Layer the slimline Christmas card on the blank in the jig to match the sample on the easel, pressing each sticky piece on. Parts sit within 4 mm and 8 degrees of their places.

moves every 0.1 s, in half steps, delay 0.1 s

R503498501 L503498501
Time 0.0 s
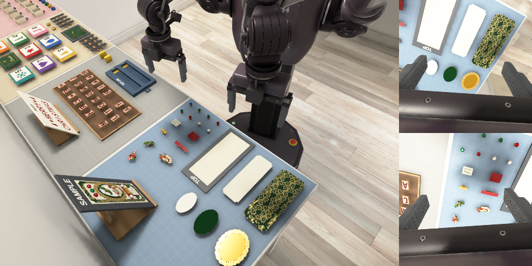C552 R463639417500600500589500455110e447562490 L524625356500600500590500456110e592552393

B503502495
B511508481
B522515464
B532520449
B539523440
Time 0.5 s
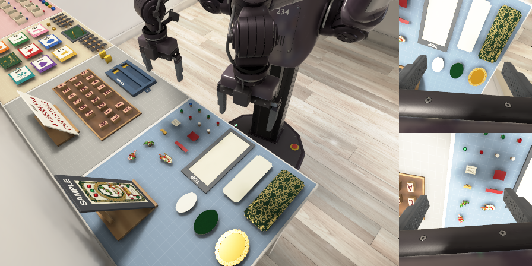C552 R460639417500600500586500449110e449562490 L516624352500600500586500449110e588552386

B541525437
B538524440
B532520448
B524514461
L505496507 B513508477
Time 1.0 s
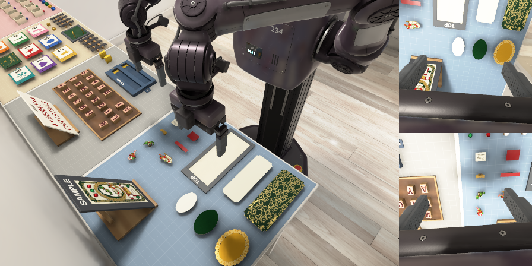C552 R450640416500600500573500432110e455562492 L491625341500600500574500432110e567552359

hold
hold
hold
hold
hold
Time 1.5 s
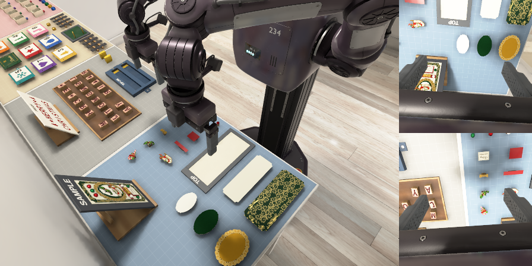C552 R448639418500600500571500429110e456562492 L487624341500600500571500429110e563552355

hold
hold
hold
hold
R503494501 L503496501
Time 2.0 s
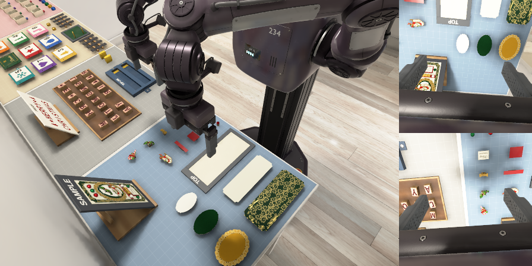C552 R448639418500600500571500429110e456562492 L486625341500600500571500429110e563552355

R502486499e498486494 L502488499e494490500
R502476499e497474492 L504476499e494478500
R504468499e498466494 L504468501e496468499
R504460501e500460494 L504460501e494464500
R503450501e501456496 L504452501e492460503
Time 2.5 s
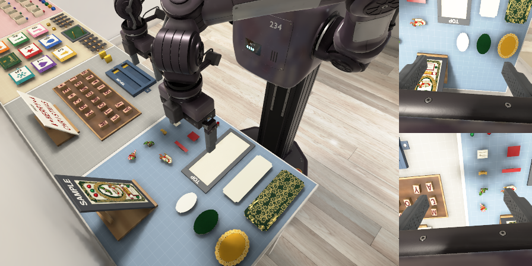C552 R448633417500600500571500429110e456557492 L486619340500600500571500429110e563547355

R503446501e502456495 L503448501e492458507
R504454499e500458494 L503454501e493460505
R504460499e498460494 L504460499e494462500
R503460501e498460494 L504460499e494462500
R503458501e501458496 L504458499e494462500
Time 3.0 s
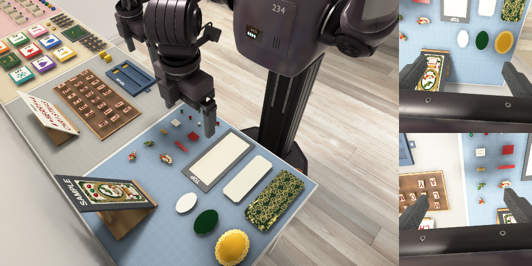C552 R448621417500600500571500429110e456545492 L486606340500600500571500429110e563535356

R503460501e498458494 L503460501e494464500
R504458501e498460494 L503460501e494462500
R504460501e498460494 L504460501e494462500
R502458499e500458494 L504458501e494462500
R502460499e498458494 L504460501e494464500
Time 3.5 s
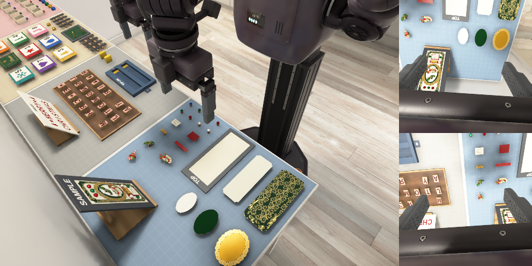C552 R448609418500600500571500429110e456534492 L486594340500600500571500429110e563524356

R504458501e498460494 L503460501e494462500
R504456501e498458494 L503458501e494462500
R504456501e500458494 L504458501e494460500
R503458501e500458494 L504460501e494462500
R503460501e498460494 L504460499e494462500
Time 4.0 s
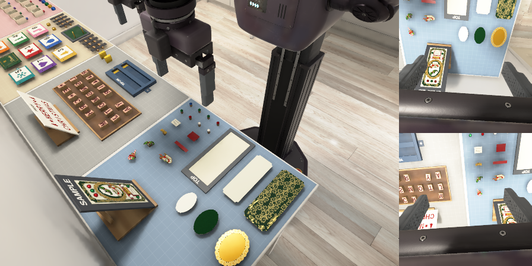C552 R448598418500600500571500429110e456523492 L486583341500600500571500429110e563513356

R504458499e498458494 L504458499e494462500
R504458499e500458494 L504458501e494462500
R504458501e500458494 L504460501e494462502
R504460501e498460494 L504462501e494462500
R504462501e498460494 L504462501e493464498
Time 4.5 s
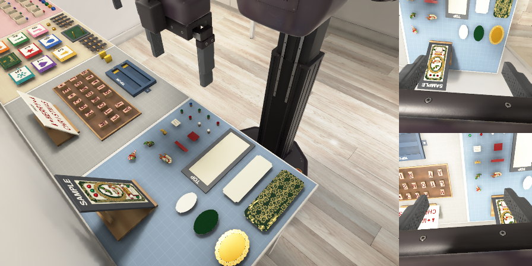C552 R448587417500600500571500429110e456511492 L486572340500600500571500429110e563501356

R503466501e495462493 L504466501e494466496
R503474501e495466493 L503474501e494470496
R504484501e497478492 L503484501e493482498
hold
hold
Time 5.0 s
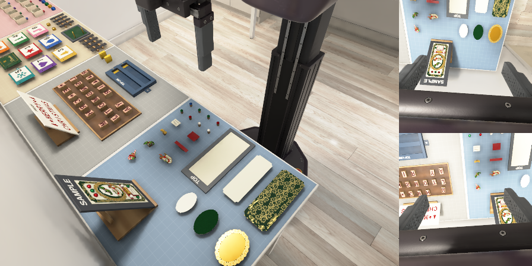C552 R448580418500600500571500429110e456502492 L486565340500600500571500429110e563492355

hold
hold
hold
R502508499 L506514500
R504520499 L508532499500500500485
R504532499 L510554498
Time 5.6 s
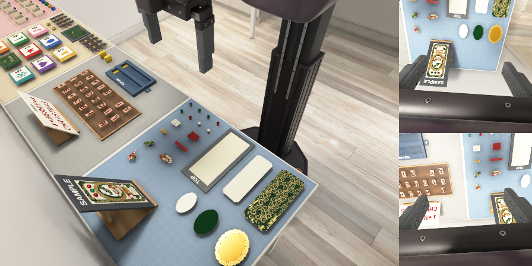C552 R448582418500600500571500429110e455503492 L487568341500600500571500429110e563493354

R504544499 L512572498
R504558501 L515586499e502534459
R506566500 L515594499e498544454
R506570500e469538484 L515598499e494556449
R504574501e468544482 L515600501e492564450
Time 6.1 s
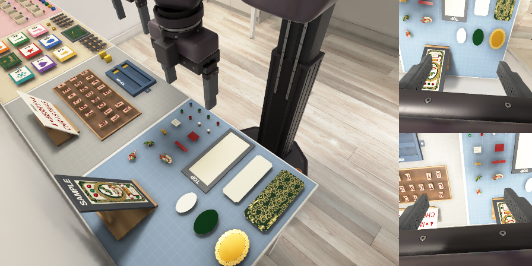C552 R448597417500600500571500429110e451508490 L489590340501600500571500429095e564501343

R504576499e468546482 L516598498e492566456
R504574499e472546481 L521596499e495560463
R506574500e472550481 L533592498e507564461
R508574499e472556481 L547588496e519564459
R511574496e474554475 L555584493e528566460
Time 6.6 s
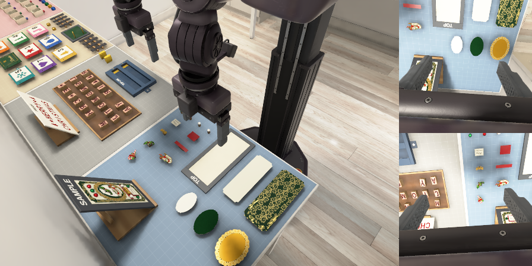C552 R449619417501600500571500429110e442521486 L495617339501600500571500429095e564519331

R512574493e479552471 L557582492
R513574495e482550475 L559584493
R513574495e484552474 L559582493e537564474
R513574495e487558475 L559582493e540568475
R512574493e489564476 L559584493e542572480
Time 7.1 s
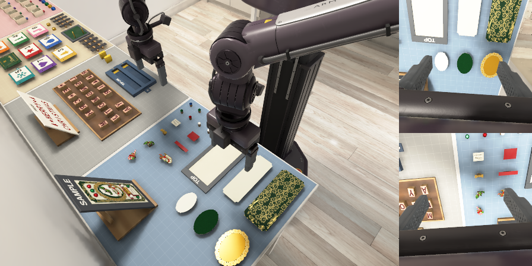C552 R452640415500600500571500429110e437536480 L510641337500600500571500429095e573535322

R512574493e492560477 L557580494e544574486
R511574496e494558479 L559582493e543566491
R513574495 L557582494
R513574495 L557582494e536552500
R511572494 L557582494e537550501
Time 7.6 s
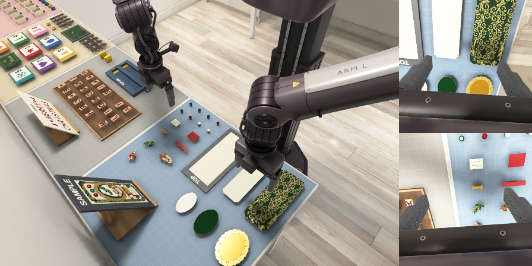C552 R455661413500600500571500429110e435552474 L526665335500600500571500429095e585553319

R511568496 L557580494
R509558497 L551572494
R508548497 L547562496
R506536498e505532492 L537546497
R504524501e506528498 L527528499
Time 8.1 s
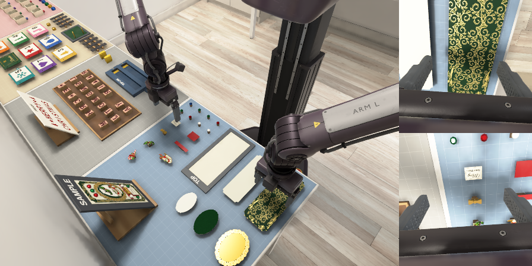C552 R457678412500600501571500429110e436562467 L541685333501600500571500429095e593564320

R503512501 L515512499e510510503
L504502501
hold
hold
hold
hold
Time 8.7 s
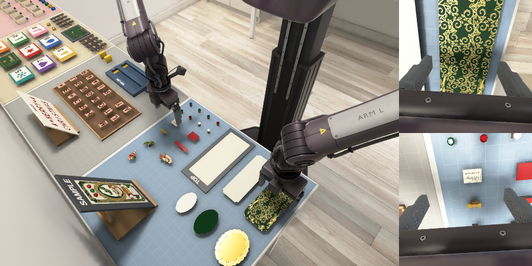C552 R457681412500600500571500429110e437565467 L543688333500600500571500429095e596566320

R501498504 L501498504
R501496504
L503498503
hold
L501498502
hold
L500504500
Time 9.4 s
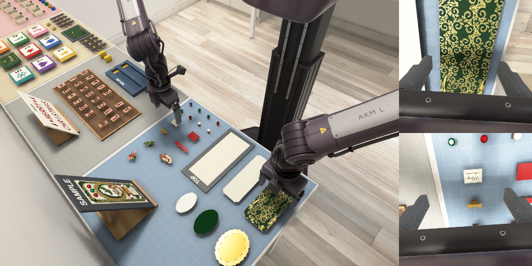C552 R457680412500600500571500429110e437565467 L543687333500600500571500429095e596566320

L499516498499500503500
L497524499
L498524501
L498516501500502500500
L500508500
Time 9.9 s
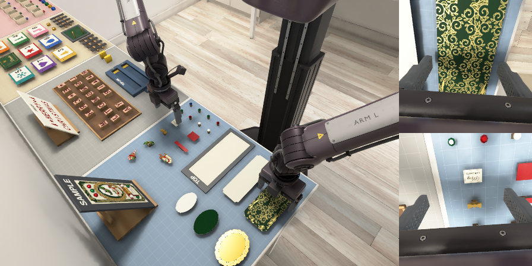C552 R457680412500600500571500429110e437565467 L542692333499600500571500429095e594569321

L503504501
hold
hold
L501498502500500500486
hold
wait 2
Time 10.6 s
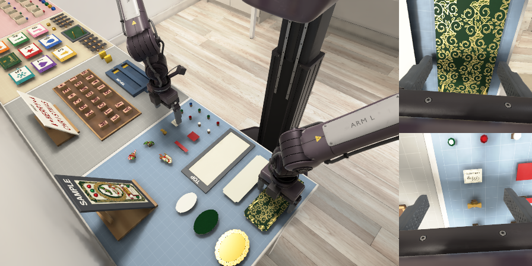C552 R457680412500600500571500429110e437565467 L542694333500600500570500429095e593570321

hold
hold
L501494502
L501480502
L498468505
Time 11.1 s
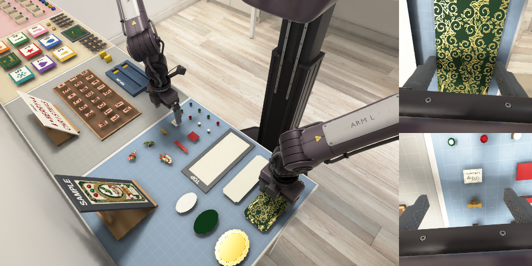C552 R457680412500600500571500429110e437565467 L542693333500600500570500429082e594569321

L478464523e488488496
L457466545e463494497
L438478563e437508502
L427490574e422518507
L424498579e412524515
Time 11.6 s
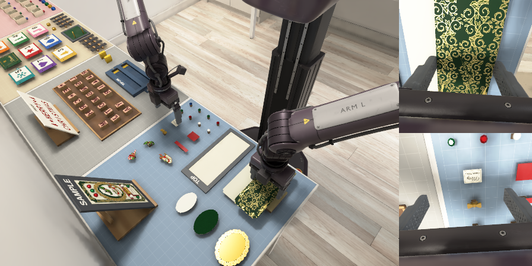C552 R457680412500600500571500429110e437565467 L534685341499600500570500429082e588568320

L426498578e412524521
L428500577e415528529
L427500575e418530536
L434506571e423528541
L444512561e432524542
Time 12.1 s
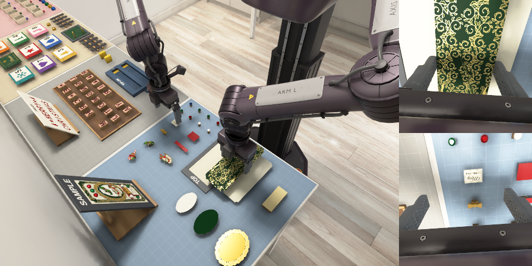C552 R457680412500600500571500429110e437565467 L513685362500600500570500429082e564575327

R503500501 L461518544e451520535
L477520525
L491514510
hold
hold
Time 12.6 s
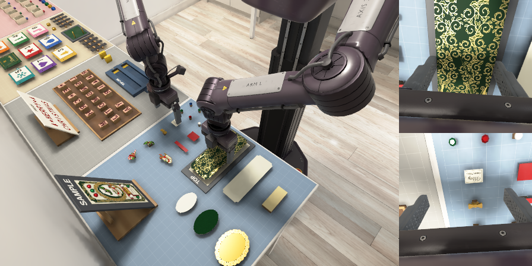C552 R457681412500600500571500429110e437565467 L502690373500600500570500429082e553580335

hold
hold
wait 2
L504500499
hold
hold
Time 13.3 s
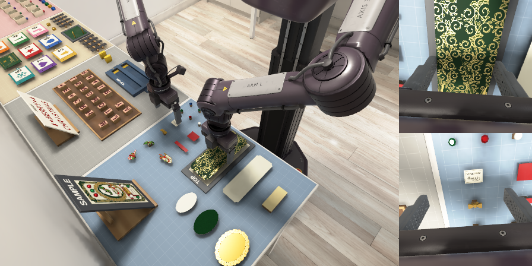C552 R457681412500600500571500429110e437565467 L502690372500600500570500429082e553580335

hold
L504506501
L505516502
L505518502
L503514501
L503508501
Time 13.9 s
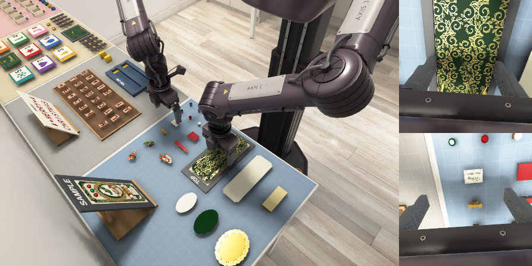C552 R457681412500600500571500429110e437565467 L503693373500600500570500429082e553582336

L503504501500500500505
hold
hold
hold
hold
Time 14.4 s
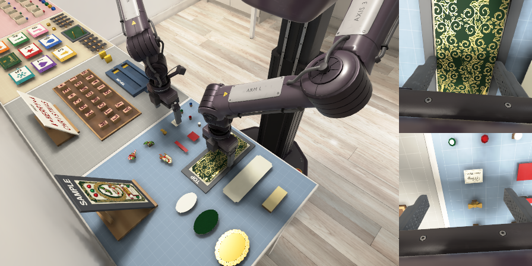C552 R457681412500600500571500429110e437565467 L503694373500600500570500429083e553583336

hold
hold
L502496499
L502496499500500500460
L502496499500500500460
L503498501500500500460
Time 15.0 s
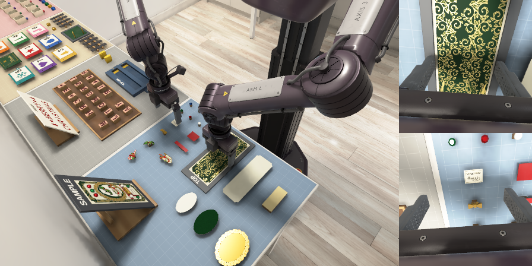C552 R457681412500600500571500429110e437565467 L503694373500600500570500429087e553582336

hold
hold
L502498499500500500460
L502498499500500500460
L502498499501500502460
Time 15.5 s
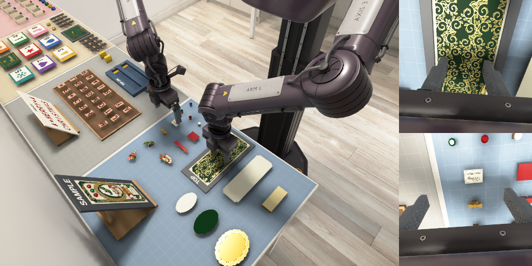C552 R457681412500600500571500429110e437565467 L503694373500600500570500429047e553582336

L503500501501500502460
L503500501500500500461
hold
L502498499
hold
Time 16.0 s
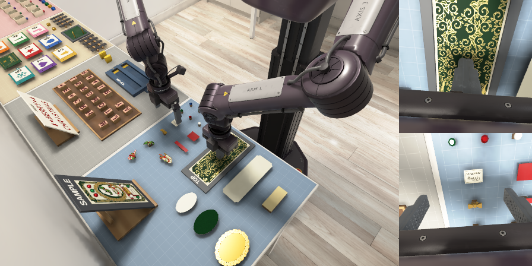C552 R457681412500600500571500429110e437565467 L503694373500600500570500429000e553582336

L502504499
L503508501
L504508501
L503506501
hold
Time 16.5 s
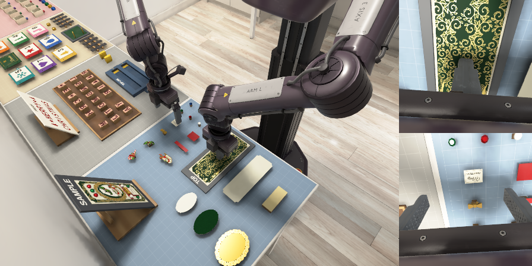C552 R457680412500600500571500429110e437565467 L503695373500600500570500429000e553583336

hold
L503490501
L506472498500500500540
L519456482500500500540e518472474
L536452465500498500540e535462462
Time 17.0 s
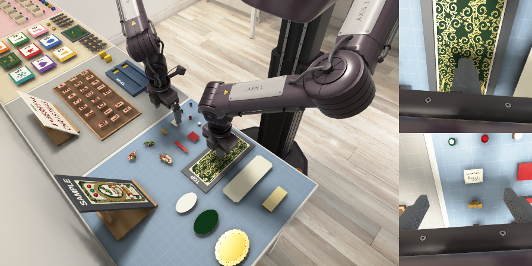C552 R457681412500600500571500429110e437565467 L503691372500600500570500429000e554582335

L557468447500500500540e555468459
L570488434500500500540e572472459
L569500432500500500540e571476466
L559504440500500500540
L542508457
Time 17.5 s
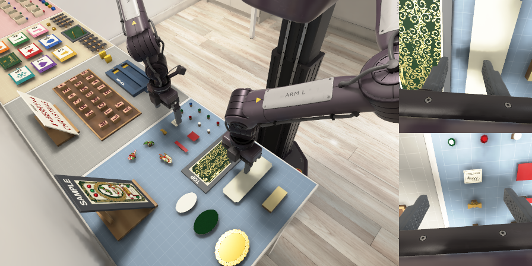C552 R457681412500600500571500429110e437565467 L519686356500600500570500429056e569573325

L529512475
L515510488
hold
hold
hold
hold
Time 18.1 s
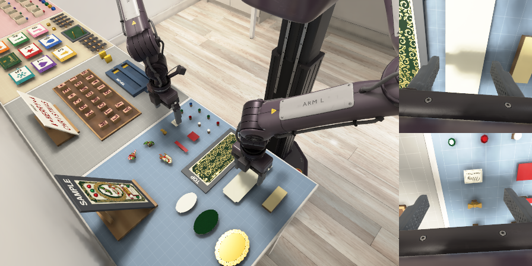C552 R457680412500600500571500429110e437565467 L524688351500600500570500429075e577572323

hold
L501498504
hold
L501500502
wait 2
L503510501
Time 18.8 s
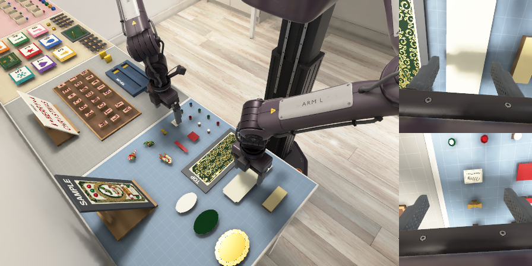C552 R457680412500600500571500429110e437565467 L524688351500600500570500429075e576573323

L503520501
L503522501
L500518500
L503512501
L502506499
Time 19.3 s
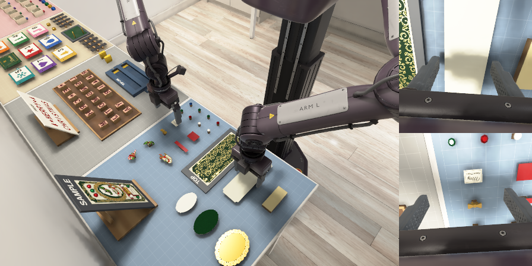C552 R457680412500600500571500429110e437565467 L524693351500600500570500429075e575575324

hold
hold
L501498502501500502486
hold
hold
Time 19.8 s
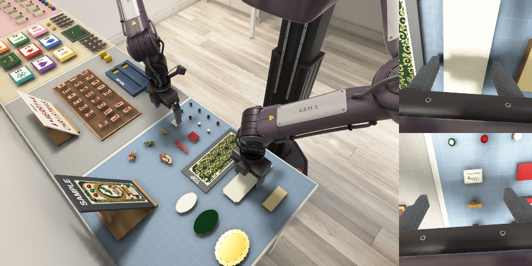C552 R457680412500600500571500429110e437565467 L524693351500600500570500429075e576576324

hold
hold
hold
L503496501
L503484501
L498468505e494482496
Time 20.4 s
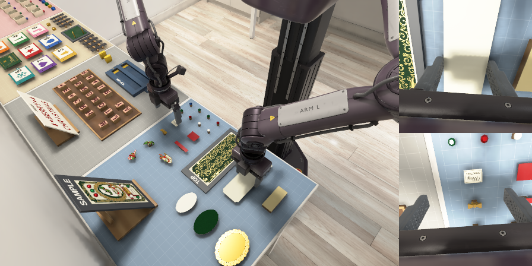C552 R457681412500600500571500429110e437565467 L524693351499600500570501429062e576576324

L480462522e475484501
L462466542
L443480559
L434494569
L437504568e421522540
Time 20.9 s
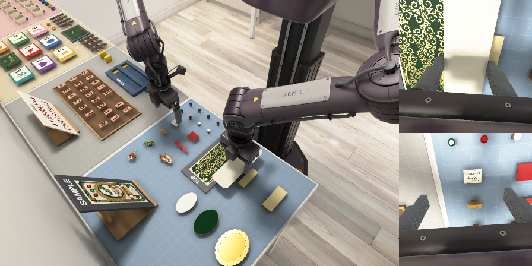C552 R457680412500600500571500429110e437565467 L514686361499600500570501429062e569574325

L447510558
L464516541
L479520525500500500500
L491512512
hold
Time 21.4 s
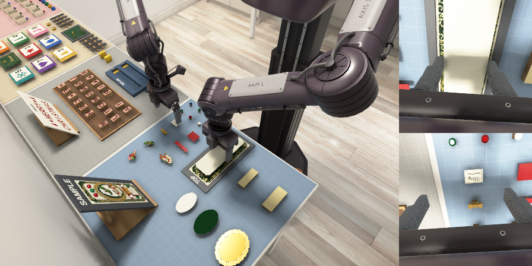C552 R457681412500600500571500429110e437565467 L503690373500600500570500429062e554580334

hold
hold
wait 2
L504500499
hold
hold
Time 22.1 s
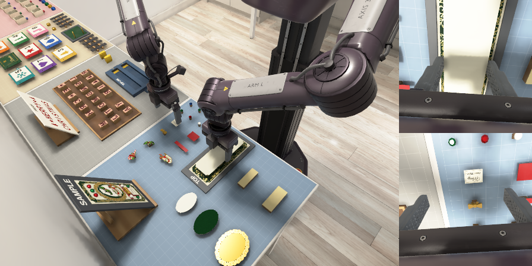C552 R457681412500600500571500429110e437565467 L503690373500600500570500429062e553580335

L502498499
hold
L502500499
L502508499
L504518501
L504520501
L503516501
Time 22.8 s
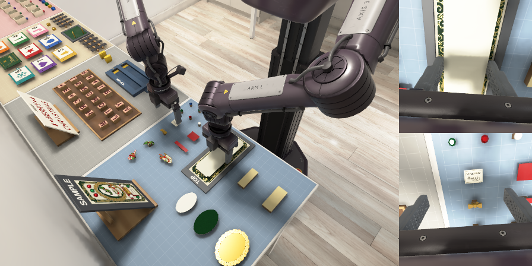C552 R457681412500600500571500429110e437565467 L503692372500600500570500429062e553581335

L501510502
L502504499500500500505
hold
L503500501
hold
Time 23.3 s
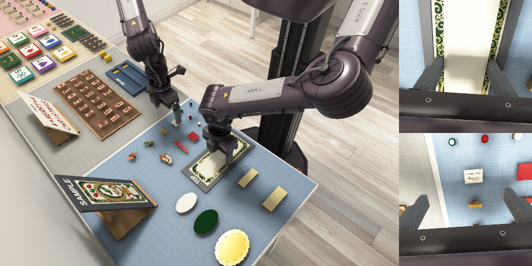C552 R457681412500600500571500429110e437565467 L503695372500600500570500429067e553583336

hold
L502496499
L502492499
hold
hold
L503498501500500500460
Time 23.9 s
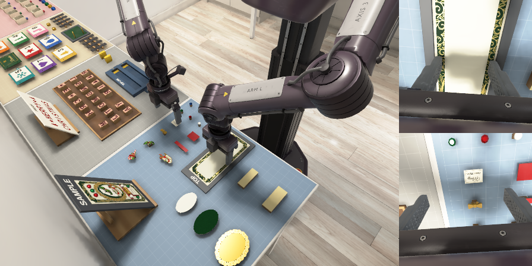C552 R457681412500600500571500429110e437565467 L503694373500600500570500429067e553583336

L503498501500500500460
L503498501500500500460
L502498499498500501460
L502498499498500501460
L503500501500500500465
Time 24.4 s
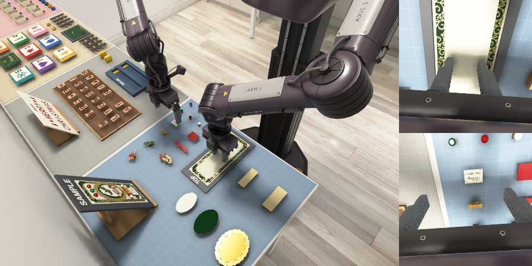C552 R457681412500600500571500429110e437565467 L503694373500600500570500429028e553583336

hold
hold
L502498499
hold
hold
L503504501
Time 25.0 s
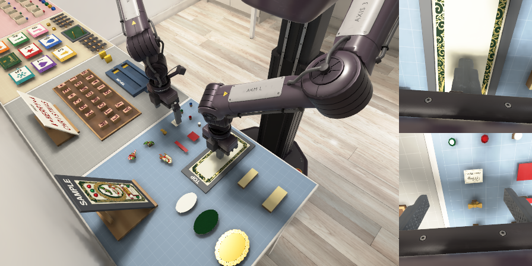C552 R457681412500600500571500429110e437565467 L503694373500600500570500429000e553583336

L503508501
L503508501
L502506499
hold
hold
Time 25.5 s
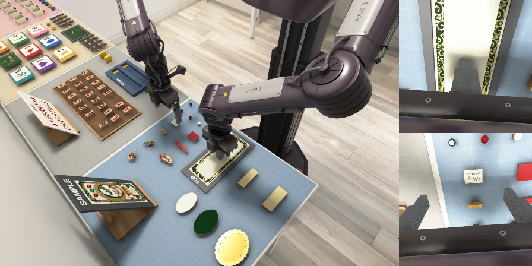C552 R457680412500600500571500429110e437565467 L503695373500600500570500429000e553583336

L502490499e497490497
L503474497500500500540e500482489
L503458480501500502540e511472479
L506454457501500502540
L507466427500500500540
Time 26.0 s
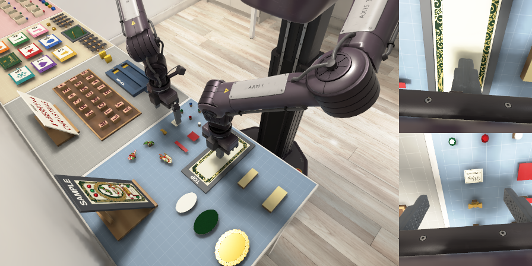C552 R457681412500600500571500429110e437565467 L503688369500600500570500429000e554580334

L511486407500500500540
L510496398500500500540
L509500397500500500540
L508500399500500500540e517482488
L509498401500500500530e509482490
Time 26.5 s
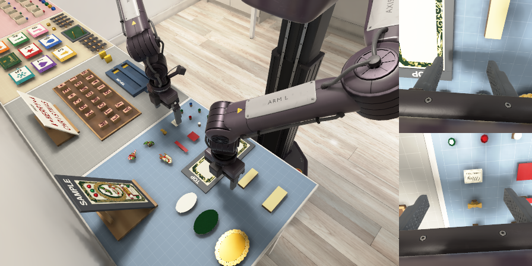C552 R457681412500600500571500429110e437565467 L505686343500600500570500429071e563573327

L508496399e506488494
L509498401e501494497
L508498399e496498501
L509500401e489502506
L508502412e480506509
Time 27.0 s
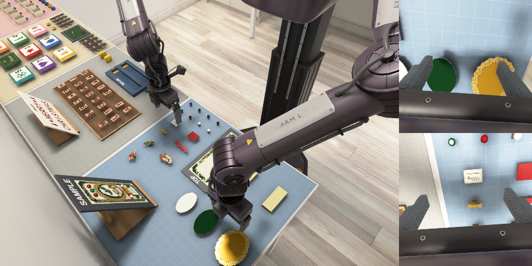C552 R457680412500600500571500429110e437565467 L507685315500600501570501429093e566570325

L506502423498500501500
L504508445
L505512466
L503508486
hold
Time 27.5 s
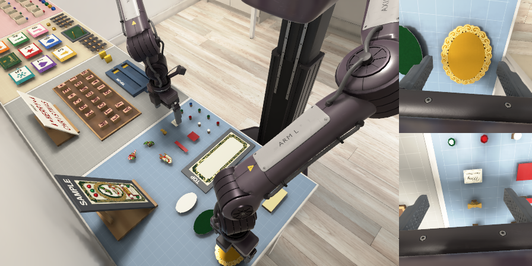C552 R457680412500600500571500429110e437565467 L508688298500600500570500429093e561572327

hold
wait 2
L503498501
L503504501
L503514503
L501520504
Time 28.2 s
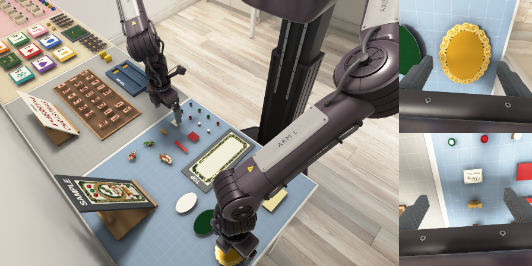C552 R457680412500600500571500429110e437565467 L508688298500600500570500429093e561573328

L501520504500498500500
L503516503
hold
L503500501
L503500501500500500486
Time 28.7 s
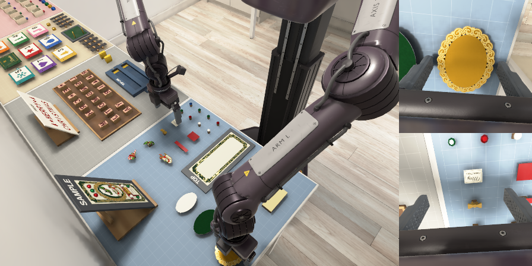C552 R457680412500600500571500429110e437565467 L508693299500600500571500430093e559577330

hold
L503498503
hold
L503494503
L503482503
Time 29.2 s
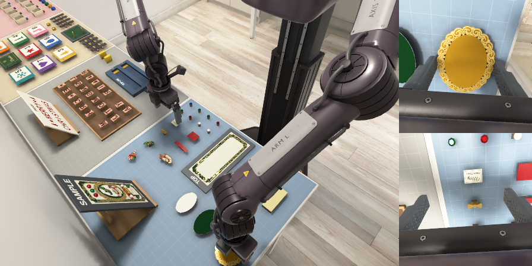C552 R457681412500600500571500429110e437565467 L508694298500600500571500430081e558577330

L502468506
L501464527
L498466552
L493476575e511480490
L491490591e503490497
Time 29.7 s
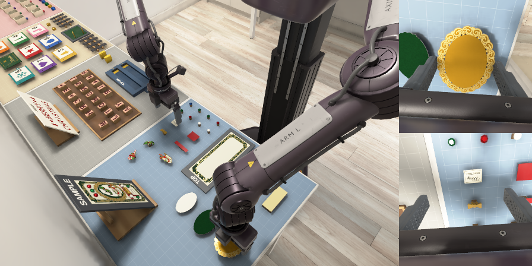C552 R457680412500600500571500429110e437565467 L507687304500600500571500430081e564572326

L491496599e494500500
L491498599500502500500e495508504
L491498599e486510507
L491500599
L491500599
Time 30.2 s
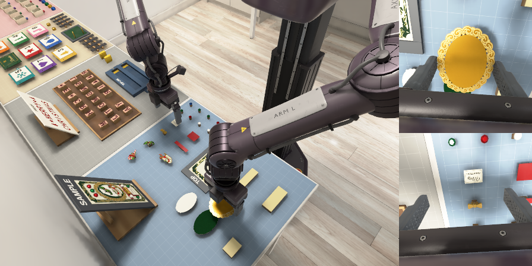C552 R457680412500600500571500429110e437565467 L504685330500600500571500429081e564571326

L491498597
L491498599
L490500595e464516524
L494506587e461518527
L494510572
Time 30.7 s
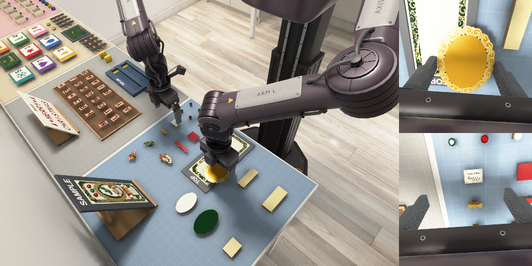C552 R457680412500600500571500429110e437565467 L501685357500600500570500429081e557575330

L498516552
L498518530
L500512513
L501504504
hold
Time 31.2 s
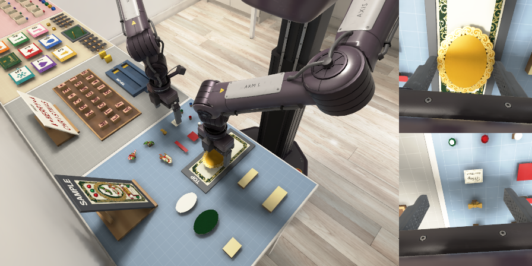C552 R457681412500600500571500429110e437565467 L500689369500600500570500429081e552580335

hold
L502508499
L504518499
L504520501
L502516499
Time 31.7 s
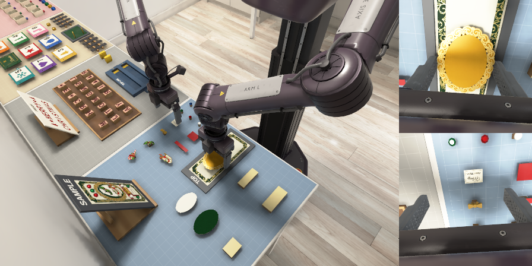C552 R457681412500600500571500429110e437565467 L500692369500600500570500429081e552581336

L503510501
L502504499500500500505
L502500499
hold
hold
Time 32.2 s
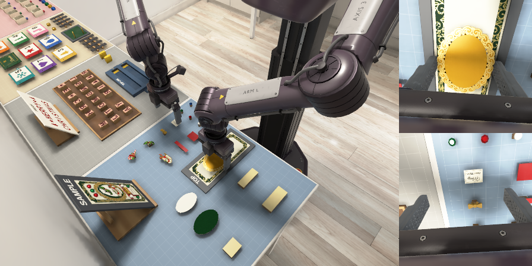C552 R457681412500600500571500429110e437565467 L500694369500600500570500429081e552582337

hold
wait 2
L502496499
L502494499
L503494501
L503496501
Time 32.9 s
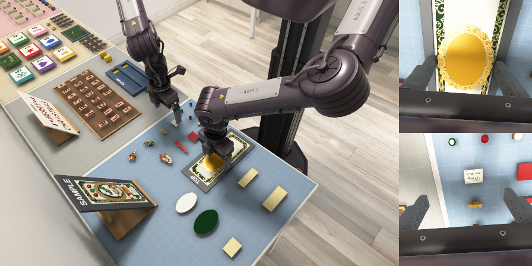C552 R457681412500600500571500429110e437565467 L500694369500600500570500429086e552582336

hold
L502498499500500500460
L502500499500500500460
L503500501500500500460
hold
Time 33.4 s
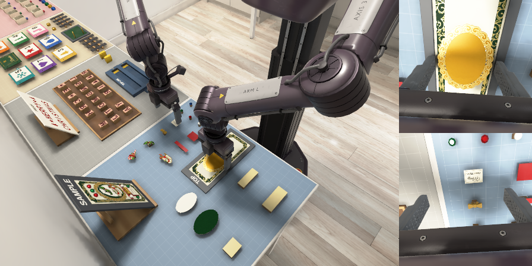C552 R457681412500600500571500429110e437565467 L500693369500600500570500429086e552582336

L503498501
L502498499500500500460
L502498499500500500460
L502498499501500502460
L503498501501500502460
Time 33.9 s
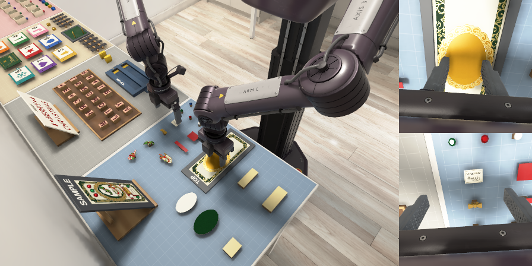C552 R457681412500600500571500429110e437565467 L500693369500600500570500429041e552582336

L503500501500500500466
L503500501
hold
hold
L502502499
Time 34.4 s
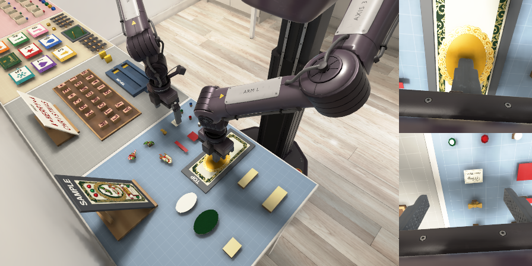C552 R457681412500600500571500429110e437565467 L500694369500600500570500429000e552582336

L502506499
L503508501
L503506501
hold
hold
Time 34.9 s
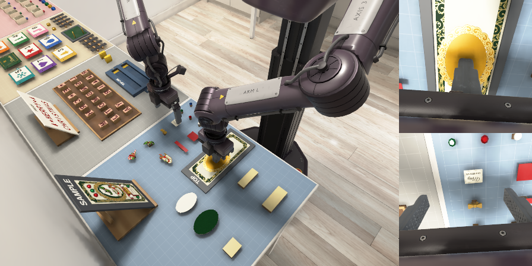C552 R457680412500600500571500429110e437565467 L500694369500600500570500429000e552583337

L503490501e497490497
L503474497500500500540
L497458475500500500540
L495454451500500500540
L491468422500500500540
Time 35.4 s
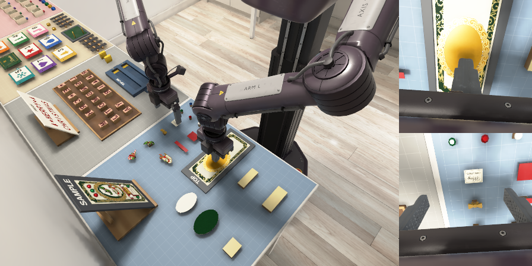C552 R457681412500600500571500429110e437565467 L499688366500600500570500429000e553579335

L485488406500500500540e508478486
L484498397500500500540e502484493
L482498398500500500540e495484498
L485498399500500500527
L485498401
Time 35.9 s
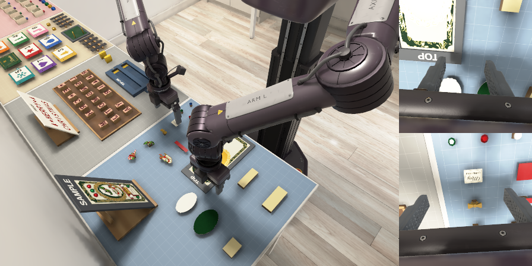C552 R457681412500600500571500429110e437565467 L495686342500600500570500429056e555573331

L486500409
L486502420
L491508441498502501500
L496512465
L501508485
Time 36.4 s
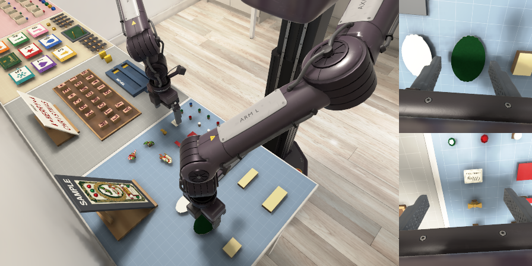C552 R457681412500600500571500429110e437565467 L491687317500600500570500428069e550574334

hold
hold
L503498501
hold
hold
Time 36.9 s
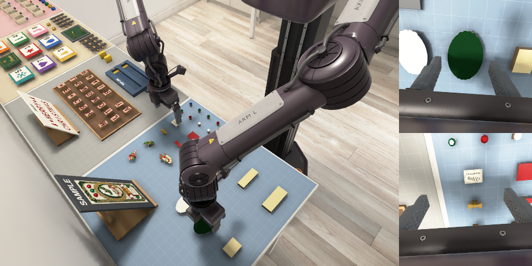C552 R457680412500600500571500429110e437565467 L490688316500600500570500428069e549575335

hold
hold
L505498502
L506498504
hold
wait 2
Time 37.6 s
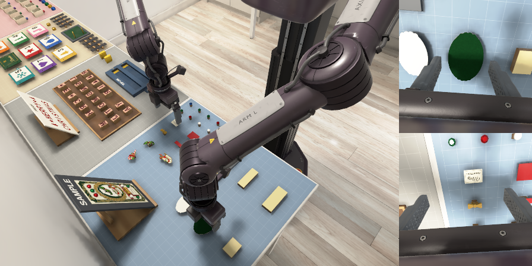C552 R457680412500600500571500429110e437565467 L490688317500600500570500428069e549575335

L503510501500498500500
L502520499
L503522501
L503516501
L504512501
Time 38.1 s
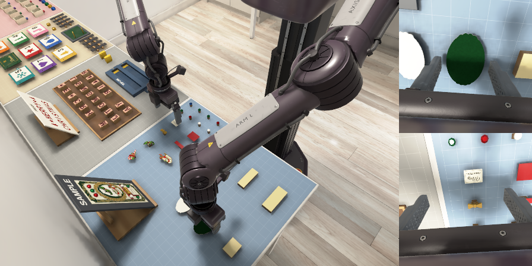C552 R457681412500600500571500429110e437565467 L490692316500600500570500429069e548578337

hold
L503500501
L503498501501500502486
L505498502
hold
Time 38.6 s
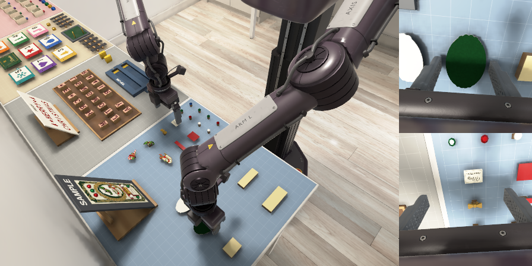C552 R457681412500600500571500429110e437565467 L490694316500600500570500429069e547579339

hold
hold
hold
L504494501
L504482501
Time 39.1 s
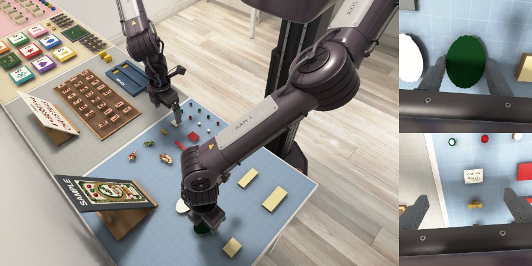C552 R457681412500600500571500429110e437565467 L490694316500600500570501429056e547579338

L505466507
L510462533e514470476
L516466560
L518478583
L519492598
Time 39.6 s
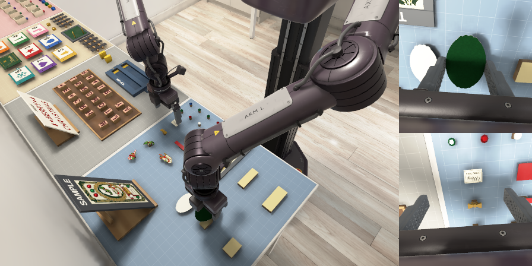C552 R457680412500600500571500429110e437565467 L492686325499600500570501429056e553573332

L521500603
L521500603e499508503
L521498603
L520498601
L519504593
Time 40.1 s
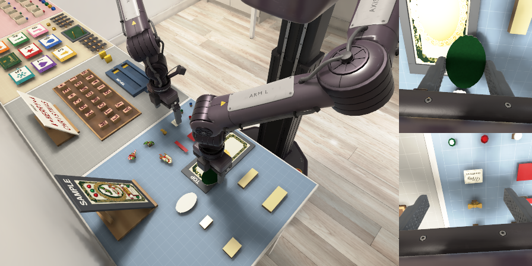C552 R457681412500600500571500429110e437565467 L497685351499600500570500429056e556574331

L516510579
L512516557
L509518535e483512517
L505512515
L501504504500500500500
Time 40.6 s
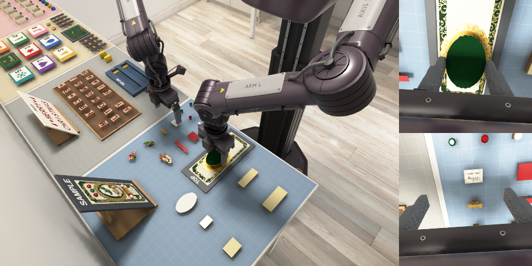C552 R457680412500600500571500429110e437565467 L500689370500600500570500429056e553579335

hold
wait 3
L502498499
L501498497
hold
L502498499
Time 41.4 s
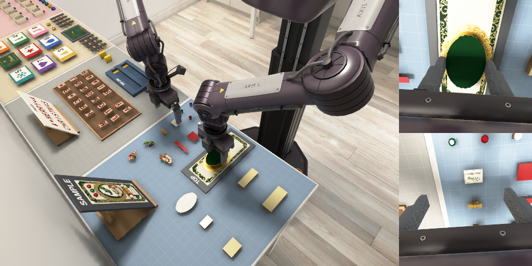C552 R457681412500600500571500429110e437565467 L500689370500600500570500429056e552580335

hold
hold
L503508501
L503518501
L504520501
L502516499
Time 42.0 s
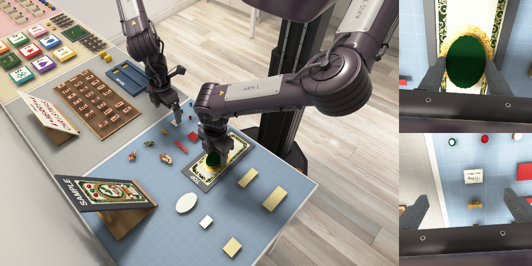C552 R457681412500600500571500429110e437565467 L500692370500600500570500429056e552581336

L503510501
L503506501500500500505
hold
hold
hold
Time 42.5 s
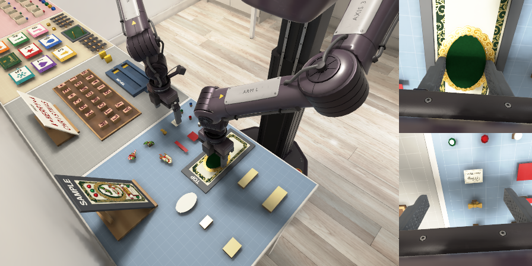C552 R457681412500600500571500429110e437565467 L500694370500600500570500429056e552582337

hold
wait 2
L502494499
L502492499
L503494501
hold
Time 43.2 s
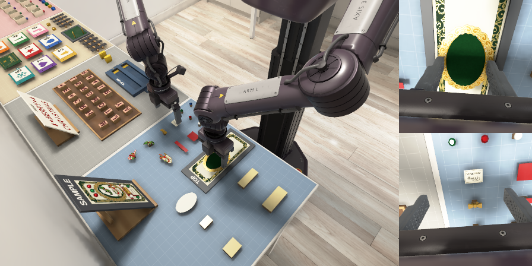C552 R457681412500600500571500429110e437565467 L500693370500600500570500429061e552582336

hold
L502498499500500500460
L502498499500500500460
L503498501500500500460
hold
L503500501501500502460
L502500499501500502463
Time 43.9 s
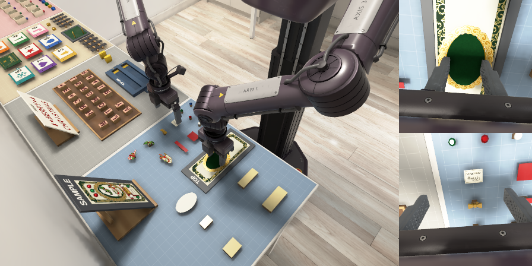C552 R457681412500600500571500429110e437565467 L500693370500600500570500429037e552582336

hold
hold
L503498501
hold
hold
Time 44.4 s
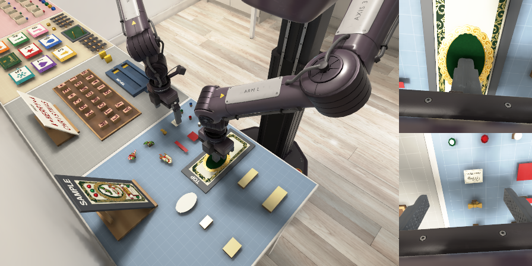C552 R457681412500600500571500429110e437565467 L500693370500600500570500429000e552582336

L502504499
L502508499
L503506501
L503506501
hold
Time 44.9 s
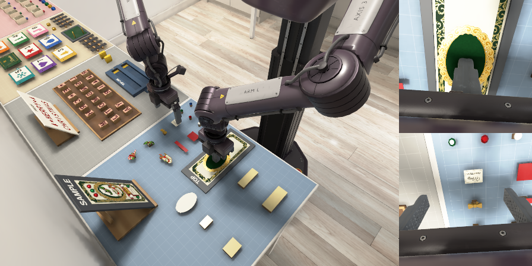C552 R457680412500600500571500429110e437565467 L500694370500600500570500429000e552582337

hold
L503490501
L501472496500500500540
L487458475500500500540
L472456453500500500540e488468491
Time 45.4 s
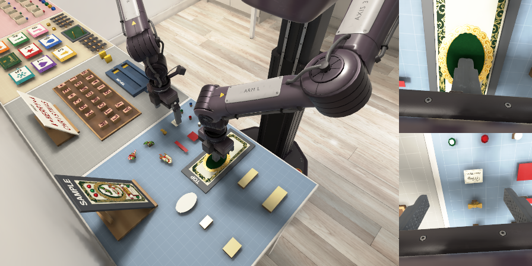C552 R457681412500600500571500429110e437565467 L499691369500600500570500429000e553581336

L457472428500500500540e480470499
L448490415500500500540
L443496408500500500540
L444496410500500500529
L449500419
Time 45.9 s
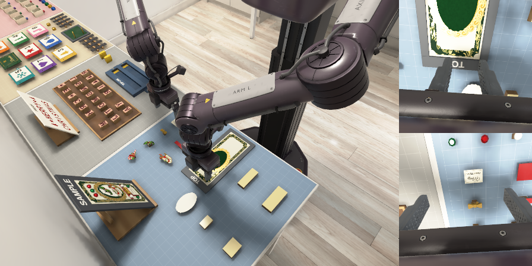C552 R457681412500600500571500429110e437565467 L487685349500600500570500429045e548575336

L456504427
L469508445
L481510464
L492508484
hold
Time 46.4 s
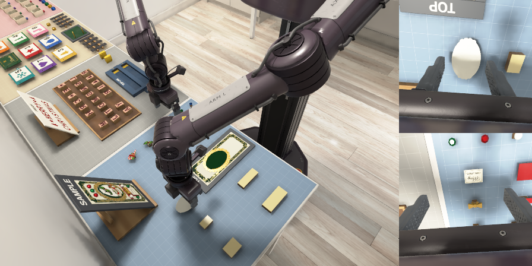C552 R457681412500600500571500429110e437565467 L475687332500600501570500429059e537578347

hold
hold
hold
hold
L508496504
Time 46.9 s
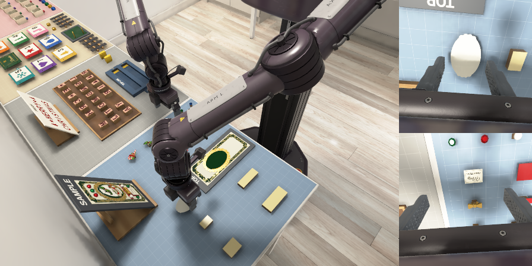C552 R457680412500600500571500429110e437565467 L475688331500600500570500429059e536579348

hold
hold
hold
L504508501
L504520501498500501500
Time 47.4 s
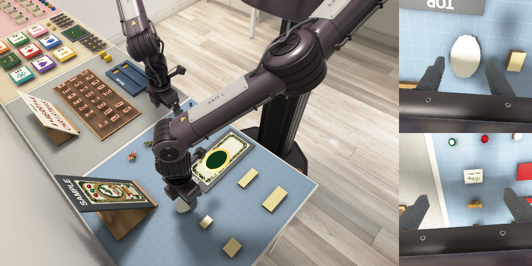C552 R457681412500600500571500429110e437565467 L475688331500600500570500429059e537579348

L505522502
L505518502
L504510501
hold
L507498502
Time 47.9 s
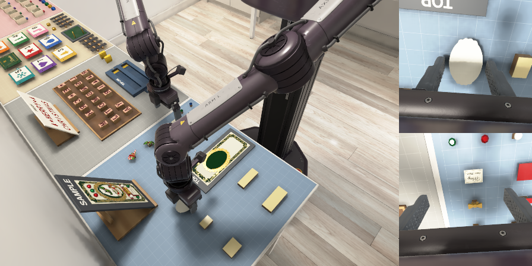C552 R457681412500600500571500429110e437565467 L475693331500600500570500429059e534583354

hold
L507496502500500500485
L505496502
hold
hold
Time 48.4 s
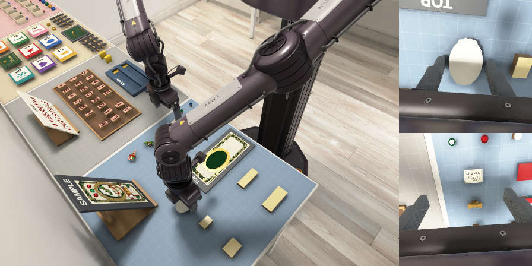C552 R457681412500600500571500429110e437565467 L475693331500600500570500429059e534583354

hold
hold
L508488504
L508472504
L519464517
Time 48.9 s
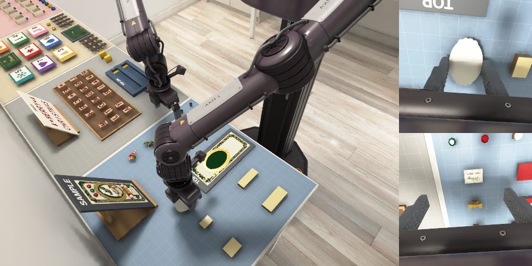C552 R457681412500600500571500429110e437565467 L475692332500600500570500429046e535582353

L534466541
L544470563
L553482581
L559494591
L561500593e532508482
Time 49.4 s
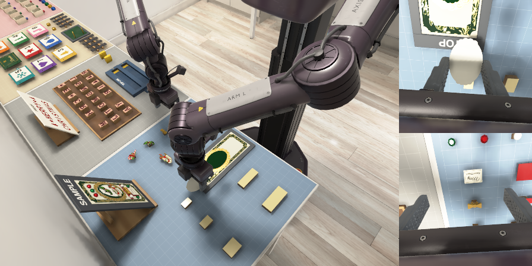C552 R457680412500600500571500429110e437565467 L486685346500600499570499429046e547577337

L556502588e522508490
L554506583e518514496
L546510566502500499500e511518502
L531516544e503518508
L518516525
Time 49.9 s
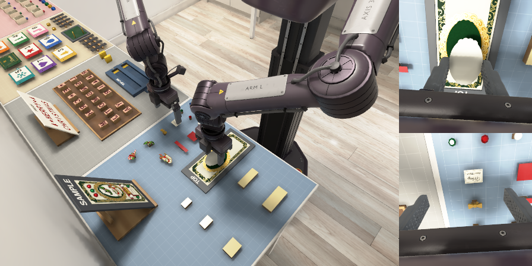C552 R457680412500600500571500429110e437565467 L499687368500600500570500429046e554581334

L509508512
hold
L502500499
hold
L502504499
L499512498
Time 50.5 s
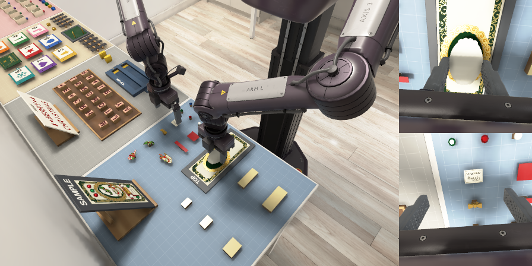C552 R457681412500600500571500429110e437565467 L500689370500600500570500429046e555583335

L499518498
L500518500
L502514499
L502508499
L502502499500500500505
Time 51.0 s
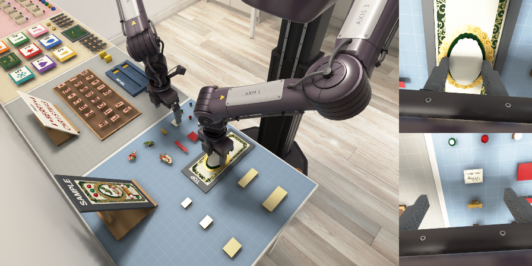C552 R457681412500600500571500429110e437565467 L500693369500600500570500429046e554585337

L503500501
hold
hold
hold
hold
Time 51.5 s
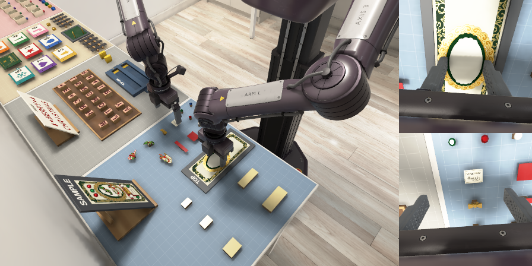C552 R457681412500600500571500429110e437565467 L500694369500600500570500429051e554585337

L502496499
L502494499
L502494499
L503494501
hold
hold
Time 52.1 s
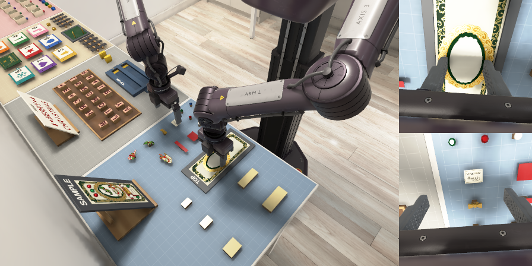C552 R457681412500600500571500429110e437565467 L500693370500600500570500429051e554585337

L502500499501500502460
L502500499501500502460
L504498499500500500460
hold
L503498501500500500460
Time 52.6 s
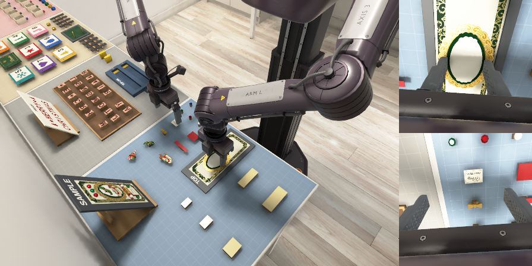C552 R457681412500600500571500429110e437565467 L500693369500600500570500429046e554585336

L503500501500500500468
hold
hold
hold
hold
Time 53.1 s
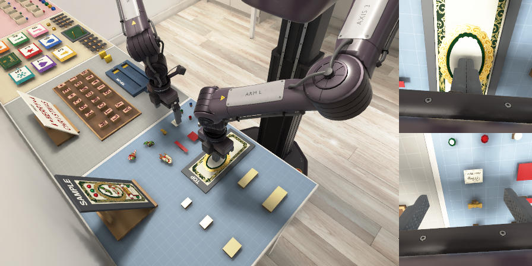C552 R457681412500600500571500429110e437565467 L500693369500600500570500429000e554585336

hold
L502502499
L502506499
L503508501
L503506501
hold
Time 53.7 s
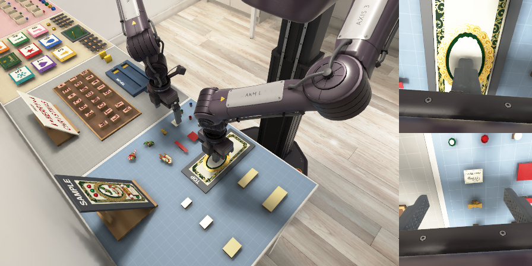C552 R457680412500600500571500429110e437565467 L500694369500600500570500429000e554585337

hold
R503500497 L503498501
R504500492500498500460 L503488501500500500540
R507500489499484503460 L503474501500500500540
R509500488499470503460 L504464499498500501540e500478487
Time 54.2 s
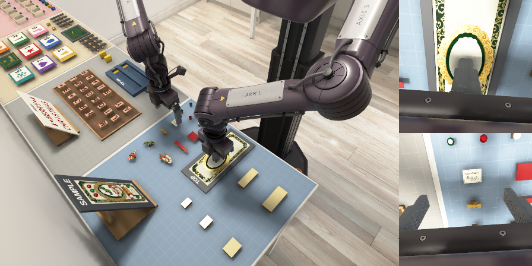C552 R457681411500600500571500430110e437566466 L499693369500600500570500429000e554585336

R510500486500464500500 L514460491498500501540
R508500482500464500460 L525460480500500500540
R510502479500462500460 L534468466500500500540
R513504476500462500460e507498461 L543480459500500500530
R514504474501464502460e508498459 L547488455
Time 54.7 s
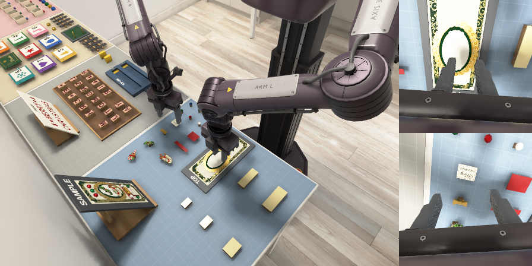C552 R459682407500600499590500457070e437565461 L504683365500600499570500429035e560579330

R515504471501464502460e510500458 L551494454
R517506470500464500461e511498455 L551498454
R516504469500464500500e512498457 L547498455
R516504467500464500500 L547498455
R516506467500464500500e516514467 L547498453
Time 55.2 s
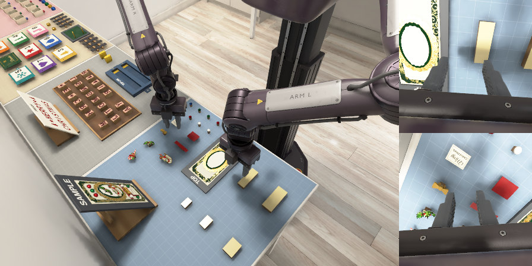C552 R463683398500600500600500490030e440565450 L517682352500600500570500429050e574574324

R514506469500464500500e514522476 L547498455
R514506474500462500500e515512471 L547498455
R513506476500462500500 L547498455
R511504477498464501500 L547496455
R510504479498464501500 L544496458
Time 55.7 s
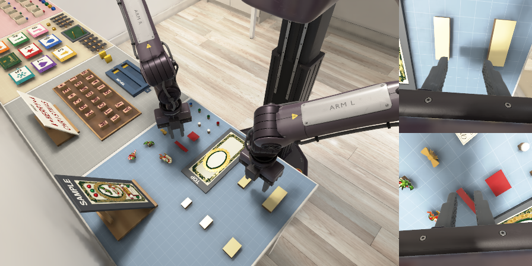C552 R467685390500600500596500526024e444567441 L530681339500600500570500429050e589570321

R509504484500464500500e513514483 L539498462e531484497
R507506489500464500500e510514488 L533498469
R504508492500464500500 L525498474500500500500
R502508493500464500500 L521498482
R503506497500466500500e505510496 L515498488
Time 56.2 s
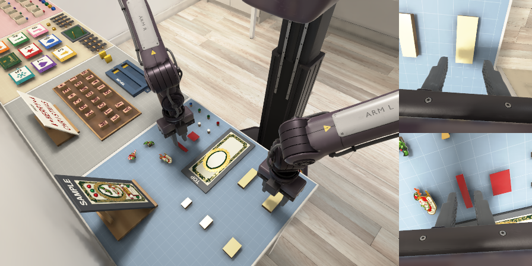C552 R469687385500600500581500558024e447568437 L540681329500600500570500429050e599566321

R500502500498480501500 L509498495
R499500504500494500500
hold
R501498502 L499498503
hold
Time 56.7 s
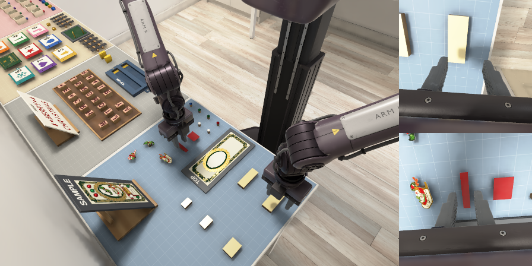C552 R469688384500600500571500571024e447570436 L542681327500600500570500429050e601566321

hold
L499498503
L495500504
hold
L499498503
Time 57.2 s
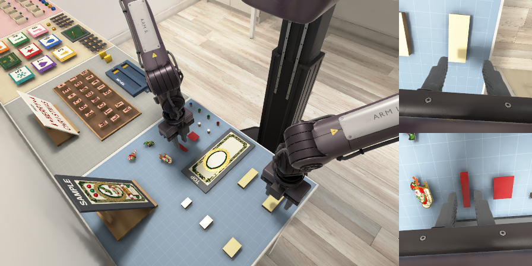C552 R469688384500600500571500570024e447569436 L542681327500600500570500429050e601566321

hold
hold
R499510504
R499522504
R499522504
R499518503
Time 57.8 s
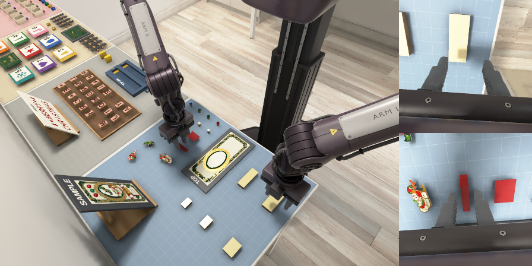C552 R469691384500600500571500570024e448571436 L542681327500600500570500429050e601566321

R501512502
R501506502
hold
hold
R501498504498500501486
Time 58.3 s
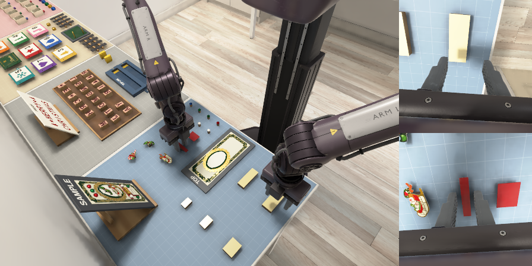C552 R469694384500600500571500570024e449573435 L542681327500600500570500429050e601566321

hold
R499498503500500500500
hold
R501496502
R501482502
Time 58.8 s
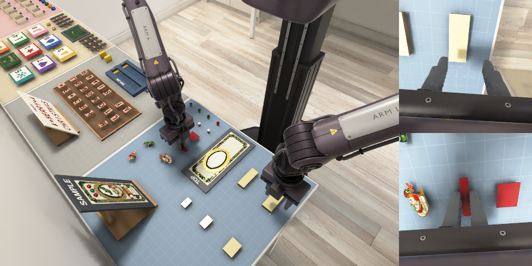C552 R469694384500600500571500570012e449573436 L541681327500600500570500429050e601566321

R505468502
R530464500
R557468498
R582478496
R596490495
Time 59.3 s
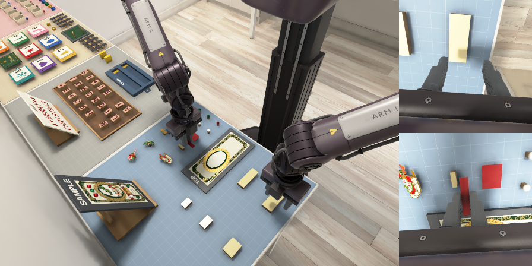C552 R477686384500600500571500570012e448570435 L541681327500600500570500429050e601566321

R602500495
R602502493e544522456
R592504494e544520458
R580510496e543522465
R555516499
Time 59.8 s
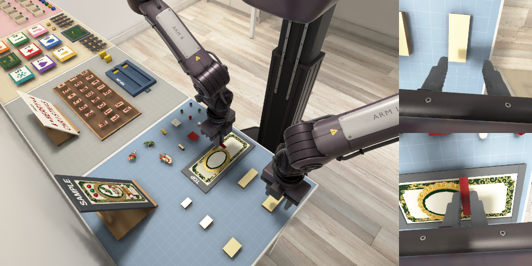C552 R504686381500600500571500570012e458576425 L542681327500600500570500429050e601566321

R532520501
R513514502
hold
hold
hold
R501498502
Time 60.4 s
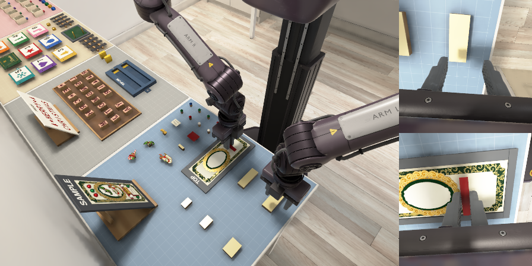C552 R511690381500600500571500570012e464580422 L541681327500600500570500429050e600566321

R501500502
R501506502
R501514502
R501516502
R501514502
R501508502
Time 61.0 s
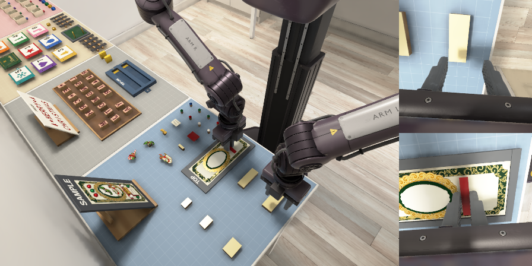C552 R511693381500600500571500570012e465581421 L542681327500600500570500429050e601566321

R501502502499500498505
hold
hold
hold
hold
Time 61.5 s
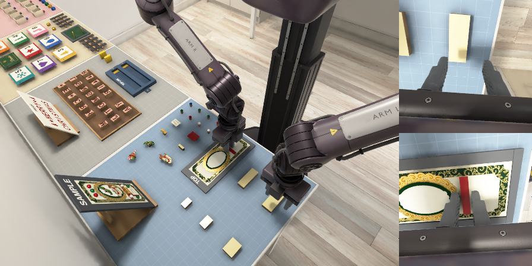C552 R511694381501600500571500570017e465582422 L541681327500600500570500429050e601566321

hold
hold
hold
R499496504
R502496506
R505498507
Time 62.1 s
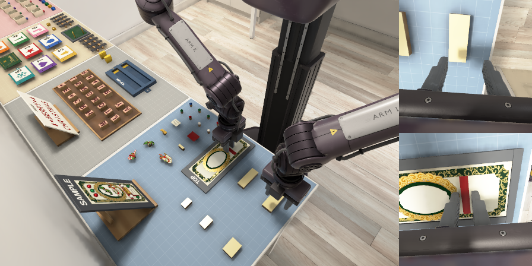C552 R511693381501600500571500570017e465582422 L542681327500600500570500429050e601566321

R505498507
hold
hold
R499498503500500500483
hold
hold
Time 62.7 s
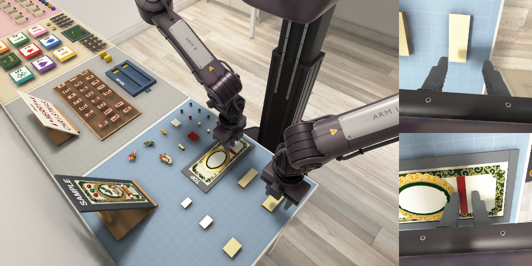C552 R511693382501600500571500570017e465582422 L542681327500600500570500429050e601566321

R501500502
hold
hold
hold
R501504502
R499510503
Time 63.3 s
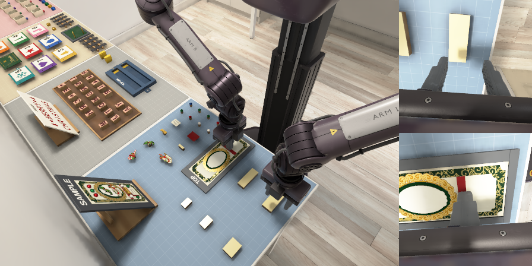C552 R512693381501600500571500570000e465582422 L542681327500600500570500429050e601566321

R499510503
R501508504
hold
hold
R499490504500500500500
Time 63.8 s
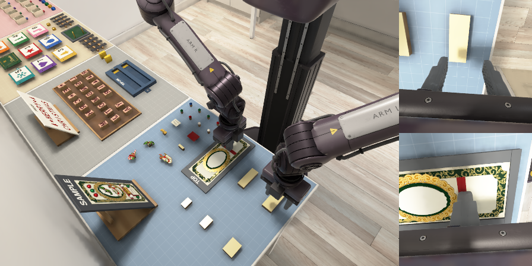C552 R512694381500600500571500570000e465583422 L542681327500600500570500429050e600566321

R494472502500500500539
R473458497500498500500
R447454494500494500500e465458510
R420470491500492500500e463458516
R402488487500492500500e467468521
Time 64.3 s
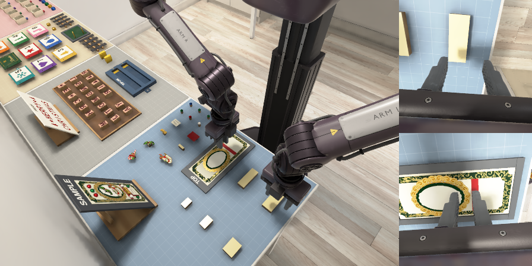C552 R503686380500600500569500573026e460577423 L542681327500600500570500429050e601566321

R393498486500492500500e471476521
R394500483500492500500
R394498483498494501500
R397498486498494501500
R404500488500492500500
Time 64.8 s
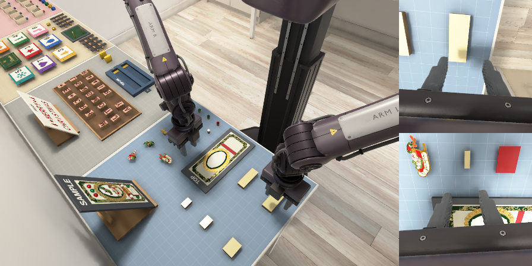C552 R474685375500600500564500577039e452570429 L541681327500600500570500429050e601566321

R415504488500492500500
R437508491498492501500
R463512497498494501500
R483510500
R494502502501498502500
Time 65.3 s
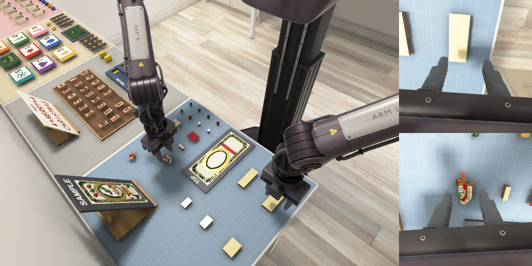C552 R456688372500600499558500581039e451570430 L541681327500600500570500429050e601566321

hold
hold
R501510504500502500500
R501520504
R501522504500502500500e515514488
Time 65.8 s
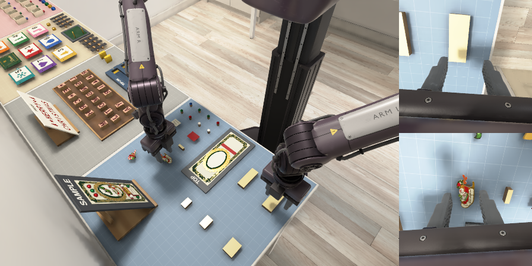C552 R456690372500600500558500581039e452571429 L542681327500600500570500429050e601566321

R503518501
R501512502
R501504504
hold
hold
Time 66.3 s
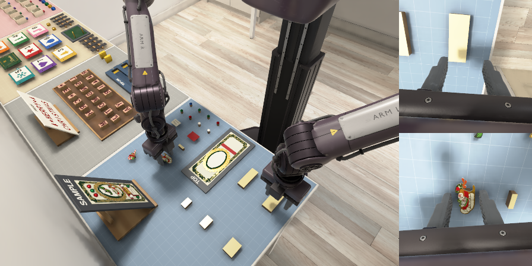C552 R456693372500600500559500581039e454573428 L542681327500600500570500429050e601566321

hold
R499498503500500500485
hold
hold
hold
hold
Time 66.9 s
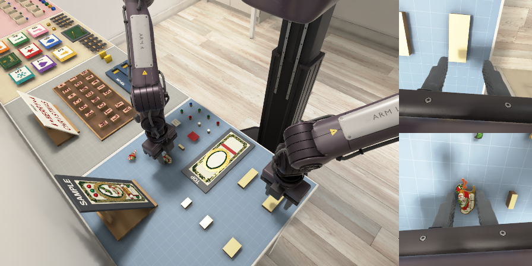C552 R456693372500600500559500581026e454573428 L541681327500600500570500429050e601566321

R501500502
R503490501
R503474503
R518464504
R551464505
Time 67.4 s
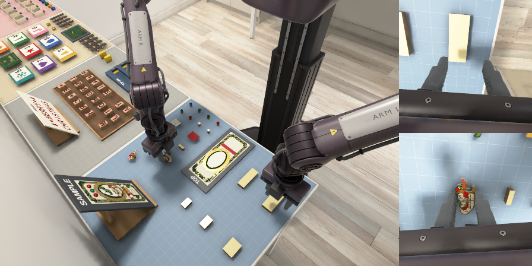C552 R457690372500600500559500581026e453572429 L541681327500600500570500429050e601566321

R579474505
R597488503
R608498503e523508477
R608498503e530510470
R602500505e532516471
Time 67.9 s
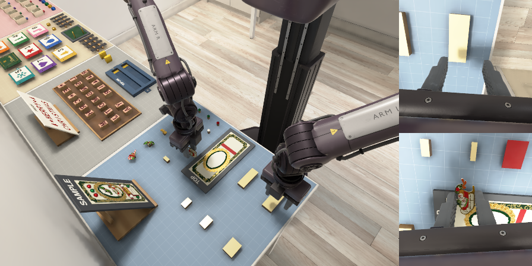C552 R481685372500600500559500581026e454570426 L542681327500600500570500429050e601566321

R593504504e535520472
R576510504499500498500e532520478
R552514502
R527514503
R510508503
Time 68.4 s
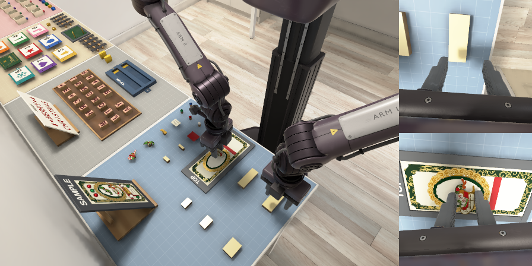C552 R502688373500600500559500581026e463575420 L542681327500600500570500429050e601566321

hold
hold
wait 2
R499508504
R499518504
R499520503
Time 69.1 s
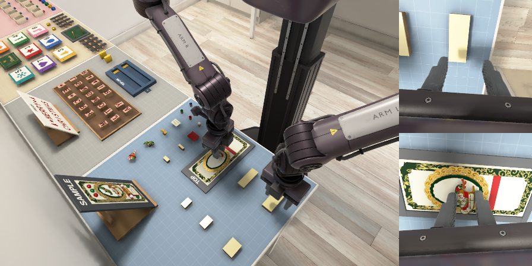C552 R502690373500600500559500581026e464576420 L542681327500600500570500429050e601566321

R498516501498502501500
R499510503
R501504504500500500505
hold
hold
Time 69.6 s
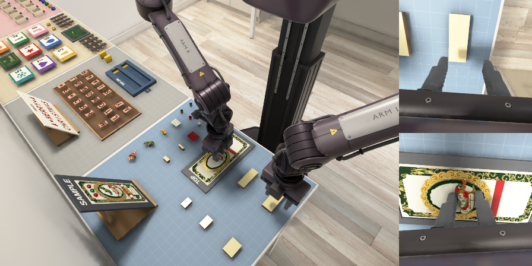C552 R502694373500600500559500580026e465579420 L542681327500600500570500429050e601566321

hold
hold
hold
R499498503
R499494503
R501492502
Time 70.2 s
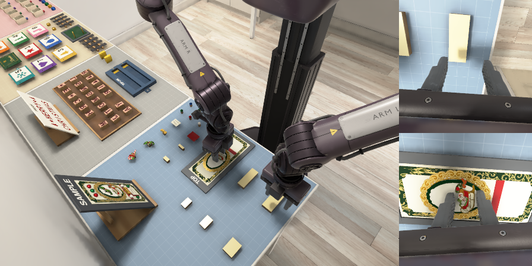C552 R502694373500600500559500581031e465579420 L542681327500600500570500429050e601566321

R501494502
hold
hold
R499498504500500500469
hold
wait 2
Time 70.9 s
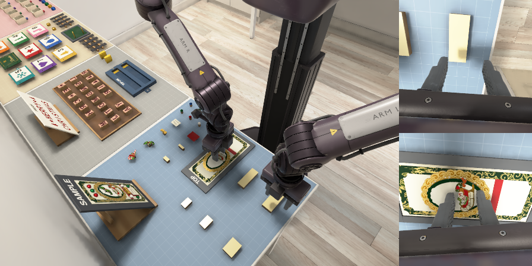C552 R502692373500600500559500581031e465578420 L541681327500600500570500429050e601566321

hold
hold
hold
hold
R501502502
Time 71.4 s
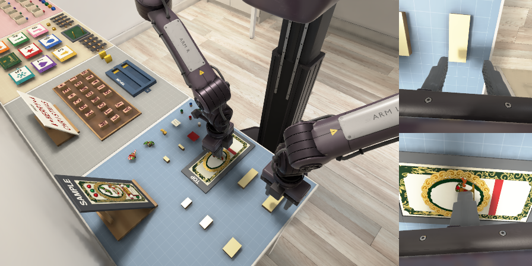C552 R502692373500600500559500581000e465578420 L542681327500600500570500429050e601566321

R501506502
R501506502
R499506503
hold
hold
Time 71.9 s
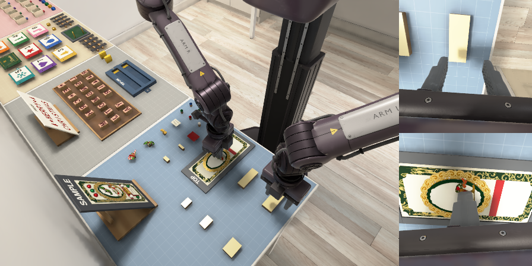C552 R502693373500600500559500581000e465579420 L542681327500600500570500429050e600566321

hold
R499490503
R495474504500502500540
R476462509500514500540
R450460516498528501540
R425474521498534501540e454478536
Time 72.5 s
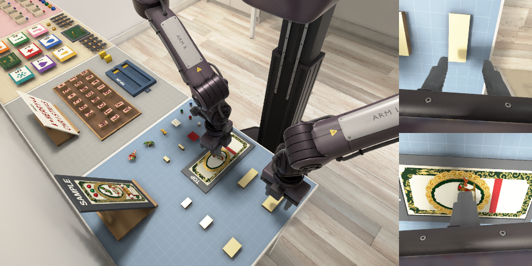C552 R500689373500600500563500578000e462576421 L542681327500600500570500429050e600566321

R409490525500534500540
R403496525500532500540
R401498526500532500540
R401500526500534500540
R401500526500534500540
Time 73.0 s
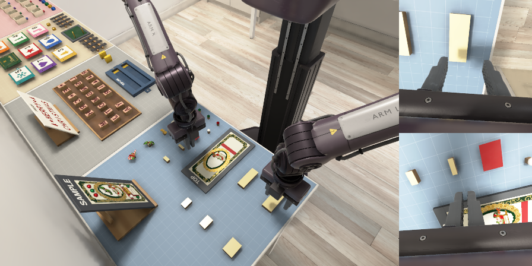C552 R478685379500600500582500557006e449572434 L541681327500600500570500429050e601566321

R401498526500532500527e479492535
R403498527500532500500e483492530
R411500524500534500500e488498526
R423504522500534500500e494504519
R446510515500532500500
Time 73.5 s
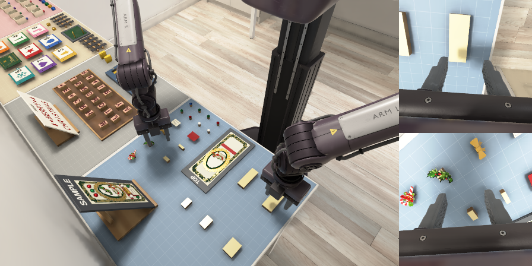C552 R448686386500600500597500524055e443571445 L541681327500600500570500429050e601566321

R465514510500530500500
R483510506500520500500
hold
hold
hold
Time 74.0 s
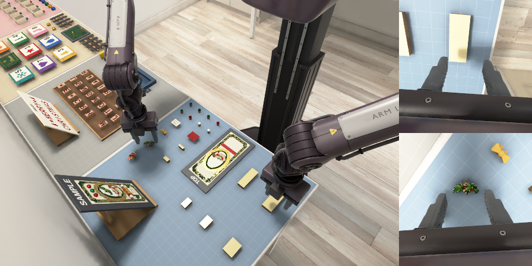C552 R439688388501600500600499503055e443573447 L541681327500600500570500429050e601566321

R501508504
R501518504499500503500
R503522503
R503518501500502500500
R501510502
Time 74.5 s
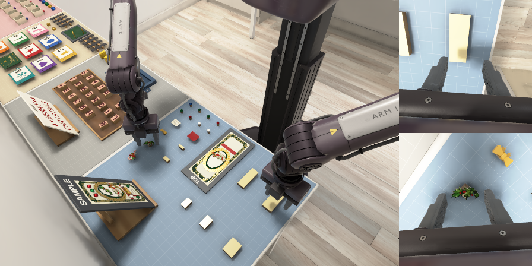C552 R439692388500600500600501503055e444575446 L541681327500600500570500429050e601566321

R501504502
R501502504
hold
hold
R501498502500500500485
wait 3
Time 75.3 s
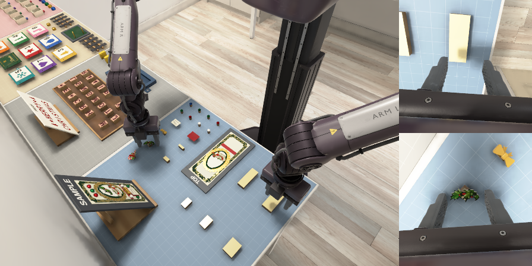C552 R440693388500600500600500502055e445576446 L541681327500600500570500429050e601566321

hold
hold
R503496503
R501484504
R504470501
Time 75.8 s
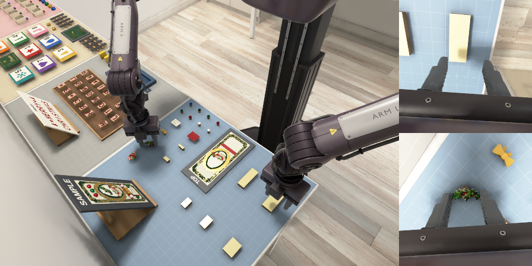C552 R440693388500600500600500502042e445576446 L541681327500600500570500429050e601566321

R523466492
R547466483
R571478474e509496473
R586490468e518504462
R591498465e525512457
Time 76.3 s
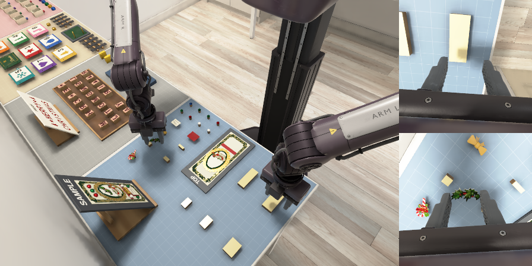C552 R449686384500600500600500502042e444573445 L541681327500600500570500429050e601566321

R591498465e530516455
R592500466e534516453
R590500467
R590498467500498500500
R588498468
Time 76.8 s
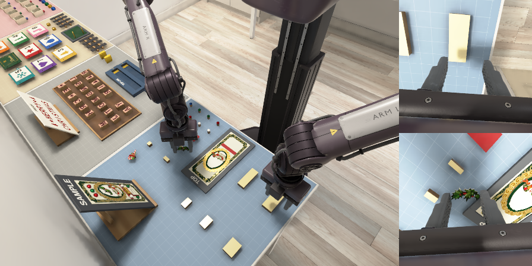C552 R474686374500600500600500502042e452577433 L542681327500600500570500429050e601566321

R581502471
R567506473
R550512484
R529516492
R512510498
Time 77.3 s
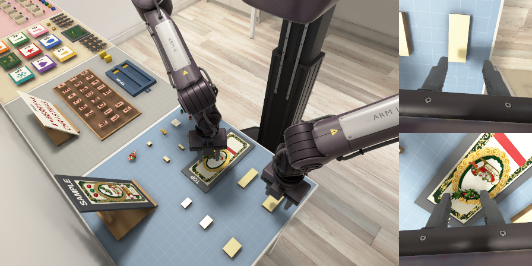C552 R495687366500600500600500503042e464582423 L542681327500600500570500429050e601566321

R503502501
hold
hold
R499508503
R499518503
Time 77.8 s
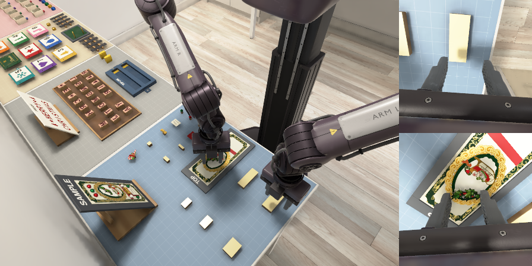C552 R496689365500600500600500503042e465583422 L541681327500600500570500429050e601566321

R501520502497502499500e511506494
R501516504
R499510503
R499504504500500500505
hold
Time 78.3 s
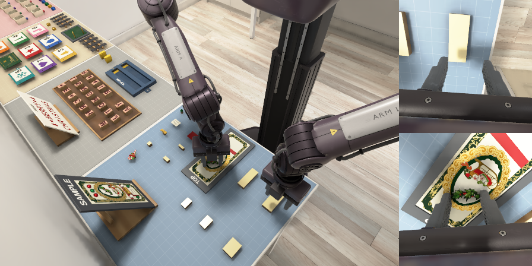C552 R496693365500600499600500502042e467584422 L542681327500600500570500429050e601566321

hold
hold
hold
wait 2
R499496503
R499492503
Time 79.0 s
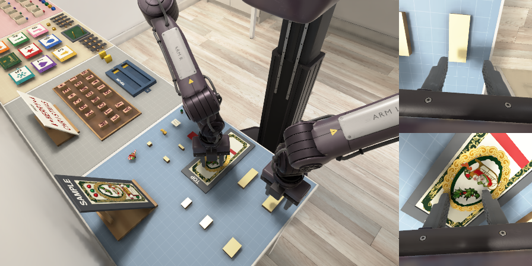C552 R496694365500600499600500502047e467585422 L542681327500600500570500429050e601566321

hold
R501496502
R501498502500500500460
R501498502500500500460
R499498504500500500460
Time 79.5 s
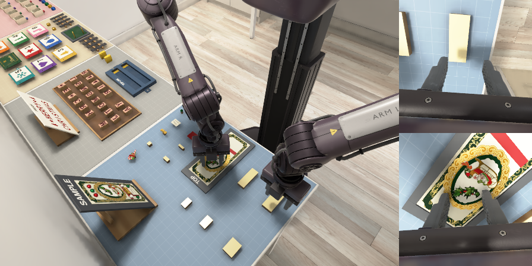C552 R496693365500600499600500502047e467584422 L541681327500600500570500429050e601566321

hold
R499498503500500500460
R501498502500500500471
hold
hold
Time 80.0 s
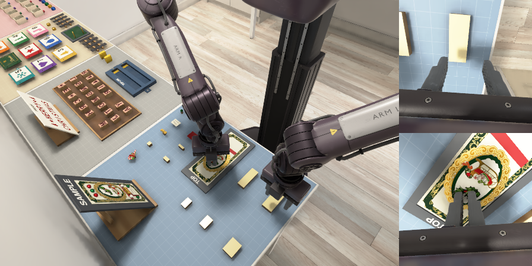C552 R496692365500600500600500502004e467584422 L541681327500600500570500429050e601566321

hold
R501504504
R501508502
R499508503
R499506503
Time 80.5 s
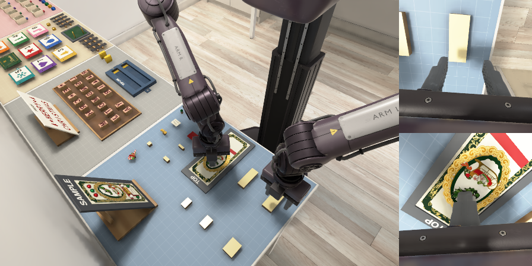C552 R496693365500600500600500502000e467585421 L542681327500600500570500429050e601566321

hold
hold
R499496503
R499484504500498500523
R498468513500486500500
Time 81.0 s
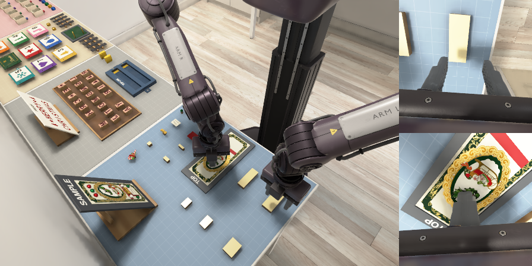C552 R496693365500600500600500502000e467585421 L542681327500600500570500429050e600566321

R499460526498474501500
R498468548498468501500
R496482570500466500500
R495492579500466500500e459480534
R495498580500468500500
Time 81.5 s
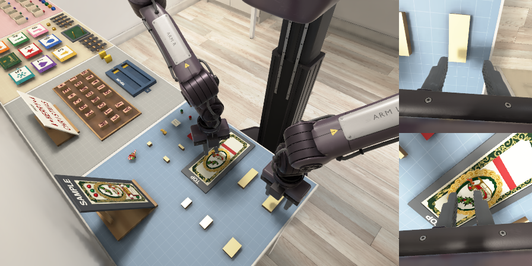C552 R495686375500600499597500525023e458579427 L542681327500600500570500429050e601566321

R496498578500468500500
R496500576502468499500
R496502565500468500500
R496506555500468500500
R497510539500466500500
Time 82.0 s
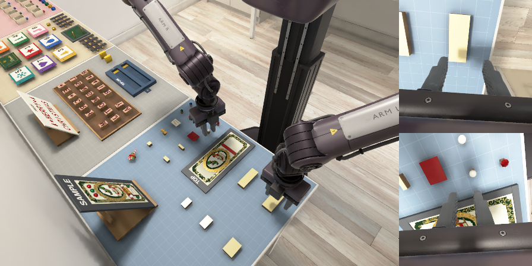C552 R494686395500600499584500554023e448575438 L542681327500600500570500429050e601566321

R498512524500470500500e497492499
R498508513500482500500
hold
hold
hold
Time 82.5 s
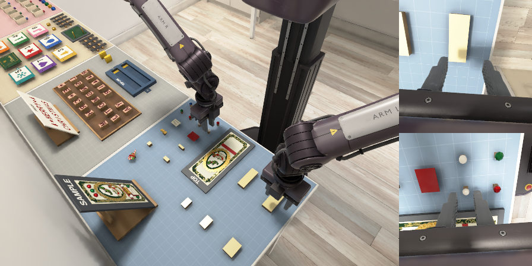C552 R494688401500600499571500571023e447574439 L542681327500600500570500429050e601566321

R499510503
R499520504501500502500
R501520504
R501516502500500500500
R501512502
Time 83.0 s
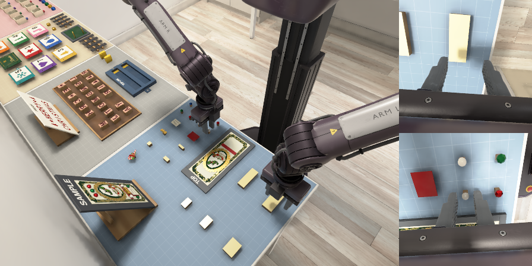C552 R494692401500600500571500570023e448576438 L541681327500600500570500429050e601566321

R501506502
hold
hold
R501498502500500500486
hold
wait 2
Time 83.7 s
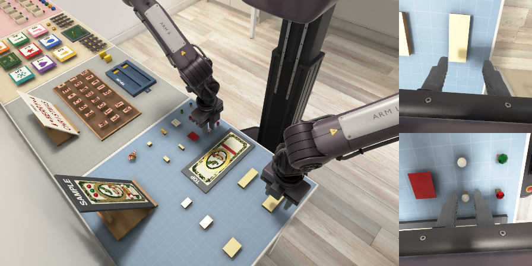C552 R494693401500600500571500571023e449577438 L542681327500600500570500429050e601566321

R499496503
R499484503
R504468499
R520464480
R538470458e523492458
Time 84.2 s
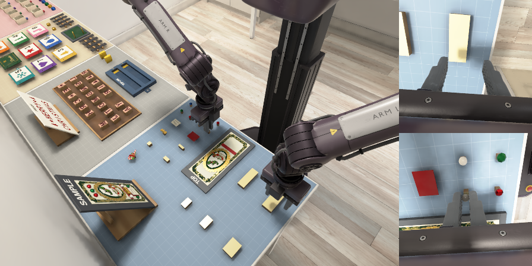C552 R494690400500600500571500571010e448575438 L541681327500600500570500429050e601566321

R550486444
R551502441
R538516458
R521520475
R509512490
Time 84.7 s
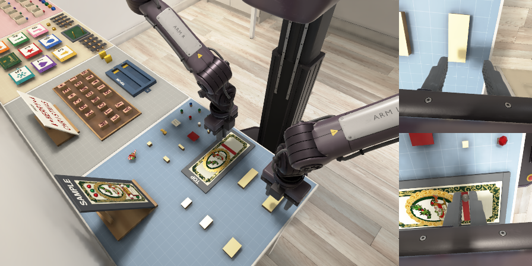C552 R506688387500600501571500571010e458577426 L542681326500600500570500429050e601566321

hold
hold
hold
R499510503
R499518503
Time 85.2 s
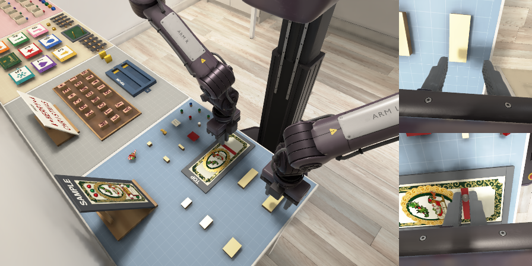C552 R507689385500600500571500570010e459579425 L541681327500600500570500429050e601566321

R499520503
R499516503
R501510502
R501504502498500501505
hold
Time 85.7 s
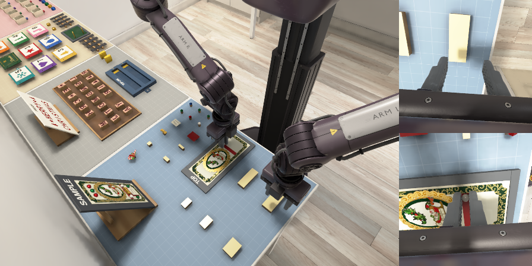C552 R506694385500600500571500570010e461581425 L541681327500600500570500429050e601566321

hold
hold
hold
R501500502
R501498502
R501492502
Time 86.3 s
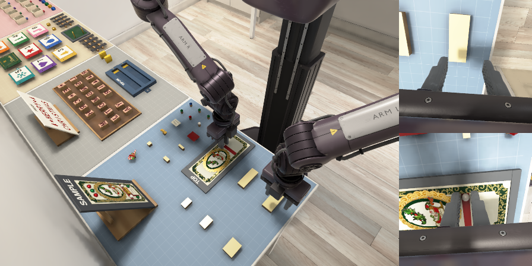C552 R506694385500600500571501570015e461582425 L542681327500600500570500429050e601566321

R499486503
hold
R499496503
R501498504500500500485
hold
hold
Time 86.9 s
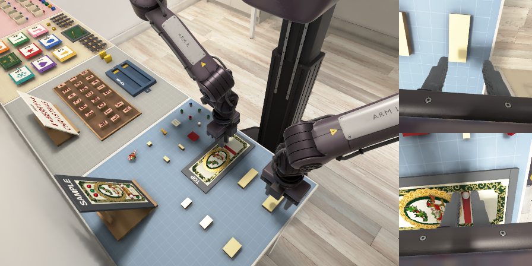C552 R506692385499600500571501570015e460581426 L541681327500600500570500429050e601566321

hold
hold
hold
hold
R499502503
R499506503
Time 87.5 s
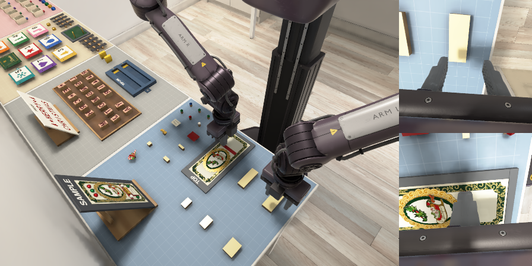C552 R507692385500600500571501570000e460581425 L542681327500600500570500429050e601566321

R501508502
R501506502
hold
hold
R501490502e497490497
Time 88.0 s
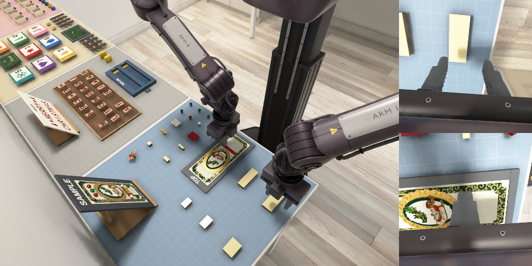C552 R506693385499600500571501570000e461581425 L542681327500600500570500429050e600566321

R496474506499500498523e489480500
R479462525
R460462549500500500500
R444478567
R434492577e447474564
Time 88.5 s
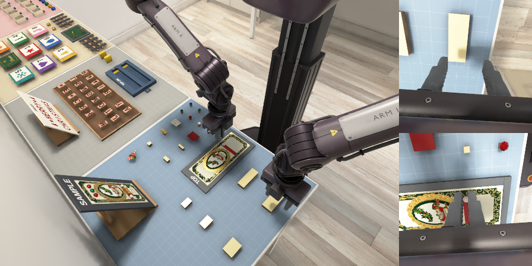C552 R502686390500600500571500570015e454576430 L542681327500600500570500429050e600566321

R436500575
R445502565
R461510546
R475514530
R487510517e496508518
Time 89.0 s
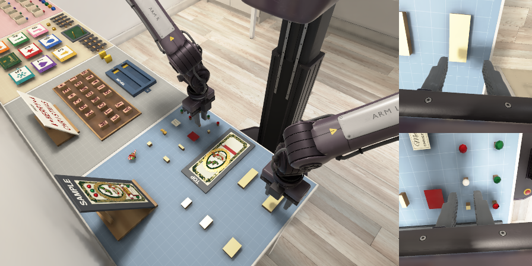C552 R486687408500600500571500571023e442571447 L541681327500600500570500429050e601566321

Re499506509
hold
hold
R503510501
R503520503
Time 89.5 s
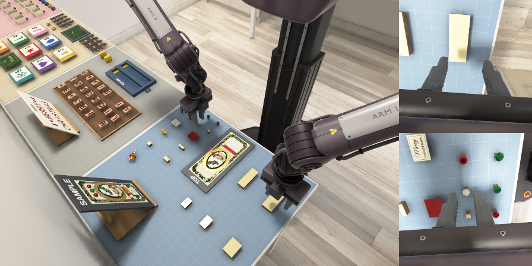C552 R485688409500600500571500571023e442572450 L541681327500600500570500429050e601566321

R501520504
R501516502
R501512502
R501506502
hold
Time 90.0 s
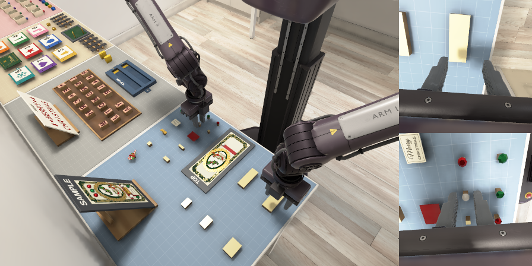C552 R485693410500600500571500570023e443575449 L541681327500600500570500429050e601566321

hold
R501498502500500500486
hold
hold
hold
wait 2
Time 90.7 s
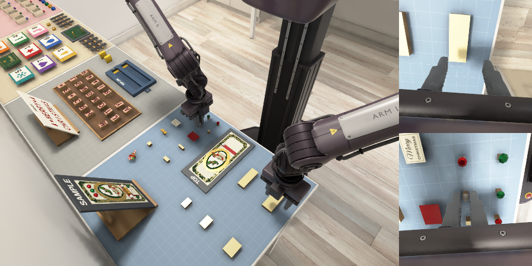C552 R485693409500600500571500571011e443575449 L541681327500600500570500429050e601566321

R499498503
R501484502
R506468498
R523464477
R543470455
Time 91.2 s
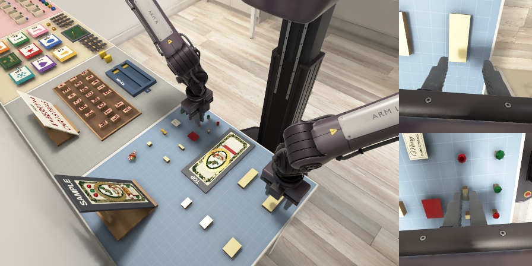C552 R486689409500600500571500570010e442573449 L541681327500600500570500429050e601566321

R560482438e536510429
R568494429e548516421
R570498423e557520422
R571498425e561520429
R565502434e563520439
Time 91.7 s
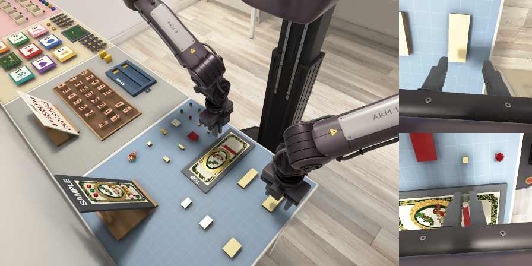C552 R503686389500600500571500570010e453576431 L542681327500600500570500429050e601566321

R558508443e560518448
R541516460
R523518475
R509512490
hold
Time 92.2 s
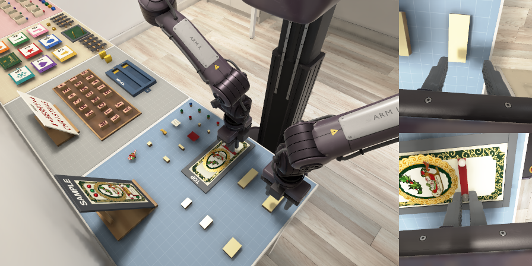C552 R515689377500600500571500571010e467581419 L542681327500600500570500429050e601566321

R499500503
hold
R501500502
R501508502
R500516500
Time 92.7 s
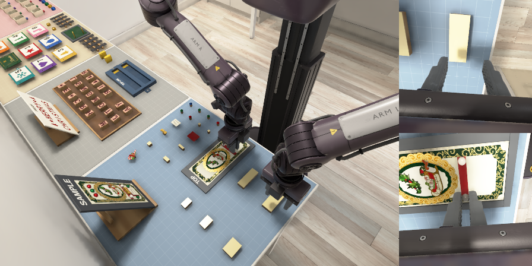C552 R515690377500600500571500570010e468582419 L541681327500600500570500429050e601566321

R501518502
R501516502
R501510502
R501504502500500500505
hold
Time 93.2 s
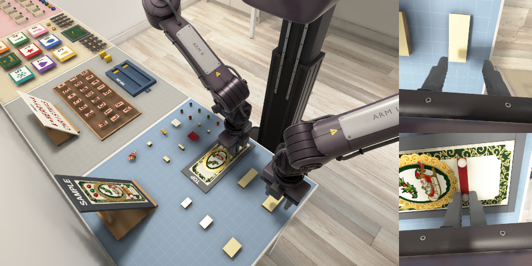C552 R515694376500600500571500570010e470584419 L542681327500600500570500429050e601566321

hold
hold
hold
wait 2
R499492503
R499486503
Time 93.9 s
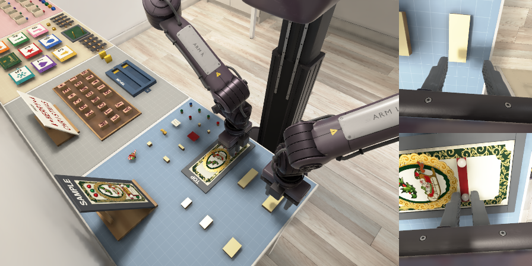C552 R515694376500600500571500571015e470584419 L542681327500600500570500429050e601566321

R501488502
hold
hold
R501498502498500501485
hold
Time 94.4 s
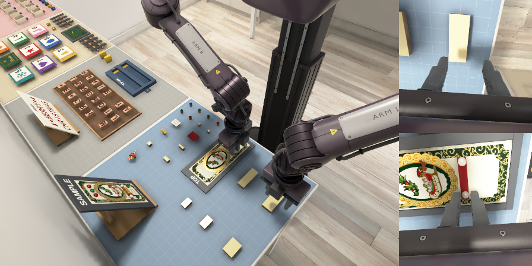C552 R515692376500600500571500571015e469583419 L542681327500600500570500429050e601566321

R499500503
hold
hold
hold
hold
hold
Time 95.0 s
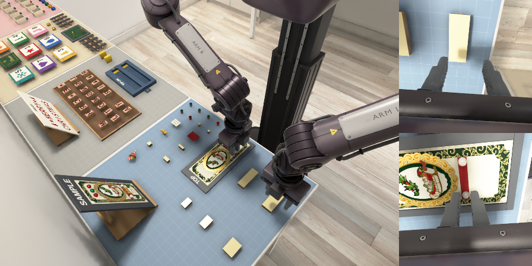C552 R515692376500600500571501571010e469583419 L541681327500600500570500429050e601566321

hold
R501502504
R501506502
R499508503
R499506503
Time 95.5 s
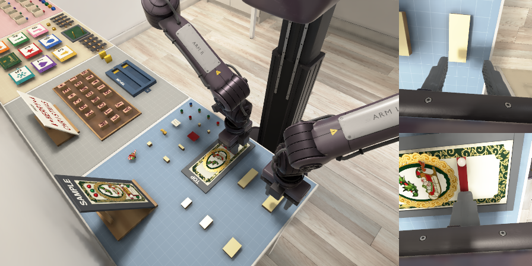C552 R515693376500600500571500571000e469584419 L542681327500600500570500429050e601566321

hold
hold
R499494503
R498480505500500500524
R492466520
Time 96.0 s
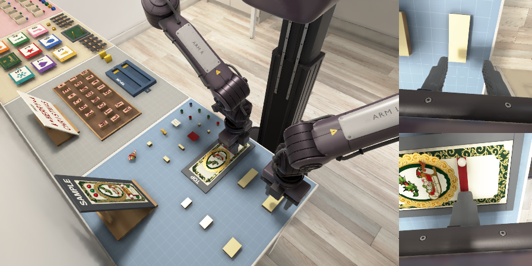C552 R515692376500600500571500571000e469584419 L542681327500600500570500429050e600566321

R485460542e462474518
R476472564e452478532
R470488581e448486544
R468496586
R467498584
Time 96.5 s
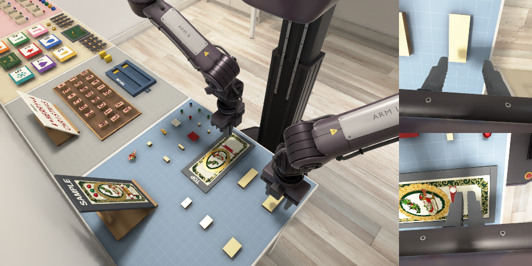C552 R509686392500600499571501571013e458579427 L542681327500600500570500429050e601566321

R471502579
R477506566
R483510547
R489514529
R495510517
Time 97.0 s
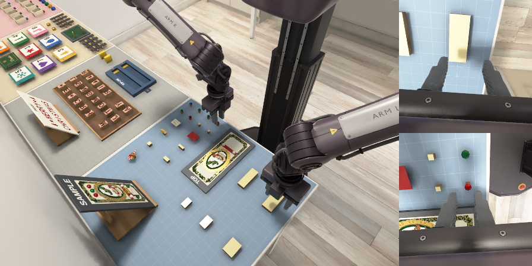C552 R503687408500600499571501571024e448578440 L541681327500600500570500429050e601566321

hold
hold
R503508501e504500492
R503518501
R501520502
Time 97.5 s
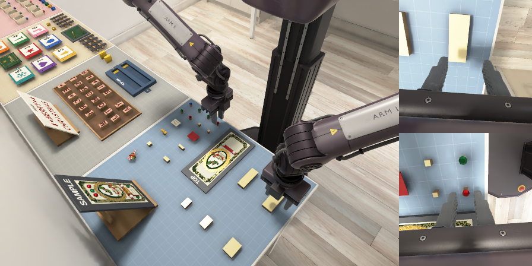C552 R503689409500600500571501571024e448578441 L542681327500600500570500429050e601566321

R499516503
R501510502
R501506502
hold
hold
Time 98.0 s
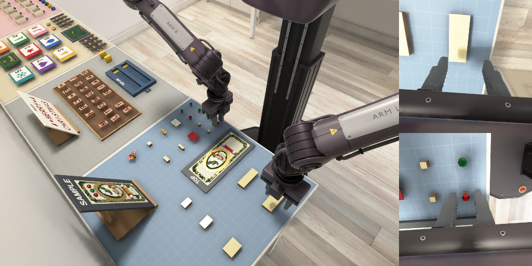C552 R503693409500600500571500571024e449580440 L541681327500600500570500429050e601566321

R501498504500500500485
hold
hold
hold
hold
hold
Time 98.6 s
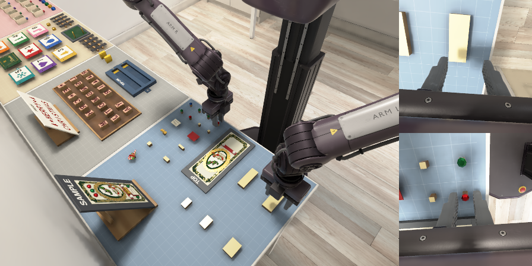C552 R503693410500600500571500571014e449580440 L541681327500600500570500429050e601566321

R501498502
R501486502
R499470496
R489466476
R481470454
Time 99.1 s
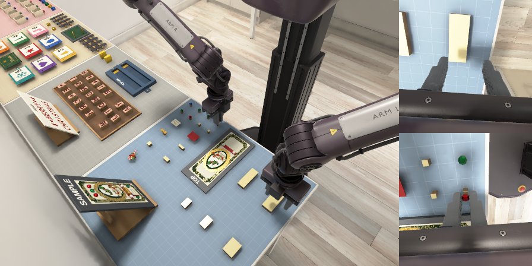C552 R503690409500600500571500571011e448579440 L542681327500600500570500429050e601566321

R474482429e510480469
R469492415e518486462
R467496410e522490460
R468498412e525492459
R468498412
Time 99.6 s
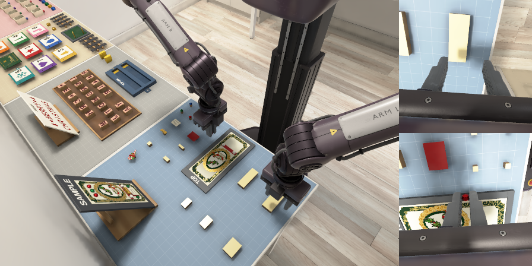C552 R495686389500600500571500571011e451575432 L541681327500600500570500429050e601566321

R468500412
R471504421
R477510436
R484516455
R489518474
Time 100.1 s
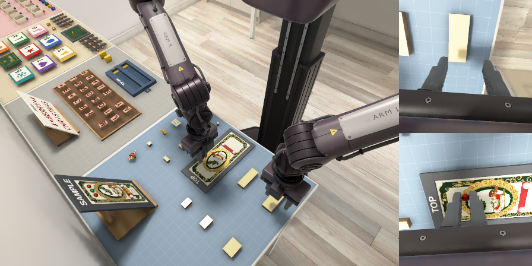C552 R487687366500600500571500571011e461575421 L542681327500600500570500429050e601566321

R495512491
hold
R499498503
hold
hold
hold
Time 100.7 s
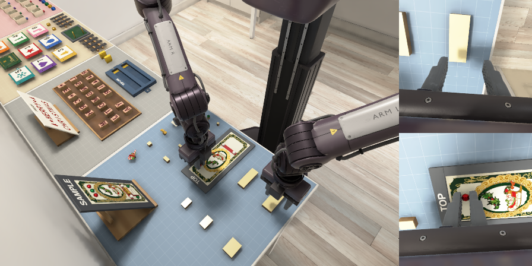C552 R486690362500600500571500571011e465577419 L541681327500600500570500429050e601566321

R499508503
R499516503
R501518502
R501516502
R501510504
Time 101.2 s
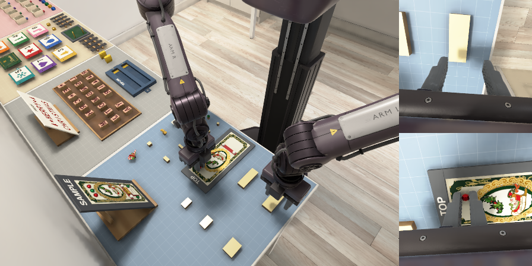C552 R486693362500600500571500571011e466579419 L541681327500600500570500429050e601566321

R499504503500500500505
hold
R501498504
hold
hold
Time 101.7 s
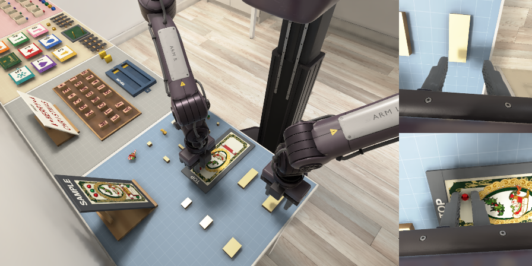C552 R486694362500600500571500571016e467580419 L541681327500600500570500429050e601566321

R499492503
R499486503
hold
hold
R501498504500500500484
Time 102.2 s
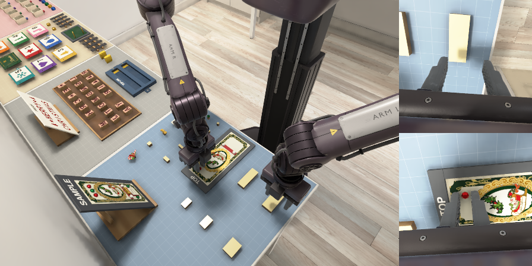C552 R486693362500600500571500570016e466579419 L541681327500600500570500429050e601566321

hold
hold
hold
hold
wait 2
R499502503
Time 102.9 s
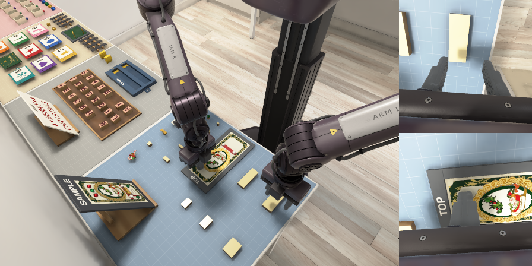C552 R486693362500600500571500571000e466579419 L542681327500600500570500429050e601566321

R499506503
R501506502
R501506502
hold
hold
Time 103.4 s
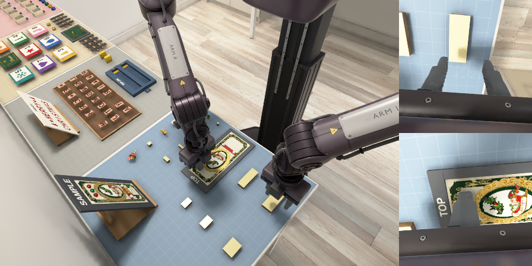C552 R486693362500600500571500571000e467580419 L542681327500600500570500429050e601566321

R501490504
R501474508499500498524e484480504
R503462533e462470518
R511460564
R514474591
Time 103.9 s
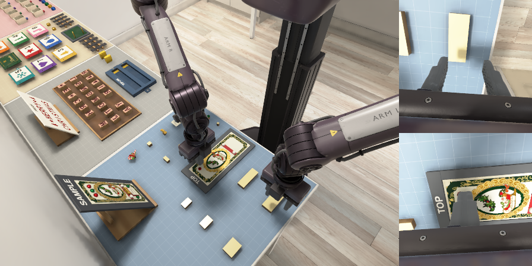C552 R486688366500600500571500571000e462576421 L542681327500600500570500429050e601566321

R514490603
R514500610500500500500
R516500607e464496554
R518500606e468494552
R515500605e473500555
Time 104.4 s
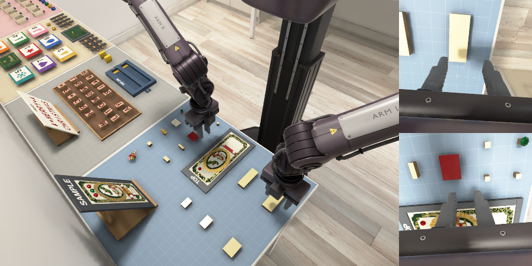C552 R490685394500600499571500571024e448573437 L541681327500600500570500429050e601566321

R514502601e477502553
R513504589
R509510565
R507514542
R503510520
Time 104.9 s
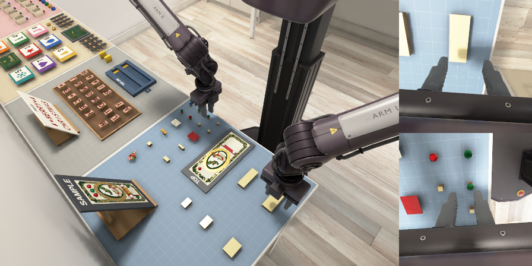C552 R493687417500600500571500570024e442574450 L541681327500600500570500429050e601566321

hold
hold
hold
R501508502
R501518502e506518504
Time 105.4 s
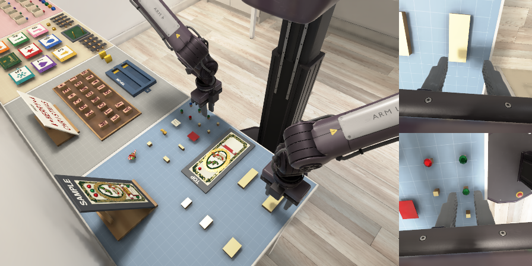C552 R494688418500600500571500571024e442574452 L541681327500600500570500429050e601566321

R501520504e508524510
R501518502e507520508
R499512503e504512505
R501504502
R501500502
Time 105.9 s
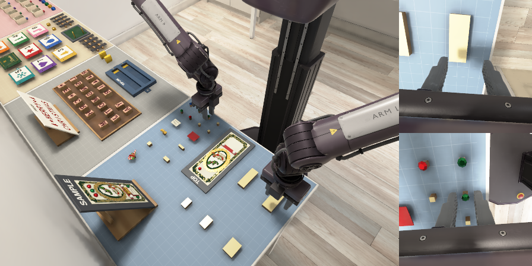C552 R494693418500600500571500571024e443579454 L541681327500600500570500429050e601566321

R501500502500500500485
hold
hold
hold
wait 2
R501496502
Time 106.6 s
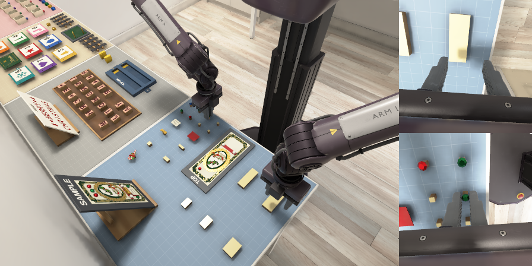C552 R494693418500600500571500571011e443579454 L541681327500600500570500429050e601566321

R501484502
R499472496
R497468475
R497470452
R495480427
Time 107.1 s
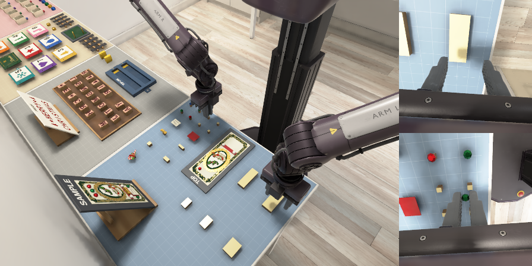C552 R494687414500600500571500571011e443577453 L541681327500600500570500429050e601566321

R494492413
R492498407e528498437
R492498407
R492498407
R492498409
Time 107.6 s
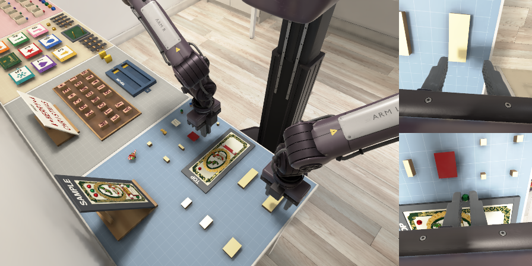C552 R491686389500600500571499571011e449576438 L541681327500600500570500429050e601566321

R492498407
R492500409
R494506419
R494510432
R496514455
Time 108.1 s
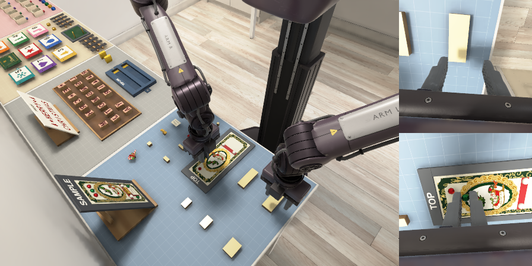C552 R489687364500600501571499571011e461578423 L542681327500600500570500429050e601566321

R497516474
R497510491
R498502501
hold
hold
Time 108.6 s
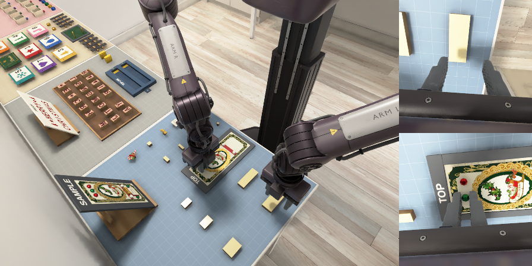C552 R489689359500600500571500571011e468580418 L541681327500600500570500429050e601566321

hold
hold
R501508504
R501518504
R501520502
R499514503
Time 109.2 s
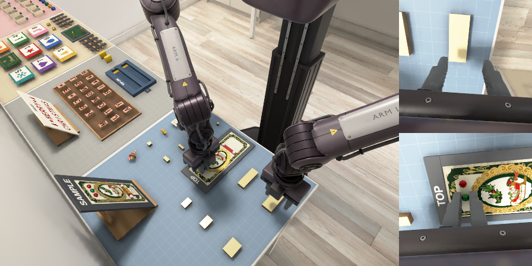C552 R489692359500600500571500571011e469581418 L541681327500600500570500429050e601566321

R499508504
R499504504498500501505
R499500503
hold
hold
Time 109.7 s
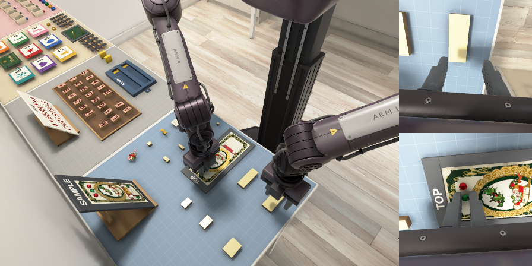C552 R489694359500600500571500571011e470583418 L542681327500600500570500429050e601566321

hold
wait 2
R501492504
R501488504
R499490503
R499494503
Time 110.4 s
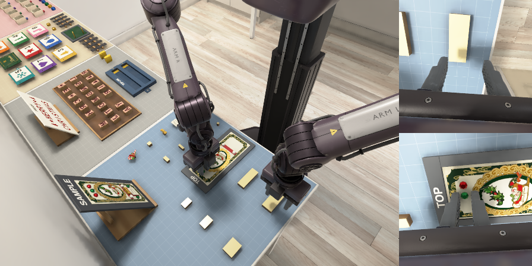C552 R489693359500600499571500571016e469582418 L541681327500600500570500429050e601566321

hold
hold
R501498504500500500484
hold
hold
hold
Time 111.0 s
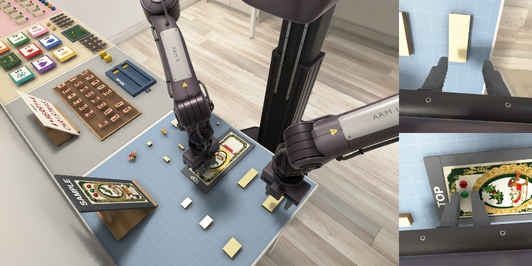C552 R489692359500600500571500571015e469582418 L542681327500600500570500429050e601566321

hold
hold
R501500502
R501504502
R499506504
R499506504
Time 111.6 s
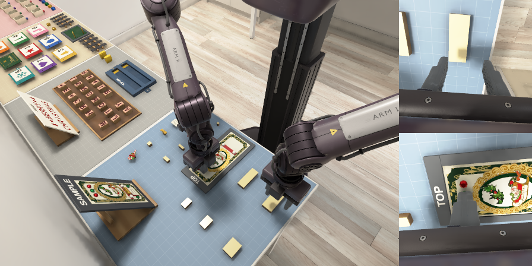C552 R489693359500600500571500571000e470582418 L542681327500600500570500429050e601566321

R499508504
hold
hold
R499492504e500490494
R499478509500500500524
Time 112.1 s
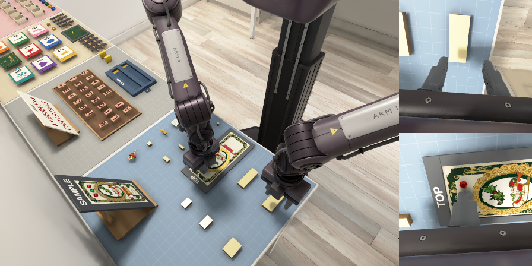C552 R489693359500600499571500571000e470582418 L542681327500600500570500429050e600566321

R494462525
R491458550
R484472574
R480488592
R480496597
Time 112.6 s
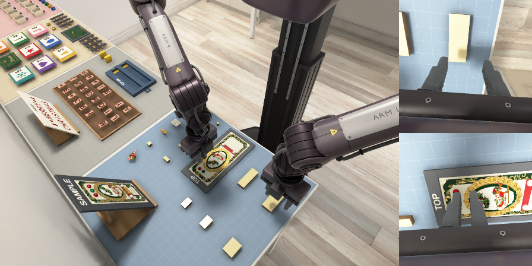C552 R487686368500600499571501571019e458577425 L542681327500600500570500429050e601566321

R480500597e452488562
R480500597502500499500
R480500597
R481500599
R481500599
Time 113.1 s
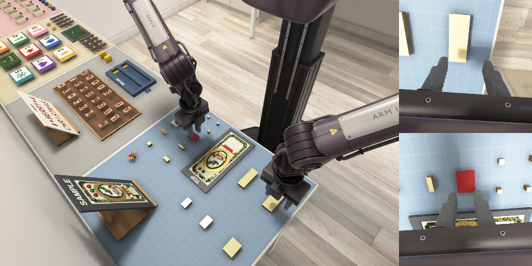C552 R481685395500600500571500571024e444574445 L542681327500600500570500429050e601566321

R483502587
R484504574e484488555
R489510553e491492535
R495514534
R498510518
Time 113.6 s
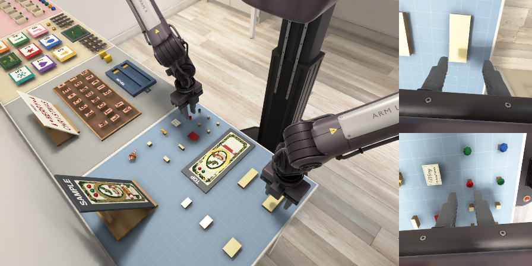C552 R476687416500600500571500571024e438571462 L541681327500600500570500429050e601566321

hold
hold
hold
R501508502
R501518504
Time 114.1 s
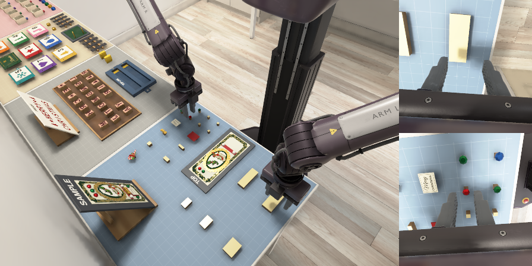C552 R476688418500600500571500571024e438571464 L541681327500600500570500429050e601566321

R503520503
R501518502
R501510502
R503504501
hold
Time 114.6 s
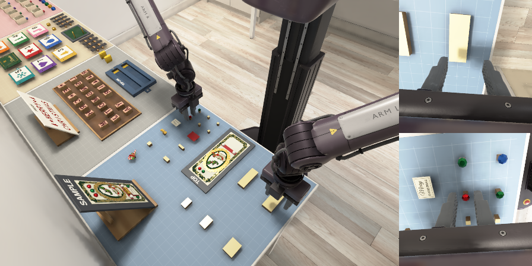C552 R476693418500600500571500571024e439574463 L541681327500600500570500429050e601566321

R501500502
R501500502500500500485
hold
hold
hold
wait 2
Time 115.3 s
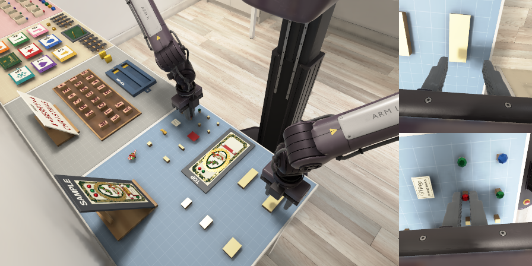C552 R476693418500600500571500571011e439574462 L541681327500600500570500429050e601566321

R501496502
R501482502
R501470497
R507466472
R514470444
R520482420e516502428
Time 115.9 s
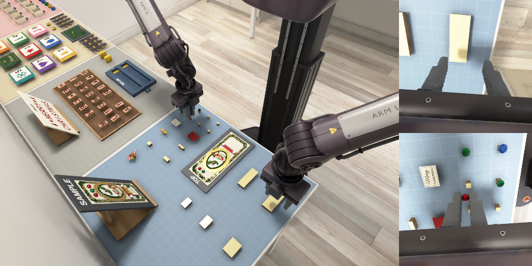C552 R477687414500600500571500571011e439572462 L541681327500600500570500429050e601566321

R524494408e526508414
R526498403e535514415
R526498403e541514419
R525498404e546512422
R525498406e550512426
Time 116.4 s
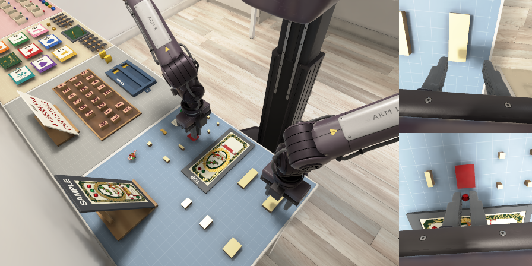C552 R484686388500600500571500571011e447574440 L541681327500600500570500429050e601566321

R525498406e557510428
R523500406e563512432
R522504415e565512440
R519508429e566510446
R514514450
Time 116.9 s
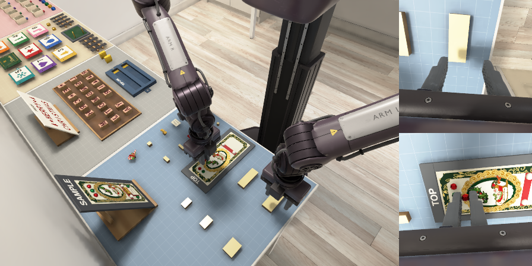C552 R491686362500600501571499571011e463578421 L542681327500600500570500429050e601566321

R506518470
R502512489
hold
hold
R499498503
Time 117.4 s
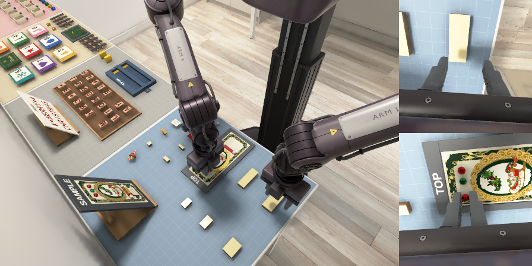C552 R492690356500600500571500571011e472580415 L541681327500600500570500429050e601566321

hold
hold
R499508504
R499516504
R499518503
R499514503498500501500
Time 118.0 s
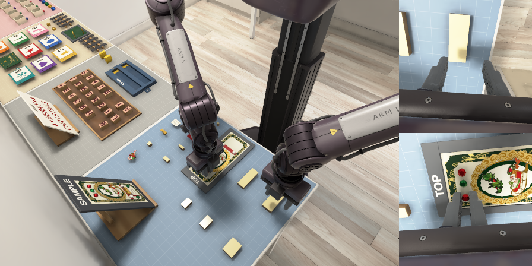C552 R492692356500600500571500571011e473581415 L542681327500600500570500429050e601566321

R499510504
R499504504500500500505
hold
hold
hold
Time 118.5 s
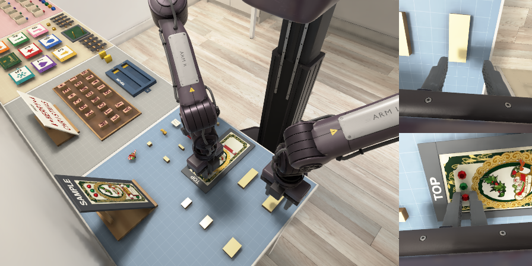C552 R492694356500600500571500571011e474583415 L542681327500600500570500429050e601566321

hold
hold
hold
R499492503
R499486503
hold
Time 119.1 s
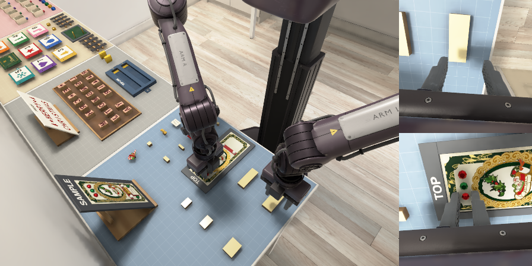C552 R492693356500600500571500571016e474582415 L542681327500600500570500429050e601566321

R501496504
hold
R501498504500500500484
hold
hold
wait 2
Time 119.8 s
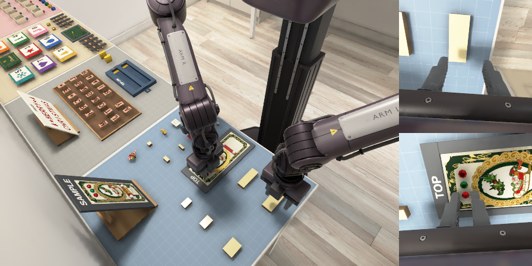C552 R492693356500600500571500571011e473582415 L542681327500600500570500429050e601566321

hold
R501500502
R501504502
R499506504
R499506504
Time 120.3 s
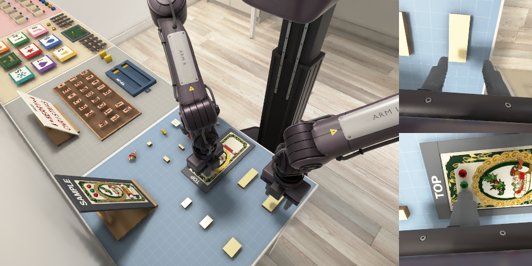C552 R492693356500600500571500571000e474582415 L542681327500600500570500429050e601566321

hold
hold
hold
R499492504
R499478509500500500524
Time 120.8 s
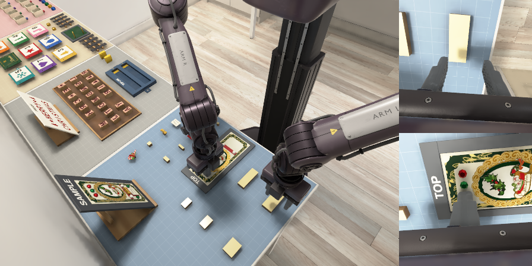C552 R492693356500600500571500571000e474582415 L542681327500600500570500429050e600566321

R497462527
R497458550
R493472575e435478545
R491488593e437488555
R491498599e443492559
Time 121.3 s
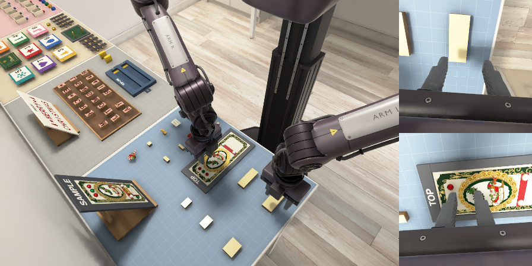C552 R490685368500600500571500571024e462577422 L542681327500600500570500429050e601566321

R491500599
R491500599
R491500599
R492500601
R492500601
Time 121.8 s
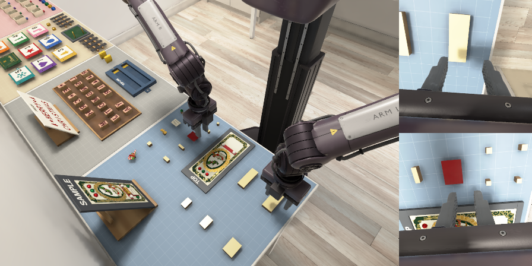C552 R488685395500600500571500571024e447576440 L542681327500600500570500429050e601566321

R491500599e472488568
R491500597e475484566
R494502587
R494504577
R495510555
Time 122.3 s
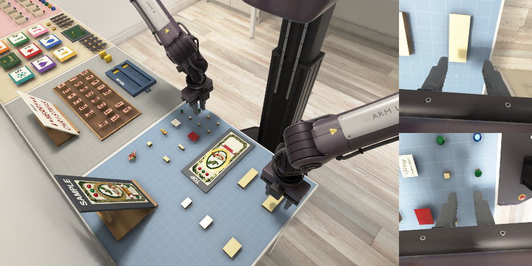C552 R486686419500600500571500571024e440573460 L541681327500600500570500429050e601566321

R498514535
R500510517e501510519
hold
hold
hold
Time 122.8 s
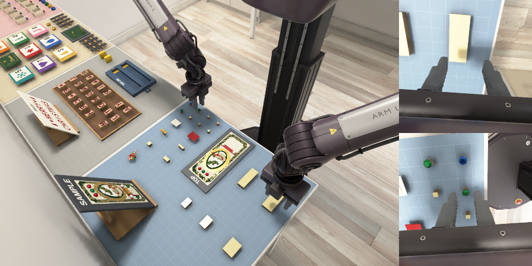C552 R485688427500600500571500571024e439574468 L541681327500600500570500429050e601566321

R503508501
R503518501
R503520501
R501518502
R501512502
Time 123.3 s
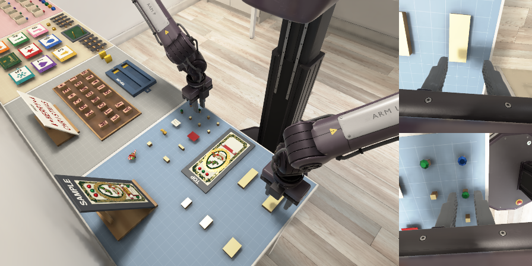C552 R485692427500600500571500571024e439576467 L541681327500600500570500429050e601566321

hold
hold
R501500502500500500485
hold
hold
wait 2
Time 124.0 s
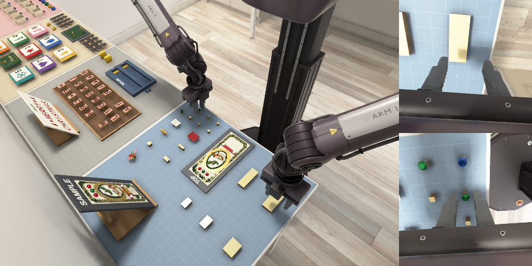C552 R485693427500600500571500571016e440577467 L541681327500600500570500429050e601566321

hold
R501496502
R501482502
R505468496
R520466473
R539472450e510504439
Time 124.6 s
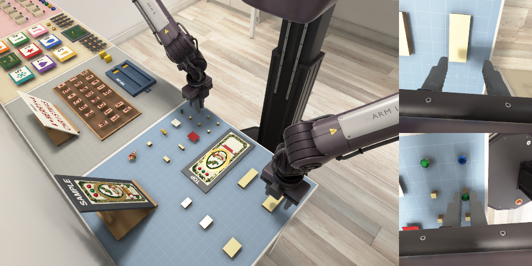C552 R486689427500600500571500571011e439575467 L541681327500600500570500429050e601566321

R552484428e520516416
R559494417e534526407
R563498417e543526408
R562500418e548522415
R555504424e549520425
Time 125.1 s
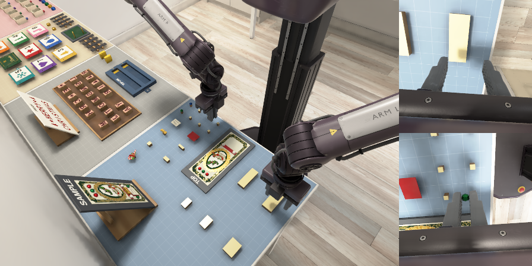C552 R499686407500600500571500571011e447580446 L541681327500600500570500429050e601566321

R549508435
R534516453
R522520473
R509514490
hold
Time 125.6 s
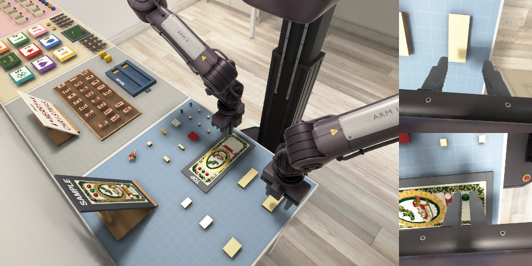C552 R511689391500600501571500571011e459586431 L542681327500600500570500429050e601566321

hold
hold
hold
hold
R500508500
R500518500
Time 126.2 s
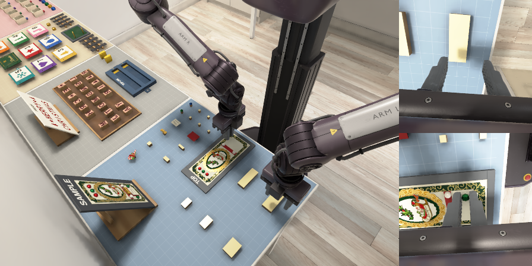C552 R511690391500600500571500571011e459586431 L541681327500600500570500429050e601566321

R501520502
R501516502
R501510502
R499504503498500501505
hold
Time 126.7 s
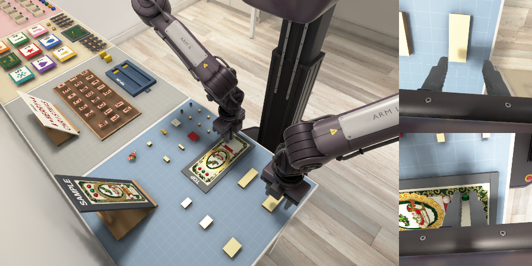C552 R511694390500600500571500571011e460588431 L542681327500600500570500429050e601566321

hold
hold
hold
R501500502
R501498502
R501492502
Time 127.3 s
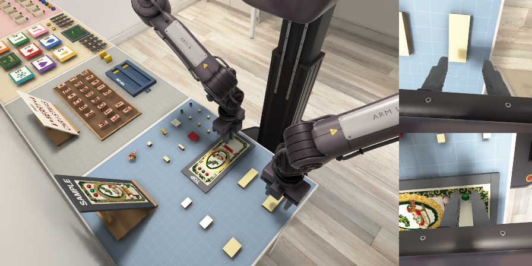C552 R511695390500600500571500571016e460588431 L542681327500600500570500429050e601566321

R501486502
R501488502
hold
R499498503
R499498503500500500484
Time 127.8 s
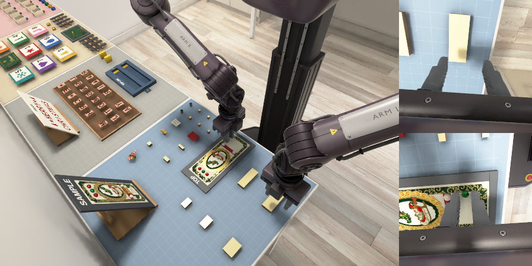C552 R511692390500600500571500571016e460588431 L542681327500600500570500429050e601566321

hold
hold
hold
hold
hold
R501500502
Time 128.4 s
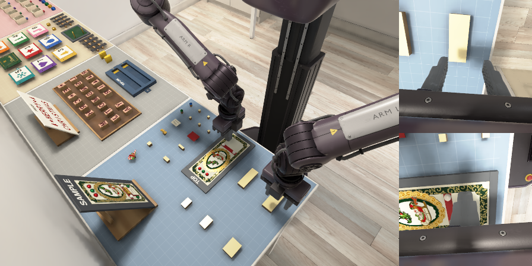C552 R511692390500600500571500571000e460587431 L542681327500600500570500429050e601566321

R501504502
R501508504
R501508504
R499508504
hold
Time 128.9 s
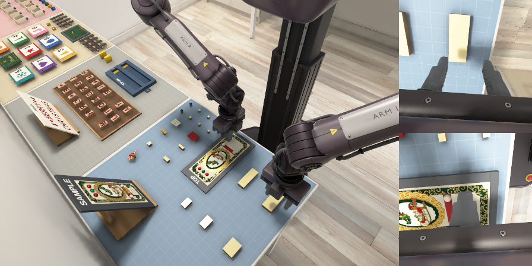C552 R511693390499600500571501571000e460588431 L542681327500600500570500429050e601566321

hold
R499490504
R496474508499500498524
R476462522e468470516
R452462543500500500500e453464534
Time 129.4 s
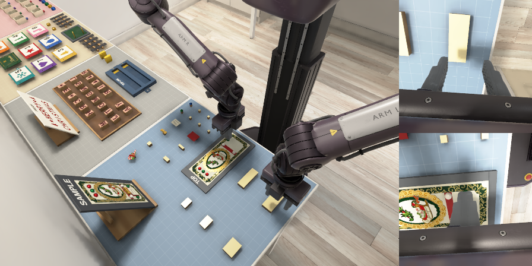C552 R510690391500600499571500571000e459587432 L542681327500600500570500429050e600566321

R435476560
R423492569
R420498572
R418500573e458466583
R419500570
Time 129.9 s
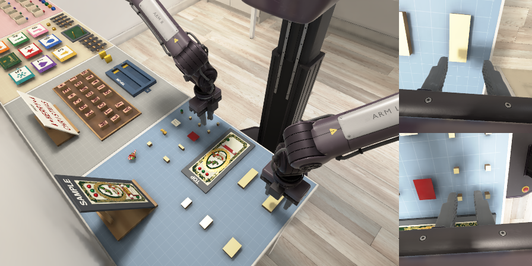C552 R490685408500600500571500571024e444578449 L541681327500600500570500429050e601566321

R419500570
R424502566
R434502558
R452510543e494484543
R470514528
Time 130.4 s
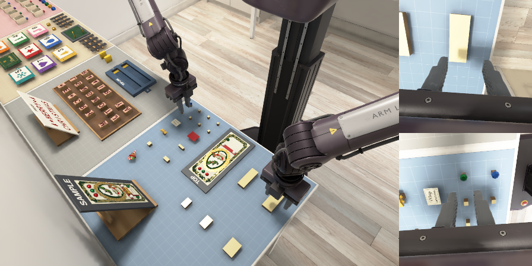C552 R470686425500600500571500571024e437570473 L541681327500600500570500429050e601566321

R485510512
R497502503
hold
hold
R503508501
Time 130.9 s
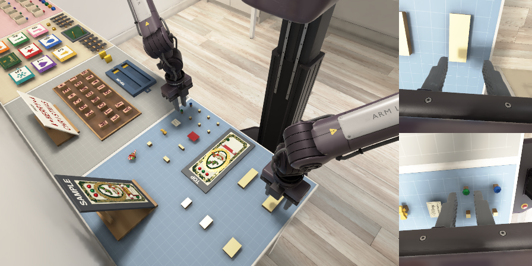C552 R467688427500600500571500571024e437569476 L541681327500600500570500429050e601566321

R503518503
R503520503
R501518502
R501512502
hold
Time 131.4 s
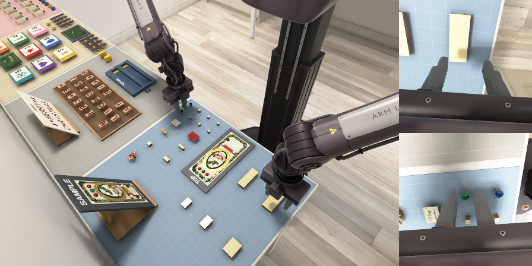C552 R468693427500600500571500571024e438571475 L541681327500600500570500429050e601566321

hold
R501500502500500500485
hold
hold
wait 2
R503498501
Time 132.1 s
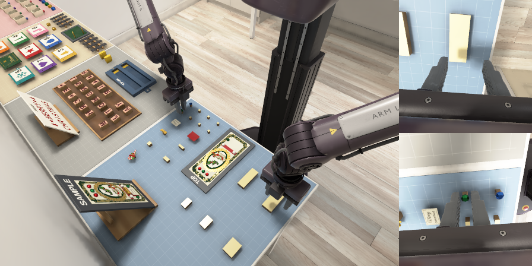C552 R467693427500600500571500571011e438572475 L541681327500600500570500429050e601566321

R503496501
R503482501
R507468495
R528466477
R551472458e503504444
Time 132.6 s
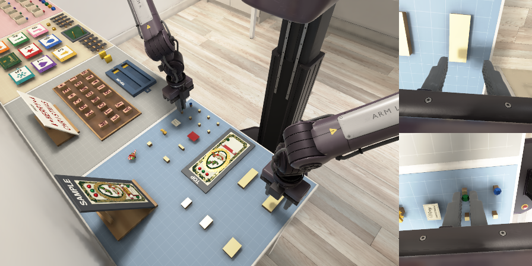C552 R468689427500600500571500571011e437570475 L541681327500600500570500429050e601566321

R570484440
R577494431
R582498432
R583498431e538530405
R583498431e546528404
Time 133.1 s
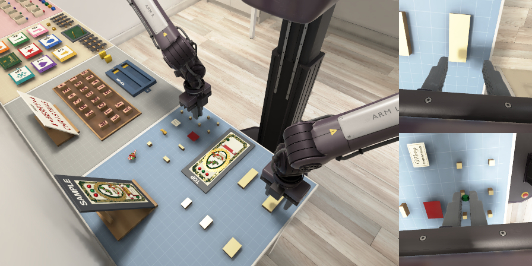C552 R487686411500600500571500571011e441576455 L541681327500600500570500429050e601566321

R582498432e551528413
R582500432e558528419
R580500433e564522424
R574504439e565520432
R564508447
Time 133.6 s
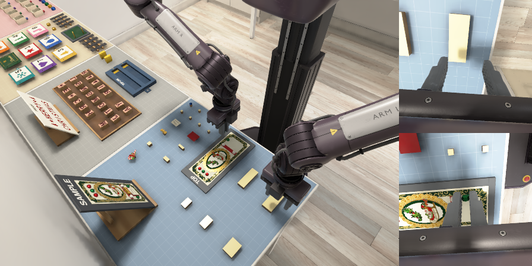C552 R509686391500600500571500571011e457583432 L542681327500600500570500429050e601566321

R548516461
R528518477
R510512492
R502504499
hold
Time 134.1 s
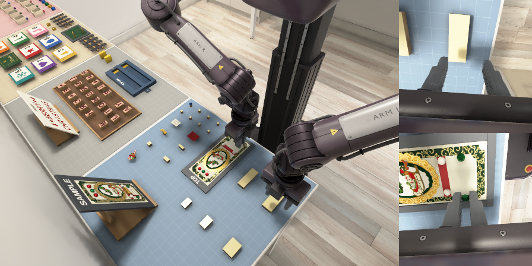C552 R521689381500600500571500571011e468588423 L542681327500600500570500429050e601566321

hold
R499508503
R499518503
R499520503
R501516502
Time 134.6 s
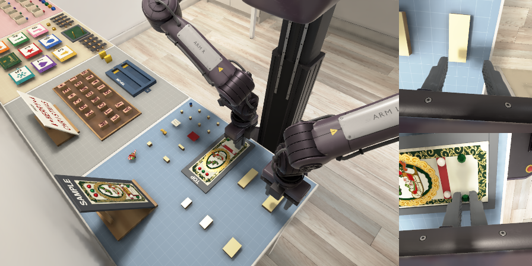C552 R520692381500600500571500571011e469589423 L542681327500600500570500429050e601566321

R501510502
R501504504500500500505
hold
hold
hold
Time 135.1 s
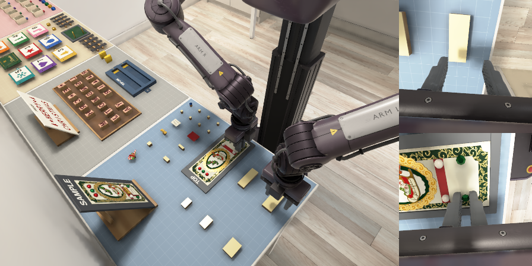C552 R521695381500600500571500571013e470590423 L542681327500600500570500429050e601566321

R499498503
R499492503
R499486503
R501488502
hold
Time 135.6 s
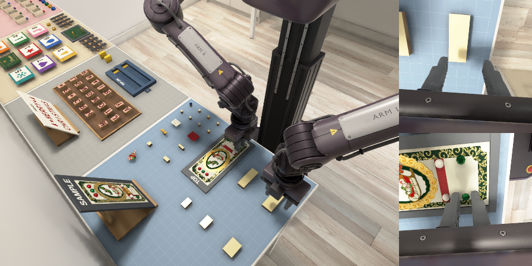C552 R520694381500600500571500571016e469589423 L542681327500600500570500429050e601566321

hold
R499498503500500500484
hold
hold
hold
R501500502
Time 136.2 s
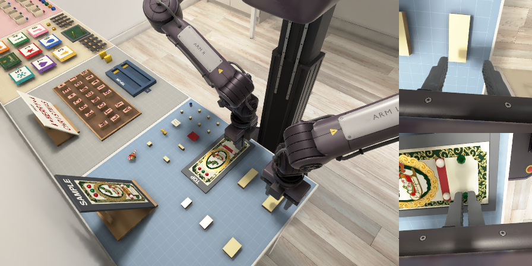C552 R520692381500600500571500571006e469589423 L541681327500600500570500429050e601566321

hold
hold
R501502502
R501506502
R501508502
R499508504
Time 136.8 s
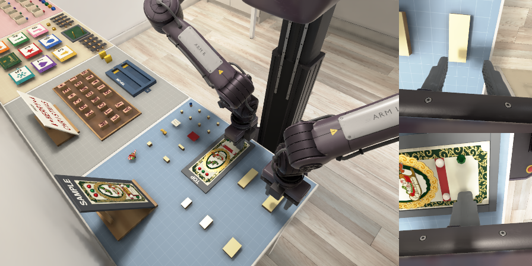C552 R520693381500600500571500571000e469589423 L542681327500600500570500429050e601566321

hold
hold
R499492504
R495476504500500500540
R474462510498500501540
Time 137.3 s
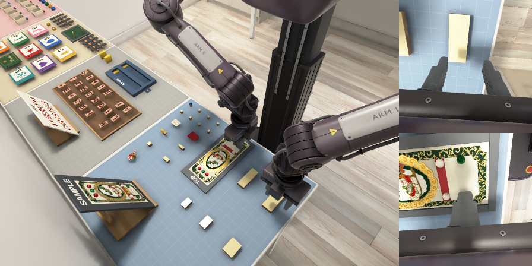C552 R520692381500600500571500571000e469589423 L542681327500600500570500429050e600566321

R446460522500500500540e451466522
R422474531500500500540
R408490534500500500540
R402498536500500500532
R402500536
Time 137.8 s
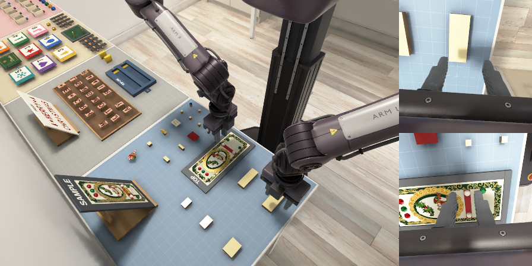C552 R501685387500600500571500571032e456582432 L541681327500600500570500429050e600566321

R412502532e459474551
R423502528e468476541
R444508521
R464514513
R484510508
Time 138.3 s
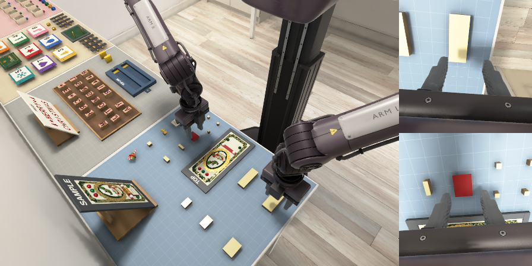C552 R481687394500600500571500571042e445576445 L542681327500600500570500429050e601566321

hold
hold
R501510504500502500500
R501520504
R501522504
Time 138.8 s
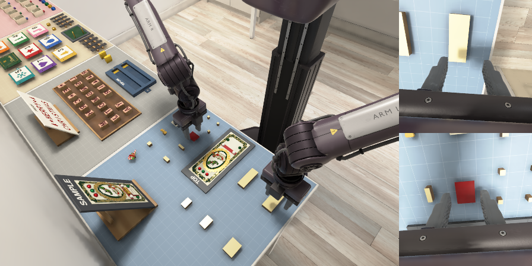C552 R480690395500600500571500570042e445577446 L542681327500600500570500429050e601566321

R501518502
R501512502
R501506502
hold
hold
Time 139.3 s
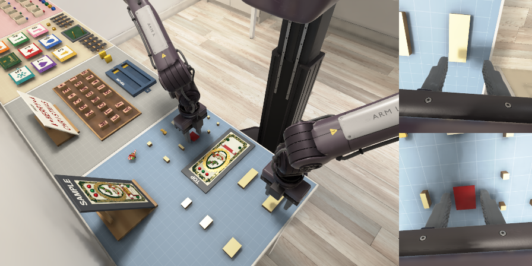C552 R480693395500600500571500570042e446580445 L541681327500600500570500429050e601566321

R501498502500500500485
hold
hold
hold
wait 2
R499498504
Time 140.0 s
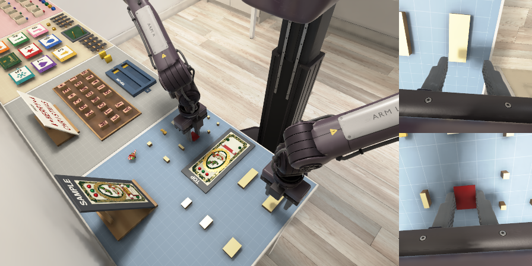C552 R480693395500600500571500570029e447580445 L541681327500600500570500429050e601566321

R499486503
R504472501
R522464496
R546466492
R571476485e522504460
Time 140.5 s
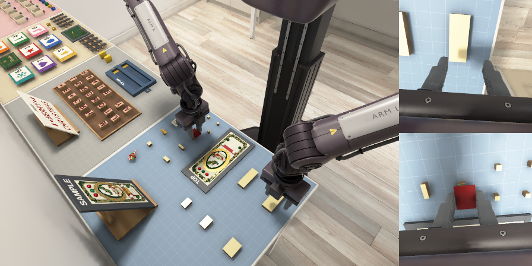C552 R482688394500600500571500570029e446578445 L541681327500600500570500429050e601566321

R587490481e534514447
R592498479e541522444
R590502478e547526449
R580504481e547524455
R567510486e544522463
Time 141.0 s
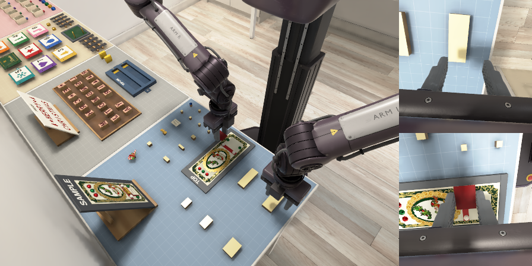C552 R507686388500600500571500570029e455582432 L542681327500600500570500429050e601566321

R546516492
R528518496
R513512500
hold
hold
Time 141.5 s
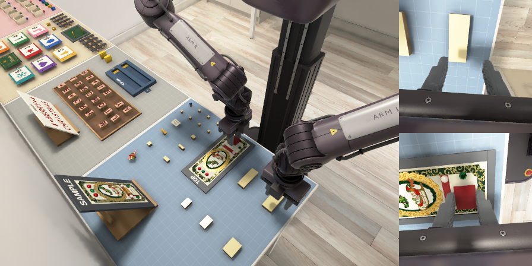C552 R516690386500600500571500570029e463587426 L541681327500600500570500429050e601566321

hold
hold
R500508500
R500518500
R501520502
R498516501
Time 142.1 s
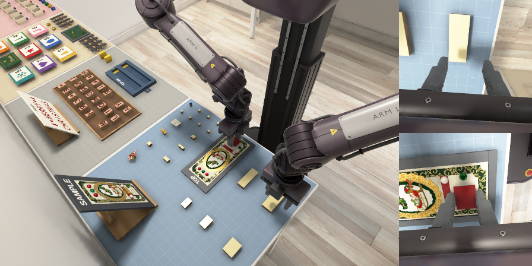C552 R516692386500600500571500570029e464588426 L542681327500600500570500429050e601566321

R499510503
R499504503498500501505
R501500502
hold
hold
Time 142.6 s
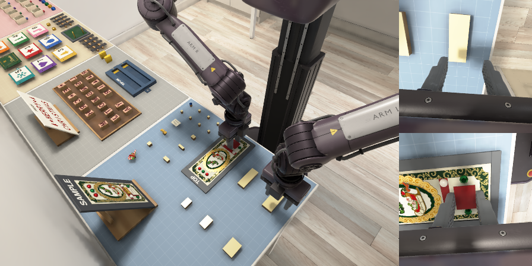C552 R516694385500600500571500570029e465589427 L542681327500600500570500429050e601566321

hold
hold
hold
R499496503
R499494503500500500466
hold
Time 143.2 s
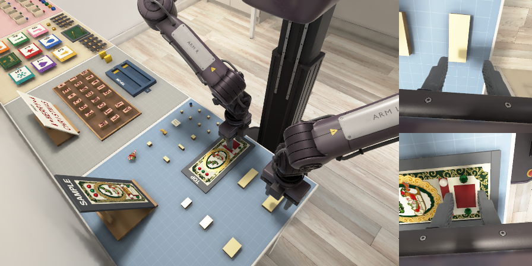C552 R516694385500600500571501570034e465589427 L542681327500600500570500429050e601566321

R501498504
R501498504
hold
hold
hold
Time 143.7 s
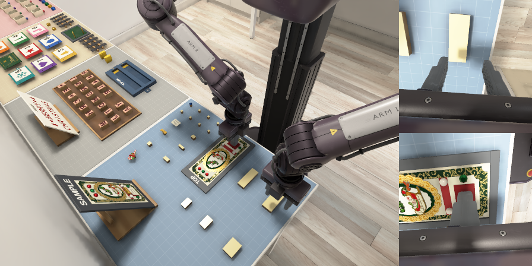C552 R516694386500600500571500570000e465589427 L542681327500600500570500429050e601566321

R499504503
R499508503
R501508502
R501506502
hold
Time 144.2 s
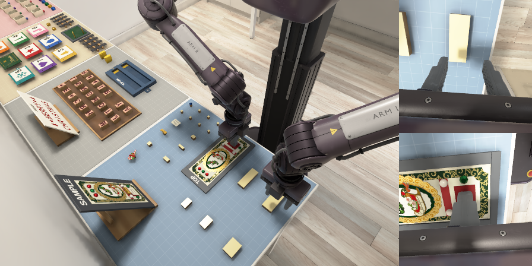C552 R516694386500600500571501570000e465589427 L542681327500600500570500429050e601566321

hold
R501492502
R497476503500500500536
R483460511
R465456521
R440468533e447466536
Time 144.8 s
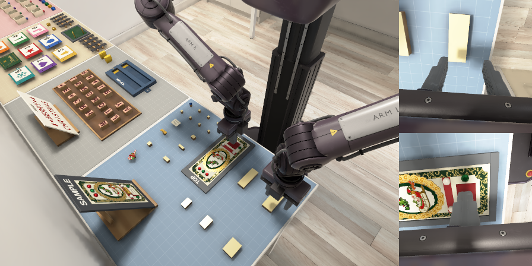C552 R514690386500600500571500570005e462587428 L542681327500600500570500429050e601566321

R422486543e442466551
R415496546e445472560
R412498545e451474565
R412500545e456472565
R415500546
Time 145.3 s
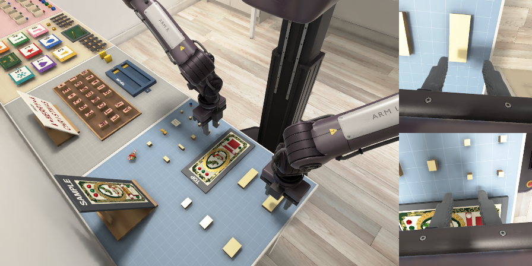C552 R493685397500600500571500570036e448579442 L541681327500600500570500429050e601566321

R415498546
R416500543
R423502539
R434504535
R452510526e494490524
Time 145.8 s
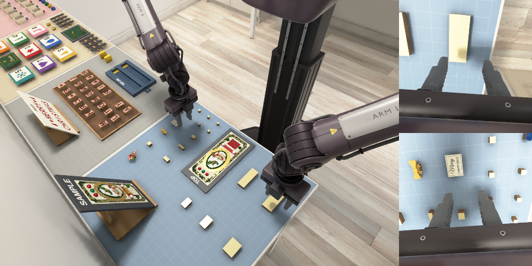C552 R470686408500600500571500570036e439572460 L541681327500600500570500429050e601566321

R470514517e497494510
R486508507
hold
hold
hold
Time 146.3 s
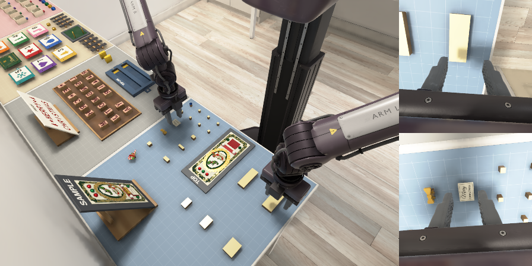C552 R462688412500600500571500570036e438571465 L541681327500600500570500429050e601566321

R503510503
R503520503
R503522501
R503518501
R501512502
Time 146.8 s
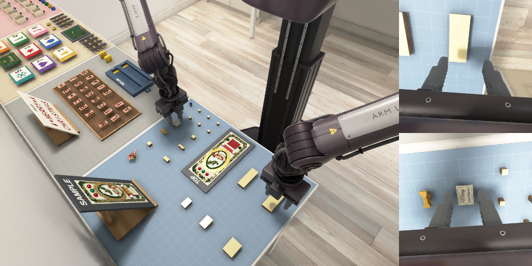C552 R463692412500600500571500570036e439573464 L541681327500600500570500429050e601566321

hold
R501500502
R501500502500500500485
hold
hold
hold
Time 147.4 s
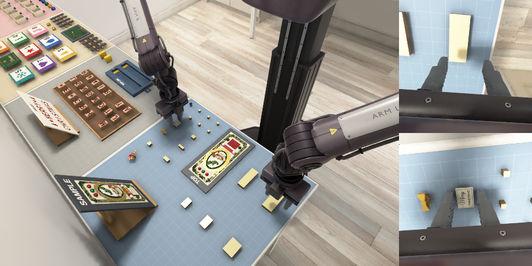C552 R463693412500600500571500570025e439574463 L541681327500600500570500429050e601566321

R501496502
R501484502
R504472501
R523466492
R544466480
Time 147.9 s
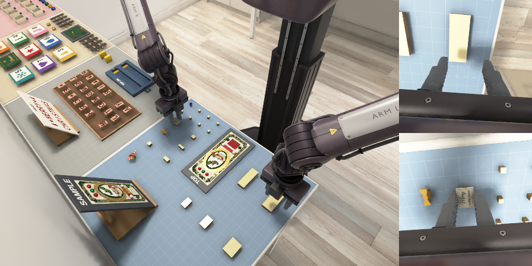C552 R464689412500600500571500570023e439572464 L541681327500600500570500429050e601566321

R566476470e509504454
R580490462e518516438
R586498460e525524434
R587500460e531528433
R587498460e537526431
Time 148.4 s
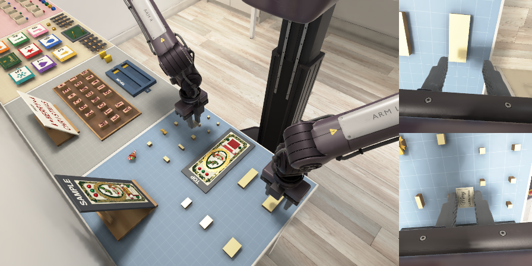C552 R483685402500600500571500570023e442575452 L541681327500600500570500429050e601566321

R588500461
R586500460
R584500461
R574504464
R564508470
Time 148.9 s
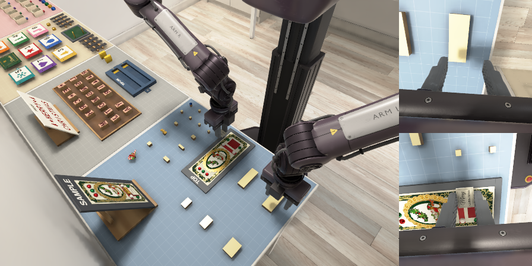C552 R507686390500600500571500570023e454583434 L542681327500600500570500429050e601566321

R544514482
R526518490e523508481
R511512496
hold
hold
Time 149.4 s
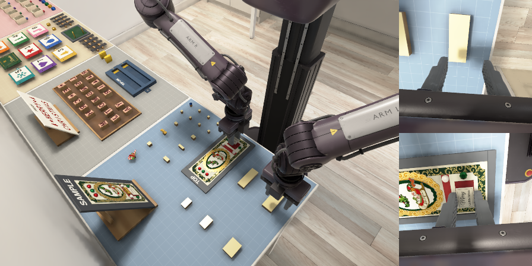C552 R516689386499600500571500570023e463587426 L542681327500600500570500429050e601566321

hold
hold
R499510503
R499518503
R501520502
R499516503
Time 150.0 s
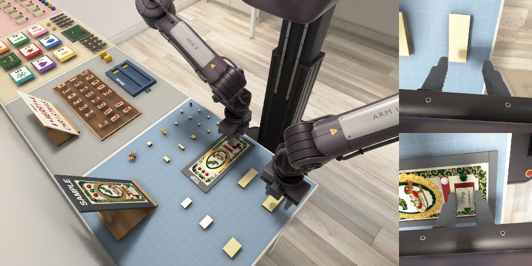C552 R516692386500600500571500570023e464588427 L542681327500600500570500429050e601566321

R499510504
R499506503499500498505
R501502502
hold
hold
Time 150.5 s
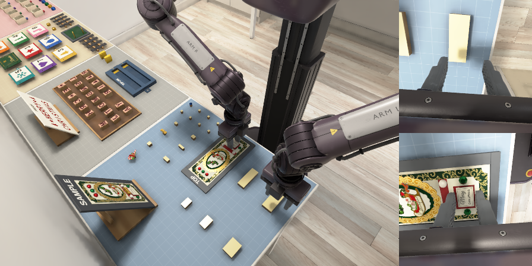C552 R516694386500600500571500570028e465589427 L542681327500600500570500429050e601566321

hold
R501496502
R501492502
R499492503
hold
hold
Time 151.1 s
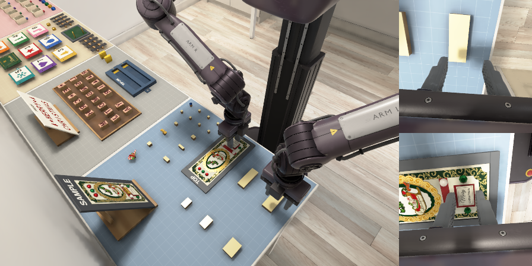C552 R516693386500600500571500570028e464589427 L542681327500600500570500429050e601566321

R501498502500500500472
hold
hold
hold
hold
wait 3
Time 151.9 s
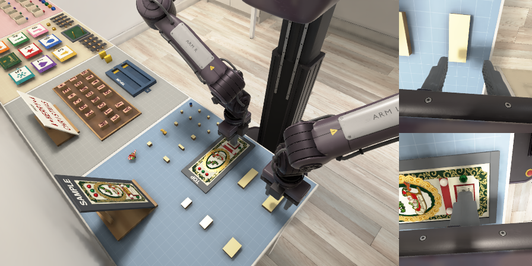C552 R516693386500600500571500570000e464588427 L542681327500600500570500429050e601566321

hold
R501504502
R501508502
R501508504
R499508504
hold
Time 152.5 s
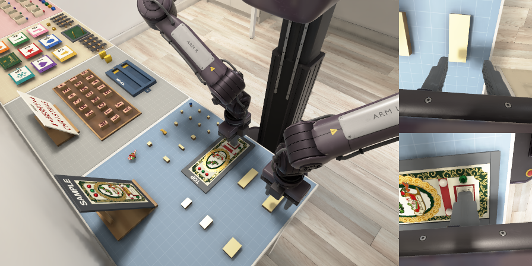C552 R516694386500600500571500570000e465589427 L542681327500600500570500429050e601566321

hold
R499492503
R495474504500500500520
R476458509
R449456517
R423472522e449464536
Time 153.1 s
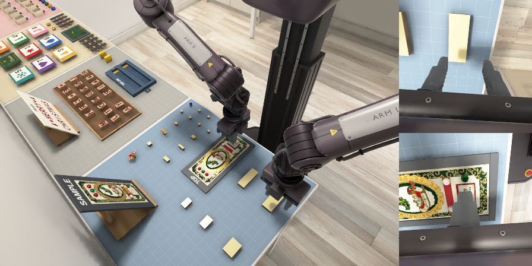C552 R514689386500600500571500570000e461587428 L542681327500600500570500429050e601566321

R405490526e448466544
R399498526e451470552
R399498526
R401498527
R400500528
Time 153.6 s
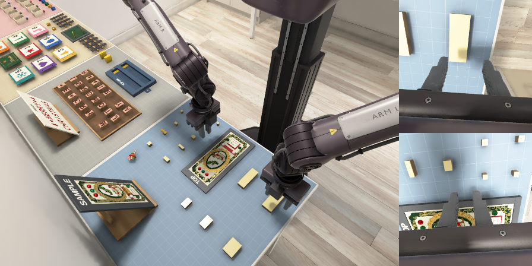C552 R488685392500600500571500570020e447578442 L541681327500600500570500429050e601566321

R399500526
R401500526e478474540
R409500525
R421502522
R440508517
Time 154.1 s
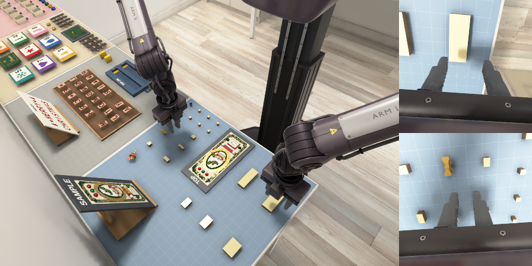C552 R461686399501600500571500570020e440571455 L541681327500600500570500429050e601566321

R464514511
R485510505
R497502503
hold
hold
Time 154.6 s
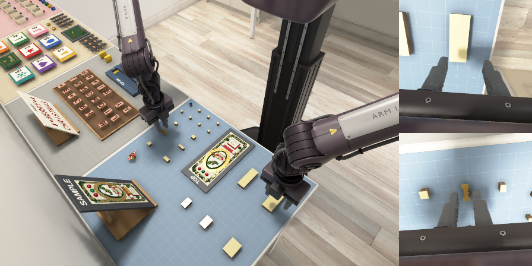C552 R452688401500600500571500570020e439571458 L541681327500600500570500429050e601566321

R501508502
R503516501
R503516503
R503514501
R501510502
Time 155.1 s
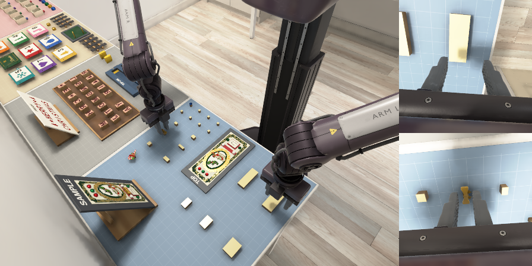C552 R452691401500600500571500570020e440573457 L541681327500600500570500429050e601566321

R501504502
hold
R501498504501502502488
hold
hold
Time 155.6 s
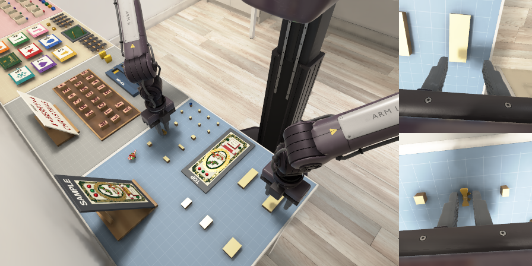C552 R452692402500600500572500570020e440574457 L541681327500600500570500429050e601566321

hold
hold
R501500502
R501498502
R501486502
R506472500
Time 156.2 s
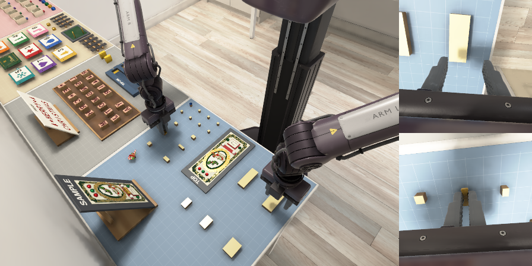C552 R452692401500600500572500570009e440574457 L541681327500600500570500429050e601566321

R529468492
R555472482e503492478
R576482474e510502462
R587494470500498500500e518514455
R595500469e524520449
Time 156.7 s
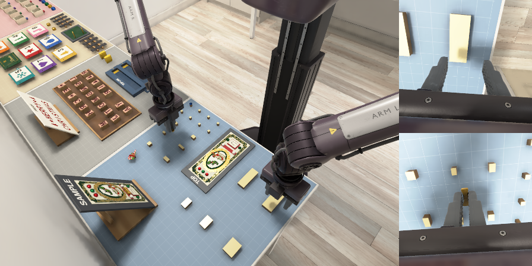C552 R463685398499600500572500570009e441572453 L541681327500600500570500429050e601566321

R595500469
R593498470
R593498470
R593500470
R592500471
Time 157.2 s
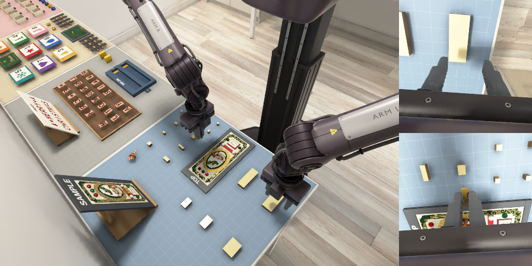C552 R489685389500600500571500570008e449578439 L542681327500600500570500429050e601566321

R582504474e547518449
R568508477e544516456
R548516487e535516472
R530518493
R512512498
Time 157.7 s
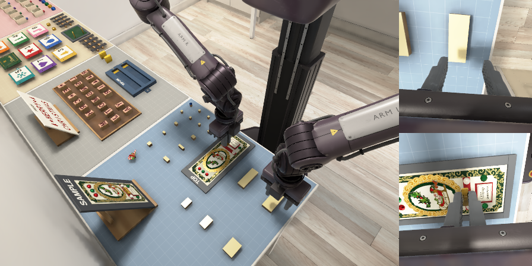C552 R509688382500600500571500570008e461584427 L542681327500600500570500429050e601566321

hold
hold
hold
R501506502
R500514500
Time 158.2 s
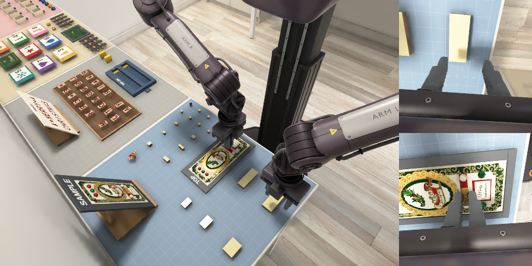C552 R511689381500600500571500570008e463585426 L541681327500600500570500429050e600566321

R500518500
R501514502
R501508504
R499504503497500499505
hold
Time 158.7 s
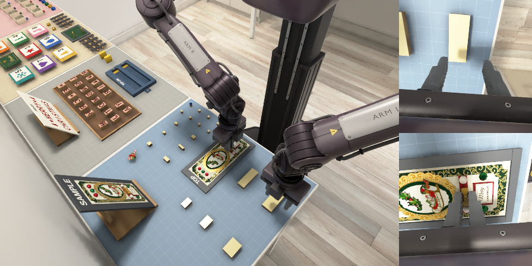C552 R511693381500600500571500570008e465587426 L542681327500600500570500429050e601566321

R499500504500500500500
hold
R501498502
hold
hold
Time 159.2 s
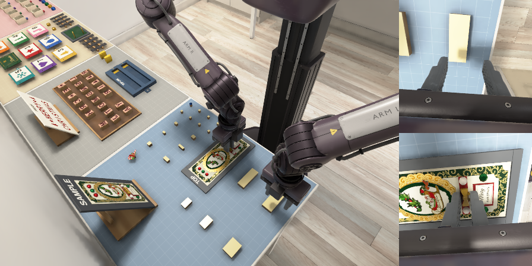C552 R511694381500600500571500570013e464587426 L542681327500600500570500429050e601566321

R499494503
R499488503
R501490502
hold
hold
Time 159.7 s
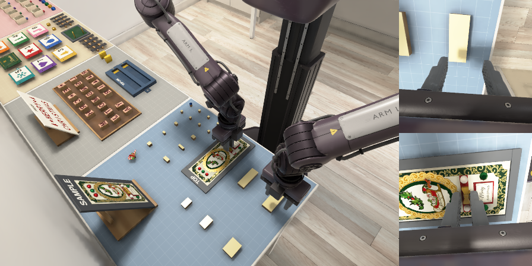C552 R511692381500600500571500570013e464587426 L541681327500600500570500429050e601566321

R501498504500500500487
hold
hold
hold
hold
hold
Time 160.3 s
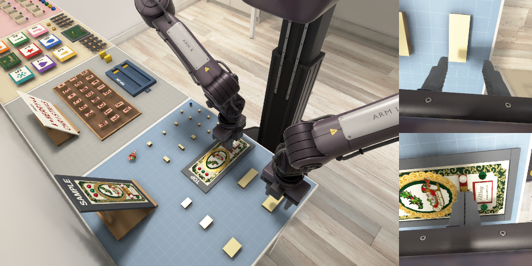C552 R511692381500600500571500570000e464587426 L542681327500600500570500429050e601566321

hold
R501502502
R501508502
R499508503
R499506503
hold
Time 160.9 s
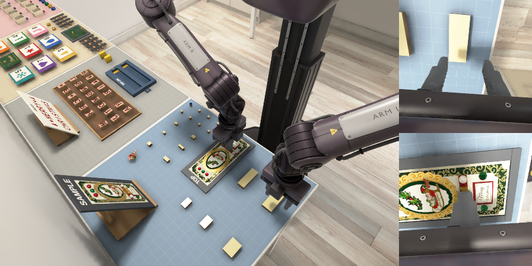C552 R511693381500600500571500570000e464587426 L542681327500600500570500429050e601566321

R499506503
hold
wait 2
R499490503
R497470503500500500540
R488444509500500500540
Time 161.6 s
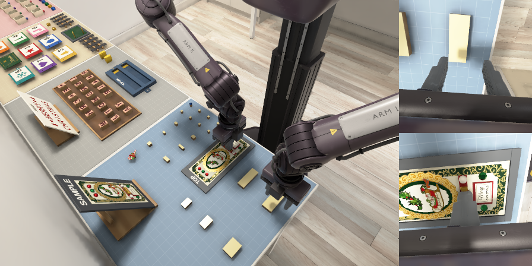C552 R511692381500600500571500570000e464587426 L542681327500600500570500429050e600566321

R476428517500500500540e462460514
R455424529500500500540e448452527
R437430542500500500540e442452545
R428436548500500500540
R425440546500500500540
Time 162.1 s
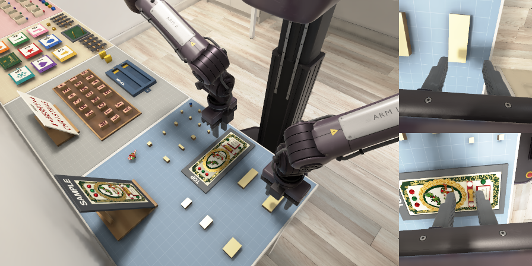C552 R502674386500600500571500570036e452576433 L542681327500600500570500429050e601566321

R430446542500500500540
R440452539500500500540
R453464530500500500531e476456539
R469476520e485454518
R485486512
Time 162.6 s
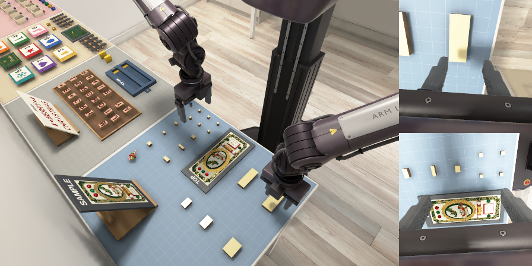C552 R484660397500600499571500570108e440564450 L541681327500600500570500429050e601566321

R496496506
hold
hold
hold
hold
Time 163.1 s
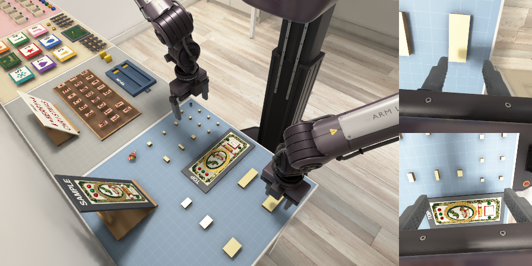C552 R482659398500600499571500570110e439561451 L541681327500600500570500429050e601566321

R501498502
hold
hold
hold
hold
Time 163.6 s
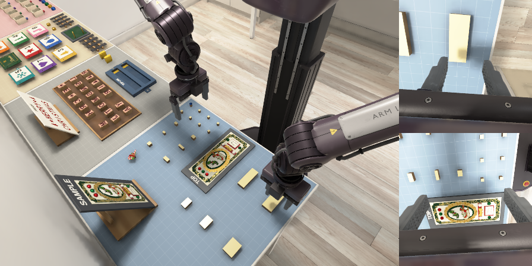C552 R482659398500600499571500570110e439561451 L541681327500600500570500429050e601566321

done
